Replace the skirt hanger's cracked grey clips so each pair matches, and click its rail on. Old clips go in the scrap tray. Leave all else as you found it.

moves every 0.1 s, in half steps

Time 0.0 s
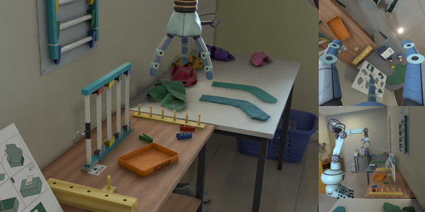C522 R519591545500600501490501401142t500418647i571541647m429541647e605540538

hold
B501499499
B505495496
B511489492
B516484488
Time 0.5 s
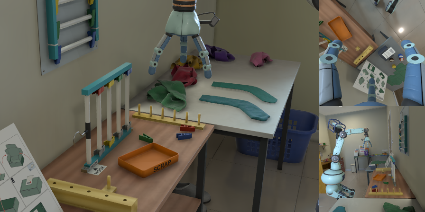C522 R517591548500600501488501401142t500418647i571541647m429541647e603540541

B521479484
B526475480
B529472478
B532468476
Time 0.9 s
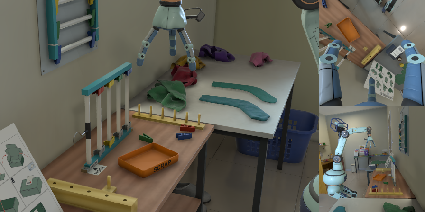C522 R509591567500600501483501402142t500418647i571541647m429541647e594540554

B534465474
B535464472
B536463471
B536463472
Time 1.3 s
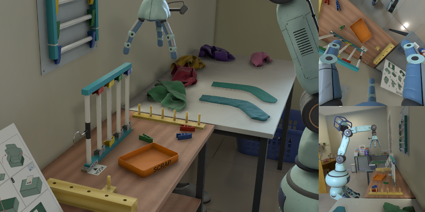C522 R498591595500600501474501403142t500418647i571541647m429541647e582540575

B536464472
B535466473
B533468475
B529470478
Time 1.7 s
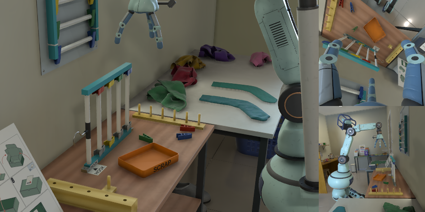C522 R490591623500600501467501406142t500418647i571541647m429541647e572540597

B526473480
B522478483
B518483486
B513488490
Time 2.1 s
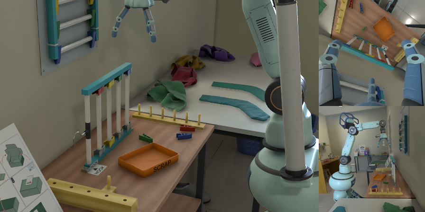C522 R486591642500600501462501408142t500418647i571541647m429541647e567540611

B507493494
hold
hold
hold
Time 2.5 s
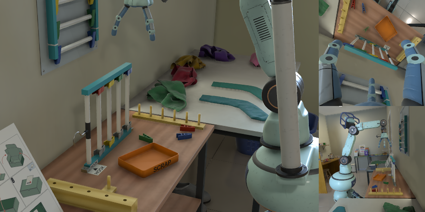C522 R486591645500600501461501408142t500418647i571541647m429541647e566540614

hold
hold
hold
hold
E504503
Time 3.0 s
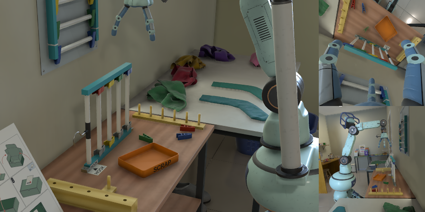C522 R486591645500600501461501408142t500418647i571541647m429541647e566540614

E524517
E554537
E581556
E592564
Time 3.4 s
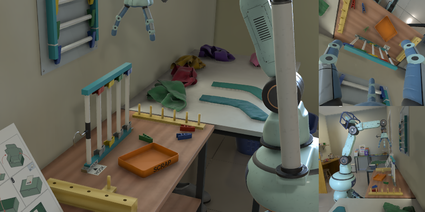C522 R486591646500600501461501408142t500418647i571541647m429541647e566540614

E582558
E554538
hold
hold
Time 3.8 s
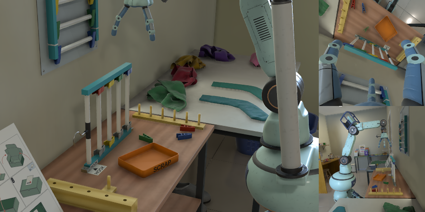C522 R486591646500600501461501408142t500418647i571541647m429541647e566540614

hold
hold
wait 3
R500508500e500508500
R500522500e500520500
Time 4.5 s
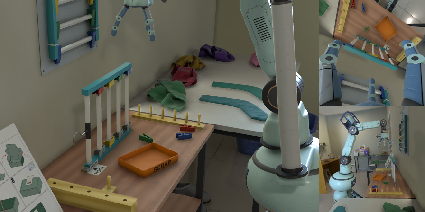C522 R486592646500600501461501408142t500418647i571541647m429541647e566540614

R500536500e500534500
R500546500e500540500
R500552500e500542500
R500548500e500540500
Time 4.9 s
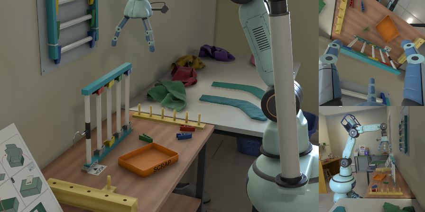C522 R486602646500600501461501408142t500418647i571541647m429541647e566548614

R498546501e498540501
R498542501e498540501
R500538500e498540501
R500540500e498540501
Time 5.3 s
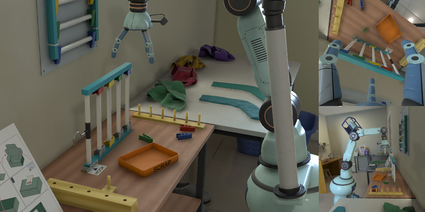C522 R485612646500600501461501408142t500418647i571541647m429541647e566557614

R500540500e498542501
R500538500e500544500
R502530499e500542500
R502518499e500532500
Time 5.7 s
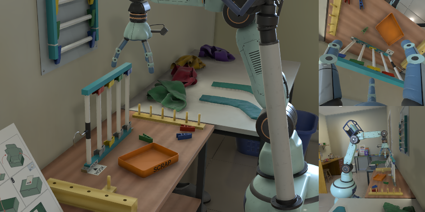C522 R486620646500600501461501408142t500418647i571541647m429541647e566567614

R502506499
hold
hold
hold
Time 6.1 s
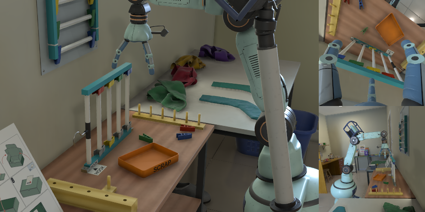C522 R486620645500600501461501408142t500418647i571541647m429541647e566568614

hold
R492500499500512500500t500508500i493496500m507496500
R480498497500524500500t500512500i490494500m510494500
R471496494500538500500t500511500i490494500m510495500
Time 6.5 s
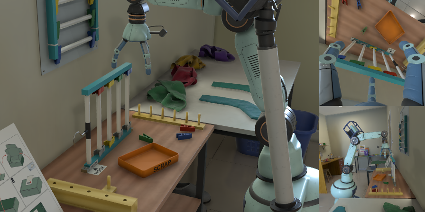C522 R484620645500600501452501412133t500425647i565537647m435537647e564569614

R465494493500550500500t500509499i491495499m509495499
R465492493500556500500t500506500i491495500m509495500
R465492493500560500500t500505500i490495500m509494500
R467496492498562501500t500505500i490494500m510494500
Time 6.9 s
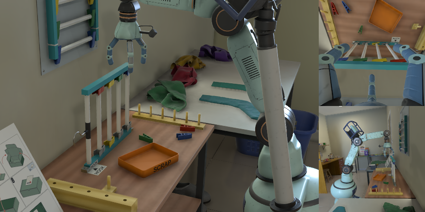C522 R476618644500600501421501439110t500435647i553531647m447531647e557573616

R468498494498560501500t500507500i490494500m510494500
R469498495500560500500t500508500i490494500m510494500
R468502497500562500500t500508500i490494500m510494500
R466502495500562500500t500508500i490494500m510494500
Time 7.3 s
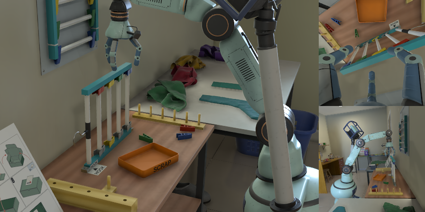C522 R469618642500600501402500481086t500444647i542524647m458524647e549577617

R464502495500560500500t500508500i490494500m510494500
R464504495498558501500t500509500i489494500m511494500
R466504495498550501500t500511500i495497500m505497500
R474502495500538500500t500512500i495497500m505497500
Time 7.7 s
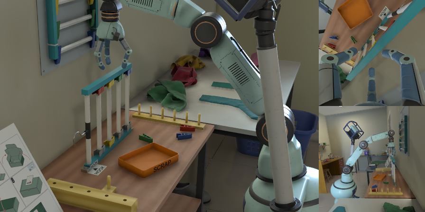C522 R462618641500600500403500524061t500455647i530517647m469517647e541584619

R479504495500524500500t500512500i497498500m503498500
R489502498500512500500t500503499i495497498m506497498
Rt500512496i482490493m519490493
Rt500505499i494497498m506497498
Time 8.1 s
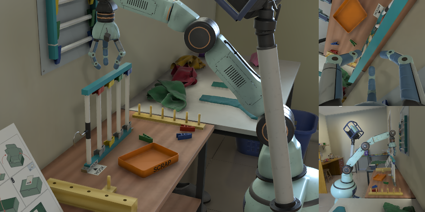C522 R459619641500600500407500535043t500465646i524514645m477513645e537587619

Rt500514497i486492495m513492495
R500504500t500498502i509505504m490505504
R502516499t500497502
R503530498500498500500
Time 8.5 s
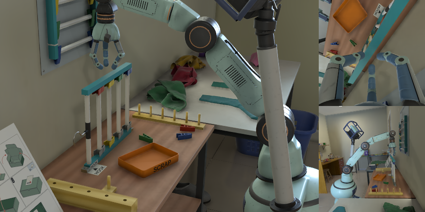C522 R459620641500600500406500535037t500471646i522513646m478513646e538586619

R503536498m495503501
R502534499
R500530500
R500522500
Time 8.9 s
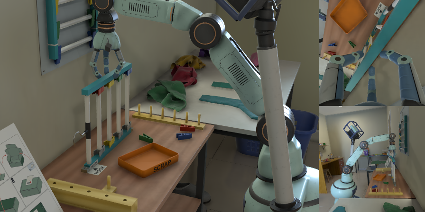C522 R459628640500600500406500534046t500469647i526515647m473515647e541584618

R500514500
hold
hold
Rt500506500i494497500m505497500
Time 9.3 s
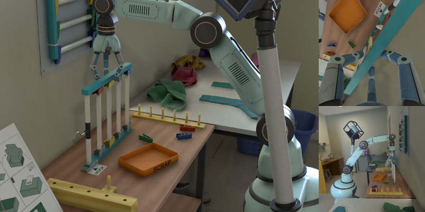C522 R459630640500600500406500534046t500469647i526515647m473515647e542583618

Rt500505500i497498500m504498500
Rt500509497i488493495m512494496
Rt500504500i496497500m504498500
Rt500504500i496498500m503498500
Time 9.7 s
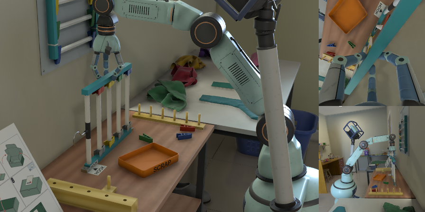C522 R459630640500600500406500534032t500476646i520512646m480512646e542583618

Rt500498501i498498501m497501501
Rt500501500m501499500
Rt500513494i483489491m516490492
Rt500525487i471482480m530482481
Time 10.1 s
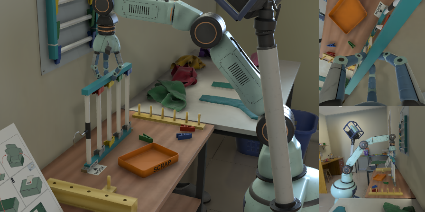C522 R459630640500600500406500534026t500477646i516511646m483511645e542583618

Rt500531482i465479471m534479473
Ri471479476m528480478
Rt500531482i478479481m521480482
R502496499501500502500i483478483m519479483
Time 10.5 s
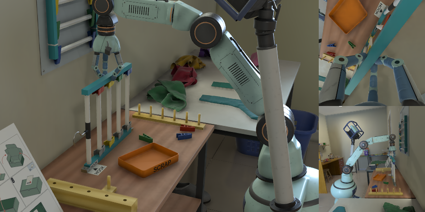C522 R459630640500600500406500534016t500478645i506511642m492511642e541583618

Rm518478482
hold
Ri484477483
R501492502i484476483m517477482
R501488502
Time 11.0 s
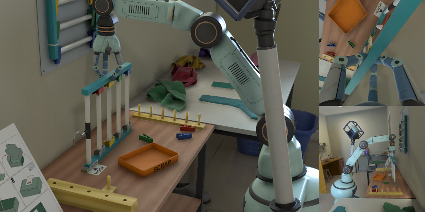C522 R459630640500600501406500534016t500478645i507510642m492510642e542583618

R502484499i485476483m516477483
R502482499
Ri486476483m516477483
R500500500
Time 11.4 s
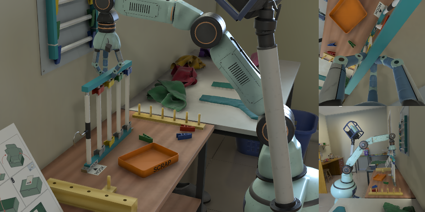C522 R459627640500600501406499534016t500477646i507510642m492510642e542583618

Rt500532481i487475484m515477483
Ri488475485m514476484
R500496500
R500484500
R500470500t500532480i490475485m512476484
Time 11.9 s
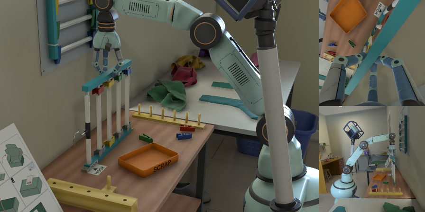C522 R459626640500600501406499534016t500477646i507510642m492510642e541584618

R501464502
R504464502t500533480i491474486m511476485
R517480503500496500500t500531483i477482478m523482479
R535496504500494500500
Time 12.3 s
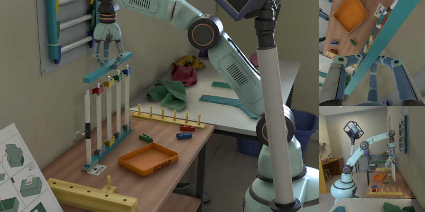C522 R461619641500600501406499533016t500476646i507509642m492509642e541584618

R560512510500490500500
R579526516500484500500
R585544522500478500500
R581558525499474498500
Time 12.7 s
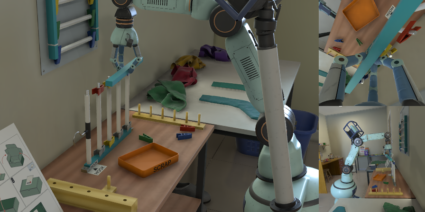C522 R476625644499600501402499522015t500477646i505510642m493510642e558572616

R572570527500472497500i479480479
R565578527502472499500
R557584527500472500500
R551586529499470498500
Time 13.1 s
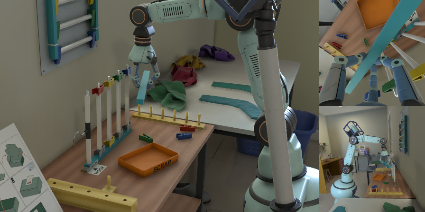C522 R491643650499600500400499500015t500477646i505510642m493510642e569567614

R546590528500470497500
R542592526502470499500
R539594529500472500500
R536592528500474500500
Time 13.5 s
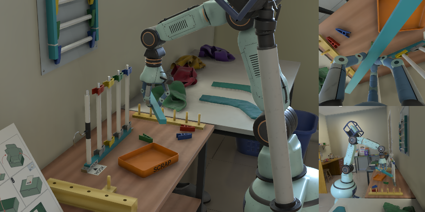C522 R500663656500600500403500478015t500477646i505510642m493510642e569568615

R535594527502474499500
R533592525502476499500i480479480m522480479
R528588521500480500500
R522578516500486500500
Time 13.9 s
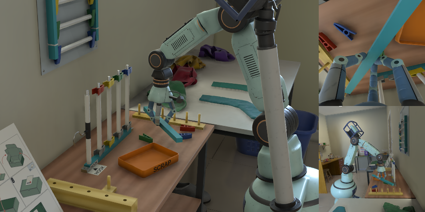C522 R507684662501600500408501460015t500477646i506510642m493510642e563571620

R512556509500492500500
R505536504
R503518500
hold
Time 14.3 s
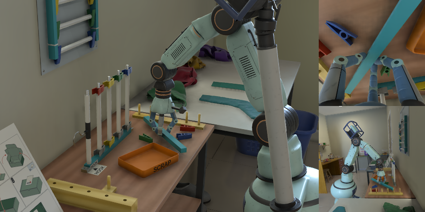C522 R508693663501600500410500457015t500477646i506510642m493510642e560573624

hold
hold
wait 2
R498504501503500500500
R497508500504500502500
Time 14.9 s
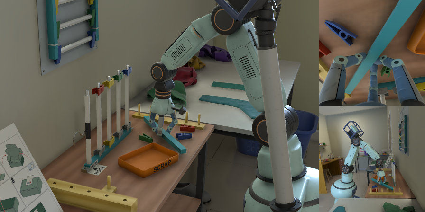C522 R508694663500600501410501457015t500477646i506510642m493510642e560573623

R499510498504502502500
R500510500i481478480m521479479
R500512500
R500512500501500502500
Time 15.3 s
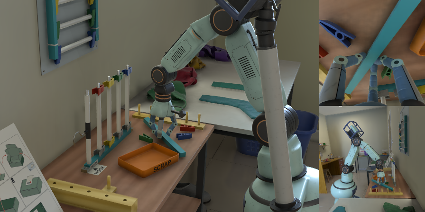C522 R508696663500600502409501458015t500477646i506510642m493510642e559574624

R500510500
R500510500
R500500500
hold
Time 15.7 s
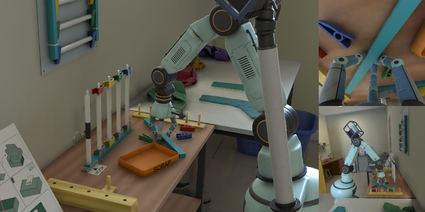C522 R508697663499600503409500458015t500477646i506510642m493510642e558574624

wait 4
Ri480480480m521481479
R499496498t500515494i490490493m511490492
R499492498t500499500i500500501m500500501
Rt500498500i502501500m498501500
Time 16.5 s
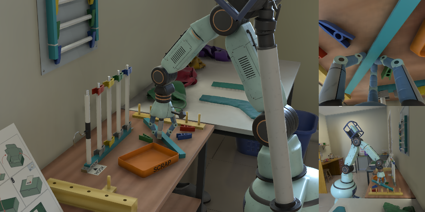C522 R508696663499600503409500458017t500476646i506510642m493510642e559574624

Rt500496500i504502500m496502500
Rt500493500i513505501m488505501
Rt500492500i517505503m484505503
Rt500496500i514503503m487503503
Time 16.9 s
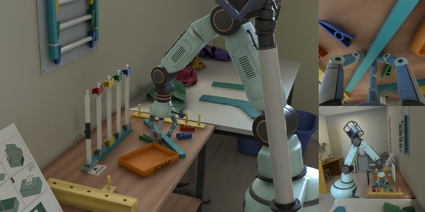C522 R508696663499600503409500458035t500469646i517514644m483514644e559574624

Rt500501500i509501502m492501502
R500496500m496500501
R503480500i503500501
R502462499m498500501
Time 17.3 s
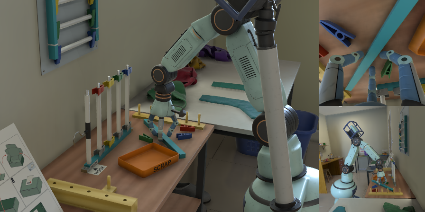C522 R508694663499600503409500458044t500469646i525515646m475515646e560573623

R498452494
R492444486
R487432472499502498500
R480418460497504500500t500504500i496498500m504497500
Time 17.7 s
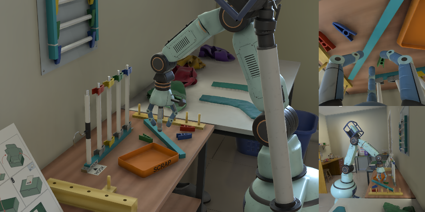C522 R507681660499600503409500459045t500469646i526515646m473515647e566569618

R474410455494506499500
R470406453493506500500t500504500m504498500
R468406454491508502500t500504499i495497499m506497498
R466406453490510500500t500512496i486491494m515491493
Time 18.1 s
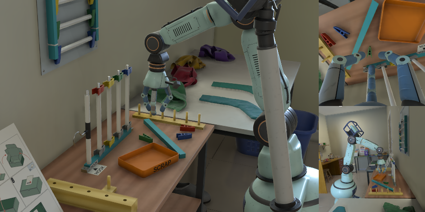C522 R501661649499600499407498463035t500474646i522513646m478513646e573566612

R461408454490510500500t500504499i495497498m506497498
R455410456488510501500t500498502i503502502m496502502
R450416455488510501500t500494503
R442420456490510503500
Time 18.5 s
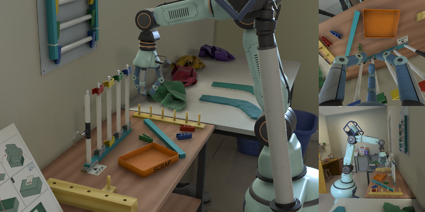C522 R491641639498600492404495471029t500477646i519511646m481511646e572566612

R431428457490510503500
R421434457490510503500
R412450458491508502500
R406464460491508502500
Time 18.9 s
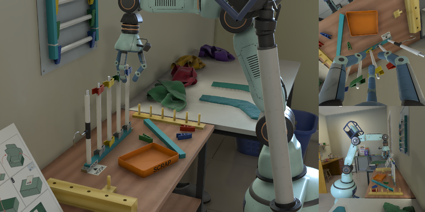C522 R472625628495599485402492479034t500475647i521513647m478512647e556573615

R405482466492508503500
R413494472494506502500
R431504481495504504500
R453510487497502502500
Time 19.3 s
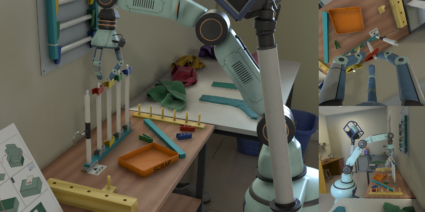C522 R457623623494598482402491483034t500475647i521513647m478512647e544581616

R479506495
hold
hold
R500500500
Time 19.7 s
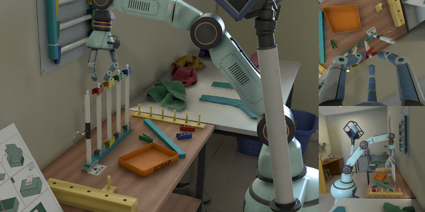C522 R454624622493598481402490484034t500475647i521513647m478512647e541583616

R500504500
R498516501500502500500
R498530501
R498534501
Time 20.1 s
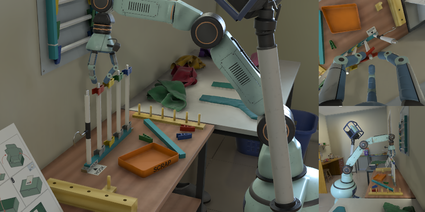C522 R454627622493598481402490485034t500475647i521513647m478512647e542583616

R500534500
R500530500
R500524500
R500514500
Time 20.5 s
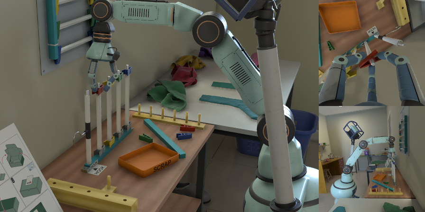C522 R454634622493598481402490485034t500475647i521513647m478512647e543582616

hold
hold
Rt500506500i495497500m504498500
hold
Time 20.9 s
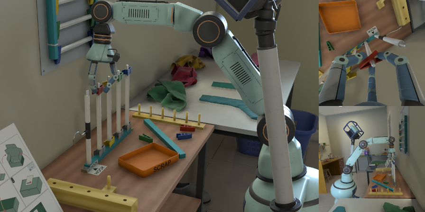C522 R454635622493598481402490485029t500478647i520512647m480512647e543582616

Rt500506500m504498500
Rt500506500i495497500m504498500
Rt500506500i495497500m504498500
Rt500506500i495497500m504498500
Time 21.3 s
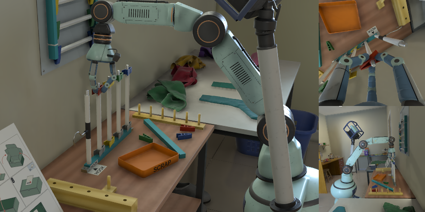C522 R454634622493598481402490485018t500484648i514508647m484510647e543582616

Rt500501499i495497499m500500499
Rt500504498i496498498m504497498
Rt500507496i492495495m508495496
Rt500508497
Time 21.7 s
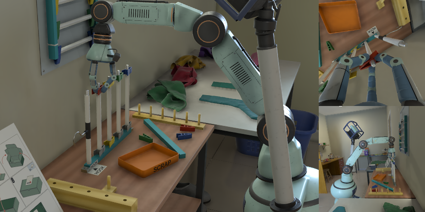C522 R454635622493598481402490485016t500485647i512507647m484509646e543582616

Rt500507497i495497497m506496497
hold
hold
R498480501m506496497
R498462501
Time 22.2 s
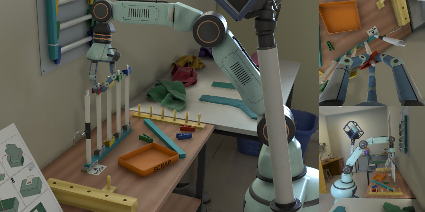C522 R454633622493598481402490485016t500485647i513507646m484509646e543582616

R500452500i494496497m507496497
R500448500t500508497i493496497m507495497
R502458496t500508496i492495496m508494496
R506474491
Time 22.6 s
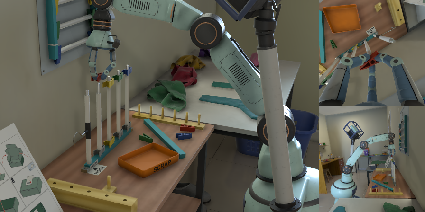C522 R454623622493598481402490485016t500485647i512508646m484509647e541583616

R518492474i493495496
R531512457
R536536441498504501500
R533556431498508501500
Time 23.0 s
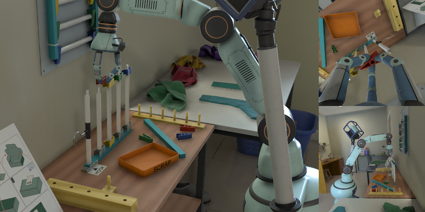C522 R460625613492598481402489486016t500485647i512507646m484509646e549576612

R523574436500512500500
R511588447500514500500
R502598456500516500500
R498600467500516500500
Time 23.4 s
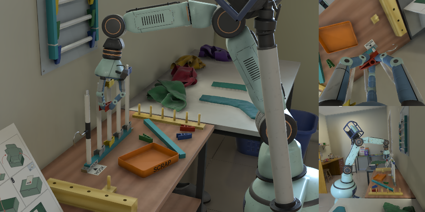C522 R463644601490598482401489496015t500485647i512507646m484509646e555573609

R497604475500516500500
R497606482500516500500
R498608487500518500500
R500606490500516500500
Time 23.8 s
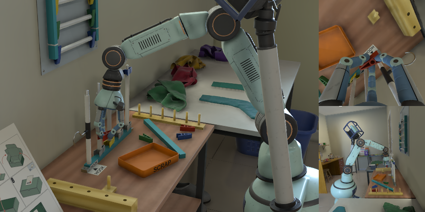C522 R462668597488598483401489509015t500485647i512507646m484509646e550576608

R504604492500514503500
R505600494500512503500
R508584497500510500500
R504566499
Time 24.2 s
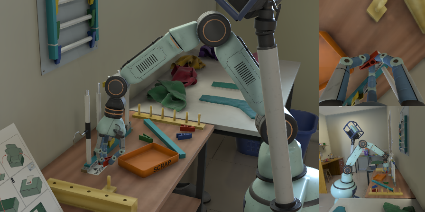C522 R462689595486598484402489518015t500485647i512507646m484509646e543580608

R503542500500502500500
R500524500
R502512499
hold
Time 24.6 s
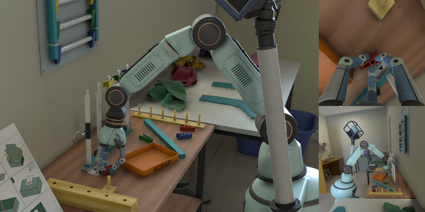C522 R463696595486598484402489519015t500485647i512507646m484509646e540582608

R500500500i494496497m509493495
hold
Rt500506498i495497498m507495497
R500498500t500502499i498499499m502498499
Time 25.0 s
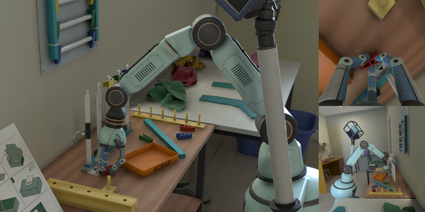C522 R463696595486598484402489519016t500485647i512508646m484509646e540582608

R500496500t500499500i501500500m499501500
Rt500497500i503501500m497502500
Rt500495500i504502500m496503500
Rt500490500i509505500m492504500
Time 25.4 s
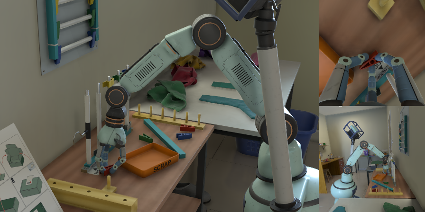C522 R463695595486598484402489519022t500482647i515509647m482511647e541582608

Rt500493500i507504500m496502500
hold
Rm501499500
R500498500
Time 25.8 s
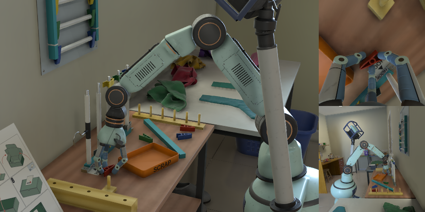C522 R463695595486598484402489519034t500475647i521512647m478513647e541582608

R500484500
R500470500t500498500i502501500m499501500
R502466506501498502500
R503468515504496505500
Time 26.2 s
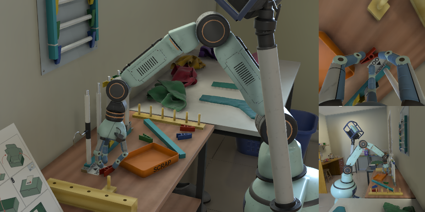C522 R463689596485598485402488518037t500473647i523513647m477513647e543580608

R508466531510490510500
R516460548516484515500
R519452563525478524500
R519446570529472529500
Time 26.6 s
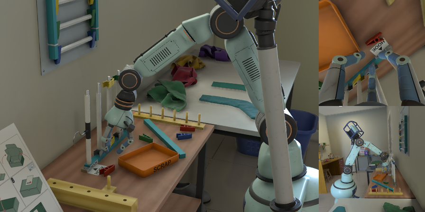C522 R466680608472596496404472501038t500473647i523514647m477514647e554574609

R512446571525472531500
R505454564519478526500
R500468547515486517500
R498480531509492508500
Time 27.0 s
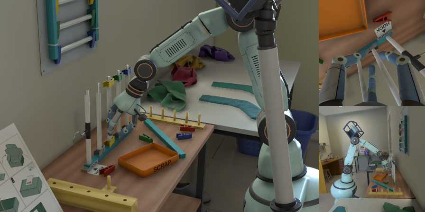C522 R467671620457590503411458482038t500473647i523514647m477514647e566568610

R498490514504496505500
hold
hold
hold
R481504501
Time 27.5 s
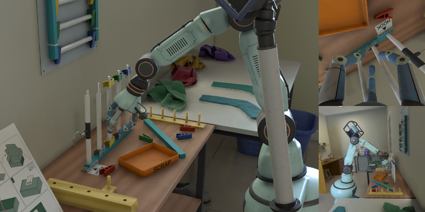C522 R466670621455589503412457481038t500473647i523514647m477514647e567568610

R465508503
R460512502
R461512501
R467512502
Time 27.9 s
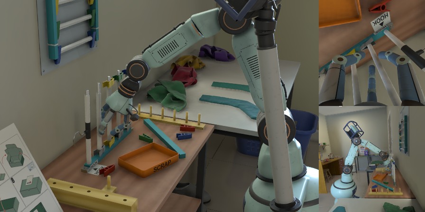C522 R458672622456590503412457481038t500473647i523514647m477514647e560571611

R476512501
R488508501
R497502500500500500500
R500500500
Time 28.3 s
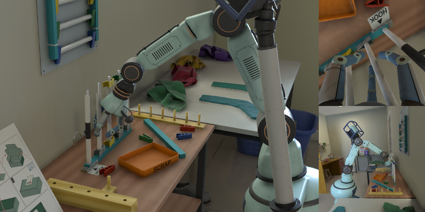C522 R455674622456590503412457481038t500473647i523514647m477514647e556572612

Rt500506500i496497500m504497500
hold
Rt500506500i496497500m504497500
Rt500506500i495498500m505497500
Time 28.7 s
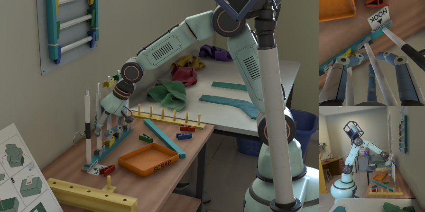C522 R455674622456590503412457481027t500479647i519511647m481511647e556572612

Rt500506500i495498500m505498500
Rt500506500i495498500m505498500
Rt500506500i495497500m505497500
Rt500506500i495497500m505497500
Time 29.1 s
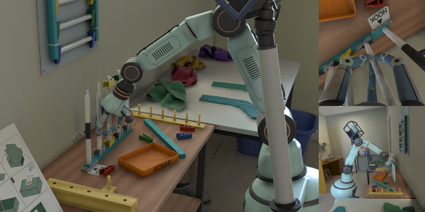C522 R455674622456590503412457481015t500487647i514508647m486508647e556572612

Rt500506500i495497500m502498500
Rt500502499i498499499m502499499
Rt500504497i494496496m507496496
Rt500507496i490494494m511494494
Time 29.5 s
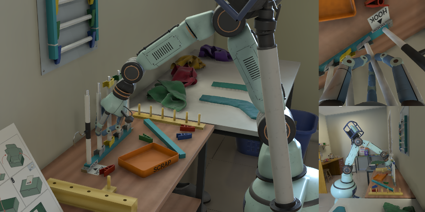C522 R455674622456590503412457481012t500489647i513508647m487508647e556572612

hold
hold
R500482500
R500462500
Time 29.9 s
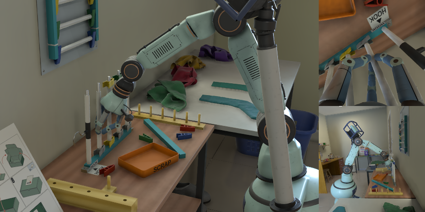C522 R455671622456590503412457481011t500490647i513508647m487507647e557572612

R500442500i491495495
R500426500
R500412500
R500400500
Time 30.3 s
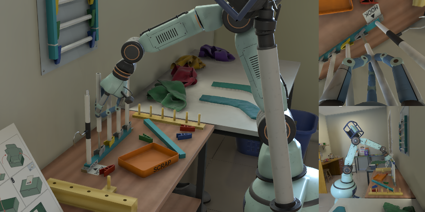C522 R455654622456590503412457481011t500490647i513508647m487507647e563569611

R500398500
R500398500
R498398501
R498398501t500505497i490496495m511496495
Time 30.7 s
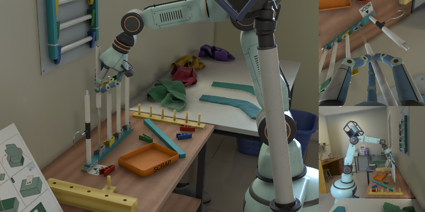C522 R455631622456590503412457481011t500490647i513508647m487507647e568567610

R497398500
R499402498
R500414500
R500430500
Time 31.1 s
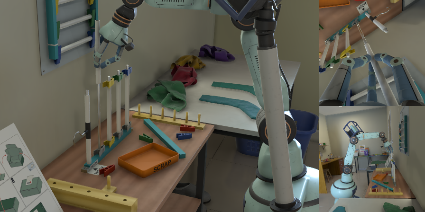C522 R456611622456590503412457481011t500490646i513508647m487507647e569567610

R501460494
R501488484
R505512466
R512532449
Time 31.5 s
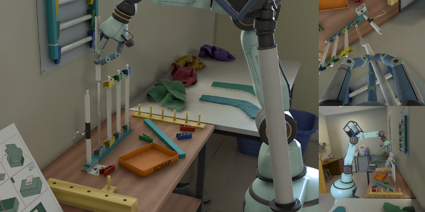C522 R457610617456590504412457482011t500490646i513508647m487507647e569567609

R519550431
R522560422
R523568421
R521570425
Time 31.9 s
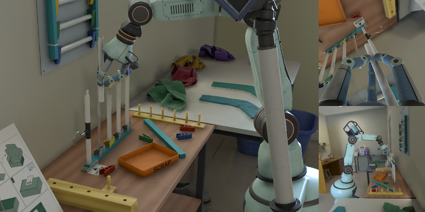C522 R461623601455589504412457481011t500490646i513508647m487507647e575565608

R521574427499500498500t500505498m511497495
R521578430
R519582431
R517584435
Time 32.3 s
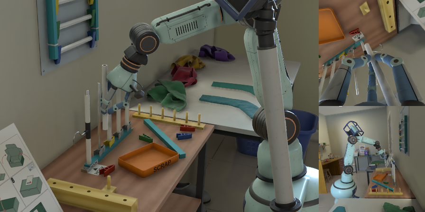C522 R465641585456590504412457482011t500490646i513508647m488508647e574565607

R515586439
R510584443
R508582444
R506572451
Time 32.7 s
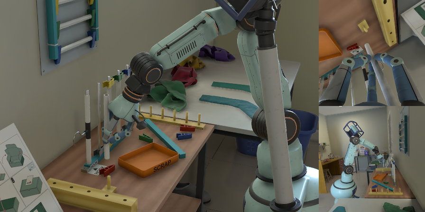C522 R467659572456590504412457482011t500490646i513508647m488508647e567567604

R504554465
R501532477
R502516489
hold
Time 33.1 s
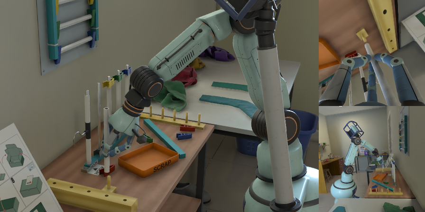C522 R467666568456590504412457482011t500490646i513508647m488508647e563569601

hold
hold
R500502500
R503506498499500498500
R505508496
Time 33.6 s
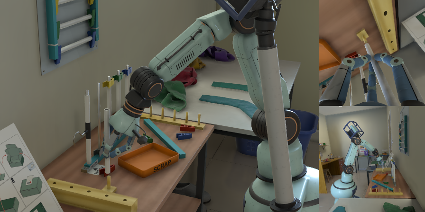C522 R468666568456590503411458482011t500490646i513508647m488508647e563569601

R505508496
R505508496
R503508498
R502510499499500498500
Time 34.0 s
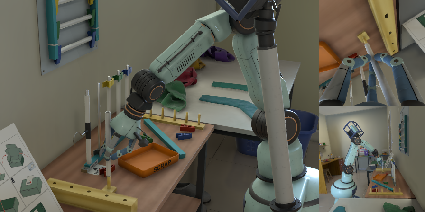C522 R468668567456590503411458482011t500490646i513508647m488508647e562569601

R500512500
R500510500
R500508500t500504499i489496495
R500506500
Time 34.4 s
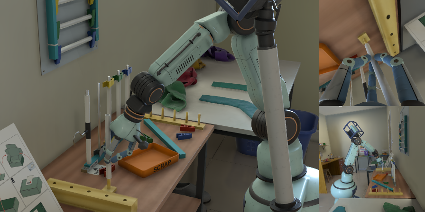C522 R468670567457590503411458482011t500490647i513508647m488508647e561569600

R500504500
hold
hold
R500514500
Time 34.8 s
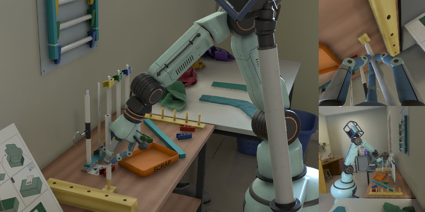C522 R468671567457590502411458482011t500490647i513508647m488508647e561569600

R502528499
R500534500
R500534500
R501528502
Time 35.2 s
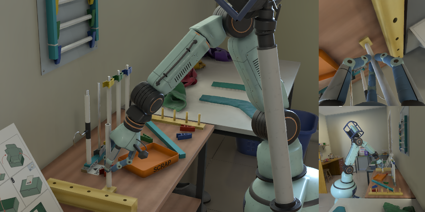C522 R468678567457590503411458482011t500490647i513508647m487508647e558571599

R500518500
R500508500
R500502500
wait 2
Rt500502499i494498498m505498498
Rt500499500i499500500m501500500
Rt500498500i502501500m498501500
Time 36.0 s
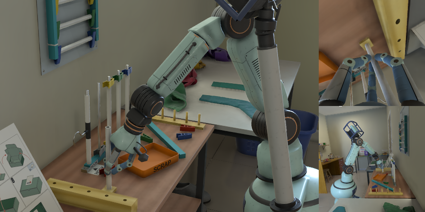C522 R468680567457590503411458482012t500490647i513509647m487508647e557571598

Rt500496500i504502500m497502500
Rt500487500i509505499m491505499
Rt500485499i512506499m488506499
Rt500489500i506503500m493503500
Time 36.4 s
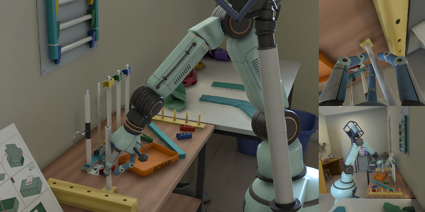C522 R468680567457590503411458482031t500478647i521513647m480512647e557572598

Rt500495500m497501500
hold
hold
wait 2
R517490500
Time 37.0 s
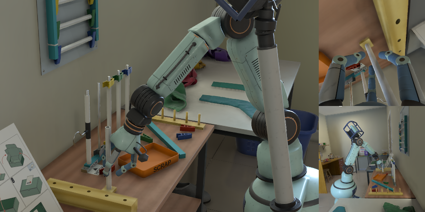C522 R469680567457590503411458482038t500474647i523514647m477513647e557572598

R534482499
R548480497
R549484499t500495500i504502500m497502500
R536494508
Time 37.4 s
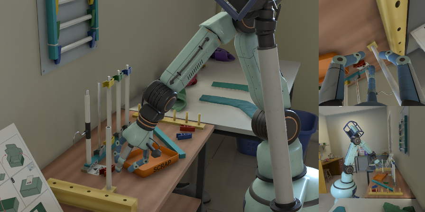C522 R478676567456590503411458482041t500471647i525515647m475514647e564568601

R517502523502498499500m497502500
R504510546506492498500
R498514571511486494500
R495514591515480494500
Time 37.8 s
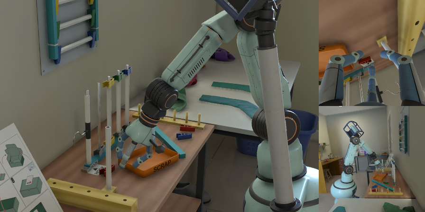C522 R479678579459591504412461473046t500469647i527516647m473516647e567567604

R490510602521474495500
R486504605524470495500
R483500605524470495500
R476504605525472497500
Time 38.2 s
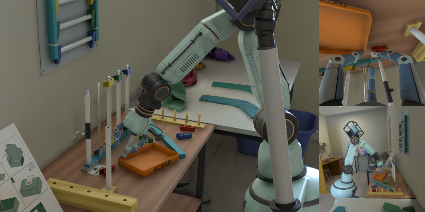C522 R476679602461591510419471448046t500469647i527516647m473516647e567567607

R471514599523474498500
R466528589519478499500
R467536574513486501500
R474534549508494501500
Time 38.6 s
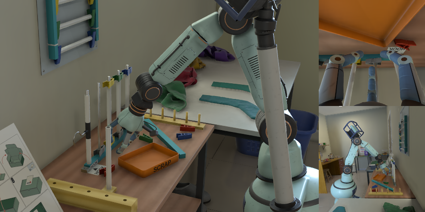C522 R470686620460590515427479435046t500469647i527516647m473516647e560570609

R483524530
R492512513
hold
hold
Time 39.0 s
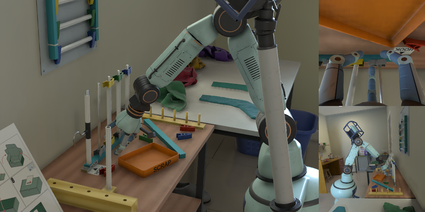C522 R468688623459590517427479434046t500469647i527516647m473516647e557572610

R499500498
hold
hold
hold
R483502507
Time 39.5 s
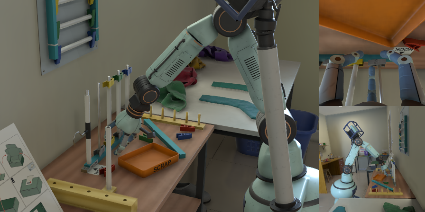C522 R468688623459590517427479434046t500469647i527516647m473516647e556572610

R466504515498498501500
R460510517
R463512514
R477520509
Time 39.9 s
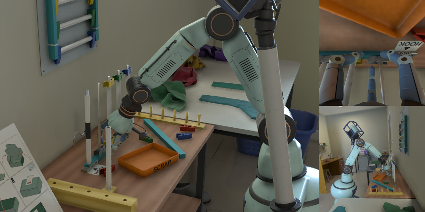C522 R460690626459590515428479434047t500469647i527516647m473516647e550576612

R488524504498502501500t500506500i495497500m504497500
R497516500496508501500
R500506497492516499500t500506500i495497500m504497500
R501498494485522496500t500506500i495497500m505498500
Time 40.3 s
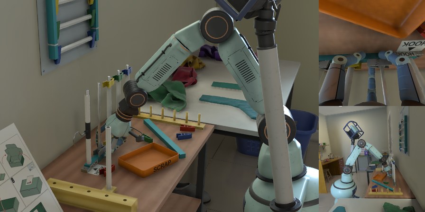C522 R459693626460591515424477439037t500474647i523513647m477513647e547578612

R502496493482526496500m505498500
R502496493482528496500t500504499i495497498m504498499
R502496493480530497500t500501500i498499500m502499500
R504498495480528497500
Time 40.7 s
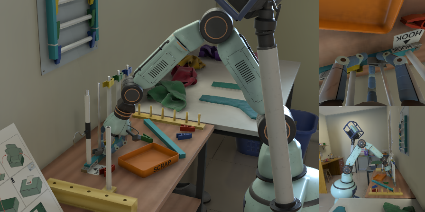C522 R460693624465593510413472461027t500479646i518511646m481511646e547578612

R504498495482528496500
R504496495482528496500
R501496494482528496500
R502496496482524496500
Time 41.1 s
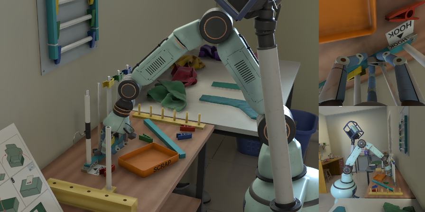C522 R460692623469595503406470484027t500479647i518511647m481511647e547578613

R502498496485520496500t500506500i495497500m505497500
R502498499492510499500
R501500502497496500500t500506500i495497500
R500500503499488498500t500506500i494497500m505497500
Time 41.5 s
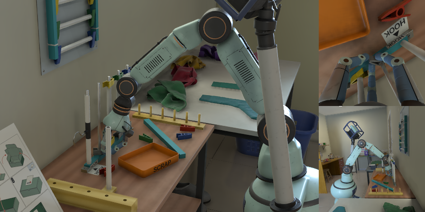C522 R461692623471596498404471493018t500484647i515509647m485509647e547578614

R498500504500486500500t500502499i497498499m502499499
R500500503500490500500t500504497i493496496m506496496
Rt500506496i491495494m509495495
Ri492495495
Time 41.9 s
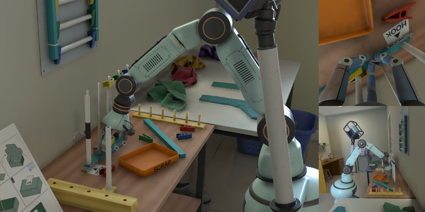C522 R461692623472596496405472487014t500486646i513507647m486508646e546579615

Rm508497497
hold
hold
R502486499500506500500m508497496
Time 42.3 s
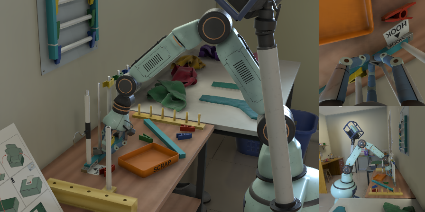C522 R461692623472596496405472487014t500486646i513507647m486507646e546579615

R502470496500516500500
R503456490500532500500
R501446487500548500500
R498442484500556500500
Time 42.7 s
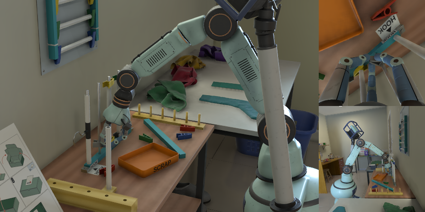C522 R461683621472596503405471509014t500486646i513507647m486508646e551575612

R497434482500556500500
R498420487500540500500
R499410496500520500500
R500402500498508501500
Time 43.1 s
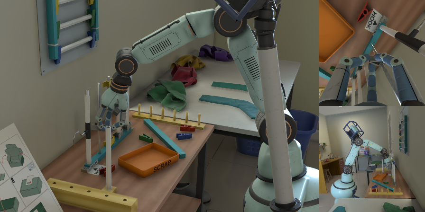C522 R461666619473596511411471536014t500486646i513507647m486508646e557572610

R500396500
R500394500
R500394500t500504498i491496495
R500394500
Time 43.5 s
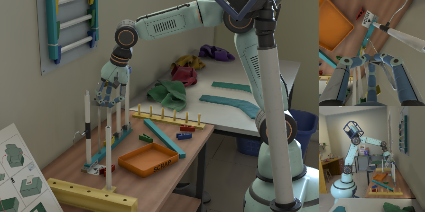C522 R461643619473596511412471538014t500486646i513507647m486508646e564569609

R499396498
R499412498
R502428499
R507456500
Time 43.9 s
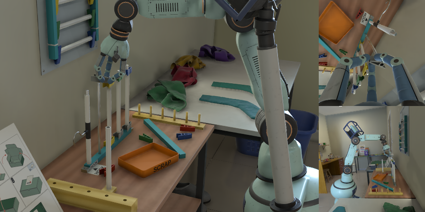C522 R461623619473596511412471538014t500486646i513507646m486508646e565568609

R516482498
R535508494502498499500
R554528490500496497500
R569550489499496498500
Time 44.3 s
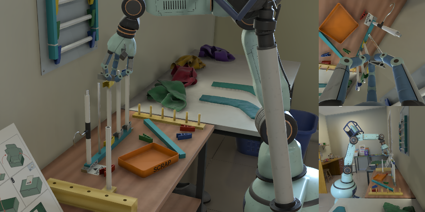C522 R469623618474596511411471536014t500486646i513507646m486508646e572566609

R573572491499494498500
R565588494499492498500
R552596496498492497500
R542602499499492496500
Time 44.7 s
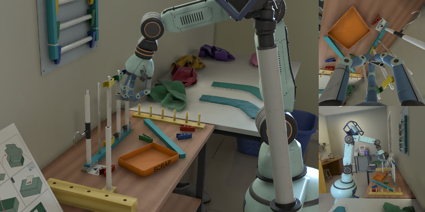C522 R483642616474596509409473532014t500486646i513507646m486508646e583563609

R537604500499492496500
R534604499499492496500
R533604501500492497500
R536604501499492498500
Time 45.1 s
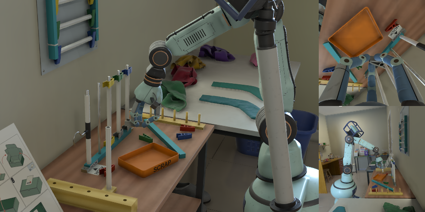C522 R490665616476597507407475526014t500486646i513507646m486508646e581563609

R537600500499494498500
R532590499499496498500i491497496m509498496
R523576498499496498500
R514564499
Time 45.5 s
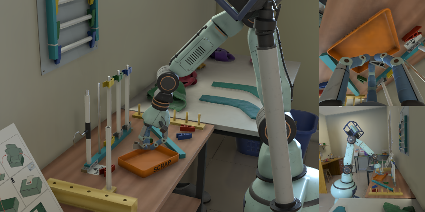C522 R497685616477597505405477522014t500486646i513508646m486508646e575565609

R506554501
R500538500
R500526500
hold
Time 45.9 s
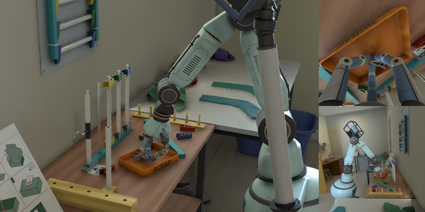C522 R497694616477597505405477522014t500486646i513508646m486508646e568567610

R500502500
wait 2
Rt500502499i496498498m504499498
Rt500501500i499500500m501500500
Rt500498500i502501500m498501500
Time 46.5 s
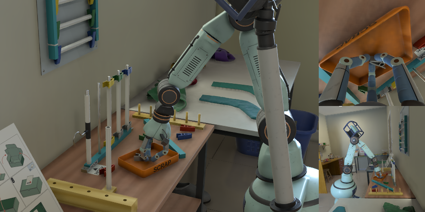C522 R497695616477597505405477522015t500486646i514508647m486508646e567567610

Rt500496500i503502500m497502500
hold
hold
Rt500498500i501501500
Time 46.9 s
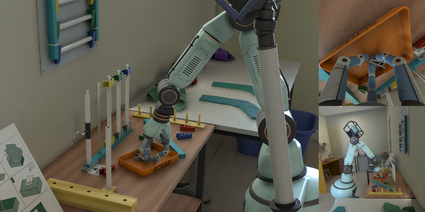C522 R497695616477597505405477522022t500482646i517510647m483510646e567567610

Ri501500500
Rt500498501i501500500
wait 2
R500482500
R500462500t500494500i505503500m495503500
R501454502t500492500i507504500m493504500
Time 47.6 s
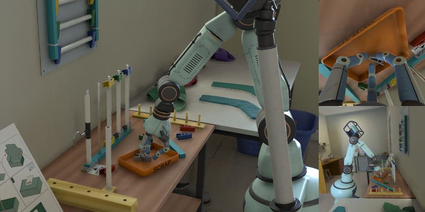C522 R497690616477597505405476522026t500479647i518510647m482511646e571566610

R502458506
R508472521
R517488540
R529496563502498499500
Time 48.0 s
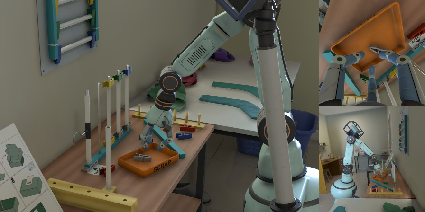C522 R499684621477597505405477522040t500472647i524514647m476514646e577564609

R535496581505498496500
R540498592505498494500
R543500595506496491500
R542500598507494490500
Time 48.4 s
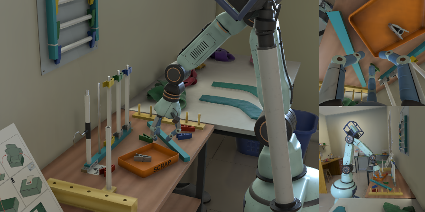C522 R508684640481598507404480519040t500472647i524514647m476514646e579564609

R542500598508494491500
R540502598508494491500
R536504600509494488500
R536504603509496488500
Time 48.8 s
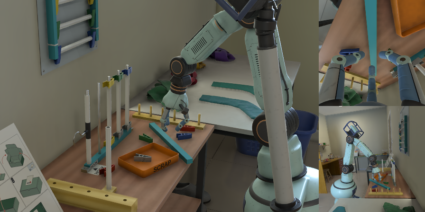C522 R517684661487599511402486513040t500472647i524514647m476514646e575565612

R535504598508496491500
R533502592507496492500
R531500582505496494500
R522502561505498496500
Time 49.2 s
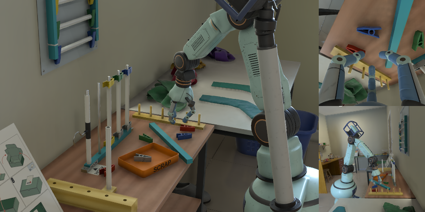C522 R524684681492599514401490509040t500472647i524514647m476514646e571568619

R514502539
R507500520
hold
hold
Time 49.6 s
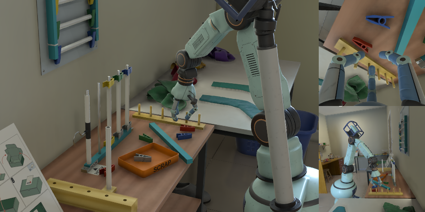C522 R526684687492599515401491509040t500472647i524514647m476514646e570568621

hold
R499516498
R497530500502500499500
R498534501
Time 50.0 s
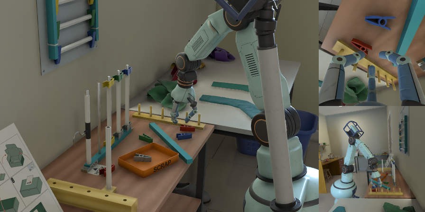C522 R526688687493598516401491509040t500472647i524514647m476514646e569569623

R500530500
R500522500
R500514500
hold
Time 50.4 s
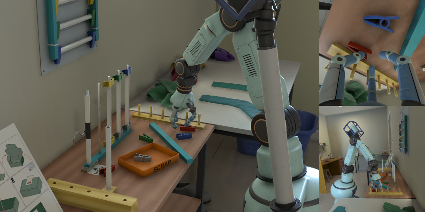C522 R526692687493598516401491509039t500473646i524514647m476514646e567571625

hold
R500504500
hold
R499504498t500498500
R494504492500500500500t500498501
R489504486t500497501
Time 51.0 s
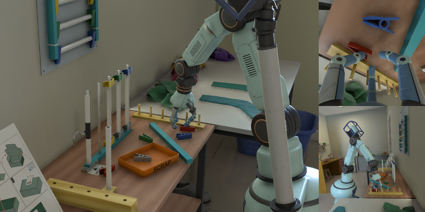C522 R526692686493598516401492509039t500473646i524514647m476514646e566571625

R487504482
R488504484
hold
R498504497
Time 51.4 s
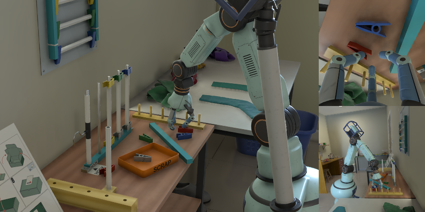C522 R523692683494598516401492509040t500472646i524514647m476514646e566571624

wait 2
Rt500497501
R500500500
R500486500
R500472500t500498501
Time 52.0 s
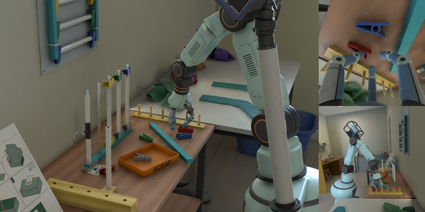C522 R523691683493598516401492509041t500470647i524514647m476514646e567570623

R502468499t500501500
R509472498498502501500
R523474498496504508500
R539472496492508516500t500506500i496497500m504498500
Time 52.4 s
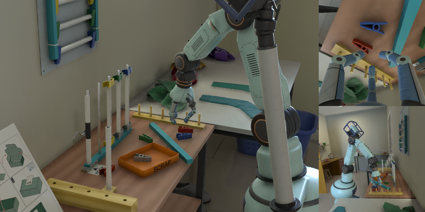C522 R526685683491598515401489511041t500471647i524514647m476514646e571568619

R550470493487512522500
R552474494486512525500t500506500i495497500m504498500
R541482495490510520500t500503499i497499499
R528490494494506512500t500506498i493496498m506496498
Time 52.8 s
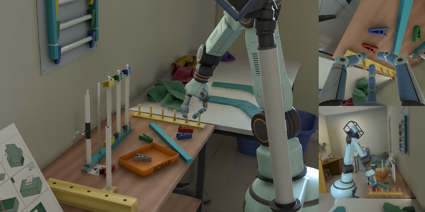C522 R536679681475597508406474520030t500478647i520511647m480512646e577565614

R513496498t500501500i499500500m501499500
hold
R500500500500500500500t500498501
hold
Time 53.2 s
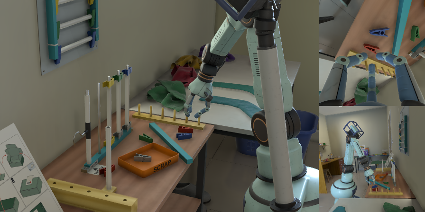C522 R537679681473596507406472521026t500479647i518511646m481511646e578565613

Rt500499500
R498504501
R500522500
R503542500
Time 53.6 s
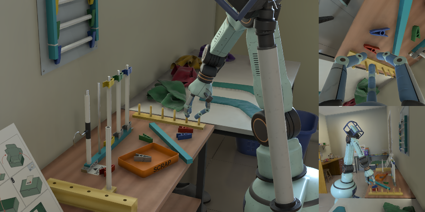C522 R537681681473596507406472521027t500478647i518511646m481511646e577565614

R503554500
R503554500
R501546502
R500538500t500505500i496498500m504498500
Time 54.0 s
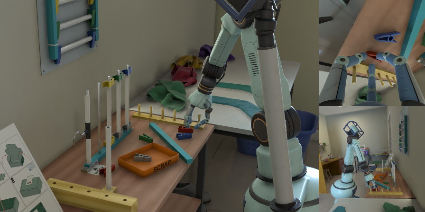C522 R538692681473596507406472521027t500478647i518511646m481511646e574567622

R502528499
R500516500t500505500i496497500m504498500
R500506500t500505500i496497500m504498500
Rt500505500i496497500m504498500
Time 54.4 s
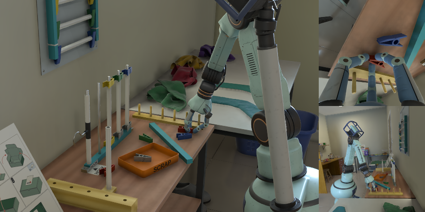C522 R538696681473596507406472521018t500484646i515508647m485509647e572569624

Rt500500499i499499500m501499500
Rt500502498i495497497m505497497
Rt500504497i492495495m508495495
Ri492496496
R500496500m506497497
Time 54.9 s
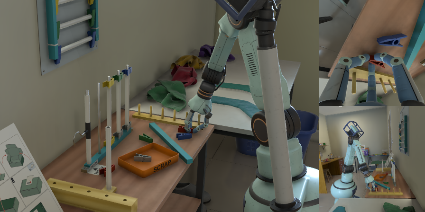C522 R538696681473596507406472521014t500485646i513507646m486507646e572569625

R500484500
R495470496
R485462486
R471456474
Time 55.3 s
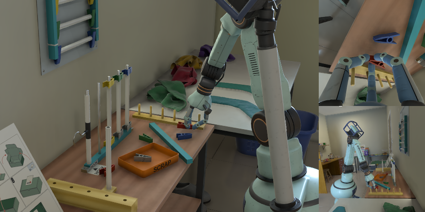C522 R535689679473596507406472521014t500485646i513507646m486508646e575566617

R459444461
R451432454500502500500
R448426449
R445424449498504501500
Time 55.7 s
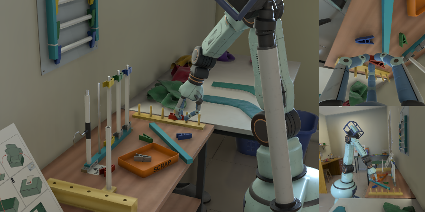C522 R526676670473596508407472522014t500485646i513507646m486508646e581563607

R444424452498504501500
R444426452498504501500
R443426450498506501500
R442426448500506500500
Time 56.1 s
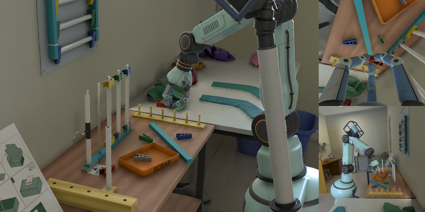C522 R514660659473596509408472526014t500485646i513507646m486508646e589562601

R440428450500504500500
R439430451498504501500
R439434451498506501500
R435434449498506501500
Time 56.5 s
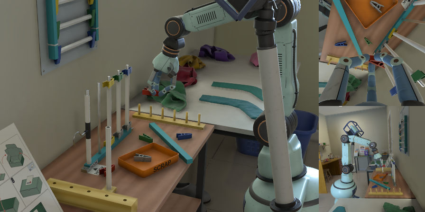C522 R501644648474596511409472530014t500485646i513507646m486508646e592562603

R432440448498506501500
R428444446498506501500i492498496
R427448445498504501500
R424452444500504500500
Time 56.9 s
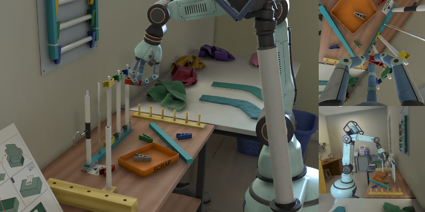C522 R486631636474596511410472534014t500486646i513507646m486508646e585563607

R420460445500504500500
R418466446498504501500
R422476448
R432486455500502503500
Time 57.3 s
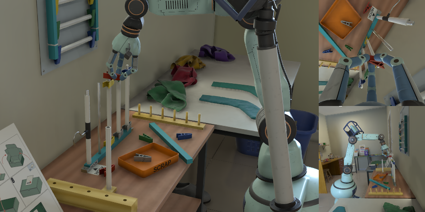C522 R468623624475596512411472537014t500486645i513507646m486508646e570566609

R449496468
R467500479500502500500
R486500491
Ri494497497m508498497
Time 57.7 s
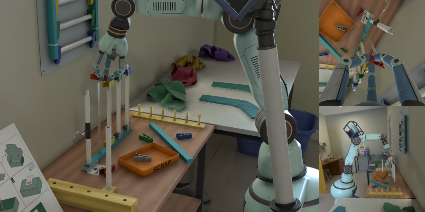C522 R460623619475596513412472538014t500486645i513507646m486508646e562569609

hold
hold
R502510499502500499500
R500518497502498496500
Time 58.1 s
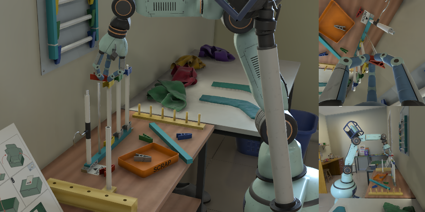C522 R461623619475596513412472538014t500486645i513507646m486508646e563569609

R500520497
R499518498
R500510500
hold
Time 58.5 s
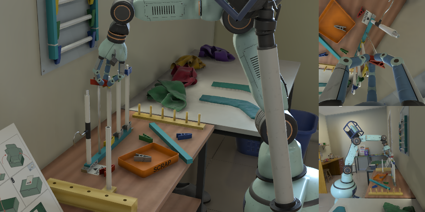C522 R461627619476596514411473537014t500486645i513507646m486508646e562569608

hold
R501518502
R501538502498500501500
R501558502
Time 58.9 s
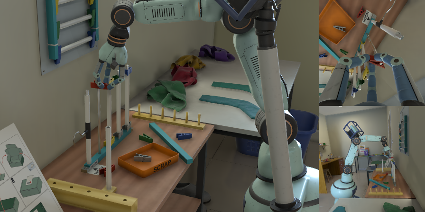C522 R461631619476596513411473537014t500486645i513507646m486508646e562569609

R503572500i492498497m507496497
R502584499
R500594500
R500600500
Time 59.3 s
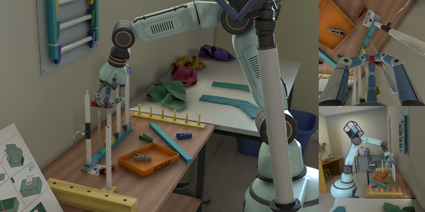C522 R461649619476596513411473537014t500486645i513508646m486508646e560570609

R502598499
R502596499
R501594502498496501500
R503582508498478501500t500503499
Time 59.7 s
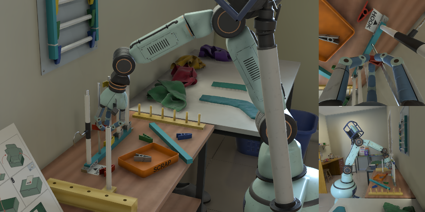C522 R461671619476596512411473536014t500486645i513508646m486508646e554573609

R505570514500456500500m508497496
R505562514500446500500
R503558515500446500500
R502546513500456500500i492497496
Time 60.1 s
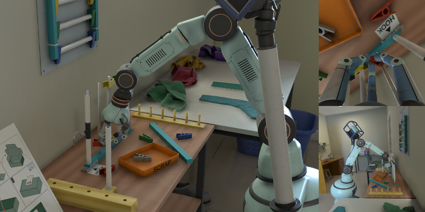C522 R461685622473596502404473502014t500486645i513508646m486508646e550576612

R500534510500466500500
R499524506500482500500
R500518503500494500500
R500510500500498500500
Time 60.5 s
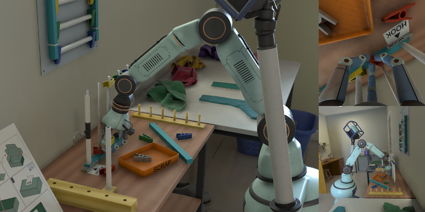C522 R461691623474596498405473486014t500486646i513508646m486508646e546579614

hold
hold
Rt500502499i494498497m506497497
Rt500501500i498499499m502499499
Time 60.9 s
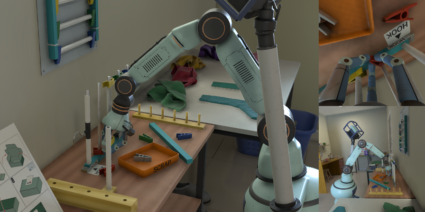C522 R461692623474596498405474486014t500486646i513508646m486508646e546579614

Rt500499500i501501500m499501500
Rt500497500i503502500m497502500
Rt500496500i503502500m497502500
hold
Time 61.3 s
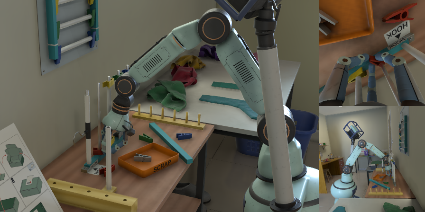C522 R461692623474596498405474486021t500483646i516509646m483510646e546579614

Rt500497500i502501500
Rt500498500
Rt500498500
hold
Ri501500500
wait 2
R498498504510494500500
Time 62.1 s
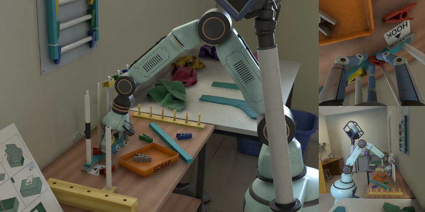C522 R461692623474596499405474485025t500480646i518510646m482510646e546579614

R499496508520488503500
R497494510525484504500
R497494512528482501500
R495494514531480502500
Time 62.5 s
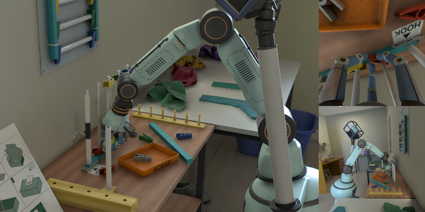C522 R460690626471595514408477468025t500480646i518510646m482510646e547578612

R497494512530482503500
R497494510524484502500
R498496507518488501500
R499498506511494502500
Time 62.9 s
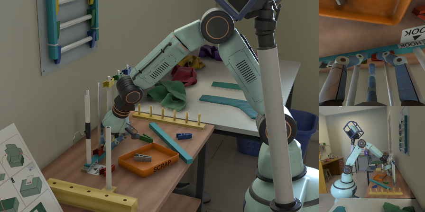C522 R459689629467591527413481455025t500480646i518510646m482510646e547578610

R500500503
hold
hold
hold
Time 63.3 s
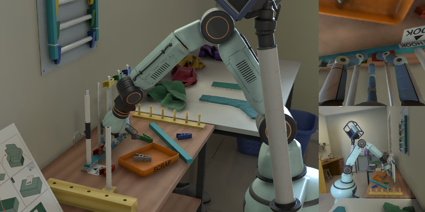C522 R459689629467590527413481455025t500480646i518510646m482510646e547578610

R512490496
R526480491
R541478485
R550482480t500494500i505503500m495503500
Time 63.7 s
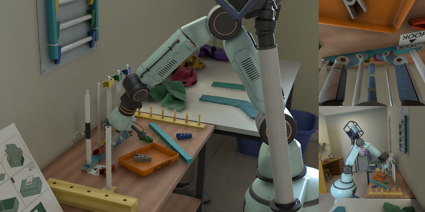C522 R466685626466590527413481455025t500480646i518510646m482511646e552574610

R545488477
R533490471497500500500
R523490453493504500500
R521486435488506504500
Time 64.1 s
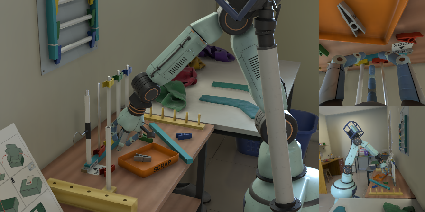C522 R473683618466591525412479457036t500474646i523513646m477513646e560570608

R523484416483508507500
R524482405477512509500
R522482399474514509500t500500501
R518486397473514510500
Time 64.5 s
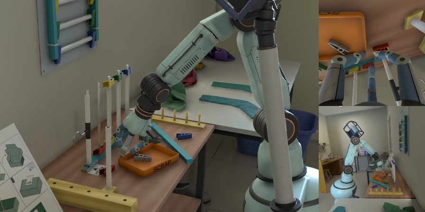C522 R478679596461591513411466470037t500474646i523513646m477513646e566567606

R512488394476512511500
R508490397480510510500
R506492401485506506500
R505494412491502504500
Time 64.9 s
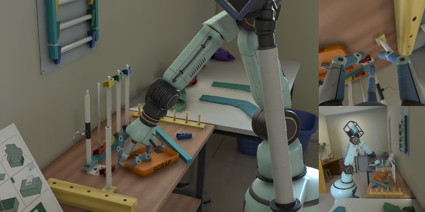C522 R479677574455589504412457481037t500474647i523513646m477513646e568567604

R503496436
R499498458
R499500481
hold
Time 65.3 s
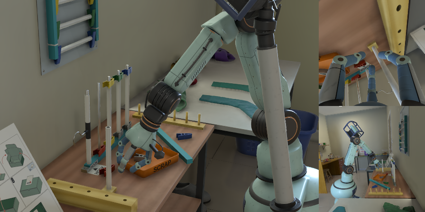C522 R479676566455589503412456481037t500474647i523513646m477513646e566567601

R500500500
hold
R497500500
R484504502
R467508502
R460512502
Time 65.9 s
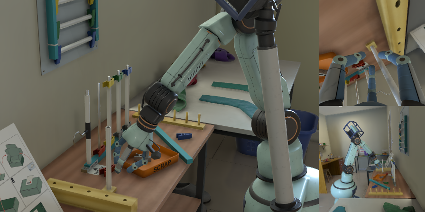C522 R474677566455589503412456481037t500474647i523513646m477513646e561569600

R461512501500502500500
R470512503
R478512501500500500500
R488506501
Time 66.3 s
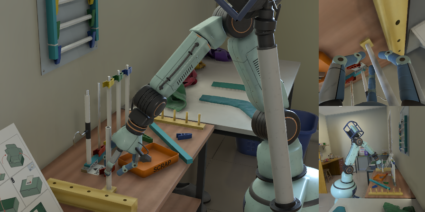C522 R469680567455589503412457482037t500474647i523513646m477513646e557571598

hold
R500500500
Rt500506500i496498500m504498500
hold
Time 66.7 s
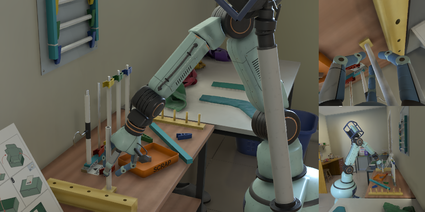C522 R468680567455589503412456482033t500477647i522512646m479513646e557571598

Rt500506500m504498500
Rt500506500i496498500m504497500
Rt500506500i496498500m504497500
Rt500506500i496498500m504497500
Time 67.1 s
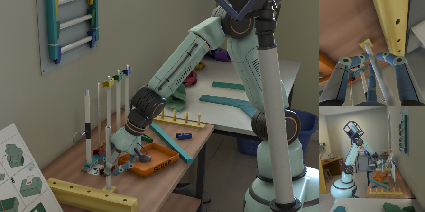C522 R468680567455589503412456482021t500484647i517510646m483510646e557571598

Rt500506500i496498500m504498500
Rt500506500i496498500m504498500
Rt500506500i496498500m504498500
Rt500502500i496497500m501500500
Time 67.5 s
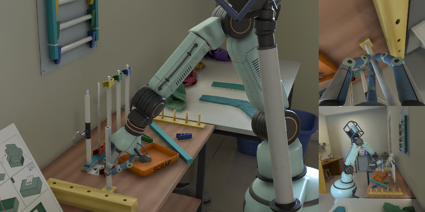C522 R468680567455589503412456482013t500490648i514508647m486508647e557571598

Rt500503498i496498498m504497498
Rt500506496i492495495m509495495
Rt500505497i495497496m507496496
hold
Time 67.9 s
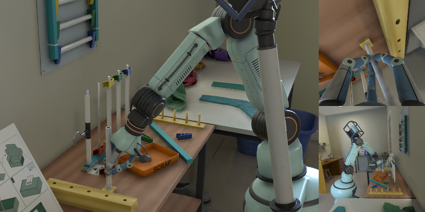C522 R468680567455589503412456482011t500490646i514508646m487507646e557571598

hold
R500480500
R500458500
R500444500
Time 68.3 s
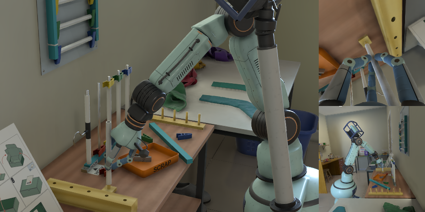C522 R469674567455589503412456482011t500490646i514508646m487507646e559570599

R499436498
R498442501
R498450507
R495454524
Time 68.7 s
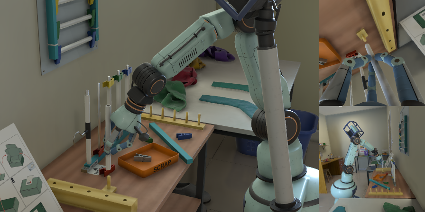C522 R468662568455589503412456482011t500491646i514508646m487507646e565568601

R490450540
R488440554
R486426562i494497497m506498497
R487416567
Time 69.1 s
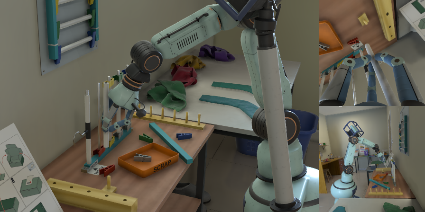C522 R466647580455589503412457482011t500491646i514508646m487508646e571566605

R487414564
R486414562
R485414561500500500500i493497497m507497497
R485414563m506498497
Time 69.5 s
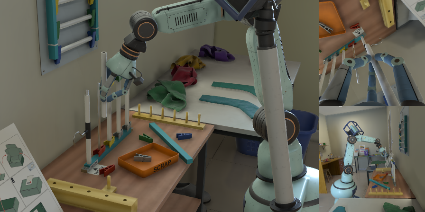C522 R463628594456590502412457482011t500491646i514508646m487508646e576565608

R483418567
R480424574m506497497
R478436581
R477452584
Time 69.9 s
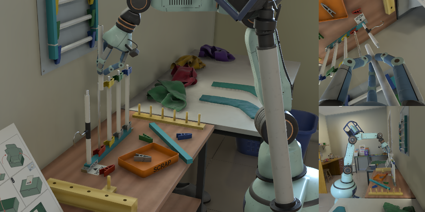C522 R459612611456590502412457482011t500491646i514508646m487508646e574565608

R478468578500502500500m507497497
R481484559t500503498m506497497
R486496538500500500500
R494500519i493497497
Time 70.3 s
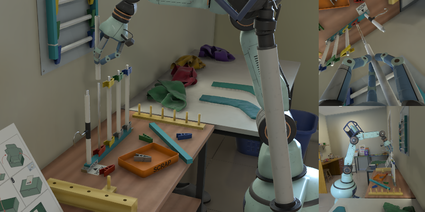C522 R456610622457590502411457482011t500490646i514508646m487508646e568567610

R499500506
hold
hold
R500508500
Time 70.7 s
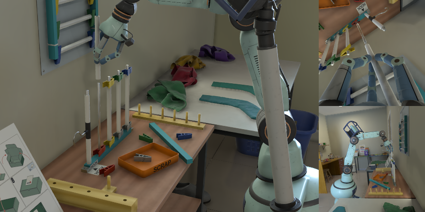C522 R456610622456590502411457482011t500490646i514508646m487508646e568567610

R500516500
R500518500
R500516500
R500514500
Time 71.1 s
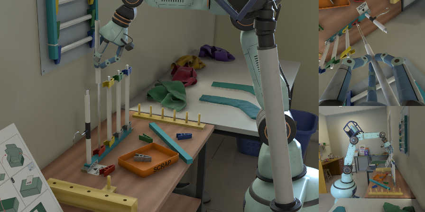C522 R456614622456590502411457482011t500490646i514508646m487508646e569567610

R500512500
hold
R500502500
hold
hold
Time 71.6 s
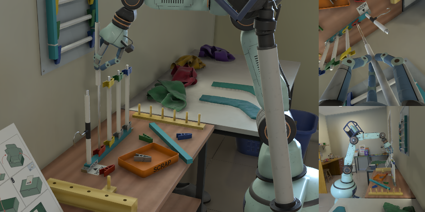C522 R456615622456590502411457482011t500490646i514508646m487508646e569567610

R500516500502500499500
R500534500
R500552500
R500566500
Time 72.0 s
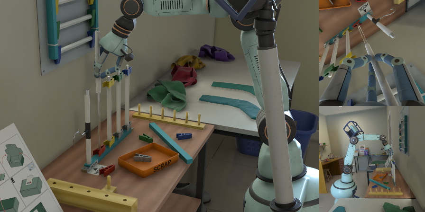C522 R456623623457590503411458482011t500490646i514508646m487508646e569567610

R500580500
R500590500
R502594499
R502594499
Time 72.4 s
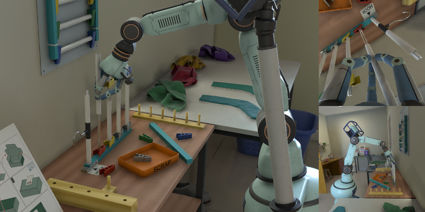C522 R455643622457590503411458482011t500490646i514508646m487508646e567568610

R500592500
R500592500i492496496m508498497
R500590500t500504498i491496495m509497496
R500586500t500504499i492496496m508498497
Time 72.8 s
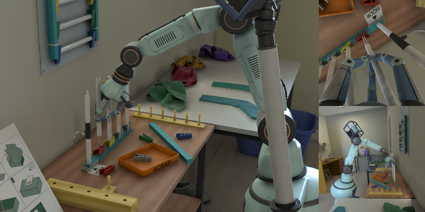C522 R455663622457590503411458482011t500490646i513508646m487508646e561570611

R500570500t500503499i493497497m507498497
R500550500
R500532500
R500520500
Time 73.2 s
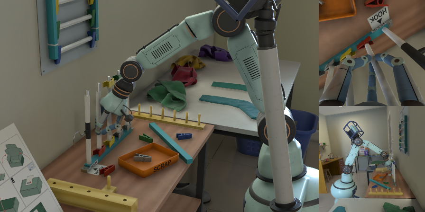C522 R455674622457590503411458481011t500490646i514508646m487508646e556572612

R500510500
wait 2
Rt500501500i496499499m503499499
Rt500499500i500499500m500499500
Rt500498500i502501500m498501500
Rt500496500i504502500m497502500
Rt500486500i509506500m491506500
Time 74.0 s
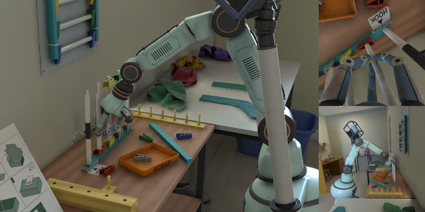C522 R455674622457590503411458481016t500488646i516509646m485509646e556573612

Rt500484500i510506500m490506500
Rt500488500i505503500m494503500
Rt500495500
hold
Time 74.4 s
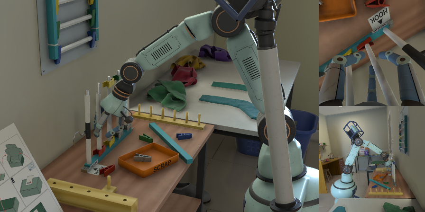C522 R455674622457590503411458481037t500473647i523513646m477514646e556573612

hold
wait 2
R516492498
R532484499
R546480498
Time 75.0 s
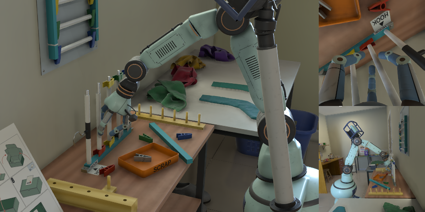C522 R460672622456590503411458481037t500473647i523513646m477514646e559571611

R549484496
R537492493499502498500
R521500487496504495500
R509514471494508489500
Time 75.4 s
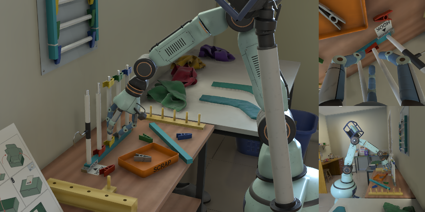C522 R467671620459591502410459484037t500473647i523513646m477514646e566568611

R503528453490514483500
R496536434481522474500
R491540420475528469500
R481540424474528472500
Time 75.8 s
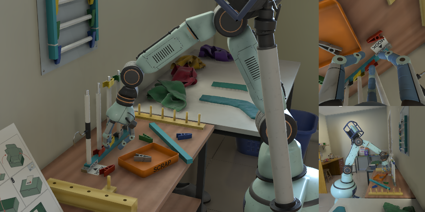C522 R466679605476597494403477506037t500473647i523513646m477514646e556572609

R477538435475526476500
R481532454483518483500
R487522472490508493500
R493510488
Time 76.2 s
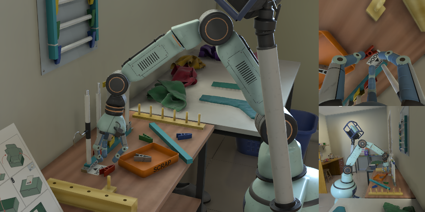C522 R462685595486598486402488519037t500473647i523513646m477514646e546578608

R498504497497500500500
R500500500
R500500500500500500500
hold
hold
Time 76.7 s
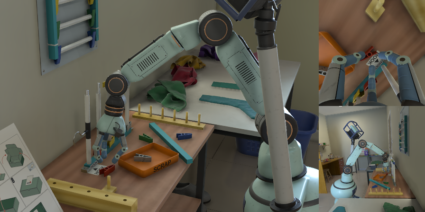C522 R462685595486598485402489519037t500473647i523513646m477514646e545579608

R501514502500496500500
R501530502500494500500
R501536502500494500500
R502534499
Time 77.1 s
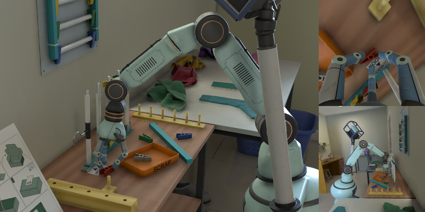C522 R462692595486598484402489515037t500473647i523513646m477514646e543581608

R502530499
R500524500
R498514501
hold
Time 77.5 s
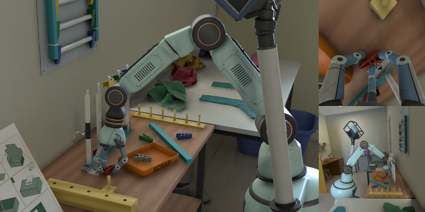C522 R462696595486598484402489515037t500473647i523513646m477514646e540582608

R500500500
Rt500505500i497498500m504497500
hold
Rt500505500i497498500
Rt500505500i496498500m504498500
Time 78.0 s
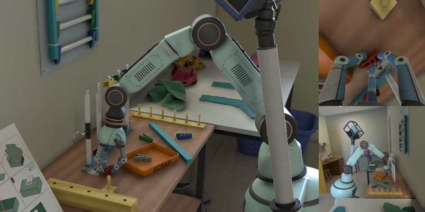C522 R462696595486598484402489515029t500478647i520512646m481511646e540582608

Rt500505500i496498500m504498500
Rt500505500i496498500m504498500
Rt500505500i496498500m504498500
Rt500505500i496498500m504497500
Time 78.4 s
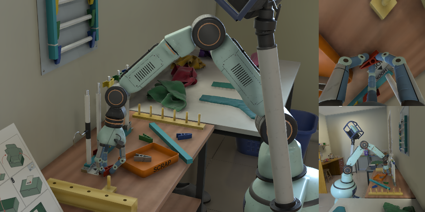C522 R462696595486598484402489515019t500484647i515509646m484510647e540582608

Rt500499500i496498500m500499500
Ri496497500
Rt500505498i497498498m505496497
Rt500509497i495497497m510495496
Rt500508497i497498497m508496496
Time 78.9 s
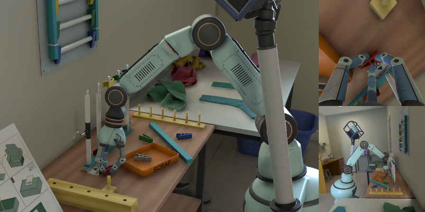C522 R462696595486598484402489515017t500484647i513508646m485509647e540582608

Rm507495497
Ri496497498
Rt500505498
Rm506494497
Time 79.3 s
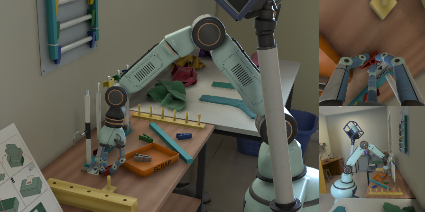C522 R462696595486598484402489515016t500485647i514508646m485510647e540582608

R500498500
R501482502
R501462502
R502438503500496500500
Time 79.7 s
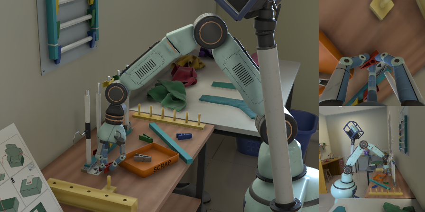C522 R463692596486598484402489515016t500485647i514508646m485510647e542581608

R503418508500492500500
R506404511500490500500
R506396511499490498500
R507392510500488497500t500507497i494498497m507493496
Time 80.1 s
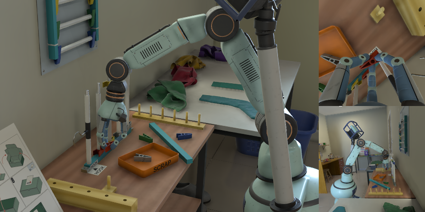C522 R464671598487598483401489508016t500485647i514508646m485510647e551575609

R506394511502488499500i493497497m508492496
R505392514500488500500t500508497m508492495
R503392518500486500500
R497396522500486500500i495497497m509493495
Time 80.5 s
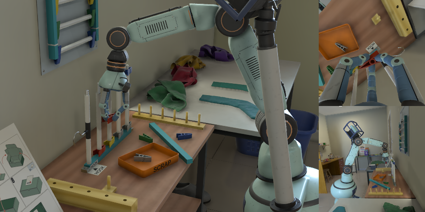C522 R465647601489598483401489499016t500485647i513508646m485509647e558571609

R490398530499486498500
R480408544499488498500
R470418560500488500500
R461444568500490500500
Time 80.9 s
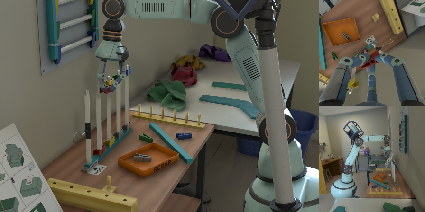C522 R462626610491598482401489489016t500485647i513508645m485509647e553574611

R457470569502492499500
R464490556502494499500
R476502535
R489504518t500507497i496497499m507493496
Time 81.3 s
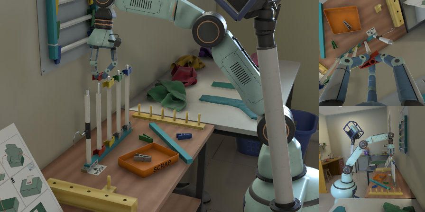C522 R455622622493598482402490485016t500485647i513508645m485509647e542582615

R495504506t500506497i498498499m506494496
hold
hold
R500508497504498499500
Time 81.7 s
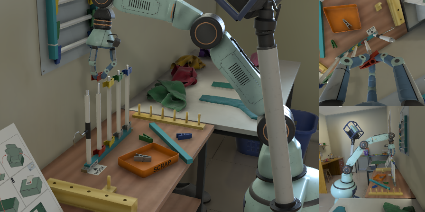C522 R454623623492598482402490485016t500485647i513508646m485509647e541583616

R502516496509496498500
R502520496
R500518497503500500500
R500510500
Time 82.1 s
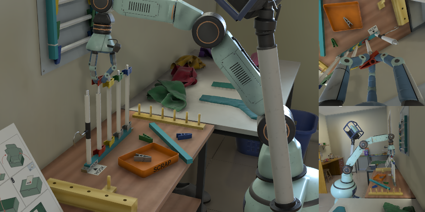C522 R455626622493599486402491483016t500485647i513508646m485509646e542582615

hold
hold
R500512500499500498500
R500524500
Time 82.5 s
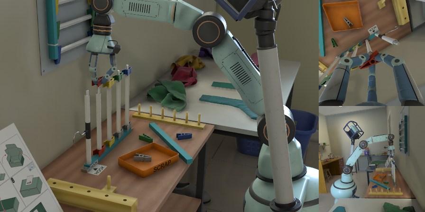C522 R455628622494599486402491483016t500485647i513508646m485509646e542582615

R500530500499500498500
R500526500499500498500
R500522500
R500516500
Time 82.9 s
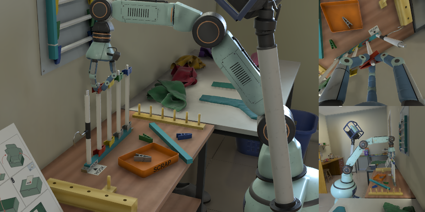C522 R455633622495599485402492483016t500485647i513508646m485509647e542582615

R500506500
R500502500
hold
hold
Rt500503499i499499500m504497499
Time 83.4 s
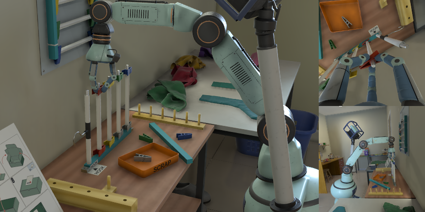C522 R454634622495599485402492483016t500485647i513508646m485509646e542582615

Rt500499500i499500500m501500500
Rt500498500i502501500m498501500
Rt500496500i504502500m496502500
Rt500491500i508504500m493503500
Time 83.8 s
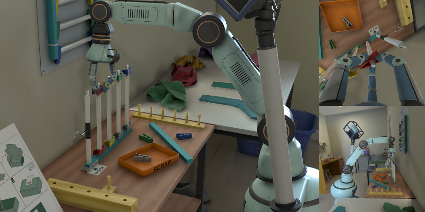C522 R454634622495599485402492483022t500482647i516510646m482511647e542582615

Ri506503501m494503500
Rt500495500m497501500
hold
Ri501500500m501499500
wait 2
R500482500
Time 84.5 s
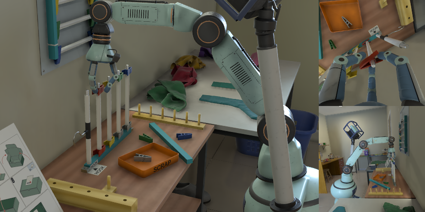C522 R454634622495599485402492483033t500475647i521512647m479512647e542582615

R500464500m499500500
R500458500
R501462504
R507470520
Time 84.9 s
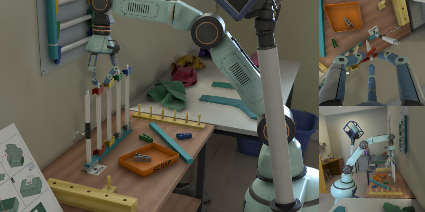C522 R455626622495599485402492483034t500475647i521512647m478512647e541583615

R514478537
R523474558498500501500
R530472577497500502500
R534482589496502501500
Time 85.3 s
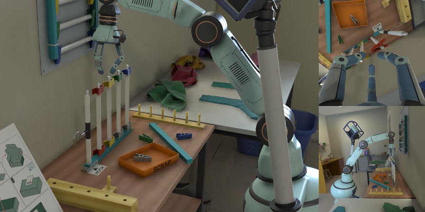C522 R460620635494598484402491483034t500475647i521512647m478512647e543582620

R534498594496502501500
R532512588498500501500
R527520577498500501500
R519520556
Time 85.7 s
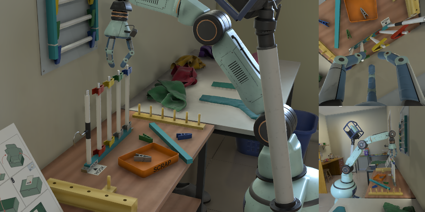C522 R467622653493598481402489484034t500475647i521512647m478512647e546583627

R512516536
R506508515
R502502503
hold
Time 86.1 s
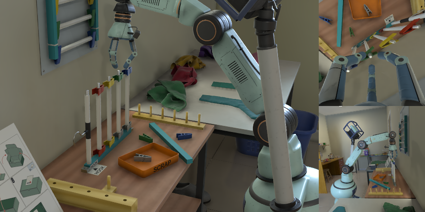C522 R468624658493598481402490484034t500475647i521512647m478512647e546583629

hold
R500514500
R500530500
R498536501
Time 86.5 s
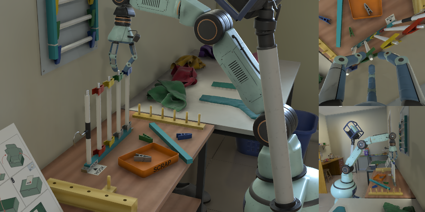C522 R468628658493598481402490484034t500475647i521512647m478512647e547583628

R498534501
R500530500
R502524499
R500512500
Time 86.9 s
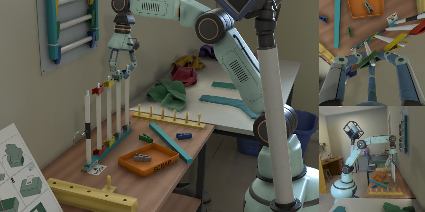C522 R468634658493598481402490484034t500475647i521512647m478512647e547582628

R500504500
hold
Rt500506500i496497500m505497500
hold
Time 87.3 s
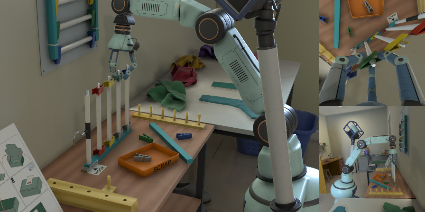C522 R468634658493598481402490484029t500478647i520511647m480511647e548582628

Rt500506500i495498500m505497500
Rt500506500i495498500m505497500
Rt500506500i495498500m505497500
Rt500506500i495497500m506497500
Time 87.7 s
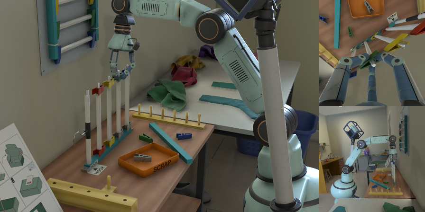C522 R468634658493598481402490484018t500484648i514509647m484509648e548582628

Rt500501499i495497500m501500499
R500500500t500505497i497498498m505497497
Rt500508496i493496496m509494495
Ri493496495m510493495
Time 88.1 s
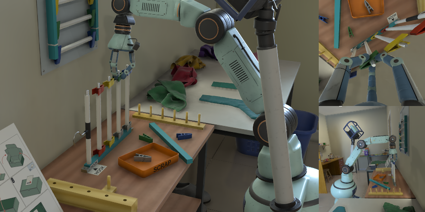C522 R468634658493598481402490484016t500485647i513508647m485509647e548582628

Rt500507497i495497497m508494496
hold
hold
R500482500
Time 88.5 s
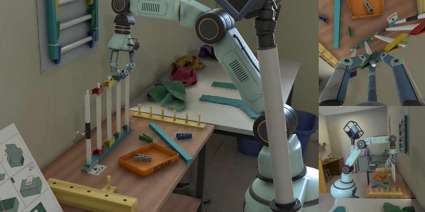C522 R468634658493598481402490484016t500485647i513508646m485509647e548582628

R500462500
R500452500
R500450500
R503460500
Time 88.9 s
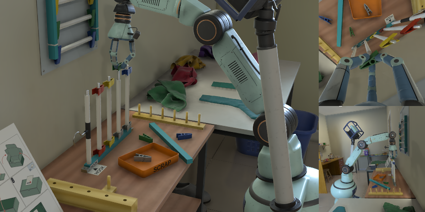C522 R468623658493598481402490484016t500485647i513508646m485509647e546583628

R509474498
R528494494
R547514490
R563536484
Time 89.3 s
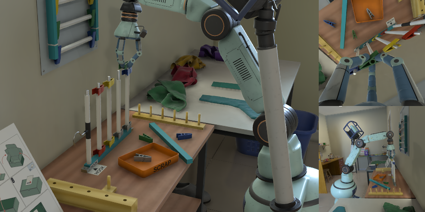C522 R476624657493598481402490484016t500485647i513508646m485509647e552578626

R566558479i494497497m508493495
R554578475t500508497i493496497m509492495
R538594474i492496496m510492495
R521602475
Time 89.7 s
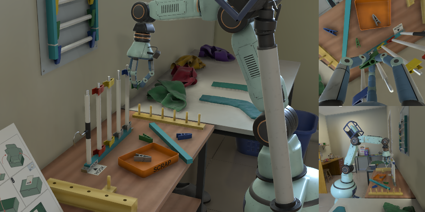C522 R486642651493598481402489484016t500485647i513508646m485509647e564570619

R511602477
R502604479
R497606480
R494604482
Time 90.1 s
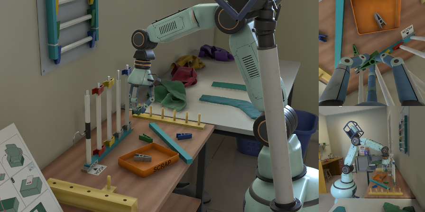C522 R486666647493598481402490484016t500485647i512508646m485509647e561571619

R494602482
R495602484
R497600485
R497582490501500502500
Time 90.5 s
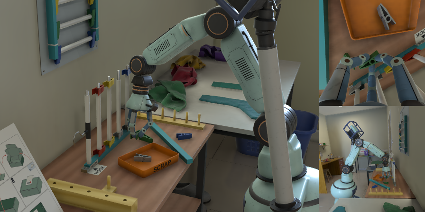C522 R485688643493598481402490484016t500485647i512508646m485509647e553576622

R500562493
R500540497
R500524500
R501512502
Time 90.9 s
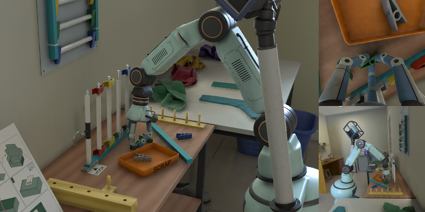C522 R485696643492598481402489484016t500485647i512508646m485509647e549579624

Ri494496497m510491495
hold
hold
R500498500t500504498i497498498m505496497
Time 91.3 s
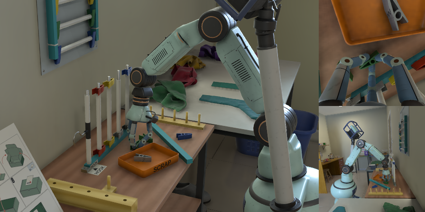C522 R485696643492598481402489484016t500485647i513508646m485509647e549580624

Rt500501500i499500500m500500499
R500498500t500498500i502501500m498501500
Rt500496500i504502500m496502500
Rt500489499i509505500m492504500
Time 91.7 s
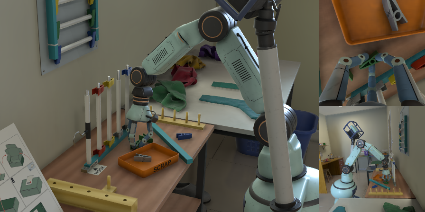C522 R485696643492598481402489484022t500482647i515509646m482511647e549579624

Ri508504500m493503499
Rt500494499i505502500m497502499
Rt500499499
R499498498t500501500m501500500
R499482498
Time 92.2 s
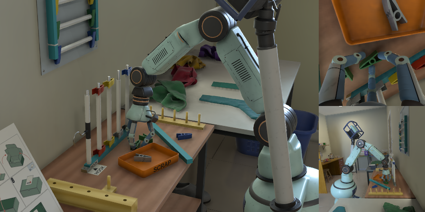C522 R485695643492598481402489484035t500474646i521512646m478513647e550579624

R500466500t500499500i502501500m499500500
R502458506502500503500t500499500
R501456514507500510500
R499446526514502522500
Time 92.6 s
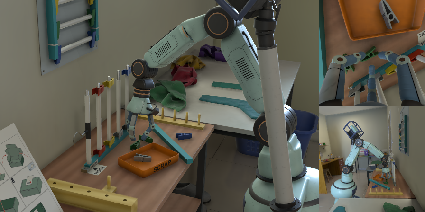C522 R485687644489598484402486483037t500474646i523513646m477513647e554576622

R497438537521504535500
R492438546522504541500
R486444548521502539500
R485460536516502525500
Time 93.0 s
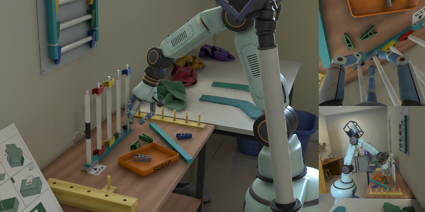C522 R482674654462592498409462481037t500474646i523513646m477513647e567568616

R488472524511502514500
R494488512
R498496504501500502500
R500500500
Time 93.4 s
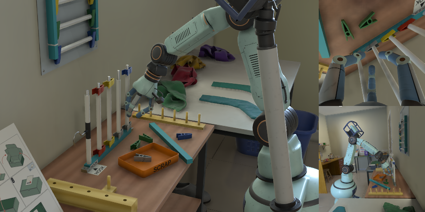C522 R480670657456590503412457480037t500474646i523513646m477513647e569567615

hold
hold
hold
R483504500
R464510502498502501500
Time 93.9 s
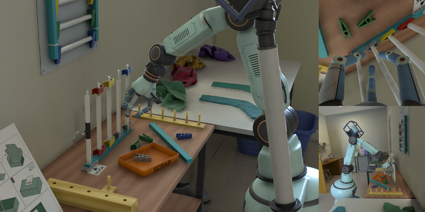C522 R478670657456590503412457480037t500474646i523513646m477513647e568568616

R458514504
R460512502
R467512502
R477514502
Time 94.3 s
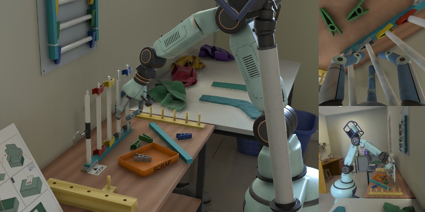C522 R470673658456590503412457481037t500474646i523513646m477513647e562571619

R488508501
hold
hold
Rt500505500i496498500m504498500
hold
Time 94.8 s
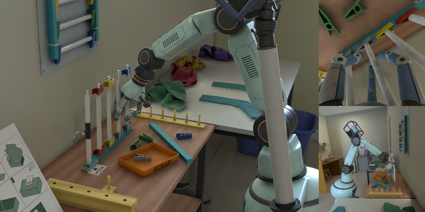C522 R469674658455589503412457481036t500475646i523513646m477513647e560572620

Rt500505500i496498500m504498500
Rt500505500i496498500m504497500
Rt500505500i496498500m504497500
Rt500505500i496498500m504497500
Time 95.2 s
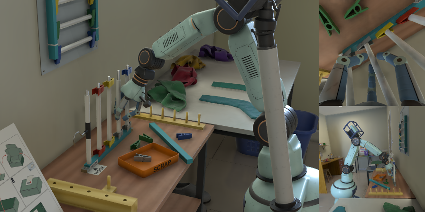C522 R469674658455589503412457481024t500481647i518510647m482510647e560572620

Rt500505500i496497500m505498500
Rt500505500i496497500m505498500
Rt500505500i496497500m505498500
Rt500505500i499500500m501500500
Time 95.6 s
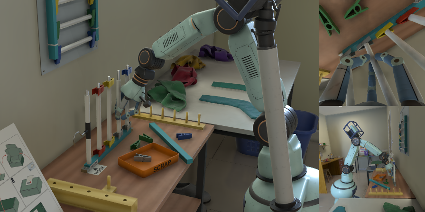C522 R469674658455589503412457481014t500487647i514508647m486508647e561572620

Rt500505500
Rt500502499i495498498m505497498
Rt500504497i490494495m510494495
Rt500504496i489493494m512493494
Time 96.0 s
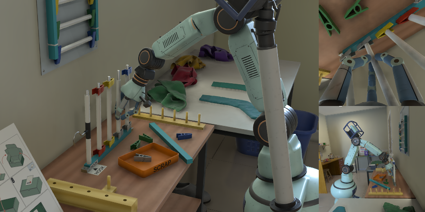C522 R469674658455589503412457481012t500489647i514508647m487507647e561572620

Rt500505497i490494495m510495495
R499500498m510496495
Ri491496496
R500500500m510497495
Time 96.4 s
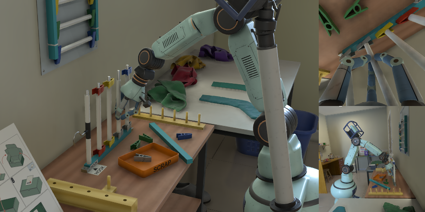C522 R469674658455589503412457481011t500489646i513507647m487506647e560572620

hold
R500490500
R500472500
R500450500
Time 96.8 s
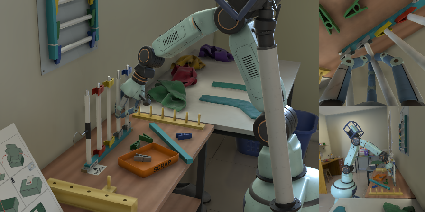C522 R469671658455589503412457481011t500490646i514507647m487506647e562571619

R502432499
R500414500
R500402500
R500396500
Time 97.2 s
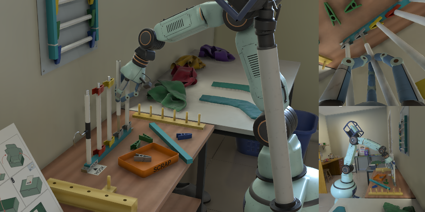C522 R469653658455589503412457481011t500490646i513507647m487506647e568568616

R500392500m511498495
R500392500
R500394500
R497396500
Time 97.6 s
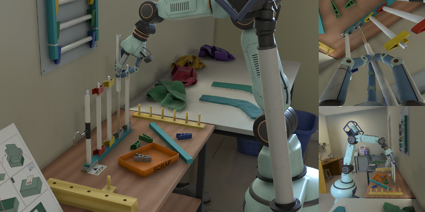C522 R469629658456590503412457482011t500490646i514507647m488507647e572566613

R498396501
R500408500
R500426500
R498456507
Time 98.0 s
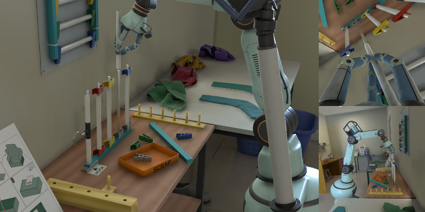C522 R470609658456590503412457482011t500490646i514507647m488507647e572566613

R494482519
R492508540
R492528563
R492540580
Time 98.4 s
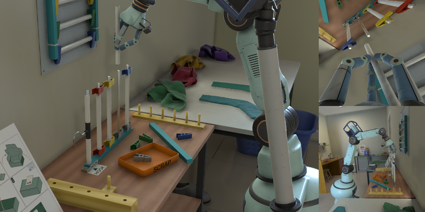C522 R468610666456590503412457482011t500490646i514507647m488507647e567569617

R498550591
R506558592t500504498i490496495
R515566588
R522570581
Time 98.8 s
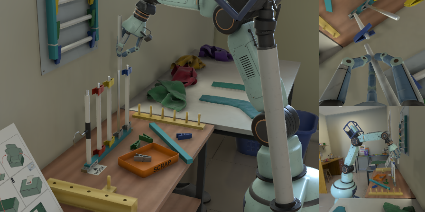C522 R469622686456590503412457482011t500490646i514507647m488507647e561574627

R527574574
R532582571
R534584567
R533584562
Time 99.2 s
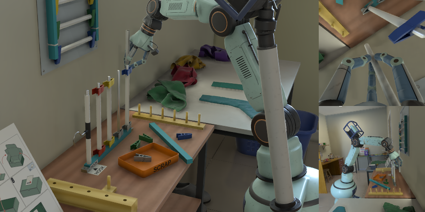C522 R476640702456590503412457481011t500490646i514507647m488507647e560577634

R532588561
R530586555
R528582551
R519566543
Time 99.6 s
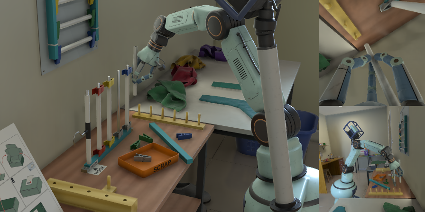C522 R482659714456590502412457481011t500490646i514507647m488507647e558583643

R511546529
R506526515
hold
Rt500503499i489496495
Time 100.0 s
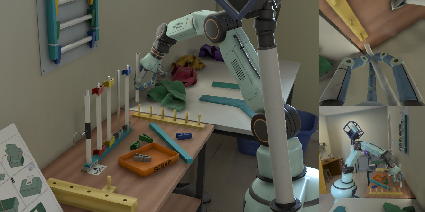C522 R484665719456590503412457481011t500490646i514507647m488507647e557586647

R500500500
R500500500
R502502499
R506504498497500500500
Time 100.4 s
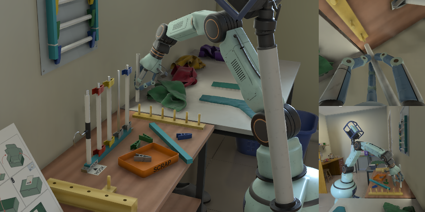C522 R484666719456590503412457481011t500489646i514507647m488507647e557585647

R508506497
R508506497497500500500
R508506497
R506508498499500498500
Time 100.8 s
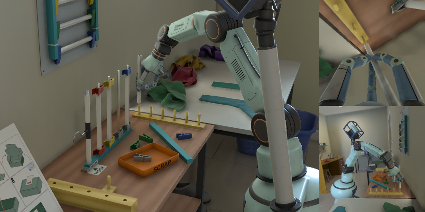C522 R486667718456590501412457482011t500489646i514507647m488507647e557585647

R503510500499500498500
R500510500
R500510500
R500510500
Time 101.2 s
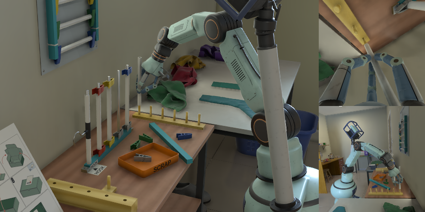C522 R486669718456590501411457482011t500489646i514507647m488507647e557586647

R500508500
hold
hold
hold
R500516500
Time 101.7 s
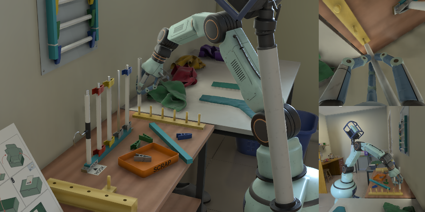C522 R486670718456590501411457482011t500489646i514507647m488507647e557586648

R500530500
R500538500
R500538500
R500528500i488497494m510497496
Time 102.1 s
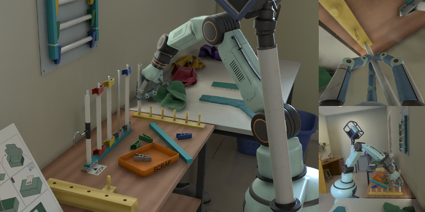C522 R486678718456590500411457482011t500489646i514507647m488507647e555589650

R500518500
R500510500
hold
hold
Ri492497496m508498496
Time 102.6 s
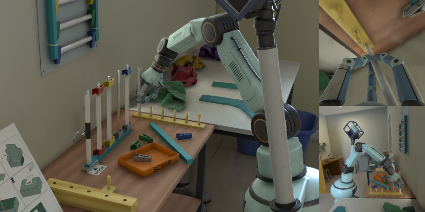C522 R486680718456590501411457482011t500490646i513508646m487507647e555589650

Rt500501500i497499499m503499499
Rt500499500i501501500m499501500
Rt500497500i502502500m497502500
Rt500495500i504502500m496503500
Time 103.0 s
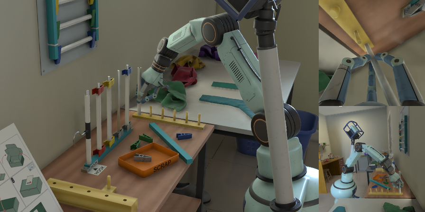C522 R486680718456590501411457482014t500488646i515509647m486508647e555589650

Rt500485500i511507499m489507499
Ri509505500m491505500
Ri505503500m494503500
hold
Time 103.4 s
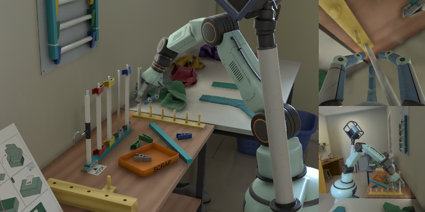C522 R486680718456590501411457482037t500474646i523514646m477513647e555589650

hold
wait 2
R514492499
R532484499
R546480498
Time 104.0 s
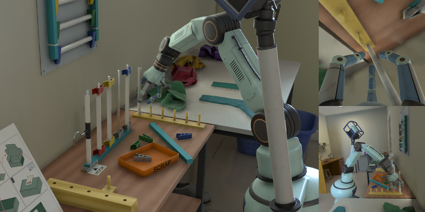C522 R489679718456590501411457482038t500473646i523514647m477513647e557587649

R550482498t500496500i504502500m496502500
R538486492
R524492482
R516494458503494498500
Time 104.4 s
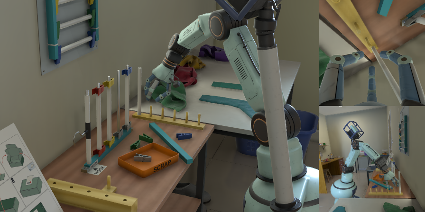C522 R497675716456590501412457482045t500470646i526515647m474515647e561582646

R514494435506490495500
R513492416511486494500
R509494404515480494500
R500498398518476494500
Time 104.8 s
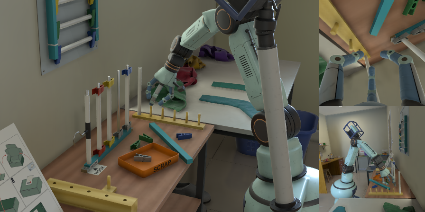C522 R500674698459591504413462469046t500469646i527516647m473515647e565574632

R490504398518476494500
R478514399521476495500
R467524405519476496500
R458532412518476497500
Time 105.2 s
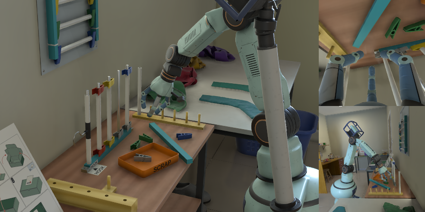C522 R496677677461591511419471449046t500469646i527516647m473515647e569569620

R452538421517478500500
R450540432514482499500
R454538444510488500500
R464528462506492501500
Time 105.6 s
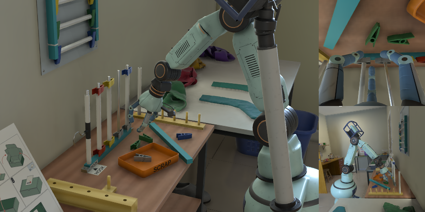C522 R484687661459590516427479435046t500469646i527516647m473515647e563571618

R477520475
R487510489
hold
hold
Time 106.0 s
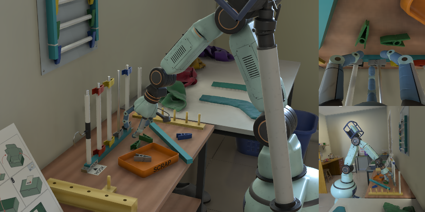C522 R482688659459590516428479434046t500469646i527516647m473515647e561571619

hold
hold
R483500507
R465502513
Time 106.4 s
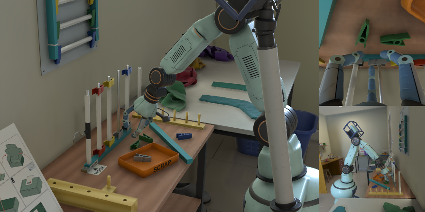C522 R480688659459590516428479434046t500469646i527516647m473515647e560572619

R461508514
R467514512
R477520509
R488524504498502501500t500504500i496497500m505497500
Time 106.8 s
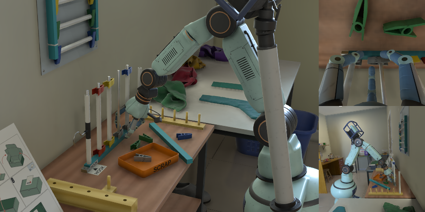C522 R473691662459590516428479434046t500469646i527516647m473515647e554576622

R497516500494510499500
R500504497489516498500t500504500i496498500m505497500
R501498494486522498500t500504500i495498500m505497499
R502496493483526497500t500504500i496498500
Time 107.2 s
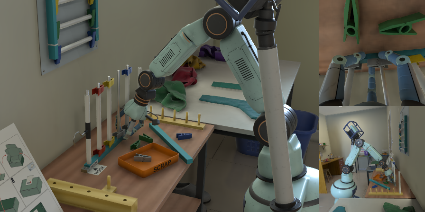C522 R473693662462592514421475445035t500474646i523513647m478512647e553577623

R502496493482528496500t500504500i496498500m503498500
R504496495480528497500t500503499i496497498m505497498
R502496496480528497500t500502500i498499500m501500500
R502498496482528496500t500503499i496498498m504498498
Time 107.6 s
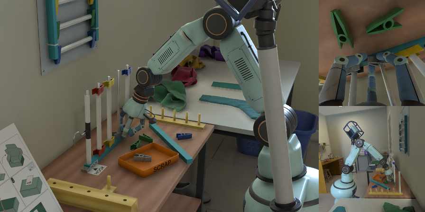C522 R474692660467594508410471467026t500478646i518510646m483510646e552577623

R502498493481528494500t500499501i501501501m499501501
R502496493482526496500t500502499i497498499m503498499
R502496496483524497500t500499501i502501501m498501501
R502498496486520498500t500504501i497498501m503498501
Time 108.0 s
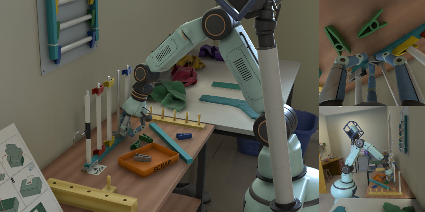C522 R474692659471596501405471490023t500480646i517510646m484509646e552578624

R502500499490510497500t500503501
R500500500496498498500t500505500i497498500
R500500503500488500500t500506500i495497500m505497500
R499498506500484500500i495497500m505497500
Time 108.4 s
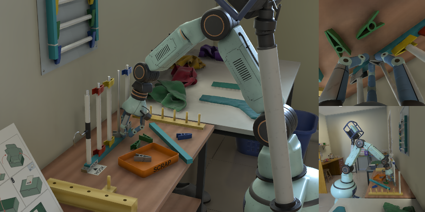C522 R475692659472596498404472491017t500484647i515509647m485508647e551578625

R500500503500490500500i499500500m501500500
Rt500503498i495497497m505497497
Rt500506496i491495494m509495494
R500500500
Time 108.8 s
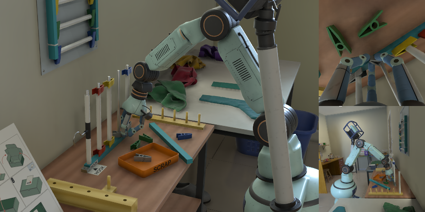C522 R475692659472596497405472487014t500486647i514508647m487507647e551579626

Ri492496496m509496496
Rm508497496
R500498500
R502486499500506500500
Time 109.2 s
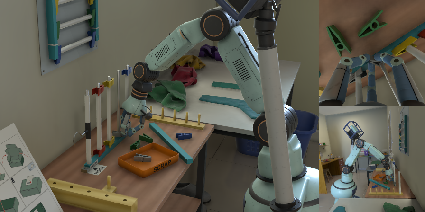C522 R475692659472596497405472487013t500486646i514507646m487507646e551579626

R502472496500516500500
R501456492500532500500
R501446487500546500500
R500440483498554501500
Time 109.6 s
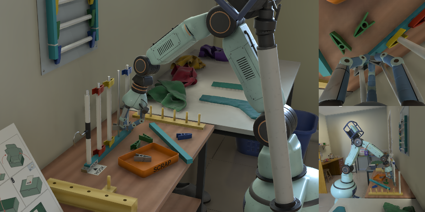C522 R475683657472596503404472509013t500487646i514508647m487507646e556574621

R498436484498556501500
R496422488500540500500
R498410494500522500500
R500402497
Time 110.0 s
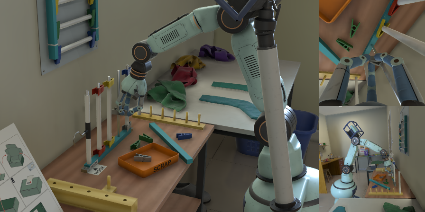C522 R475666655473596511412471537013t500487646i514508647m487507646e563570616

R500398500
R500394500
R500394500
R500398500
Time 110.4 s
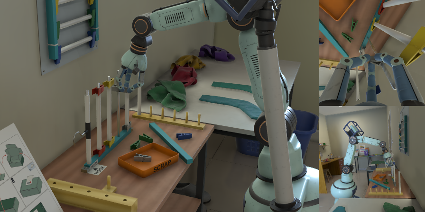C522 R475643655473596511412471538013t500487646i514508647m487507646e570567613

R500398500t500503499i491496496m508498497
R500410500
R500426500
R501454494
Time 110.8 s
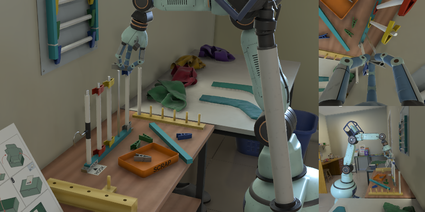C522 R475623655474596511412471538013t500487646i514508647m487507646e571566613

R507482485500496500500
R516508468499490498500
R525526449499484498500
R530546436500478497500
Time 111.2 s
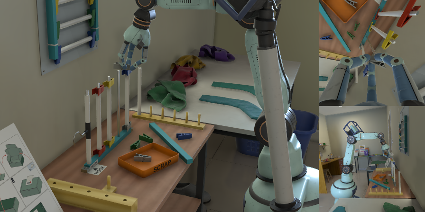C522 R478623648473596509409472532013t500487646i514508647m487507646e576565610

R535560427500470497500
R535570427499464496500
R533574431498462497500
R530582436499460496500
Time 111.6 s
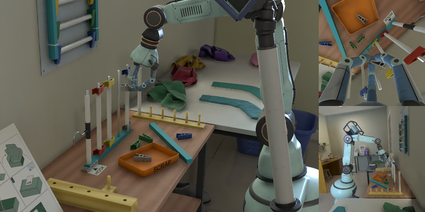C522 R486638632474597503404474507013t500487646i514508647m487507646e584563607

R528588440499460496500
R522590446499460496500
R520592450499460496500
R520594453499464496500
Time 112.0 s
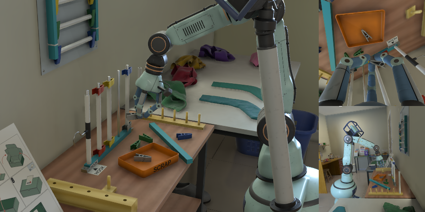C522 R491659620478597496405477477013t500487646i514508647m487507646e583563608

R518596454499468496500i491495495m509499496
R517594455500472497500
R516586458502478499500
R513572468502488499500
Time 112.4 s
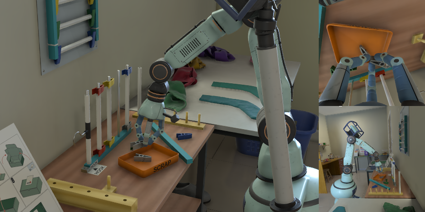C522 R495679610482598492412480457013t500487646i514507646m488507646e575565609

R509556478500496500500
R504552489
R503550498
R501538502
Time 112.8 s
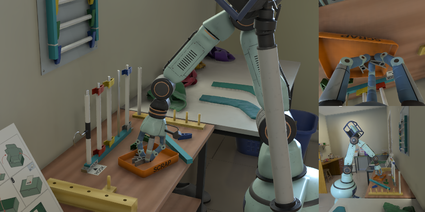C522 R496691607482598492413480456013t500487646i514507646m488507646e567567610

R500524500
R500512500
Ri490497496m508498497
hold
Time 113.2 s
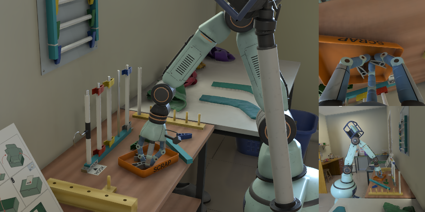C522 R496695607482598492413480456013t500487646i514507646m488507646e565568610

hold
Rt500502499i495498497m504499498
Rt500499500i500499500m500500499
Rt500498500i502501500m498501500
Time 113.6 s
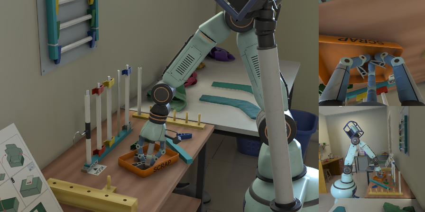C522 R496695607482598492413480456015t500486646i515508647m486507646e565568610

Rt500496500i504502500m497502500
Rt500496500m497502500
Rt500496500
Ri500501500
Rt500498500m499501500
hold
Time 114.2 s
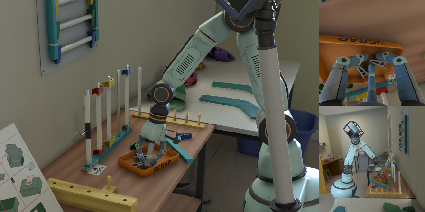C522 R496695607482598492413480456024t500481646i517510647m483509646e565568610

hold
R500482500
R500462500t500498500i502501500m498501500
R500454500
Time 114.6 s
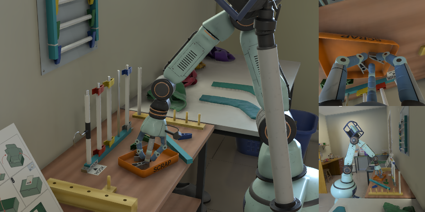C522 R496689607482598492413480456026t500479646i518511647m482510646e568567610

R500456503500502500500
R500468520500510500500
R501480539498520501500
R502486556498536501500
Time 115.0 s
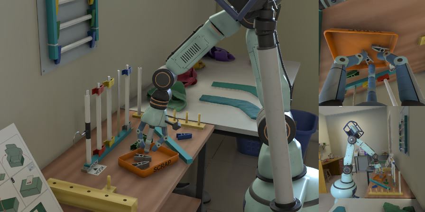C522 R496683613480598493408479466028t500478646i519511647m481511646e574565609

R503484568500548503500
R503484572500554503500
R503484572501558504500
R502486570501558504500
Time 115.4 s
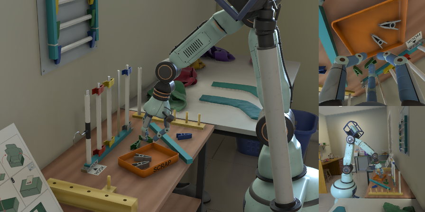C522 R497679629476597502403476506028t500478646i519511647m481511646e577564609

R503490568501558504500
R502496570501558504500
R503500572502558503500
R503500572502554503500
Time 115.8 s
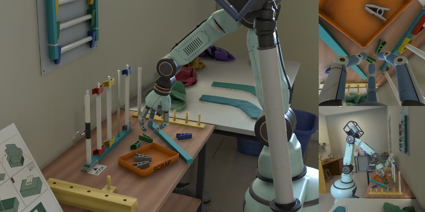C522 R497678644476596512416473546028t500478646i519511647m481511646e576565610

R504498569502548503500
R504500556504534502500
R503500538503520500500
R501500519
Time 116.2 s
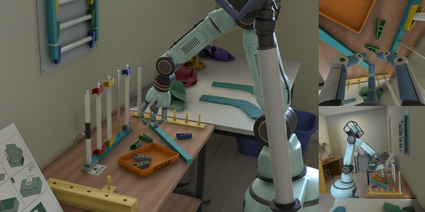C522 R498678655478596518429472564028t500478646i519511647m481511646e573566612

hold
R500500500501500502500
hold
hold
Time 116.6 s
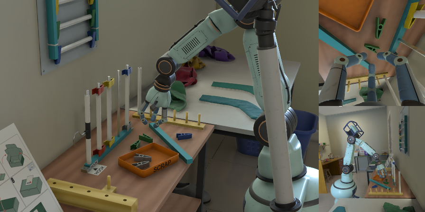C522 R498678656478596519429471564028t500478646i519511647m481511646e573566612

R499522498500500497500
R497542500
R497554500
R499556498
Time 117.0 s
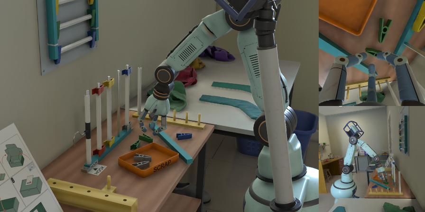C522 R498687655479596519428472564028t500478646i519511647m481511646e568568614

R500550500
R500538500t500504500i496497500m504498500
R500526500
R500516500502500499500t500504500i496497500m504498500
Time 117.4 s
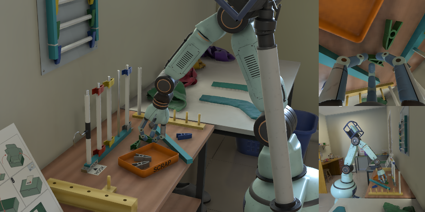C522 R498695656479596519428472564021t500482646i516509647m484509646e563570617

R500508500t500504500i495497500m504498500
Rt500504500i495498500m504498500
Rt500504501i498499500m500501500
Rt500501499i496498498m504498498
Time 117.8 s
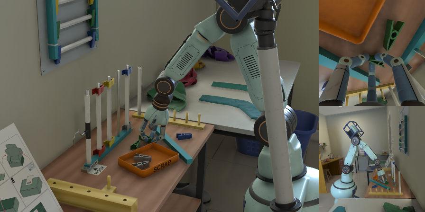C522 R498696655480596520428472564017t500485647i514508648m485509647e562571617

Rt500504497i492495495m508495495
hold
R500498500i493496496
R500482500i493497497m507497497
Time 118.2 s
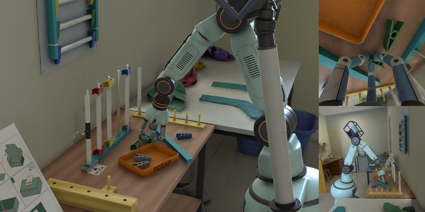C522 R498695655480596520428472564015t500484646i513507646m486507646e562571617

R500462500i493498497
R502440499500496500500
R503420500500494500500
R503402500500492500500
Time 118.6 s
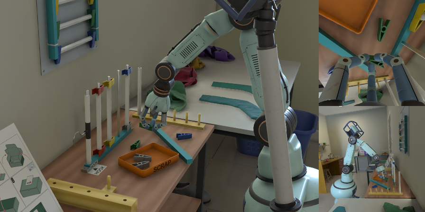C522 R498680655479596519427471561015t500485646i513507646m486507646e570567613

R504396499499488498500
R502392499499488498500
R500392500500488500500
R496392501500486500500
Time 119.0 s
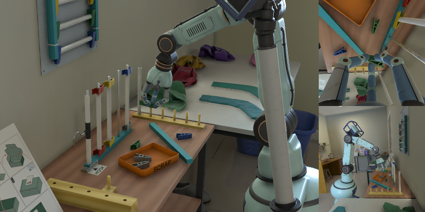C522 R499656655477596517421472554015t500485646i513507646m486507646e582563607

R491392502500484500500
R482394503499486498500
R472398503499486498500
R454408502500488500500
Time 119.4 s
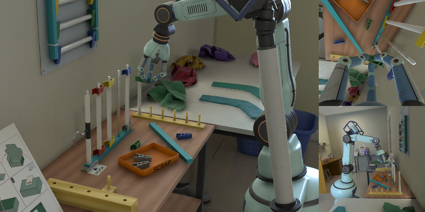C522 R494633655476596514415472545015t500485646i513507646m486507646e586562606

R437418502500488500500
R424444501500490500500
R418472501500492500500
R434492499500494500500
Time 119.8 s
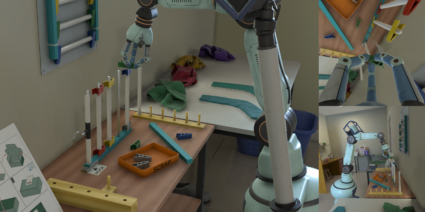C522 R478622655476596512412473539015t500485646i513507646m486507646e574565611

R457502499501496502500
R480504500
hold
hold
R500500500
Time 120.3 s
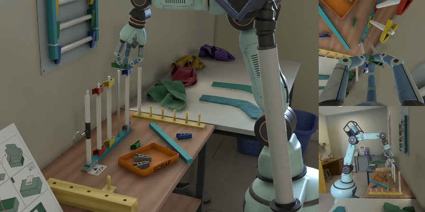C522 R474622655475596512412472538015t500485646i513507646m486507646e570567613

R500502500
R499510498500500497500
R499518498
R500518500500498497500
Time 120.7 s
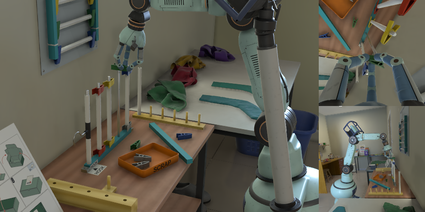C522 R474625655476596513411473538015t500485646i513507646m486507646e569567613

R500514500
R500510500
hold
hold
hold
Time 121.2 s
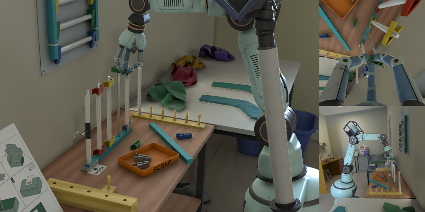C522 R474627655477596513411474537015t500485646i513507646m486507646e569567613

R500516500
R500536500
R500556500
R500574500
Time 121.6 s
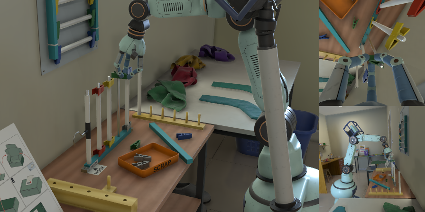C522 R474634655477596513411474537015t500485646i513507646m486507646e568567613

R502588499
R502594499
R502598499
R500596500
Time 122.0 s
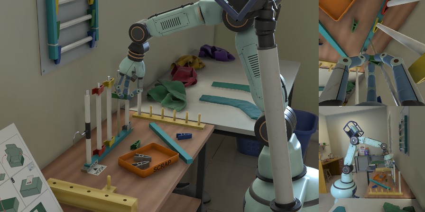C522 R474654655477596512411474537015t500485646i513507646m486507646e565569615

R500596500
R503594500502496499500m508498497
R505584506502476499500
R506570511500456500500
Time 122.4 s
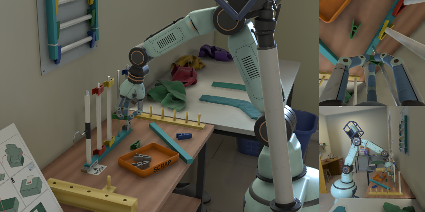C522 R474675655477597511408474530015t500485645i513508646m486508646e559572618

R503562515500446500500i493496497
R503558515499446498500
R502546513499456498500
R502534509500468500500
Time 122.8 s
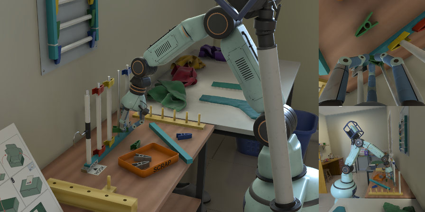C522 R475687658475597501403475494015t500485645i513507647m486508646e553577623

R501524504501482502500
R501518502500492500500
R500510500
R500502500500500500500i493496496
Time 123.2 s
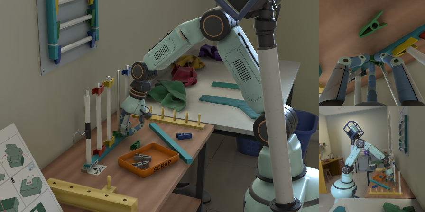C522 R475691659475597499404475486015t500485645i513508647m486508646e551579625

hold
R500500500
Rt500502499i495497497m506497497
Rt500501499i498499499m502499499
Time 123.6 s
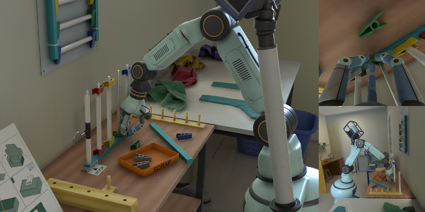C522 R475691659475597499404475486015t500485645i513507646m486508646e551579625

Rt500499500i501501500m499501500
Rt500497500i503502500m497502500
Rt500497500
Rt500498500
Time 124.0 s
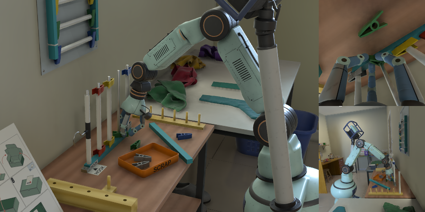C522 R475691659475597499404475486023t500481645i517510646m483510646e551579625

Rt500498500i502501500m499501500
Rt500498501i502501500
hold
Rm499500500
hold
Rt500499500
R498498504508494501500
R499496508518488501500
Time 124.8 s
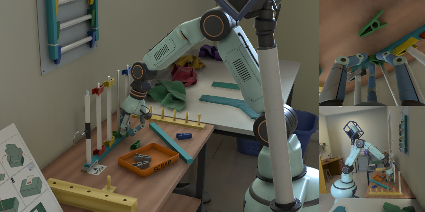C522 R474691659474597501405475483025t500479646i518510646m482510646e551578625

R498496511524484502500
R498496514528482504500
R498494514530480503500
R497494512528482501500
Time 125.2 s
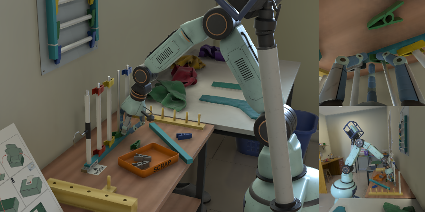C522 R474690663471594516409478466026t500479646i518510646m482510646e553577622

R496496511524484502500
R498496507520488503500
R498498504511494502500
R500500500503498500500
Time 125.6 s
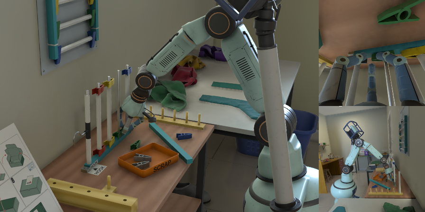C522 R473689665468591527412482455026t500479646i518510646m482510646e553576621

hold
R501500502
hold
R502498499
R512490496
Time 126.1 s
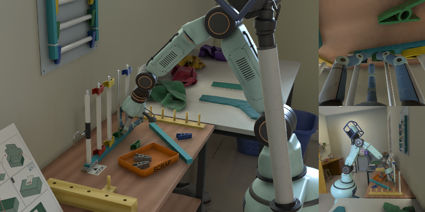C522 R473689665468591527413482455026t500479646i518510646m482510646e554576621

R526480491
R541478485
R551482482t500494500i505503500m495503500
R544488490
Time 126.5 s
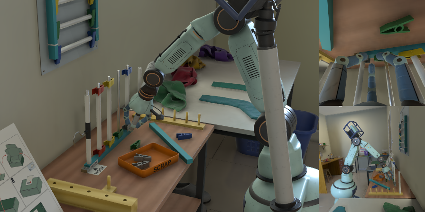C522 R481685662468591527413482455028t500478646i519511646m481511646e561571617

R534492505497502500500
R528494531494504502500t500499500
R532492556490504503500
R537488580486506505500
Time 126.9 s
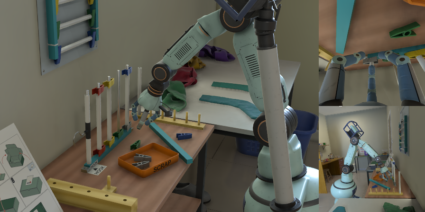C522 R489683668467591523412479458037t500473646i523513646m477513646e565569618

R541484596482510506500
R540480602480512507500
R534478604480512510500
R521480606479512513500
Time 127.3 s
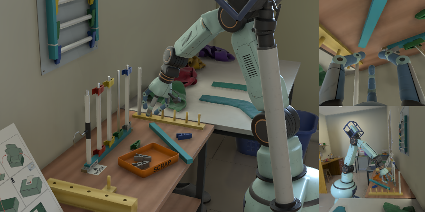C522 R497679689463592512411468469037t500474646i523513646m477513646e565572626

R511484609481510511500
R502490603484508509500
R494494594488508507500
R491498569
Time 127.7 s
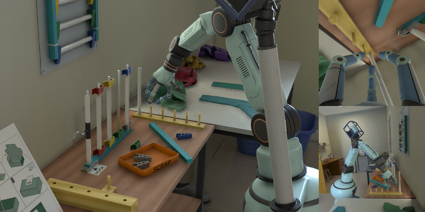C522 R498676711457590503411459480037t500474646i523513646m477513646e562580642

R494500542498502501500
R497500520
hold
hold
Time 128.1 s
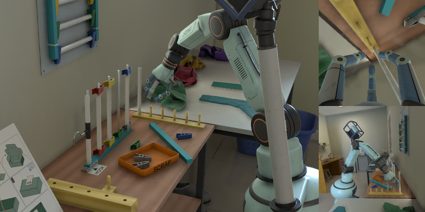C522 R497676717457590502411458481037t500474646i523513646m477513646e561583646

hold
R483506500
R466510501501500502500
R460512502
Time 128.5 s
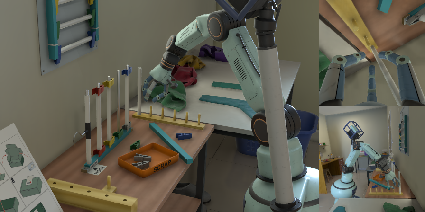C522 R493677717456590503412458481037t500474646i523513646m477513646e559584647

R462512503
R468514501
R476512501501502502500
hold
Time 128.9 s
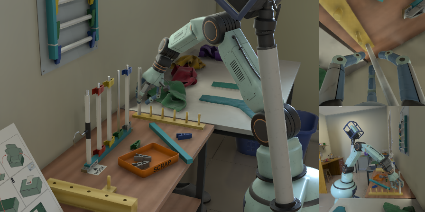C522 R486680717456590503412457481037t500474646i523513646m477513646e556587648

R497502500
hold
Rt500504500i496498500m504498500
hold
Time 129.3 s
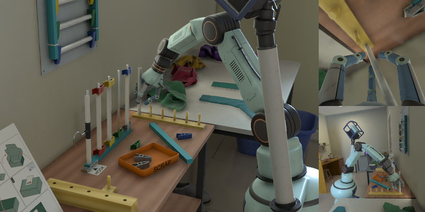C522 R486680717456590504412457481034t500476646i522512646m478512646e555588648

Rt500504500i496498500
Rt500504500i496498500m504498500
Rt500504500i496498500m504498500
Rt500504500i496498500m504498500
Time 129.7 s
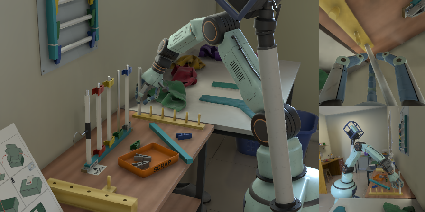C522 R486680717456590504412457481023t500481646i517510647m483510646e555588648

Rt500504500i496498500m504498500
Rt500504500i496498500m504498500
Rt500504500i496497500m504498500
Rt500504500i496497500m500499500
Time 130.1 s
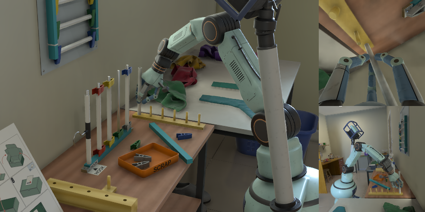C522 R486680717456590504412457481015t500485646i514508647m486508647e555588648

Rt500504501i500500499m499500500
Rt500504500i500501499
Rt500505500
Rt500502498i494496498m506497497
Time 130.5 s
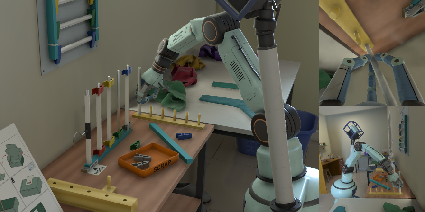C522 R486680717456590504412457481014t500489647i514509646m484509647e555588648

Rt500504497i490494496m510495495
Rt500505497m511494495
Rt500505497m509496496
hold
hold
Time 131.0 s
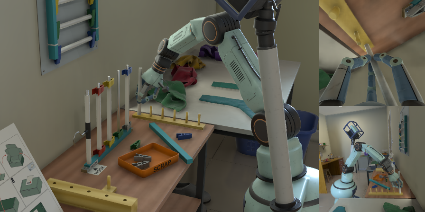C522 R486680717456590504412457481011t500489646i512506646m486507646e555588648

R500480500i491497496
R500458500
R500442500
R500434500
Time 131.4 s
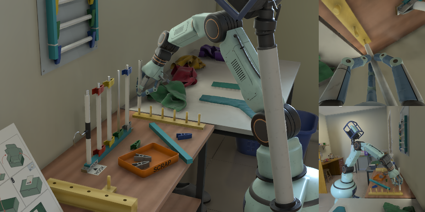C522 R486671717456590504412457481011t500490645i512507646m486507646e557585646

R498434497
R494438492
R487432475
R479424461
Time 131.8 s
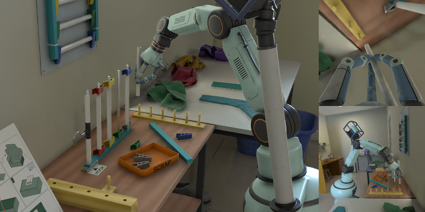C522 R484656713456590504412457481011t500490645i512507646m486507646e559581642

R473418450
R470416445
R469416441
R468418439499498498500
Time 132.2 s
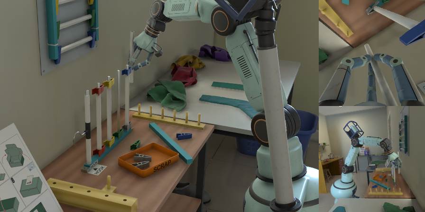C522 R478637701456590504411458481011t500490645i512507646m486507646e561576633

R467422435t500504498i490497495
R469426431
R471428424
R472432419
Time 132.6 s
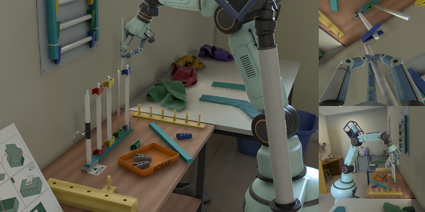C522 R471621685457590504411458481011t500490645i512507646m486507646e562573626

R479442414
R485450409497500500500
R494462408
R500474416
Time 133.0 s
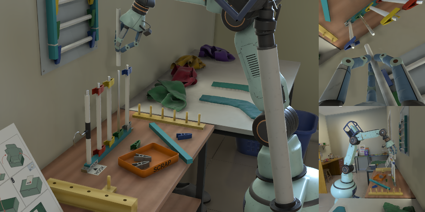C522 R469611666457590504411458482011t500490645i512507646m486507646e567569618

R503486436
R505496459
R503500480
hold
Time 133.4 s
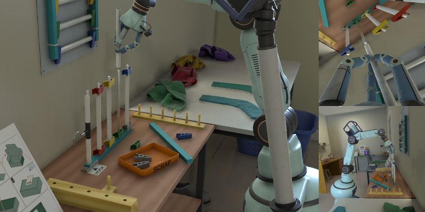C522 R469610658457590504411458482011t500490645i512507646m486507646e571567614

hold
hold
hold
R500508500
R500514500
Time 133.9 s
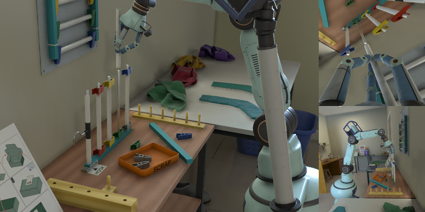C522 R469610658457590503411458482011t500490645i512507646m486507646e571567614

R500516500499500498500
R500514500t499503499i490496495
R500514500
R500512500
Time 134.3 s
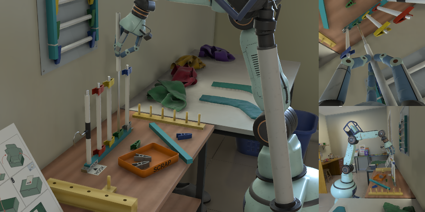C522 R469614658457590503411459482011t500489646i512507646m486507646e571567614

hold
R500502500
hold
hold
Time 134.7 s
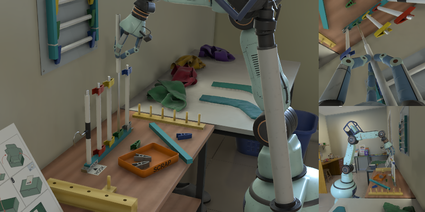C522 R469615658457590503411459482011t500489646i512507646m486507646e571567614

R500516500
R500534500
R500552500
R500568500
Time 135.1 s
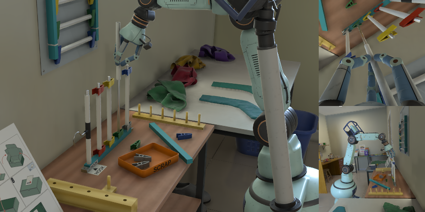C522 R469623658457590503411459482011t500489646i512507646m486507646e571566614

R500580500
R500588500
R500592500
R500594500
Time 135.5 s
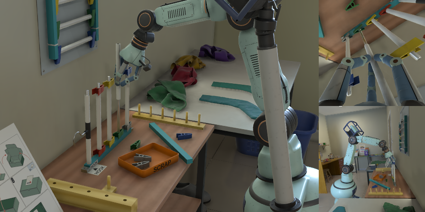C522 R469643658457590502411458482011t500489646i512507646m486507646e570567614

R500592500
R500592500
R502590499
R502584499
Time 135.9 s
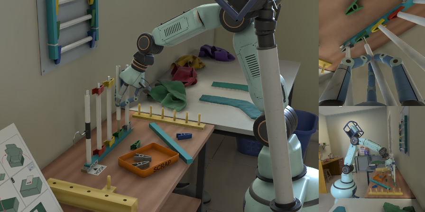C522 R469663658457590502411458481011t500489646i512507646m486507646e565570617

R500568500
R500550500
R500534500
R500520500
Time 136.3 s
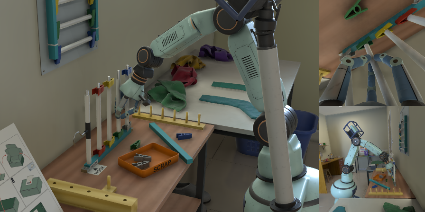C522 R469674658457590502411458481011t500489646i512507646m486507646e560572620

R500508500
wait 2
Rt500502499i495498497m504498498
Rt500499500i499500500m501500500
Rt500498500i502501500m498501500
Rt500496500i504502500m497502500
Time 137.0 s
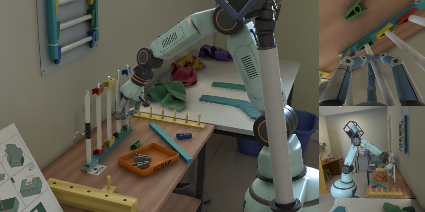C522 R469674658457590502411458481014t500488646i513507647m484507647e560572620

Rt500488500i509505500m491506500
Rt500487500i511506500m490507500
Ri507504500m495504500
hold
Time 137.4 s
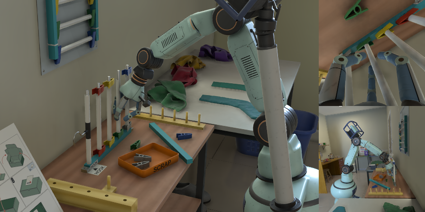C522 R469674658457590502411458481036t500475646i522513646m476513647e560572620

hold
hold
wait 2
R516492498
R533482498
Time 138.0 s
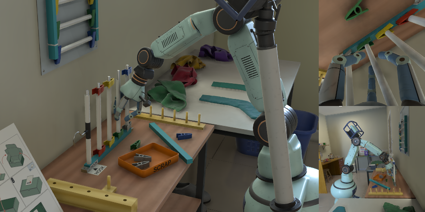C522 R470674658457590502411458482037t500474646i523513646m477513647e561572619

R548480497
R549484496
R537494493499500496500
R524506485496500491500
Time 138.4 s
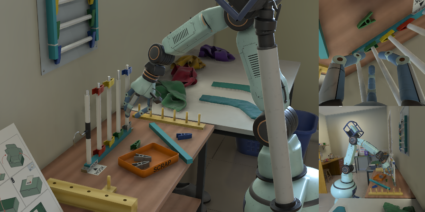C522 R480670657458591502411459482037t500474646i523513646m477513647e568568616

R516522471489498481500
R515534457483496470500
R513546453477496462500
R511554457476496461500
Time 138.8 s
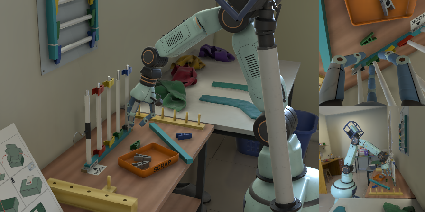C522 R484677648477597490404476484037t500474646i523513646m477513646e562571618

R505548469483498470500
R499534481490498483500
R500518490
R500506497499500498500
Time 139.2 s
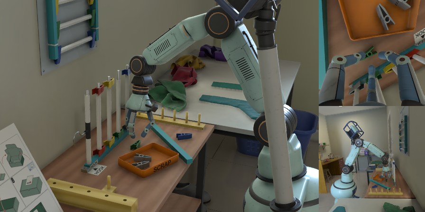C522 R485685643493598481402489484037t500474646i523513646m477513647e554576622

R500500500
hold
R500502500
R500516500
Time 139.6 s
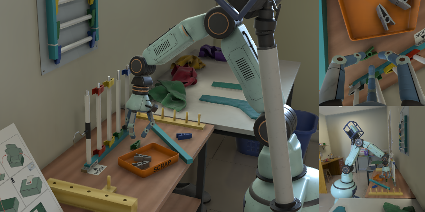C522 R485686643493598481402490484037t500474646i523513646m477513647e553576622

R498530501
R500534503498500501500
R501532502
R500530500
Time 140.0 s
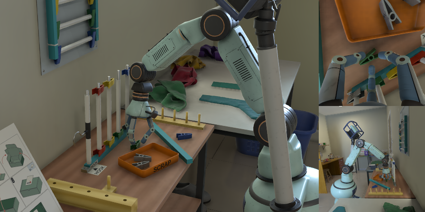C522 R484692643492598481402489484037t500474646i523513646m477513647e550578624

R500524500
R500514500
hold
hold
Rt500504500i496498500m504498500
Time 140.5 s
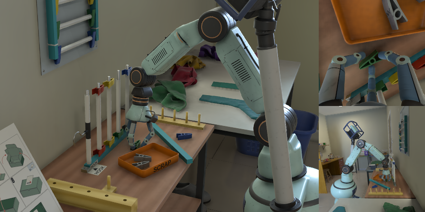C522 R484696643492598481402489484037t500474646i523513646m477513646e549580625

hold
Rm504498500
Rt500504500i496498500m504498500
Ri496498500m504498500
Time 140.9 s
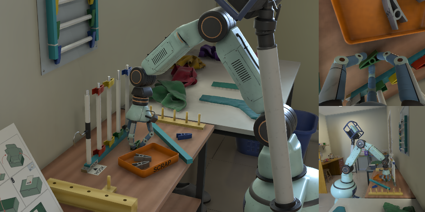C522 R484696643492598481402489484028t500478646i519511646m481511647e549580624

Rt500504500i496498500m504498500
Rt500504500i496498500m504498500
Ri496498500m504498500
Ri496498500m502499500
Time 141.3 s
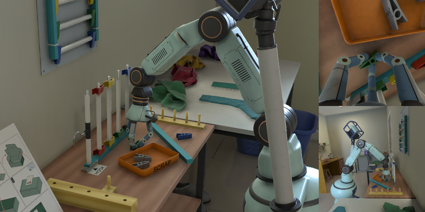C522 R484696643492598481402489484019t500483646i514509647m485509647e549580624

Rt500499500i500499500
Rt500503499i496497498m506496497
Rt500507497i492495495m509494495
hold
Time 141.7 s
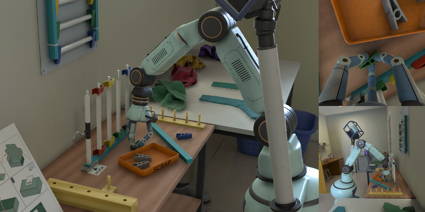C522 R484696643492598481402489484016t500483646i513507646m486508646e549580624

hold
R500484500i493497497
R500462500
R502440503
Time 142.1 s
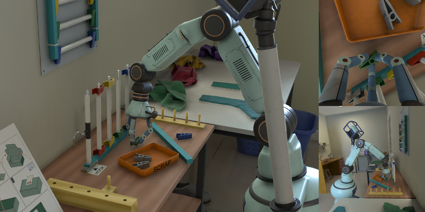C522 R484690643492598481402489484016t500483646i513507646m486508646e551578624

R502422506
R503404508
R504396509
R506392508
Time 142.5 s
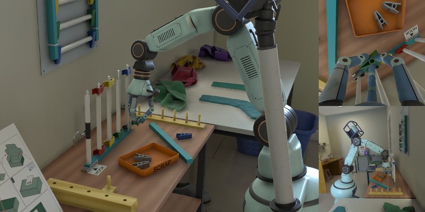C522 R486669645492598481402489484016t500483646i513507646m486508646e559573620

R504394509
R503394510
R500394510
R493396510
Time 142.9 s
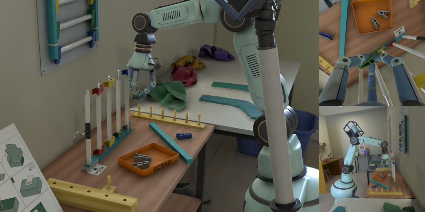C522 R486645647492598481402489484016t500483646i513507646m486508646e565569617

R483398515
R468404524
R451416531
R437442536t500507497i494496497m507494496
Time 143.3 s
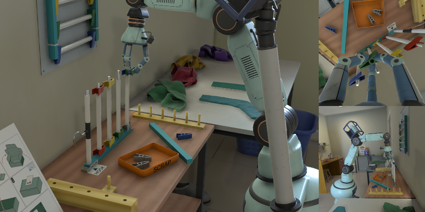C522 R479625652492598481402489485016t500483646i513507646m486508646e560572620

R431468538
R444490532
R463504520
R480504510
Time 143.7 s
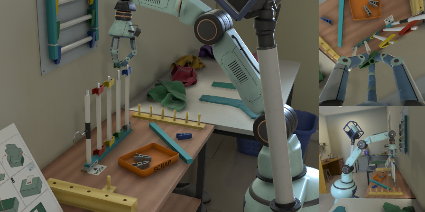C522 R468622658493598481402490485016t500483646i513507646m486508646e547583628

hold
R498502501
hold
R500502500
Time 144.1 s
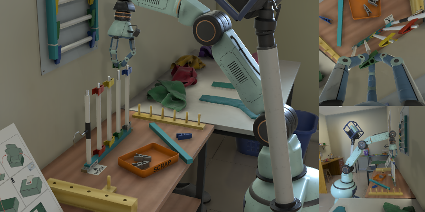C522 R468623658492598481402489485016t500483646i513507646m486508646e546584629

R500510500504502499500
R500518500508502497500
R499518498
R499518498
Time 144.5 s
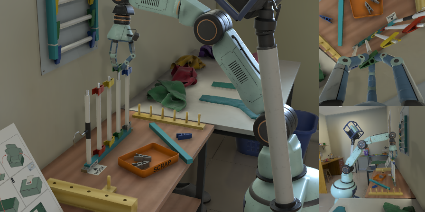C522 R468626658494599484401491485016t500483646i513507646m486508646e546583628

R500510500502500499500
R500502500
Rm506493496
hold
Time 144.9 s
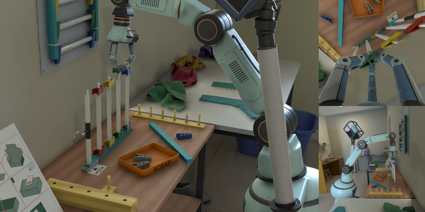C522 R468627658494599485401492485016t500483646i513507646m486508646e546582627

R500502500
R500512500
R500522500
R500528500499502498500
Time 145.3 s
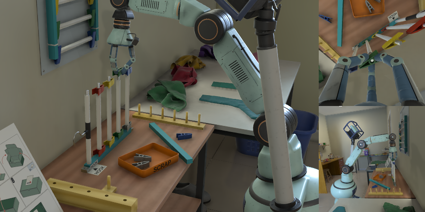C522 R468630658494599485401492485016t500483646i513507646m485507646e547582627

R500528500
R500522500
R500514500
hold
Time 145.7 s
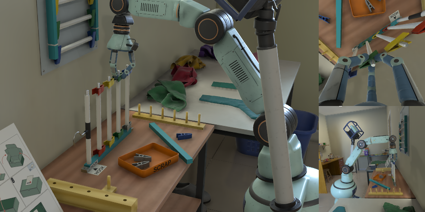C522 R468634658495599485401492486016t500483646i513507646m485507646e547582627

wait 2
Rt500505498i496497499m505496498
Rt500502499i499499499m502499499
Rt500499500i501501500m499500500
Rt500497500i503502500m497501500
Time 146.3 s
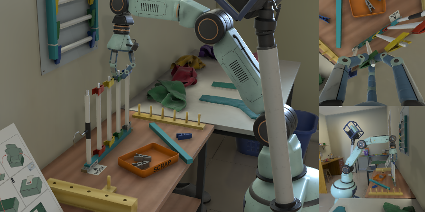C522 R468634658495599485401492486018t500482646i513508646m485508647e547582627

Rt500495500i504502500m496502500
Rt500493500i507504500m494504500
Rt500495500
Rt500498500m497502500
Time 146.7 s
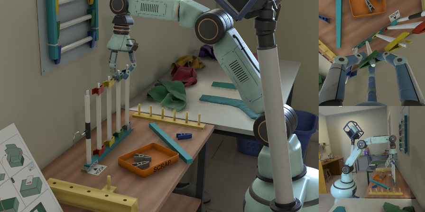C522 R468634658495599485401492486031t500476646i519511646m480511647e547582627

hold
hold
R500484500
R500468500
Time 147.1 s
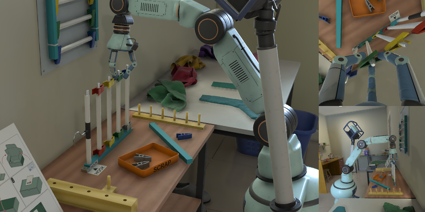C522 R468633658495599485401492486033t500475646i521512646m479512647e547582627

R500460500
R501462502t500499500
R504470512
R508480524
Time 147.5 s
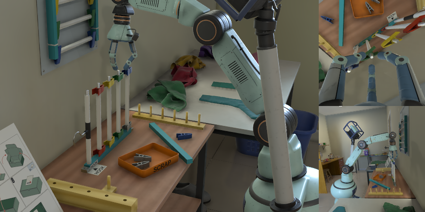C522 R468625659495599485401492486033t500475646i521512646m479512647e546583628

R515480541498498501500
R522478553497498502500
R524492557497498502500
R522508553497498502500
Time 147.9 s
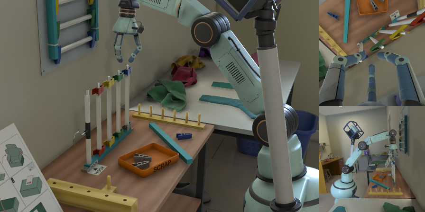C522 R473622670493598483402491485033t500475646i521512646m479512647e545586634

R516514543
R509512528498500501500
R505506514
hold
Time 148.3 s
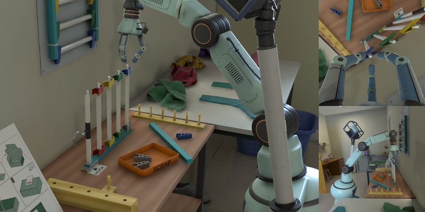C522 R475624676492598481402489485033t500475646i521512646m479512647e546588638

R500500500
hold
R500504500
R500516500
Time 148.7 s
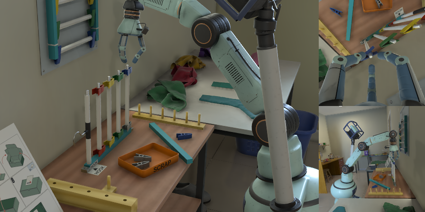C522 R475625676492598481402490485033t500475646i521512646m479512647e546588638

R500528500
R499534498
R499532498499500498500
R500530500
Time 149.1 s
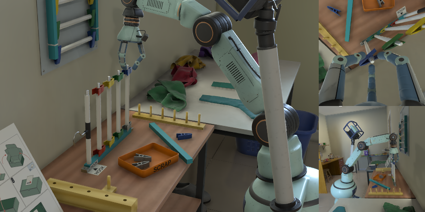C522 R475632676493598481402490485033t500475646i521512646m479512647e547586636

R500526500
R500514500
hold
hold
Rt500504500i497498500m504498500
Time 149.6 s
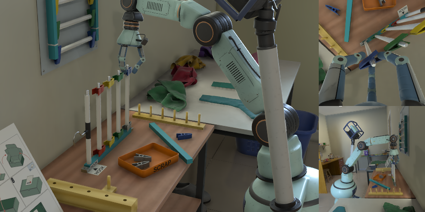C522 R475634676493598481402490485033t500475646i521512646m479512647e547586636

hold
Rt500504500m504498500
Rt500504500i497498500m505498500
Rt500504500i497498500m504498500
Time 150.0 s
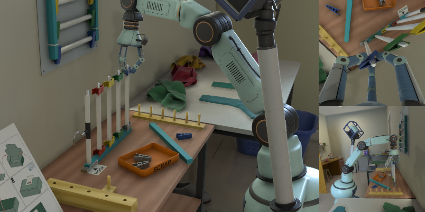C522 R475634676493598481402490485023t500480646i517510646m484510647e547586636

Rt500504500i497498500m505497500
Rt500504500i496498500m505497500
Rt500499500m500500499
Rt500499500i496498500m500500499
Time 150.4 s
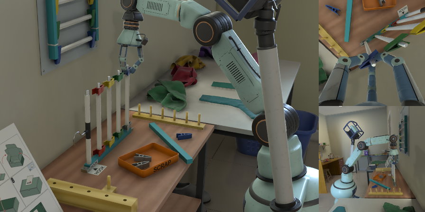C522 R475634676493598481402490485019t500481647i515508647m485509647e547586636

Rt500503499i498499499m505497498
Rt500508498i494497497m510494496
Rt500506498i496498497m508495497
hold
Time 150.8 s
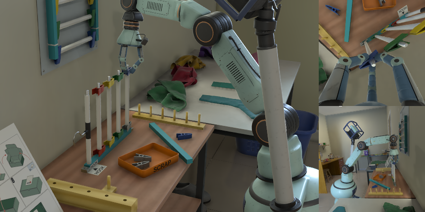C522 R475634676493598481402490485016t500483647i513507646m487509647e547586636

Ri495498498
hold
Ri496498498
hold
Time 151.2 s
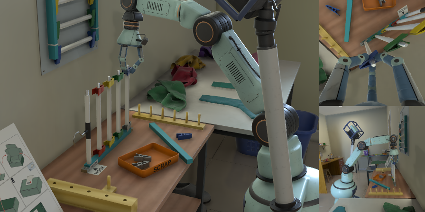C522 R475634676493598481402490485016t500483647i513507646m487509647e547586636

R500496500
R500482500
R500466500
R500454500
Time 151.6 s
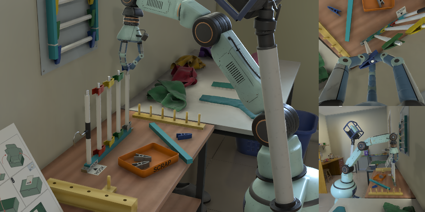C522 R475629676493598481402490485016t500483647i513507646m487509647e546587637

R500448500
R504456499
R510474497m508494496
R527494493t500505498
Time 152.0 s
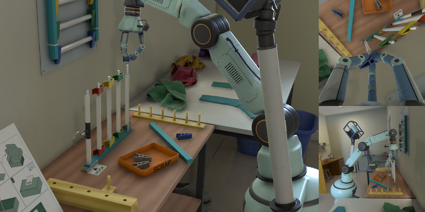C522 R476621676493598481402490485016t500483647i513507646m487508647e545588638

R546514488
R563538481
R566560479500502500500t500506497i495498498
R553578478502508499500t500507497i494498498m509494495
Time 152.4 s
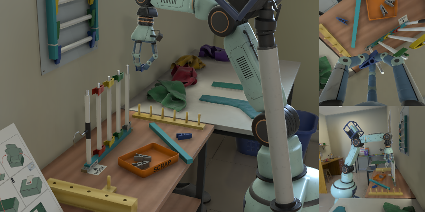C522 R489632672492598481401490486016t500483647i513507646m487508647e558576629

R537594480502512499500m509493495
R520600483500516500500i494497497
R507602485500518500500
R495604486500518500500
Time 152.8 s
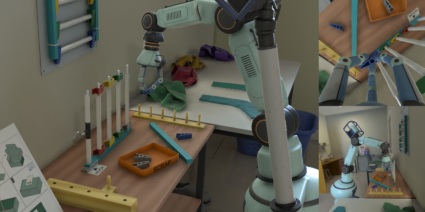C522 R493654668490598482401490498016t500483647i513507646m487508647e562572624

R491606487500518500500
R489604488500518500500
R489602488500518500500
R491602487500516500500
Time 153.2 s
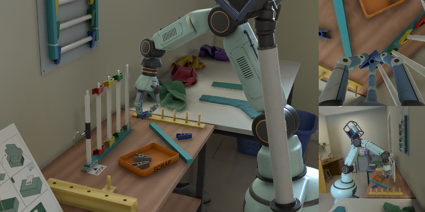C522 R490677666488598483401490511016t500483647i513507645m487508647e558575627

R491596487501514502500
R494582489503510500500
R501562494500506500500
R502540496
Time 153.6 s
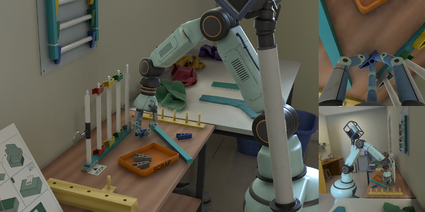C522 R489694664487598484402490518016t500483647i513507645m487508647e552580630

R500524500t501505498i497499499m507494496
hold
hold
R500500500
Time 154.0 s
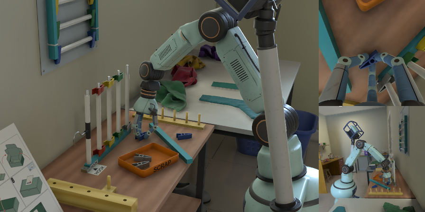C522 R489696664487598484402489518016t500483647i514508646m487508647e551581631

hold
Rt500504498i497499499m506496497
R500498500t500501499i499500499m502499499
Rt500499500i501501500m499500500
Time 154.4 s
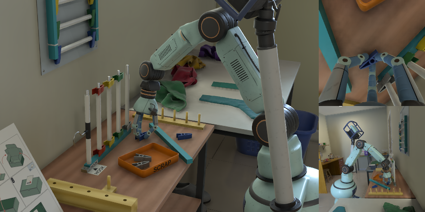C522 R489696664487598484402489518017t500482646i514508646m487509647e551581631

R500498500t500497500i503502500m497501500
Rt500495500i505503500m496502500
Rt500492500i507504500m491504499
Rt500495500m493503500
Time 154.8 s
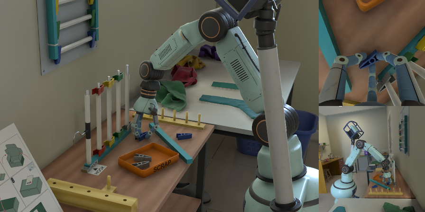C522 R489696664487598484402489518030t500476647i519511646m481512647e551581631

Ri503502501
hold
R500496500
R500482500
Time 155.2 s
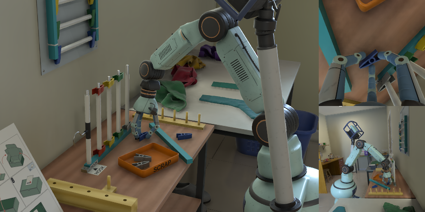C522 R489695664487598484402489518034t500475647i521512647m478513647e551581631

R500466500503500500500t500499500i501501500m499500500
R502454503506496505500
R504446509511488512500
R503440518520478520500
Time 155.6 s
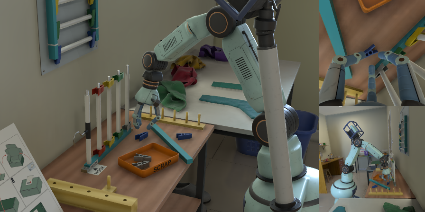C522 R489684665481598490402482510036t500474647i522513647m477513647e556576627

R502438526529472529500
R499444533528472531500
R493450538524474529500
R491464534517480523500
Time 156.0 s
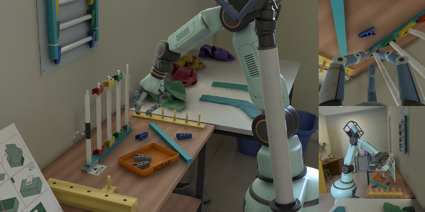C522 R488672673460592502409461485036t500474647i522513647m477513647e566570621

R492476526511488514500
R497490512505494506500
hold
R500500500
hold
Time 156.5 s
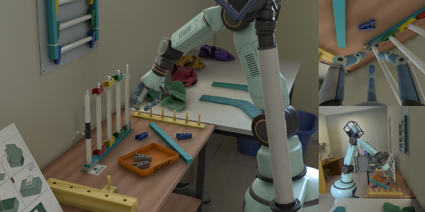C522 R487670675456590503412458480036t500474647i522513647m477513647e567569621

R497500500
R483504500
R467508502
R460512502498502501500
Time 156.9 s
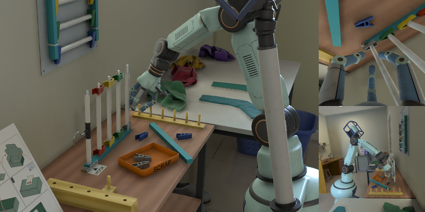C522 R482671676456590503412458481036t500474647i522513647m477513647e565571622

R461512501
R470514503
R477512502
R487508499
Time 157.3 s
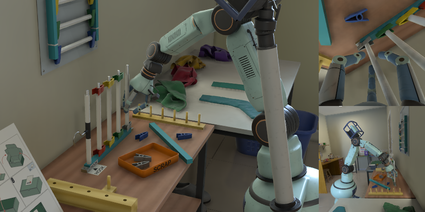C522 R476674676456590503412457481036t500474647i522513647m477513647e560574625

hold
hold
Rt500505500i495497500m505497500
hold
Rt500505500i495497500m505497500
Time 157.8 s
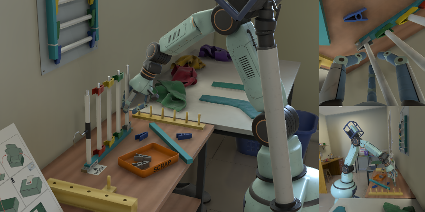C522 R476674676456590503412457481029t500477647i520511647m480511647e560574625

Rt500505500i495497500m505497500
Rt500505500i495497500m505497500
Rt500505500i495497500m505497500
Rt500505500i495497500m505497500
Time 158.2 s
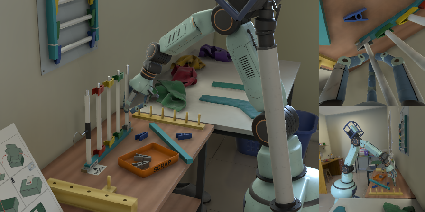C522 R476674676456590503412457481018t500483647i514508647m485508647e560574625

Rt500505500i495497499m501499499
Rt500505500i499500499m501500499
Rt500505500
Rt500501500i497498499m504499499
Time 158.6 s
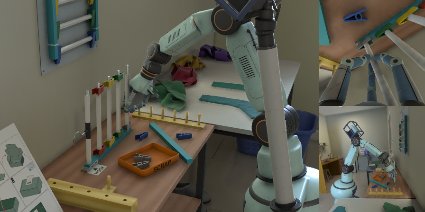C522 R476674676456590503412457481014t500488647i514508647m485508647e560574625

Rt500503498i491495496m508496496
Rt500505496i488493494m511493494
hold
Ri490495495m510495495
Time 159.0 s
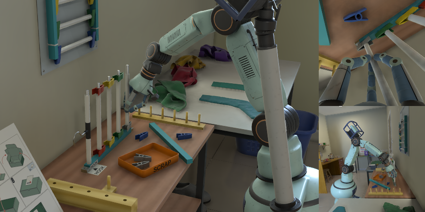C522 R476674676456590503412457481011t500489646i512506647m486507647e560574625

hold
Rm511496495
R500496500
R500482500
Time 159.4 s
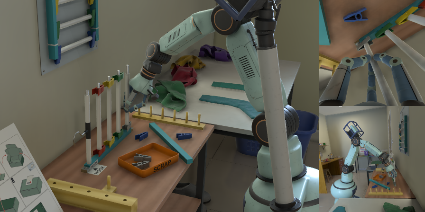C522 R476673676456590503412457481011t500489646i512506647m486507647e560574625

R500462500
R500442500
R501424502
R500410500
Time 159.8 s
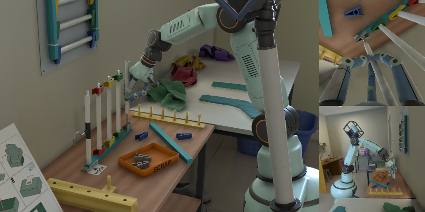C522 R476659676456590503412457481011t500489645i512506647m486507647e564571622

R500400500
R500394500
R500396500
R500394500t500504498i489496495
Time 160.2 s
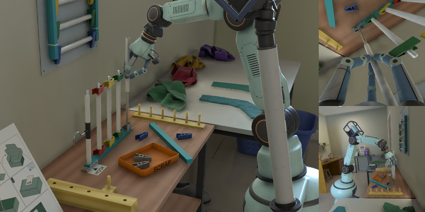C522 R476636676456590503411457482011t500489645i512506647m486507647e569568618

R498394501
R498394501
R500400500
R500416500
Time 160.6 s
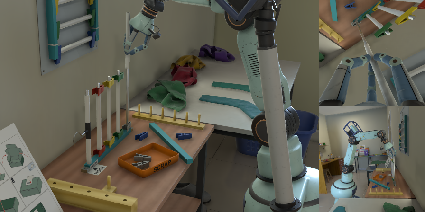C522 R476614676456590503411457482011t500489646i512507647m486507647e570568618

R500436503
R502466509
R504496519
R510524537
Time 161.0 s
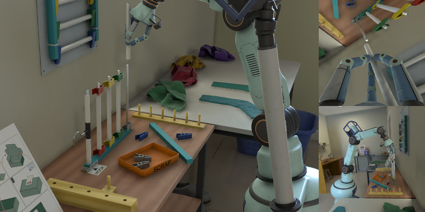C522 R477608679456590503411457482011t500489646i512506647m486507647e568569620

R515544554
R517564564
R518576571
R516584565
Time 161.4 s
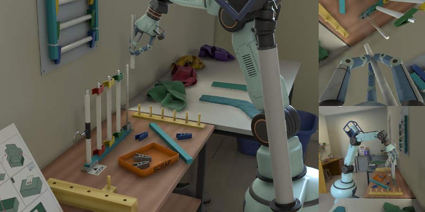C522 R481623693456590503411457482011t500489646i512506647m486507647e566571625

R516592558
R512596551
R510600547
R510598547
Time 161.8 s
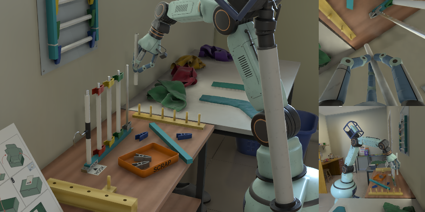C522 R483644704456590502412457481011t500489646i512506647m486507647e563575633

R511594549
R511586552
R511572549
R508554538
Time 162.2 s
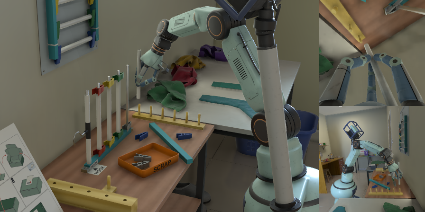C522 R485662715456590502412457481011t500489646i512506647m486507647e559582643

R506534525
R504516512500500500500
hold
hold
Rt500504499i489497495m511497495
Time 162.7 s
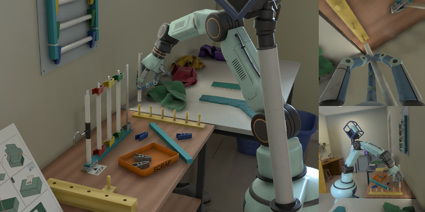C522 R486665718456590502412457481011t500489646i512506647m486507647e558584646

hold
R499504498
R499508498
R497510500499500498500
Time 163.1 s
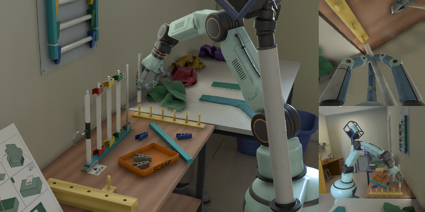C522 R486666717456590502412457481011t500489646i512507647m486507647e558584646

R499510498
R500510500
R500508500
R500510500
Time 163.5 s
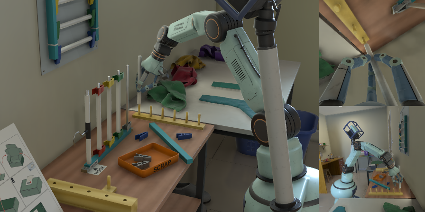C522 R486668717457590502411458482011t500489646i512507647m486507647e557585646

R500510500
R500510500
R500508500
hold
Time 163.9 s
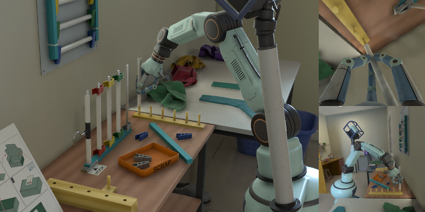C522 R486670717457590502411458482011t500489646i512507647m486507647e557586647

hold
R500500500
hold
R500502500
R500514500
R500528500
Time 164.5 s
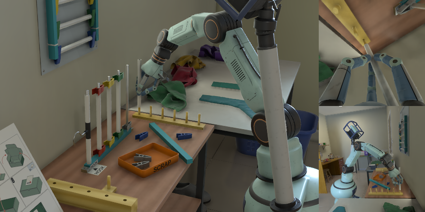C522 R486672717457590502411458482011t500489646i512507647m486507647e557586647

R500538500
R500538500498500501500
R500530500
R500518500
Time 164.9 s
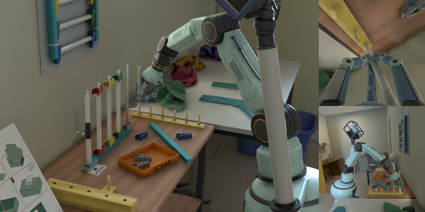C522 R486679717456590501411457482011t500489646i512507647m486507647e555588649

R500510500
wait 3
Rt500502499i494498498m506498498
Rt500500499i499500500m501500500
Rt500498500i502501500m498501500
Rt500496500i503502499m496502499
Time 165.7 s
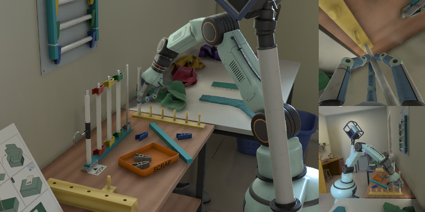C522 R486680717456590501411457482013t500488646i513508648m485508647e555589649

Rt500488500i509505499m491505499
Rt500486500i510506499m490507499
Rt500490500m494504500
Ri504502500m498502500
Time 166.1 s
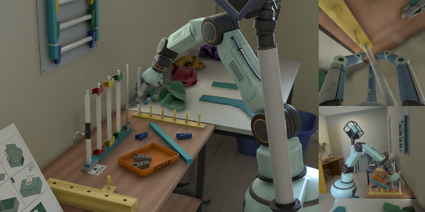C522 R486680717456590501412457482036t500475646i522513646m476513646e555589649

hold
hold
hold
hold
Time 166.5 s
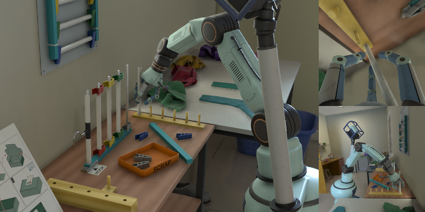C522 R486680717456590501412457482037t500474646i523513646m476514646e555589649

R516490498
R533482498
R546480498
R549484499t500495500i504502500m497502500
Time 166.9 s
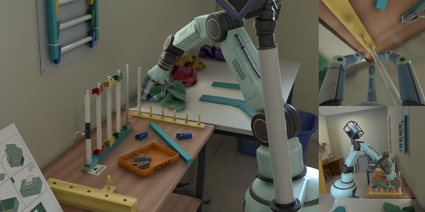C522 R493677717456590501412457482038t500474646i523513646m476514646e558585648

R538486492
R527492480502498499500
R520494456506492495500
R515494432512484493500
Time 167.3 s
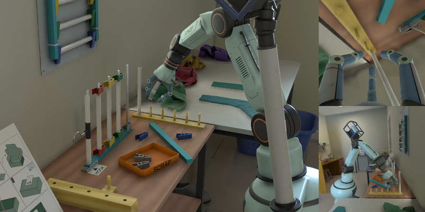C522 R499675710457590503412459477046t500469646i527515646m474515646e562580642

R506500411520476493500
R496512401524468492500
R479528401527464493500
R468538409528466494500
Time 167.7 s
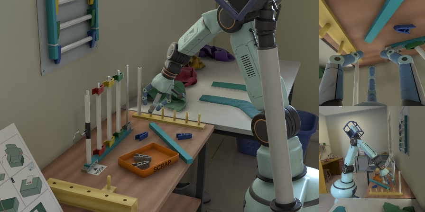C522 R497679690460591511419470450046t500469646i527515646m474515646e565572628

R463544423525470497500
R463544436519476499500
R470534455512486499500
R480522473504494499500
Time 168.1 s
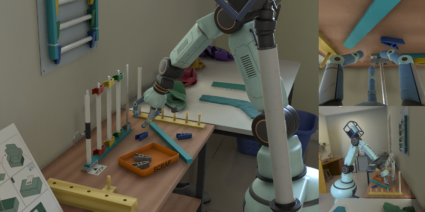C522 R489687678459590516427479435046t500469646i527515646m474515646e562572624

R491512487
R498504497500498500500
R500500500
hold
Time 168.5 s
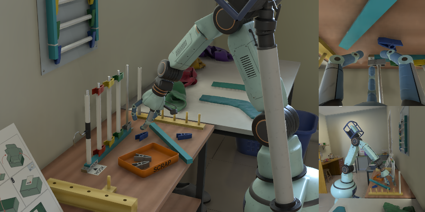C522 R489688676459590516428479434046t500469646i527515646m474515646e561573624

R497500502
R482502509
R466504515
R460508517498500501500
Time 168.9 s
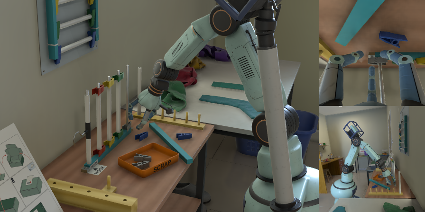C522 R484689679459590516428479434046t500469646i527515646m474515646e559574626

R465514513
R476520508
R488524504501502502500t500505500i495498500m504497500
R497516500496508501500t500501500i498499500m501499500
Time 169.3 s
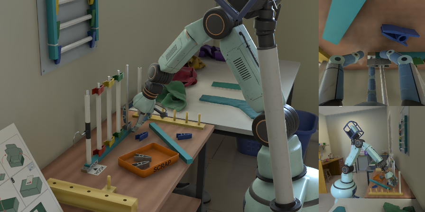C522 R479693680459590515427478435042t500471646i525515646m475514646e554578629

R500504497489516498500t500504499i494497498m506497498
R502500496485522496500t500504500i496498500m504498500
R502498493482526496500t500504501
R502496493482528496500t500503501i498499501
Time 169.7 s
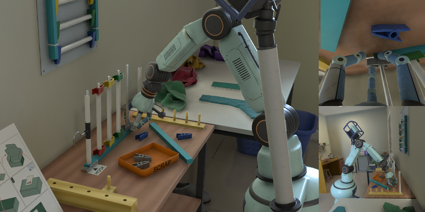C522 R480693679464593511416473452033t500475647i521512646m479512646e553579630

R504496495482528496500t500504501i497498501m503498501
R502496496482528496500t500503499i496498499m504498499
R504498495480528497500t500502500i498499500m502499500
R502498493480528497500
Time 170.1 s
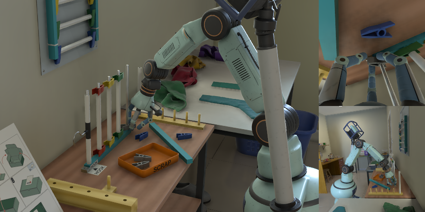C522 R481693678468595505408470475027t500478646i518511646m482511646e553579630

R501496494482528496500
R501496494484526495500
R502496496486520498500t500505500i496497500m504498500
R503498498492508499500
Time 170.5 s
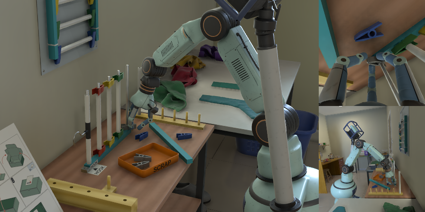C522 R481692677471596500404471495024t500481647i517510647m483510646e552580631

R501500502497496500500t500506500i496497500m504498500
R500500503497488500500t500505500i496498500m504497500
R499500506500486500500t500505500i495498500m504497500
R500500503500490500500t500501499i498499499m501499499
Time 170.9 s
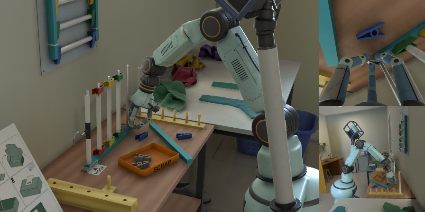C522 R481692677472596497405471488016t500485648i514508647m486508647e552581633

Rt500504498i495497497m505497497
Rt500506497i493496496m507496496
hold
Rm507497497
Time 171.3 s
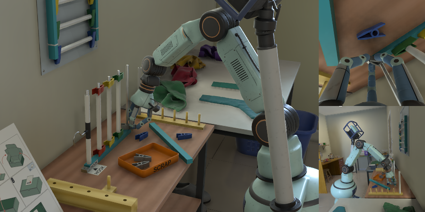C522 R481692677472596496405471487014t500486647i513508646m486508646e552581633

hold
R500498500
R502486499500506500500
R502472496500516500500
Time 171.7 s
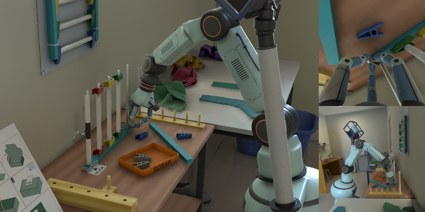C522 R482690677472596497405471490014t500486647i513508646m486508646e552580632

R500458490500534500500
R499446486500548500500
R498440484500554500500
R498436484500554500500t500506497i492495496m508496496
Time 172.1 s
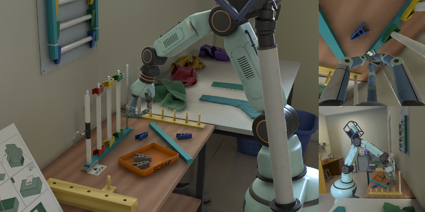C522 R481678674472596507407471524014t500486647i513508646m486508646e558575625

R499424488498540501500
R499410496498522501500
R499400498
R499398498
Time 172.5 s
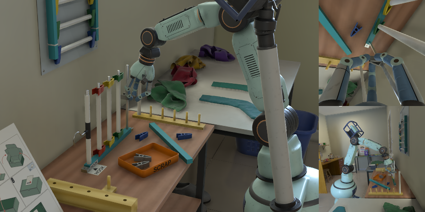C522 R481657673473596511412471538014t500487646i514507646m487508646e565570619

R500392500
R500394500
R498394501
R498398501
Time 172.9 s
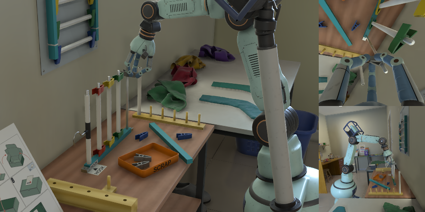C522 R482634673473596511412471538014t500487646i514507646m487508646e569568616

R500410500
R500428500
R501456494500502500500
R505484484499504498500
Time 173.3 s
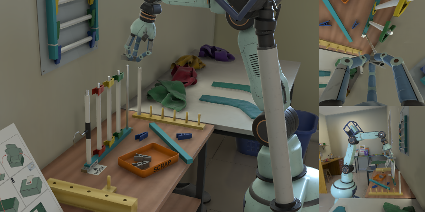C522 R482621672473596511413471539014t500487646i514507646m487508646e570567616

R512508462499510498500t500505498i491496496
R518526440500516500500
R523542423499524498500
R526556414498532497500
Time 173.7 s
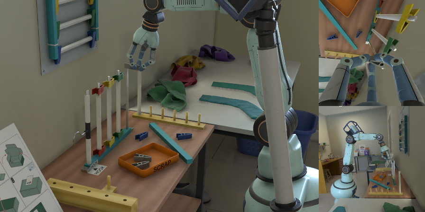C522 R486628658476596515419472552014t500486646i513507646m486508646e577564610

R524566415498536497500
R525572419496538498500
R524578428496540498500
R523582433496540498500
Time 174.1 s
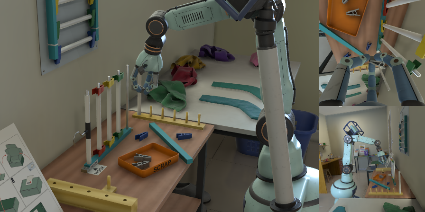C522 R492644642482596519437474573014t500486646i513507646m486508646e584563608

R522590439496540498500
R522594446496538498500
R523596451494538499500
R524596455496534501500
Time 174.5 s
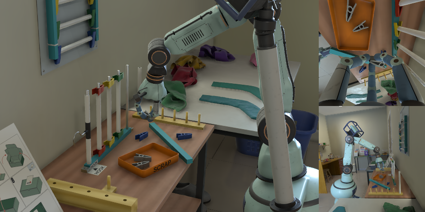C522 R496665630489597521461476589014t500486646i513507646m486508646e581563609

R525596457497528500500
R525592459497522500500
R519580469497512500500
R515564479
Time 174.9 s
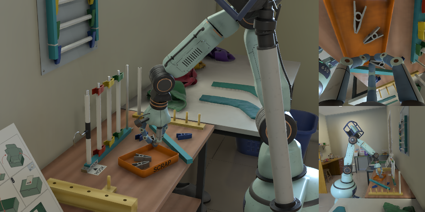C522 R501684622492597521472477593014t500486646i513507646m486508646e572566609

R509554488
R505550496
R500540500
R498524501
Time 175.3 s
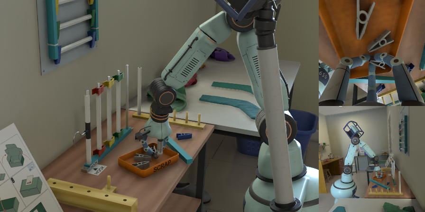C522 R502694621492597521472478593014t500486646i513507646m486508646e565568609

R500512500
hold
hold
Ri491497496m508497497
Rt500504498i493498497m506498498
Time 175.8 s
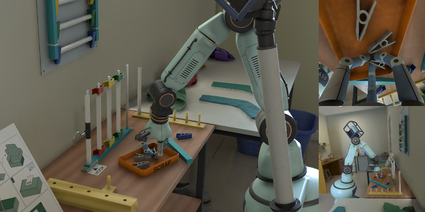C522 R502695621492597521472478593014t500486646i513507646m486508646e564568609

Rt500501499i498499499m502499499
Rt500499500i501500500m499500500
Rt500497500i503501500m497501500
Rt500496500i503502500m497502500
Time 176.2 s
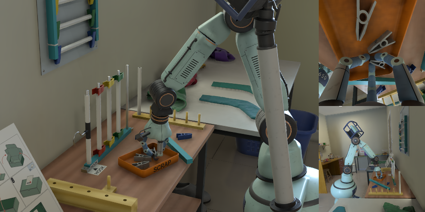C522 R502695621492597521472478593017t500485646i515508647m484509647e564568609

hold
Rt500497500i502501500m500501500
Rt500498500
Rm500499500
Rm499500500
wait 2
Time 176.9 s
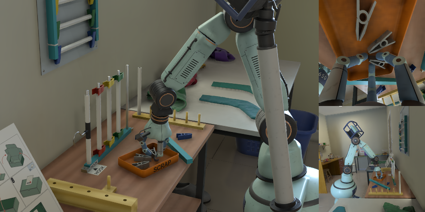C522 R502695621492597521472478593024t500480646i517510647m482510647e564568609

R500482500
R500462500t500498500i502501500m499501500
R501454502
R504456505500498500500
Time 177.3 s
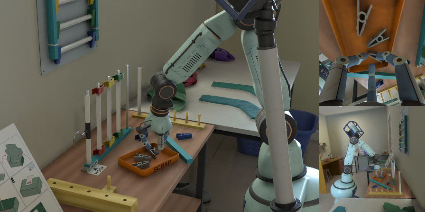C522 R502687622491597521472478593027t500479646i519510647m482511647e569567609

R514470519500488500500
R524482537503476500500
R537488550503460500500
R544488560503448500500
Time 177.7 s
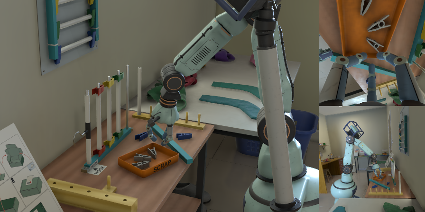C522 R508683630487597519451477584027t500478646i519511647m481511647e579564609

R545488561503442500500
R542490561504440502500
R540490555504442502500
R541492552504442499500
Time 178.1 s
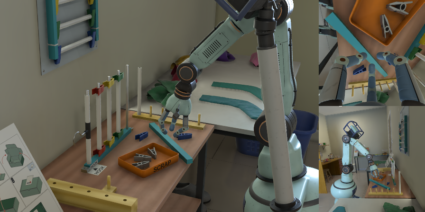C522 R517680643478597513421474555027t500478646i519511647m481511647e588562605

R539494553504442499500
R538496552503442500500
R539496553502442503500
R540496558502440503500
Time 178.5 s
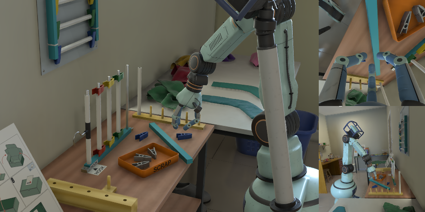C522 R526679654473596503405472516027t500478646i519511647m481511647e587562602

R542496564503440500500
R543496565503444500500
R538498554501456502500
R528500539501470502500
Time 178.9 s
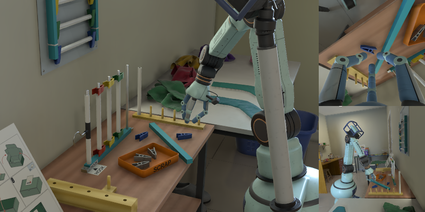C522 R535678666472596494406471481027t500478646i519511647m481511647e580564608

R515500521502484499500
hold
hold
R500504500
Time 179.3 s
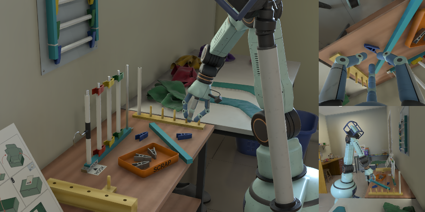C522 R536678668472596493407472476027t500478646i519511647m481511647e579564610

R501520502
R500540500502498499500
R498552501
R500556500502498499500
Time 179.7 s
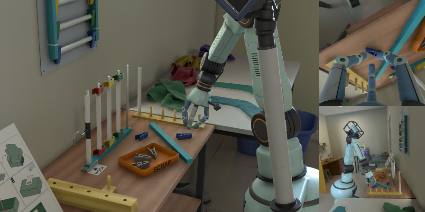C522 R536687668473596493407472475027t500478646i519511647m481511647e576565615

R501548502
R501538502t500505500i495498500m504497500
R502528499
R500518497m504497500
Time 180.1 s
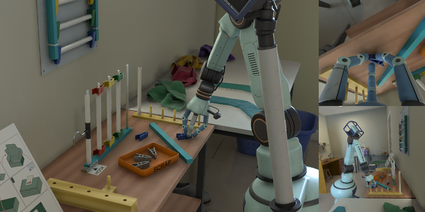C522 R536695668473596493407472475020t500483646i516509647m484509647e573568621

R500508500t500505500i495497500m505498500
Rt500505500m505498500
Ri500499500m501500500
Rt500501499i496498498m504498498
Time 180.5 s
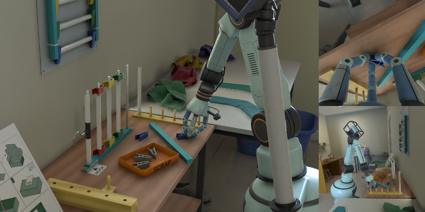C522 R536696668473596493407472475016t500486647i515508648m486508648e573568622

Rt500504497i491495495m508495495
Rt500505497i490495495m509494495
R500496500m508496496
R497482500i492496496
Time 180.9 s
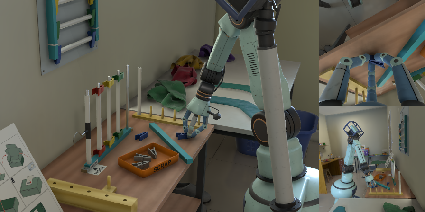C522 R536695668473596493407472475014t500486646i513507647m486507646e573568622

R496464501
R484442502500502500500
R471422501500506500500
R461408501500512500500
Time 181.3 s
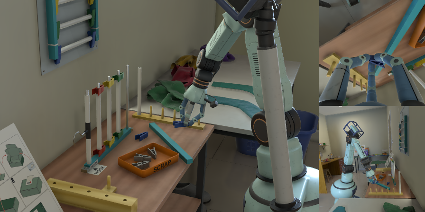C522 R532681669473596495406473478014t500486646i513507647m486507646e577565614

R460402502498518501500
R458400504498522501500
R458400504501524502500
R457398502501526502500
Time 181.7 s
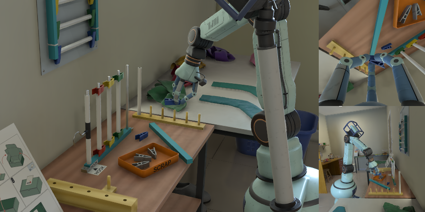C522 R523659669472596500404472494014t500486646i513507647m486507646e583563604

R457402502498526501500
R452402503498526501500
R448406504498526501500
R441410504500526500500
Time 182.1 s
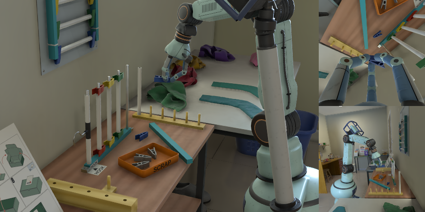C522 R512637670473596505405472514014t500486646i513507646m486507646e586562602

R432418505500526500500
R420432507500526503500i491497496m509497496
R412448508500524503500
R407468509498520501500
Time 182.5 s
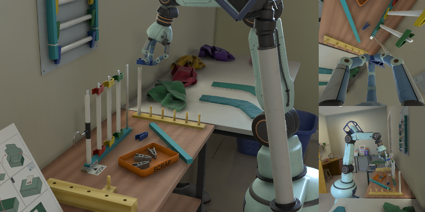C522 R494623672474596511409472531013t500486646i513508647m487507646e579564609

R412486508500516500500
R433498507501510502500
R458504504500506503500
R482504503
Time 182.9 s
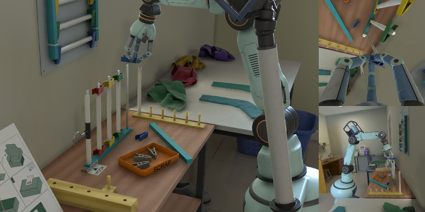C522 R482622673475596512412472538013t500486646i513508647m487507646e569568616

R494502502501500502500
hold
hold
R502510499499500498500
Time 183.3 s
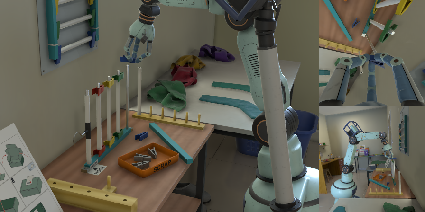C522 R481622673474596513412471538013t500486646i513508647m487507646e569568616

R503520498499500496500
R500522497
R499516498
R500508500
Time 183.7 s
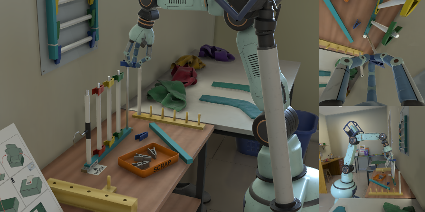C522 R482627673476596513411473538013t500486646i513508647m487507646e568568617

hold
hold
R501518502
R501538502498500501500
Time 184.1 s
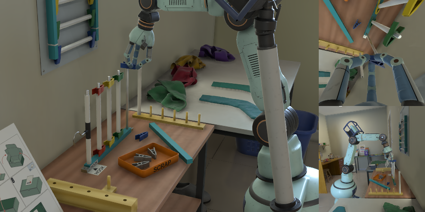C522 R482629673476596512411473538013t500486646i513508647m487507646e568568617

R500556500
R500572500
R500586500
R502596499
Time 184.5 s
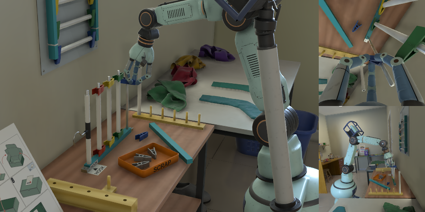C522 R481646673476596512411473538013t500486646i513508647m487507646e567569617

R502598499
R502598499
R500598500
R501594502500496500500
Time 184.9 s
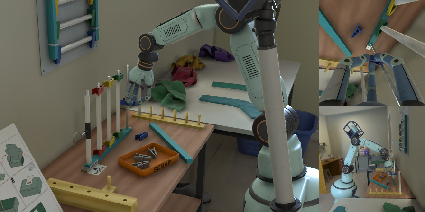C522 R481668673476596511411473537013t500487646i513508647m487507646e562571621

R503582508500476500500
R504568512500456500500
R503562515500448500500
R503558515500448500500
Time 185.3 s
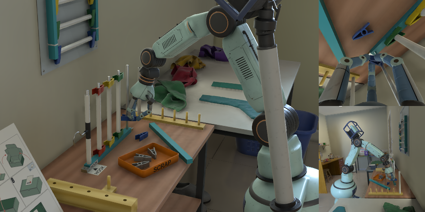C522 R482683675474596503404474507013t500487646i513508647m487507646e556576627

R502546513500454500500
R500534510501466502500
R501524504501482502500
R501518502
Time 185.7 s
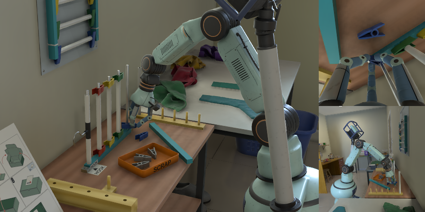C522 R482691677473596497405473487013t500487646i513508647m487507646e552580632

R500510500
hold
hold
Rt500502499i493498497m507498497
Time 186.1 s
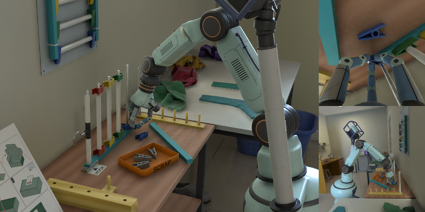C522 R482691677473596498405473487013t500487646i513508647m487507646e552581632

Rt500501500i498499499m502499499
Rt500499500i501501500m499501500
Rt500497500i503502500m497502500
Rt500495500i504502500m496502500
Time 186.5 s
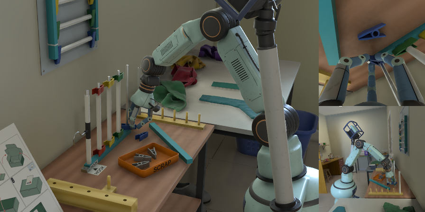C522 R482691677473596498405473487018t500485646i515509647m484508647e552581632

hold
Rt500497500
Rt500498500m499501500
hold
hold
Rt500499500
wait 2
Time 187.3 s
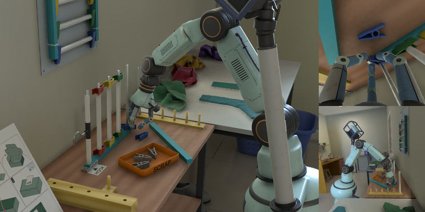C522 R482691677473596498405473487026t500479646i518510647m482510647e552581632

R498498504510494500500
R497496510520486500500
R497496510526482501500
R497494512528482501500
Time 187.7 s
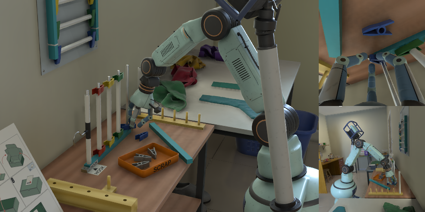C522 R481691679472596509407475473026t500479646i518510647m482510647e553579630

R497494512530482503500
R497494512530482503500
R497494510527484503500
R498496507520488503500
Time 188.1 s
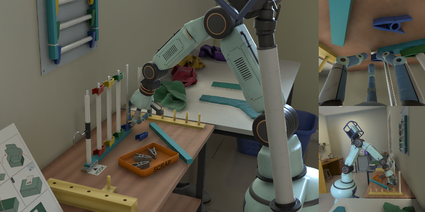C522 R480689682468591525412481457026t500479646i518510647m482510647e554577627

R498498504510494500500
hold
hold
R500500500500500500500
R502498499
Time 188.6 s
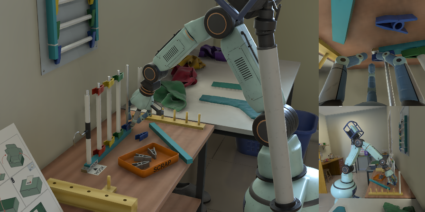C522 R480689683468591527412482455026t500479646i518510647m482510647e554577627

R510490497
R522482493
R539480486
R550484480t500494501i505503500m495503500
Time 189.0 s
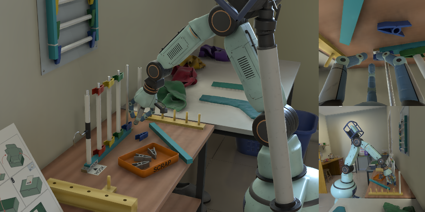C522 R485686681468591527413482455026t500479646i518510647m482510647e559574624

R544488485
R532492496t500495500
R521492519497502500500
R518490541492504503500
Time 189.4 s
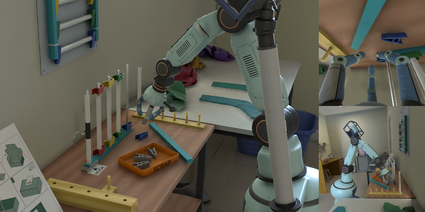C522 R493684680467591526412481456037t500473647i523513647m477513647e564571621

R521486566482510506500
R526480585473514510500
R523474595466518515500
R518472599466518518500
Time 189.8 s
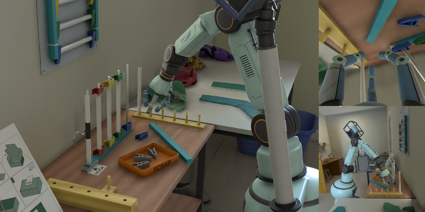C522 R498679697462592512411467469037t500473646i523513647m477513647e563574631

R509480593475514513500
R499490583486508508500
R492496560494504505500
R491500539
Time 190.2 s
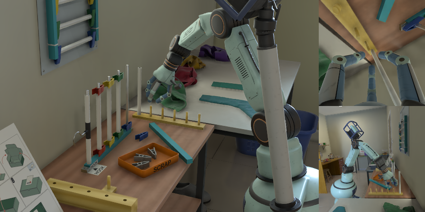C522 R498676715456590502412458481037t500473646i523513647m477513647e561581644

R496500518
hold
hold
hold
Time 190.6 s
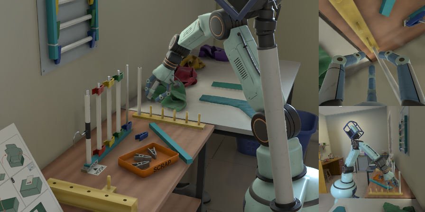C522 R497676717456590503412457481037t500473646i523513647m477513647e561583646

R481504501
R464508502
R458512501
R462512503501502502500
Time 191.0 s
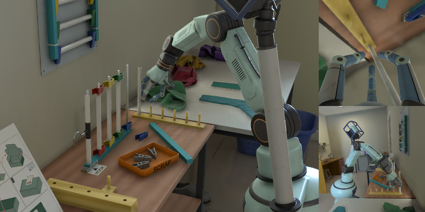C522 R490678717456590503412458481037t500473646i523513647m477513647e558585647

R470514503
R475512503
R486508501
hold
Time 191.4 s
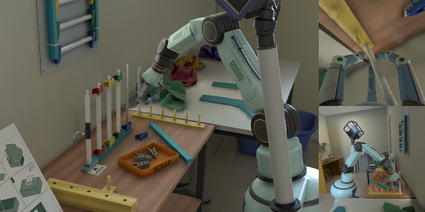C522 R486680718456590503412457481037t500473646i523513647m477513647e555588649

hold
Rt500505500i495497500m505498500
hold
Rt500505500i495497500m505497500
Rt500505500i495497500m505497500
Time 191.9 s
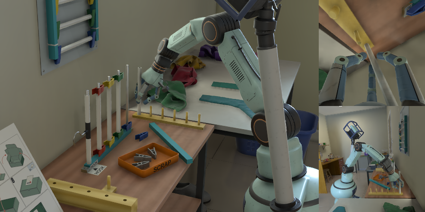C522 R486680718456590503412457481027t500478646i518510647m481511647e555588649

Rt500505500i495497500m505497500
Rt500505500i495497500m505497500
Rt500505500i495497499m505497499
Rt500505500i495497499m505497499
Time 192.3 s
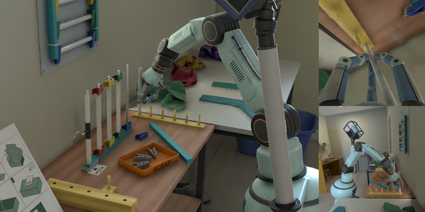C522 R486680718456590503412457481016t500484646i514508647m486508647e555588649

Rt500505500i499500499m501500499
Rt500505500
Rt500501500i497499499m503499499
Rt500503498i492495497m508495497
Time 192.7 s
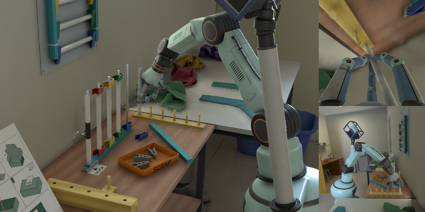C522 R486680718456590503412457481014t500488647i514508647m486508647e555588649

Rt500505497i489493495m511493495
Rt500505497m510495495
Ri490495495
Ri490496495
hold
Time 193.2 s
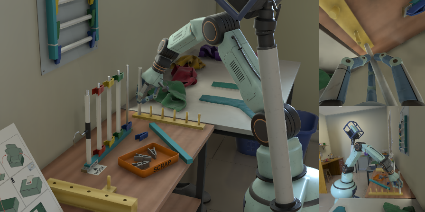C522 R486680718456590503412457481011t500488646i513506647m487506647e555588649

R500498500
R500480500
R500460500
R500444500
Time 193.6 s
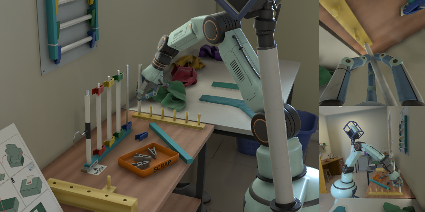C522 R486676718456590504412457481011t500488646i512507647m487506647e556586647

R500436500
R500436497m510497495
R500444490
R495440476
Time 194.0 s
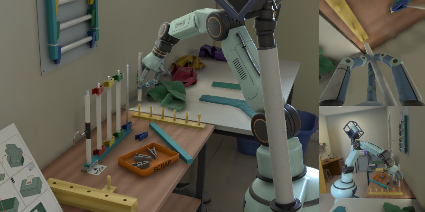C522 R486662717456590504412457481011t500488646i512507647m487507647e559583644

R493434460
R493422453
R493410450
R492404452
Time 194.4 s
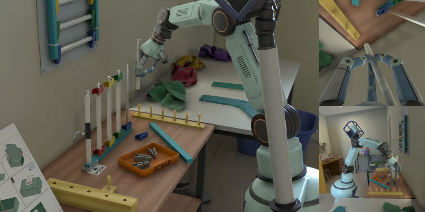C522 R485645707456590504412457482011t500488646i512507647m487507647e562576635

R490404453499498498500
R488404454
R484406452
R481410444i490496495m511498496
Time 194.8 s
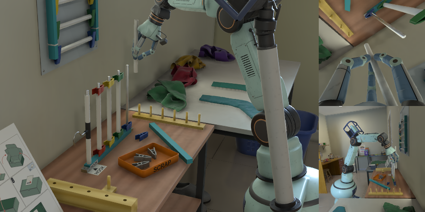C522 R482624696457590504411458481011t500488646i512507647m487507647e565572628

R479420434
R475438426
R477460428
R481480444
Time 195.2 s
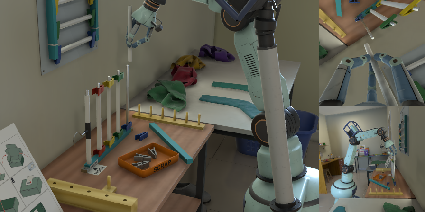C522 R478610681457590504411458481011t500489646i513507647m487508647e568569621

R487494462
R494500482
R498500494497500500500
Rt500504498i489497495m510496495
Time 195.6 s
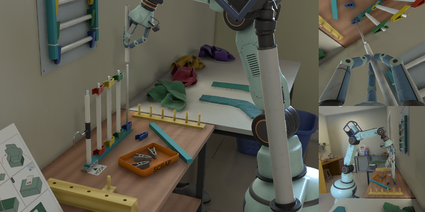C522 R476609676457590503411458482011t500489646i513507647m487508647e568568619

hold
hold
R500508500
R501514502
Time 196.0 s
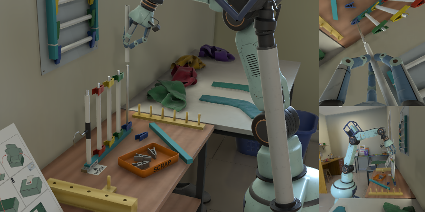C522 R476610676457590503411458482011t500489646i512507647m487507647e568569619

R501516502
R501516502
R500514500
R500512500
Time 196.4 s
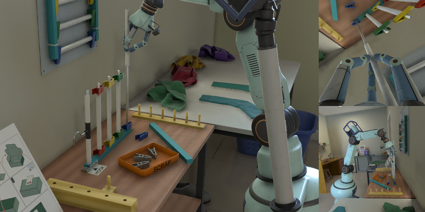C522 R476614676457590503411458482011t500489646i512507647m487507647e569568619

hold
hold
hold
R502516499
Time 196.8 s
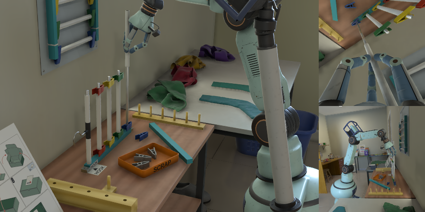C522 R476615676457590503411458482011t500489646i512507647m487507647e569568619

R502536499
R500552500503500500500
R500566500
R500580500500500500500
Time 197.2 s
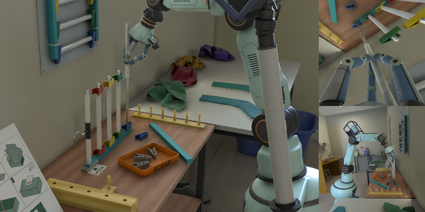C522 R476627676457590504411458481011t500489646i512507647m487507647e569568618

R500590500t500503499m511497495
R500594500
R500594500
R500592500
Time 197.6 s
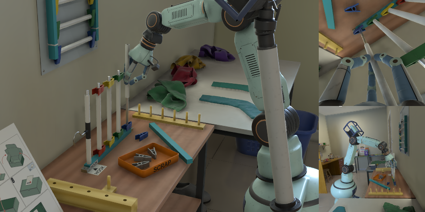C522 R476648676456590503411458481011t500488646i512507647m487507647e567569620

R500594500
R500590500
R500586500
R500568500
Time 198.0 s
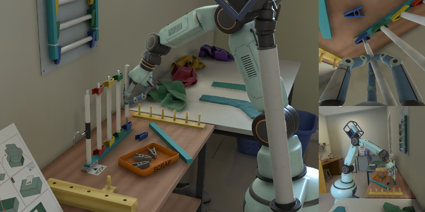C522 R475669676456590503411458481011t500488646i512507647m487507647e561573624

R502550499
R502534499
R500520500
R501510502
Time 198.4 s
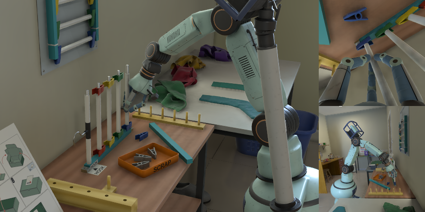C522 R475674676456590503411458481011t500488646i512507647m487507647e560574625

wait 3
Rt500501499i495498497m506498497
Rt500499500i499500500m501500500
Rt500498500i502501500m498501500
Rt500496500i503502500m496502500
Rt500489500i509505499m491505499
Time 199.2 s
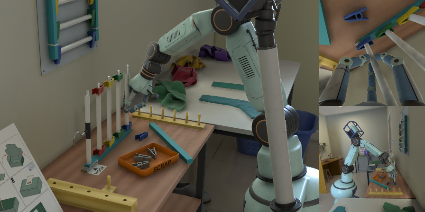C522 R476674676456590503411458481017t500485646i515508647m484509647e560574626

Rt500488500i510506499m490506499
Ri507504500m494504500
Rt500495500
hold
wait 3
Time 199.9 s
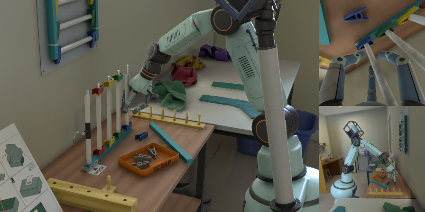C522 R476674676456590503411458481037t500473646i523513647m477513647e560574626

R513492498
R528484497
R542480496
R549484496
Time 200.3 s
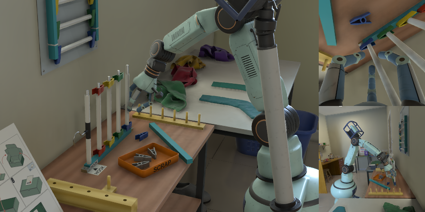C522 R481671676456590503412457481037t500473646i523513647m477513647e564571623

R539490496499500498500
R522498493498502497500
R511512484494508489500
R507524475490516483500
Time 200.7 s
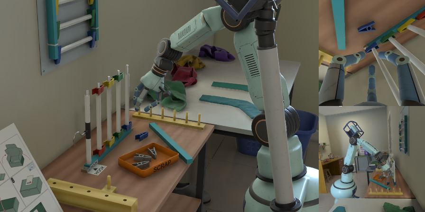C522 R487671674459591502410460484037t500473646i523513647m477513647e567570621

R505532469482522476500
R505536466476526471500
R505542469473528470500
R502544476475526476500
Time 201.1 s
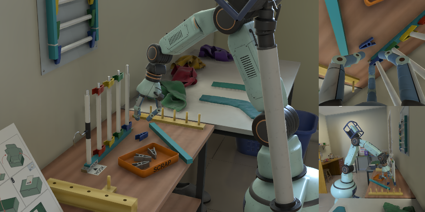C522 R489679667478597493403479507037t500473646i523513647m477513647e560573624

R500536483483518483500
R497526490487510489500
R499514496494504495500
hold
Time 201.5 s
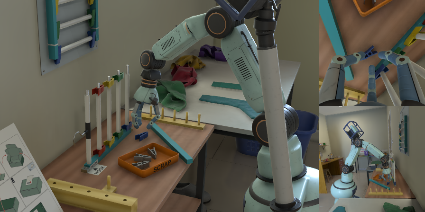C522 R489685664486598485402489518037t500473646i523513647m477513647e555577628

hold
R500516500
R499532498
R499538498
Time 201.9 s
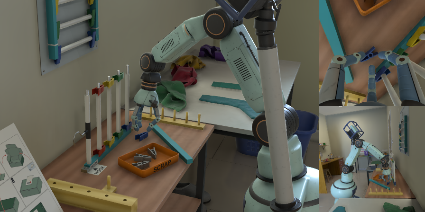C522 R489689664486598485402489518037t500473646i523513647m477513647e554578629

R500534500500498500500
R502530499
R500524500
R500514500
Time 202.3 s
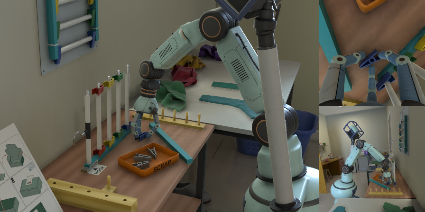C522 R489695664487598485402489517037t500473646i523513647m477513647e551581631

hold
hold
Rt500504500i495498500m505497500
hold
Rt500504500i495497500m505497500
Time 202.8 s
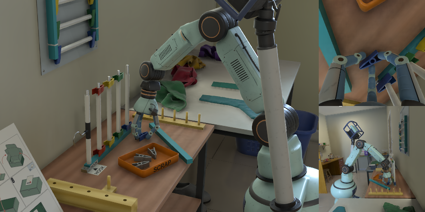C522 R489696664486598485402489517031t500476646i520512647m480512647e551581631

Rt500504501i495497500m505497500
Rt500504501i496497500m505497500
Rt500505500i495497500m505497500
Rt500506500i495497500m505497500
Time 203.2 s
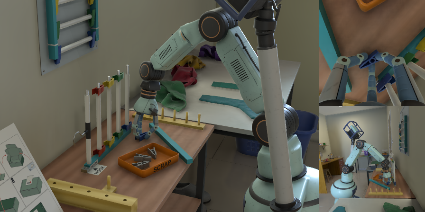C522 R489696664487598485402489517020t500481647i515509647m485509647e551581631

Rt500504500i495497500m503498500
Rt500503499i496498498m504498498
Rt500506496i492496495m508495495
Rt500507496i491495494m510494494
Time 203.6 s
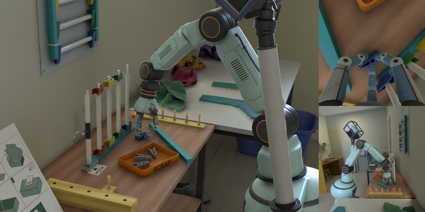C522 R489696664486598485402489517017t500482647i513508647m486508647e551581631

Ri492495495
hold
hold
R500484500m508495495
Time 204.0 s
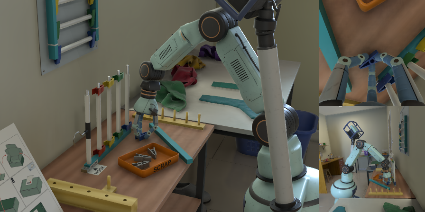C522 R489696664487598485402489517016t500482647i513507646m487508647e551581631

R500464503
R503442510498496501500
R507424520498494501500
R509410523500492500500
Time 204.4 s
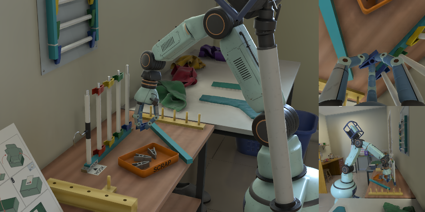C522 R490684666486598484402489515016t500483647i513507646m487508646e555577629

R509402523500488500500
R511398522500486500500
R510400520499486498500
R505396516499486498500
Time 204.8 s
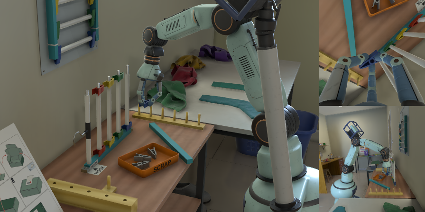C522 R492662671488598483401489506016t500483647i513507646m487508646e561573626

R502398513500486500500
R497396512500484500500
R488396511500484500500i493497497m508494496
R471404511499486498500
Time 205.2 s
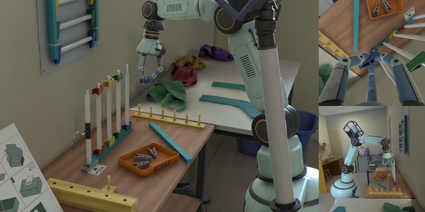C522 R492639673490598482401489494016t500483647i513507646m487508646e562573626

R456410510499488498500
R438436511500490500500
R430458509500492500500
R442482508500494500500
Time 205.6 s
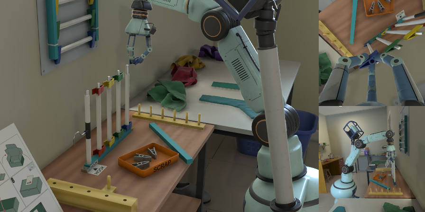C522 R480623675492598482401490487016t500483647i513508646m486508646e551582634

R460500507498496501500
R480504503
R491502502
hold
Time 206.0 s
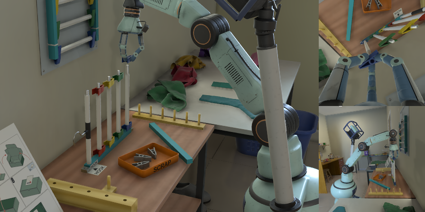C522 R475623676492598481402489485016t500483647i513508646m486508646e545588638

hold
hold
hold
R500510500506498498500
R499520498510494497500
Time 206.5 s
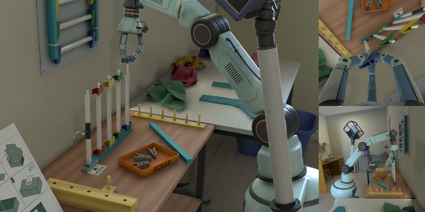C522 R475624676493598482402490484016t500483647i513508646m486508646e545588638

R499520498509496498500
R500516500
R500510500
hold
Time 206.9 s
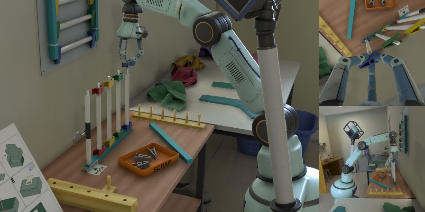C522 R475627676494599486402491482016t500483647i513508646m486508646e546586635

hold
hold
R500512500
R500524500499500498500t500507497i494495497m508494496
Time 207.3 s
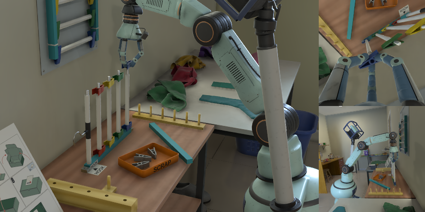C522 R475629676494599486402492482016t500483647i513508646m486508646e547586635

R500528500
R500528500502500499500
R500520500
R500514500
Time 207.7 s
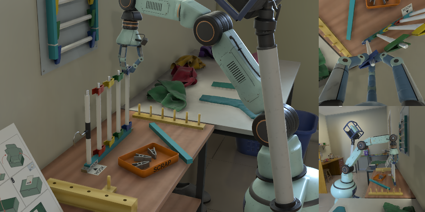C522 R475634676495599486402492482016t500483647i513507646m487508646e547585634

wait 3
Rt500506498i495497498m506495497
Rt500502499i498499499m502498499
Rt500499500i501501500m499501500
Rt500497500i503502500m497502500
Rt500495500i505502500m496502500
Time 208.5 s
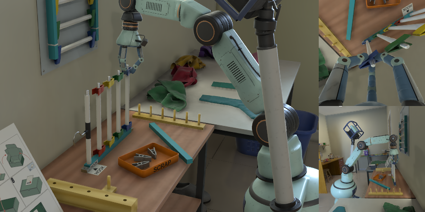C522 R475635676495599486402492482019t500481647i514508646m485509647e547585634

Rt500493500i508504500m493504500
Rt500496500i506503500
Rm496502500
Ri501501500
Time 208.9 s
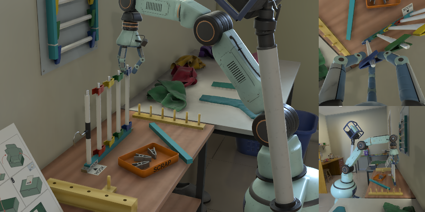C522 R475635676495599486402492482033t500475647i521512646m479512647e547585634

hold
hold
R500480500
R500460500t500494500i505503500m495503500
R506454501i506504500
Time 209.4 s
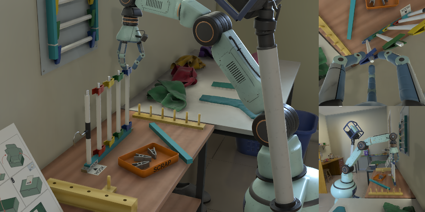C522 R475629676495599486402492482038t500472647i523513646m477513647e547585635

R514458502
R536474505502498499500
R560494503503494498500
R574522490504492499500
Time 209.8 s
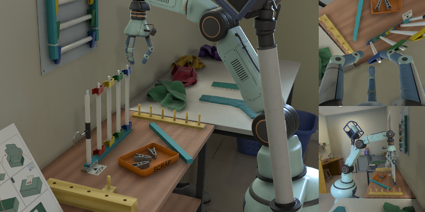C522 R484625677496599488402493479046t500469647i527516646m474515647e552581633

R577548476506490498500
R568570465508488497500
R555582457508488497500
R546590454508488497500
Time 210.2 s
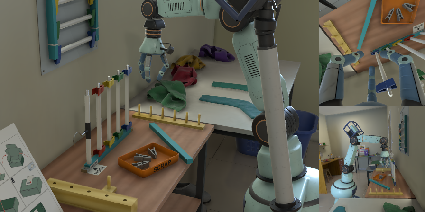C522 R498642669498600493405496471046t500469647i527516646m474515647e566570621

R540592453508488497500
R537594456508488497500
R538596457508488497500
R539596462506490498500
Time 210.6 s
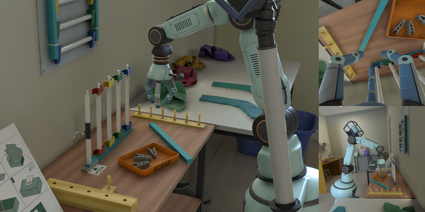C522 R506663660500600499408500462046t500469647i527516646m474515647e571567615

R539596466506492498500
R535592474504496499500
R530584480
R519564489500498500500
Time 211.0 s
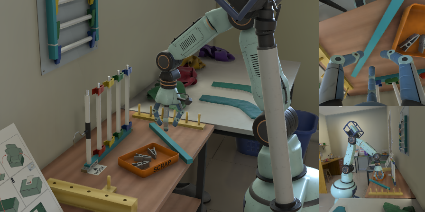C522 R513682655500600501409501459046t500469647i527516646m474515647e571567615

R509542496
R503520498
hold
hold
hold
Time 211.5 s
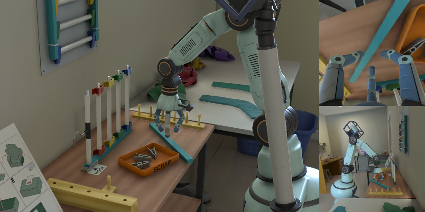C522 R514686654500600501409501458046t500469647i527516646m474515647e569568616

R500516500
R500530500
R500536500
R500532500
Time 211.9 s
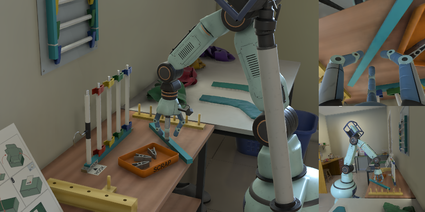C522 R514691654501600501409501458046t500469647i527516646m474515647e566569618

R500530500
R500524500
R500514500
hold
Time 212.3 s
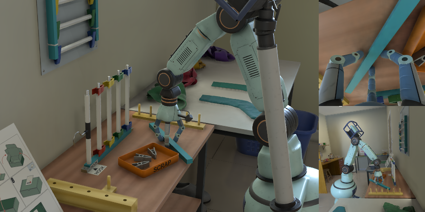C522 R514697654501600501409501458046t500469647i527516646m474515647e563571620

hold
Rt500507500i495497500m506497500
R500500500t500512500i490494500m510494500
Rt500508500i490494500
Ri496498500m505497500
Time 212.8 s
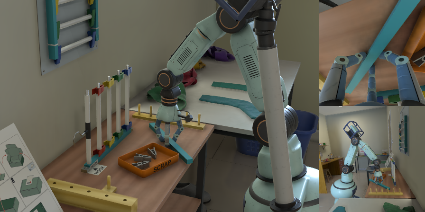C522 R514697654500600501409501458032t500476648i521512647m479512648e563571620

Rt500507497i494496497m508495496
Rt500518492i482489490m520488489
Rt500526486i473483482m529482480
Rt500527485i473482481m528481480
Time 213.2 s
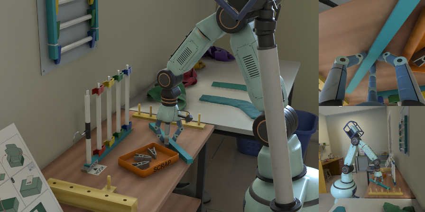C522 R514697654500600501409501458023t500478647i514511644m486512645e563571620

Rt500528484i479483484m522481482
Rt500525486i485482487m514481487
Rt500524487i484485487m516483486
R500496500t500526486i483484485m517482484
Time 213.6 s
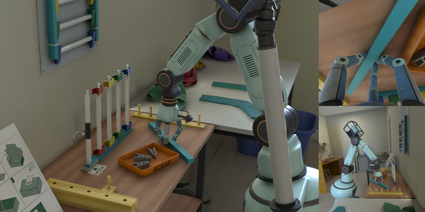C522 R514697654500600501409501458017t500478646i509511642m493512643e563571620

R500482500t500527485i481483484m519481483
R499462498
R493440498i482482484
R488422497
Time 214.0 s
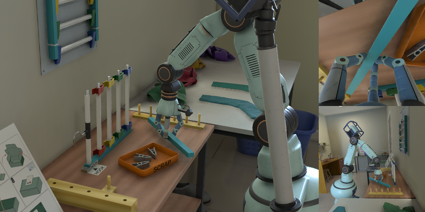C522 R513689654500600501409501458017t500479646i508512642m493512642e567569617

R476408491498502501500
R464404485498508501500
R455402479500516500500
R452404476500524500500
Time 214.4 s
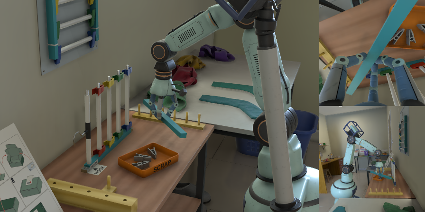C522 R506668651500600501407500464017t500479646i508511642m494512642e574566612

R450406472500530500500i484482485m517480483
R447408472500534500500
R445412473498536501500
R441412474498538501500
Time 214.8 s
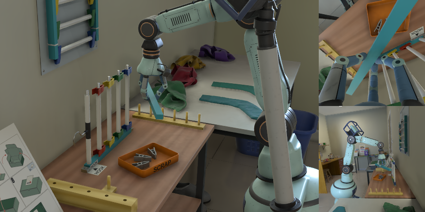C522 R495647645500600501401500489017t500479646i508511642m494512642e573566611

R436418477498538501500
R429424481498536501500
R418432486500534500500
R411442494500534500500
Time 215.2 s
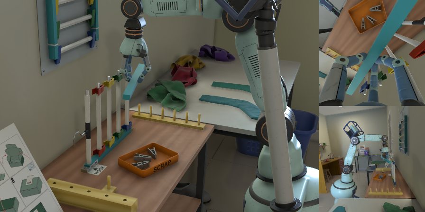C522 R480630640500600501401499517017t500479646i508511642m494512642e563570614

R410460499498530501500i484481486m517479483
R415476503498522501500
R435490506498514501500
R455500506500508500500
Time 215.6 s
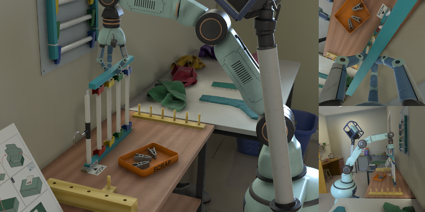C522 R462623640500600501406500534016t500478646i507511642m494512642e544581618

R478500504
hold
Rt500528484i485481485m516478482
hold
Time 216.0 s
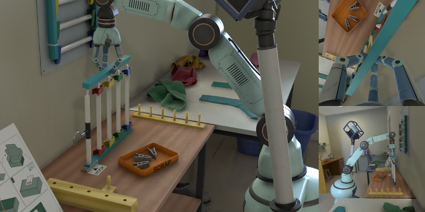C522 R460623641500600501407500536016t500478646i507511642m493512642e540584618

R500502500
R500506500499502498500
R501508502495502494500
R500510503494502492500
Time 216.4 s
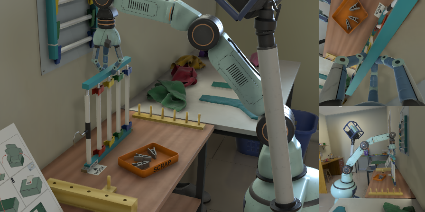C522 R460624641502600499407502536016t500478646i507511642m493511642e539586619

R498512501495504494500i486481486m516478483
R500512500496504495500
R501510502
R501510502
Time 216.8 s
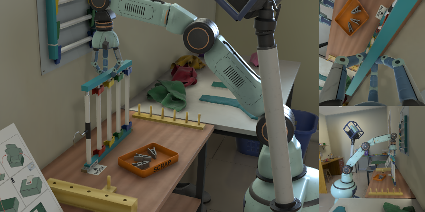C522 R460627641505600496408506538016t500478646i508511642m494511642e537588620

R500508500
R500508500
R500510500
R500508500
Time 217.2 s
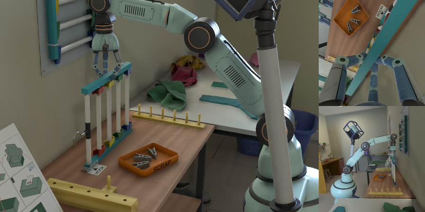C522 R460629641505600496408506538016t500478646i508511642m494511642e537587620

hold
R500500500i487480487
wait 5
Rt500520490i490487491m512484489
Rt500506498i497496498m503495498
Rt500499500i501501500m499501500
Rt500497500i503502500m497502500
Rt500495499i506503500m494503500
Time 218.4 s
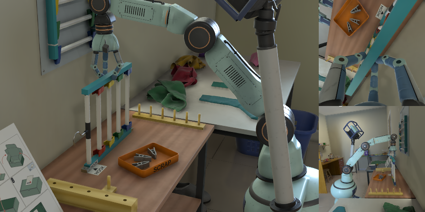C522 R460629641506600496408506538022t500475647i510513642m492513642e537587620

Rt500490500i515504503m485505503
Rt500492500i516503504m482503504
Rt500497500m487501503
Rt500501500
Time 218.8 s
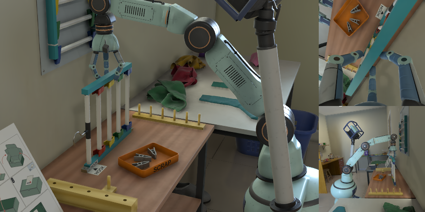C522 R460629641505600496408506538045t500468646i525516646m475516646e537587620

Ri502500501
hold
Ri501499500m499500500
hold
R500504500
R500520500501498502500
R500538500502498503500
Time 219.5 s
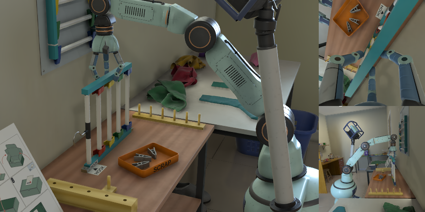C522 R460631641505600497408506538046t500469646i527515646m474516646e538587620

R500554500504498505500
R498564501505496506500
R499560498505496506500
R499550498504496505500
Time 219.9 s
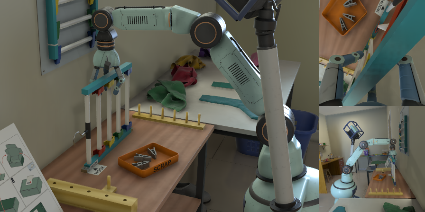C522 R459644641501600500406501535046t500469646i527515646m474516646e542583618

R500532500
R500522500
R500516500
R500514500
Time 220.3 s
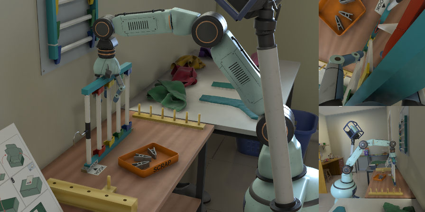C522 R459650641500600501406500534046t500469646i527515646m474516646e542583618

R500514500
R500512500
hold
hold
R500516500
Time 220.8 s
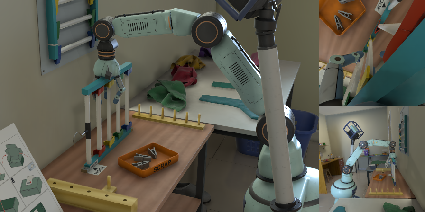C522 R459651641500600501406500534046t500469646i527515646m474516646e542583618

R500522500
hold
hold
R500500500
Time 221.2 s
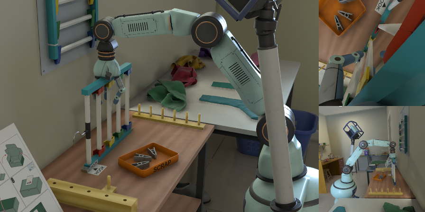C522 R459651641501600501406500534046t500469646i527515646m474516646e542583618

R500480500
R500452500
R500430500
R500426500
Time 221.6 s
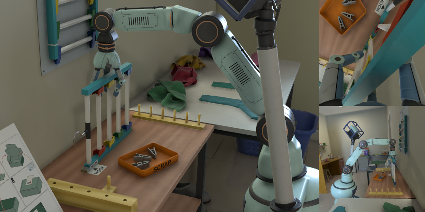C522 R459642641500600501406500534046t500469646i527515646m474516646e543582618

R500430500
R500444500
R500464500
R499480498
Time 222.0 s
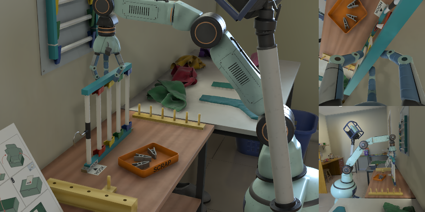C522 R459630641500600501406500535046t500469646i527515646m474516646e542583618

hold
R500500500
Rt500506500i495498500m504497500
Rt500503500i497499500m502498500
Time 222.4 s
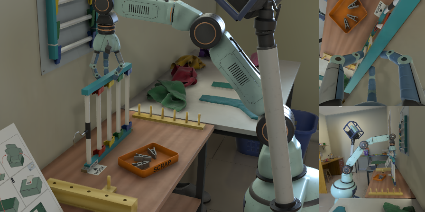C522 R459629641500600501406500535041t500472646i525514646m475515646e541584618

Rt500511496i486492495m513492495
Rt500505500i496498500m503498500
Rt500500501i498498501m502499501
Rt500497501i499499502m495502502
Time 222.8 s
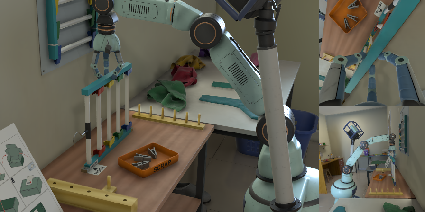C522 R459629641500600501406500535033t500475647i520512646m479512646e541584618

Rt500501500i499499500m499500501
Rt500513495i487492493m513492494
Rt500523490i475485484m526485485
Rt500528485i470482477m531482478
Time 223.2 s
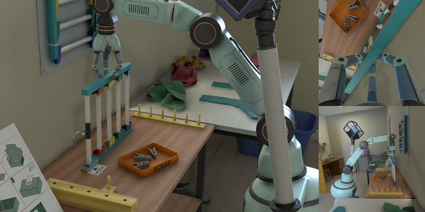C522 R459629641500600500406500535018t500477646i509510642m490510642e541584618

Ri475482481m524483482
Rt500529485i483482486m517483487
Rt500528485i487482488m513482489
R500498500501500502500i488481488
Rt500527486i488480488m512481489
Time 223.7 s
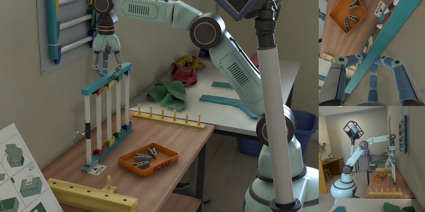C522 R459629641500600501406500535016t500477646i506510641m493510642e541583618

Ri489480489m511481489
R500498500t500526487i491481490m509481490
R500496500t500526487i492481491m508482491
R500492500t500525487i494481491m506482491
Rt500524488i495482493m505483493
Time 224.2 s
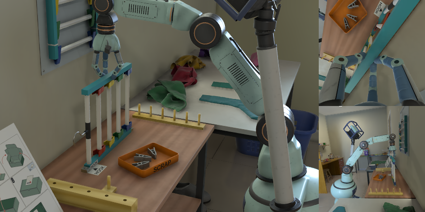C522 R459629641500600501406500535016t500476646i508509643m491509643e541584618

Rt500524488i497483493m503484494
Rt500523489i498483494m502484495
Ri499483494m501484495
R502500499t500522489i500484495m500485495
Ri500484495m500485495
Rm500484495
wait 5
Ri499486495m501487496
Rt500511495i498495498m501496498
Rt500499500i501500500m499500500
Rt500497500i502501500m498501500
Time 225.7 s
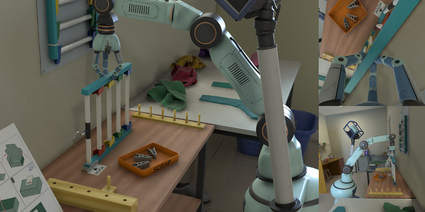C522 R459629641500600501406500535020t500475647i509511643m490511643e541583618

R500500500t500495500i504501500m496501500
Rt500492500i514505502m488504502
Rt500494500i518506503m484505503
Rt500499500i516504503m486504503
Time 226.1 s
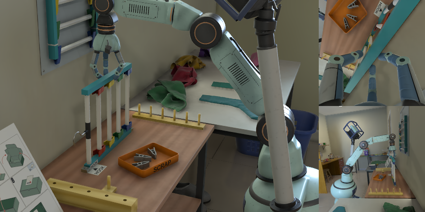C522 R459629641500600501406500535042t500467647i522515645m478514645e541583618

Ri508502502m493502502
Ri502500501
hold
hold
R500480500
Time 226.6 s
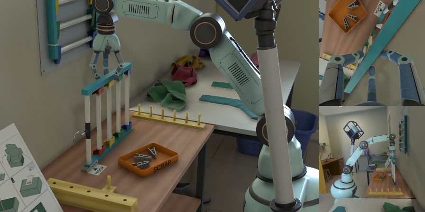C522 R459628641500600501406500535046t500469647i527516647m473516647e541583618

R503460500t500494500i505503500m495503500
R507460500t500482500i516509500m485509500
R514472499t500476500i521512500m479512500
R534482499t500482500
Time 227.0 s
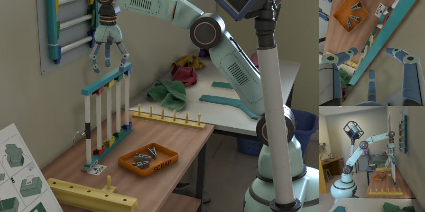C522 R462621641500600501406500535082t500450647i542525647m458524647e541584618

R556486498
R580484498
R595482497
R601482495
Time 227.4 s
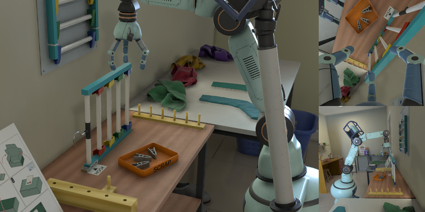C522 R480617640499600501406499534095t500445647i548528647m452528647e559572615

R602480494
R604480496
R602480497
R595482497
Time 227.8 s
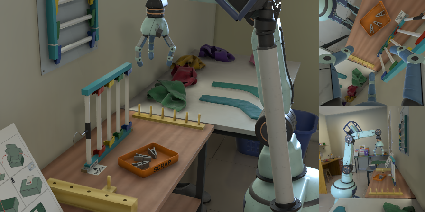C522 R502613639499600501406499534095t500445647i548528647m452528647e580564609

R582484497
R559488499
R537492500
R517496500
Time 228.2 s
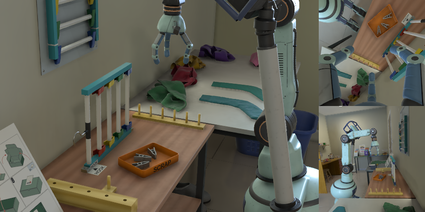C522 R514611639499600501406499534095t500445647i548528647m452528647e592562603

hold
R500500500
hold
hold
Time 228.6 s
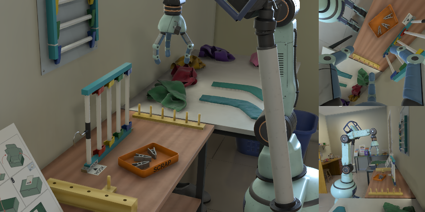C522 R514611639500600501406500534095t500445647i548528647m452528647e592562603

hold
hold
hold
hold
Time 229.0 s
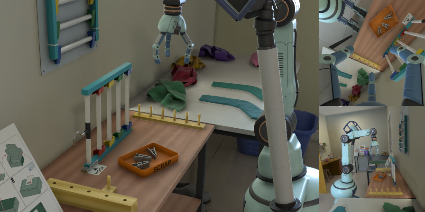C522 R514611639500600501406500534095t500445647i548528647m452528647e592562603

done
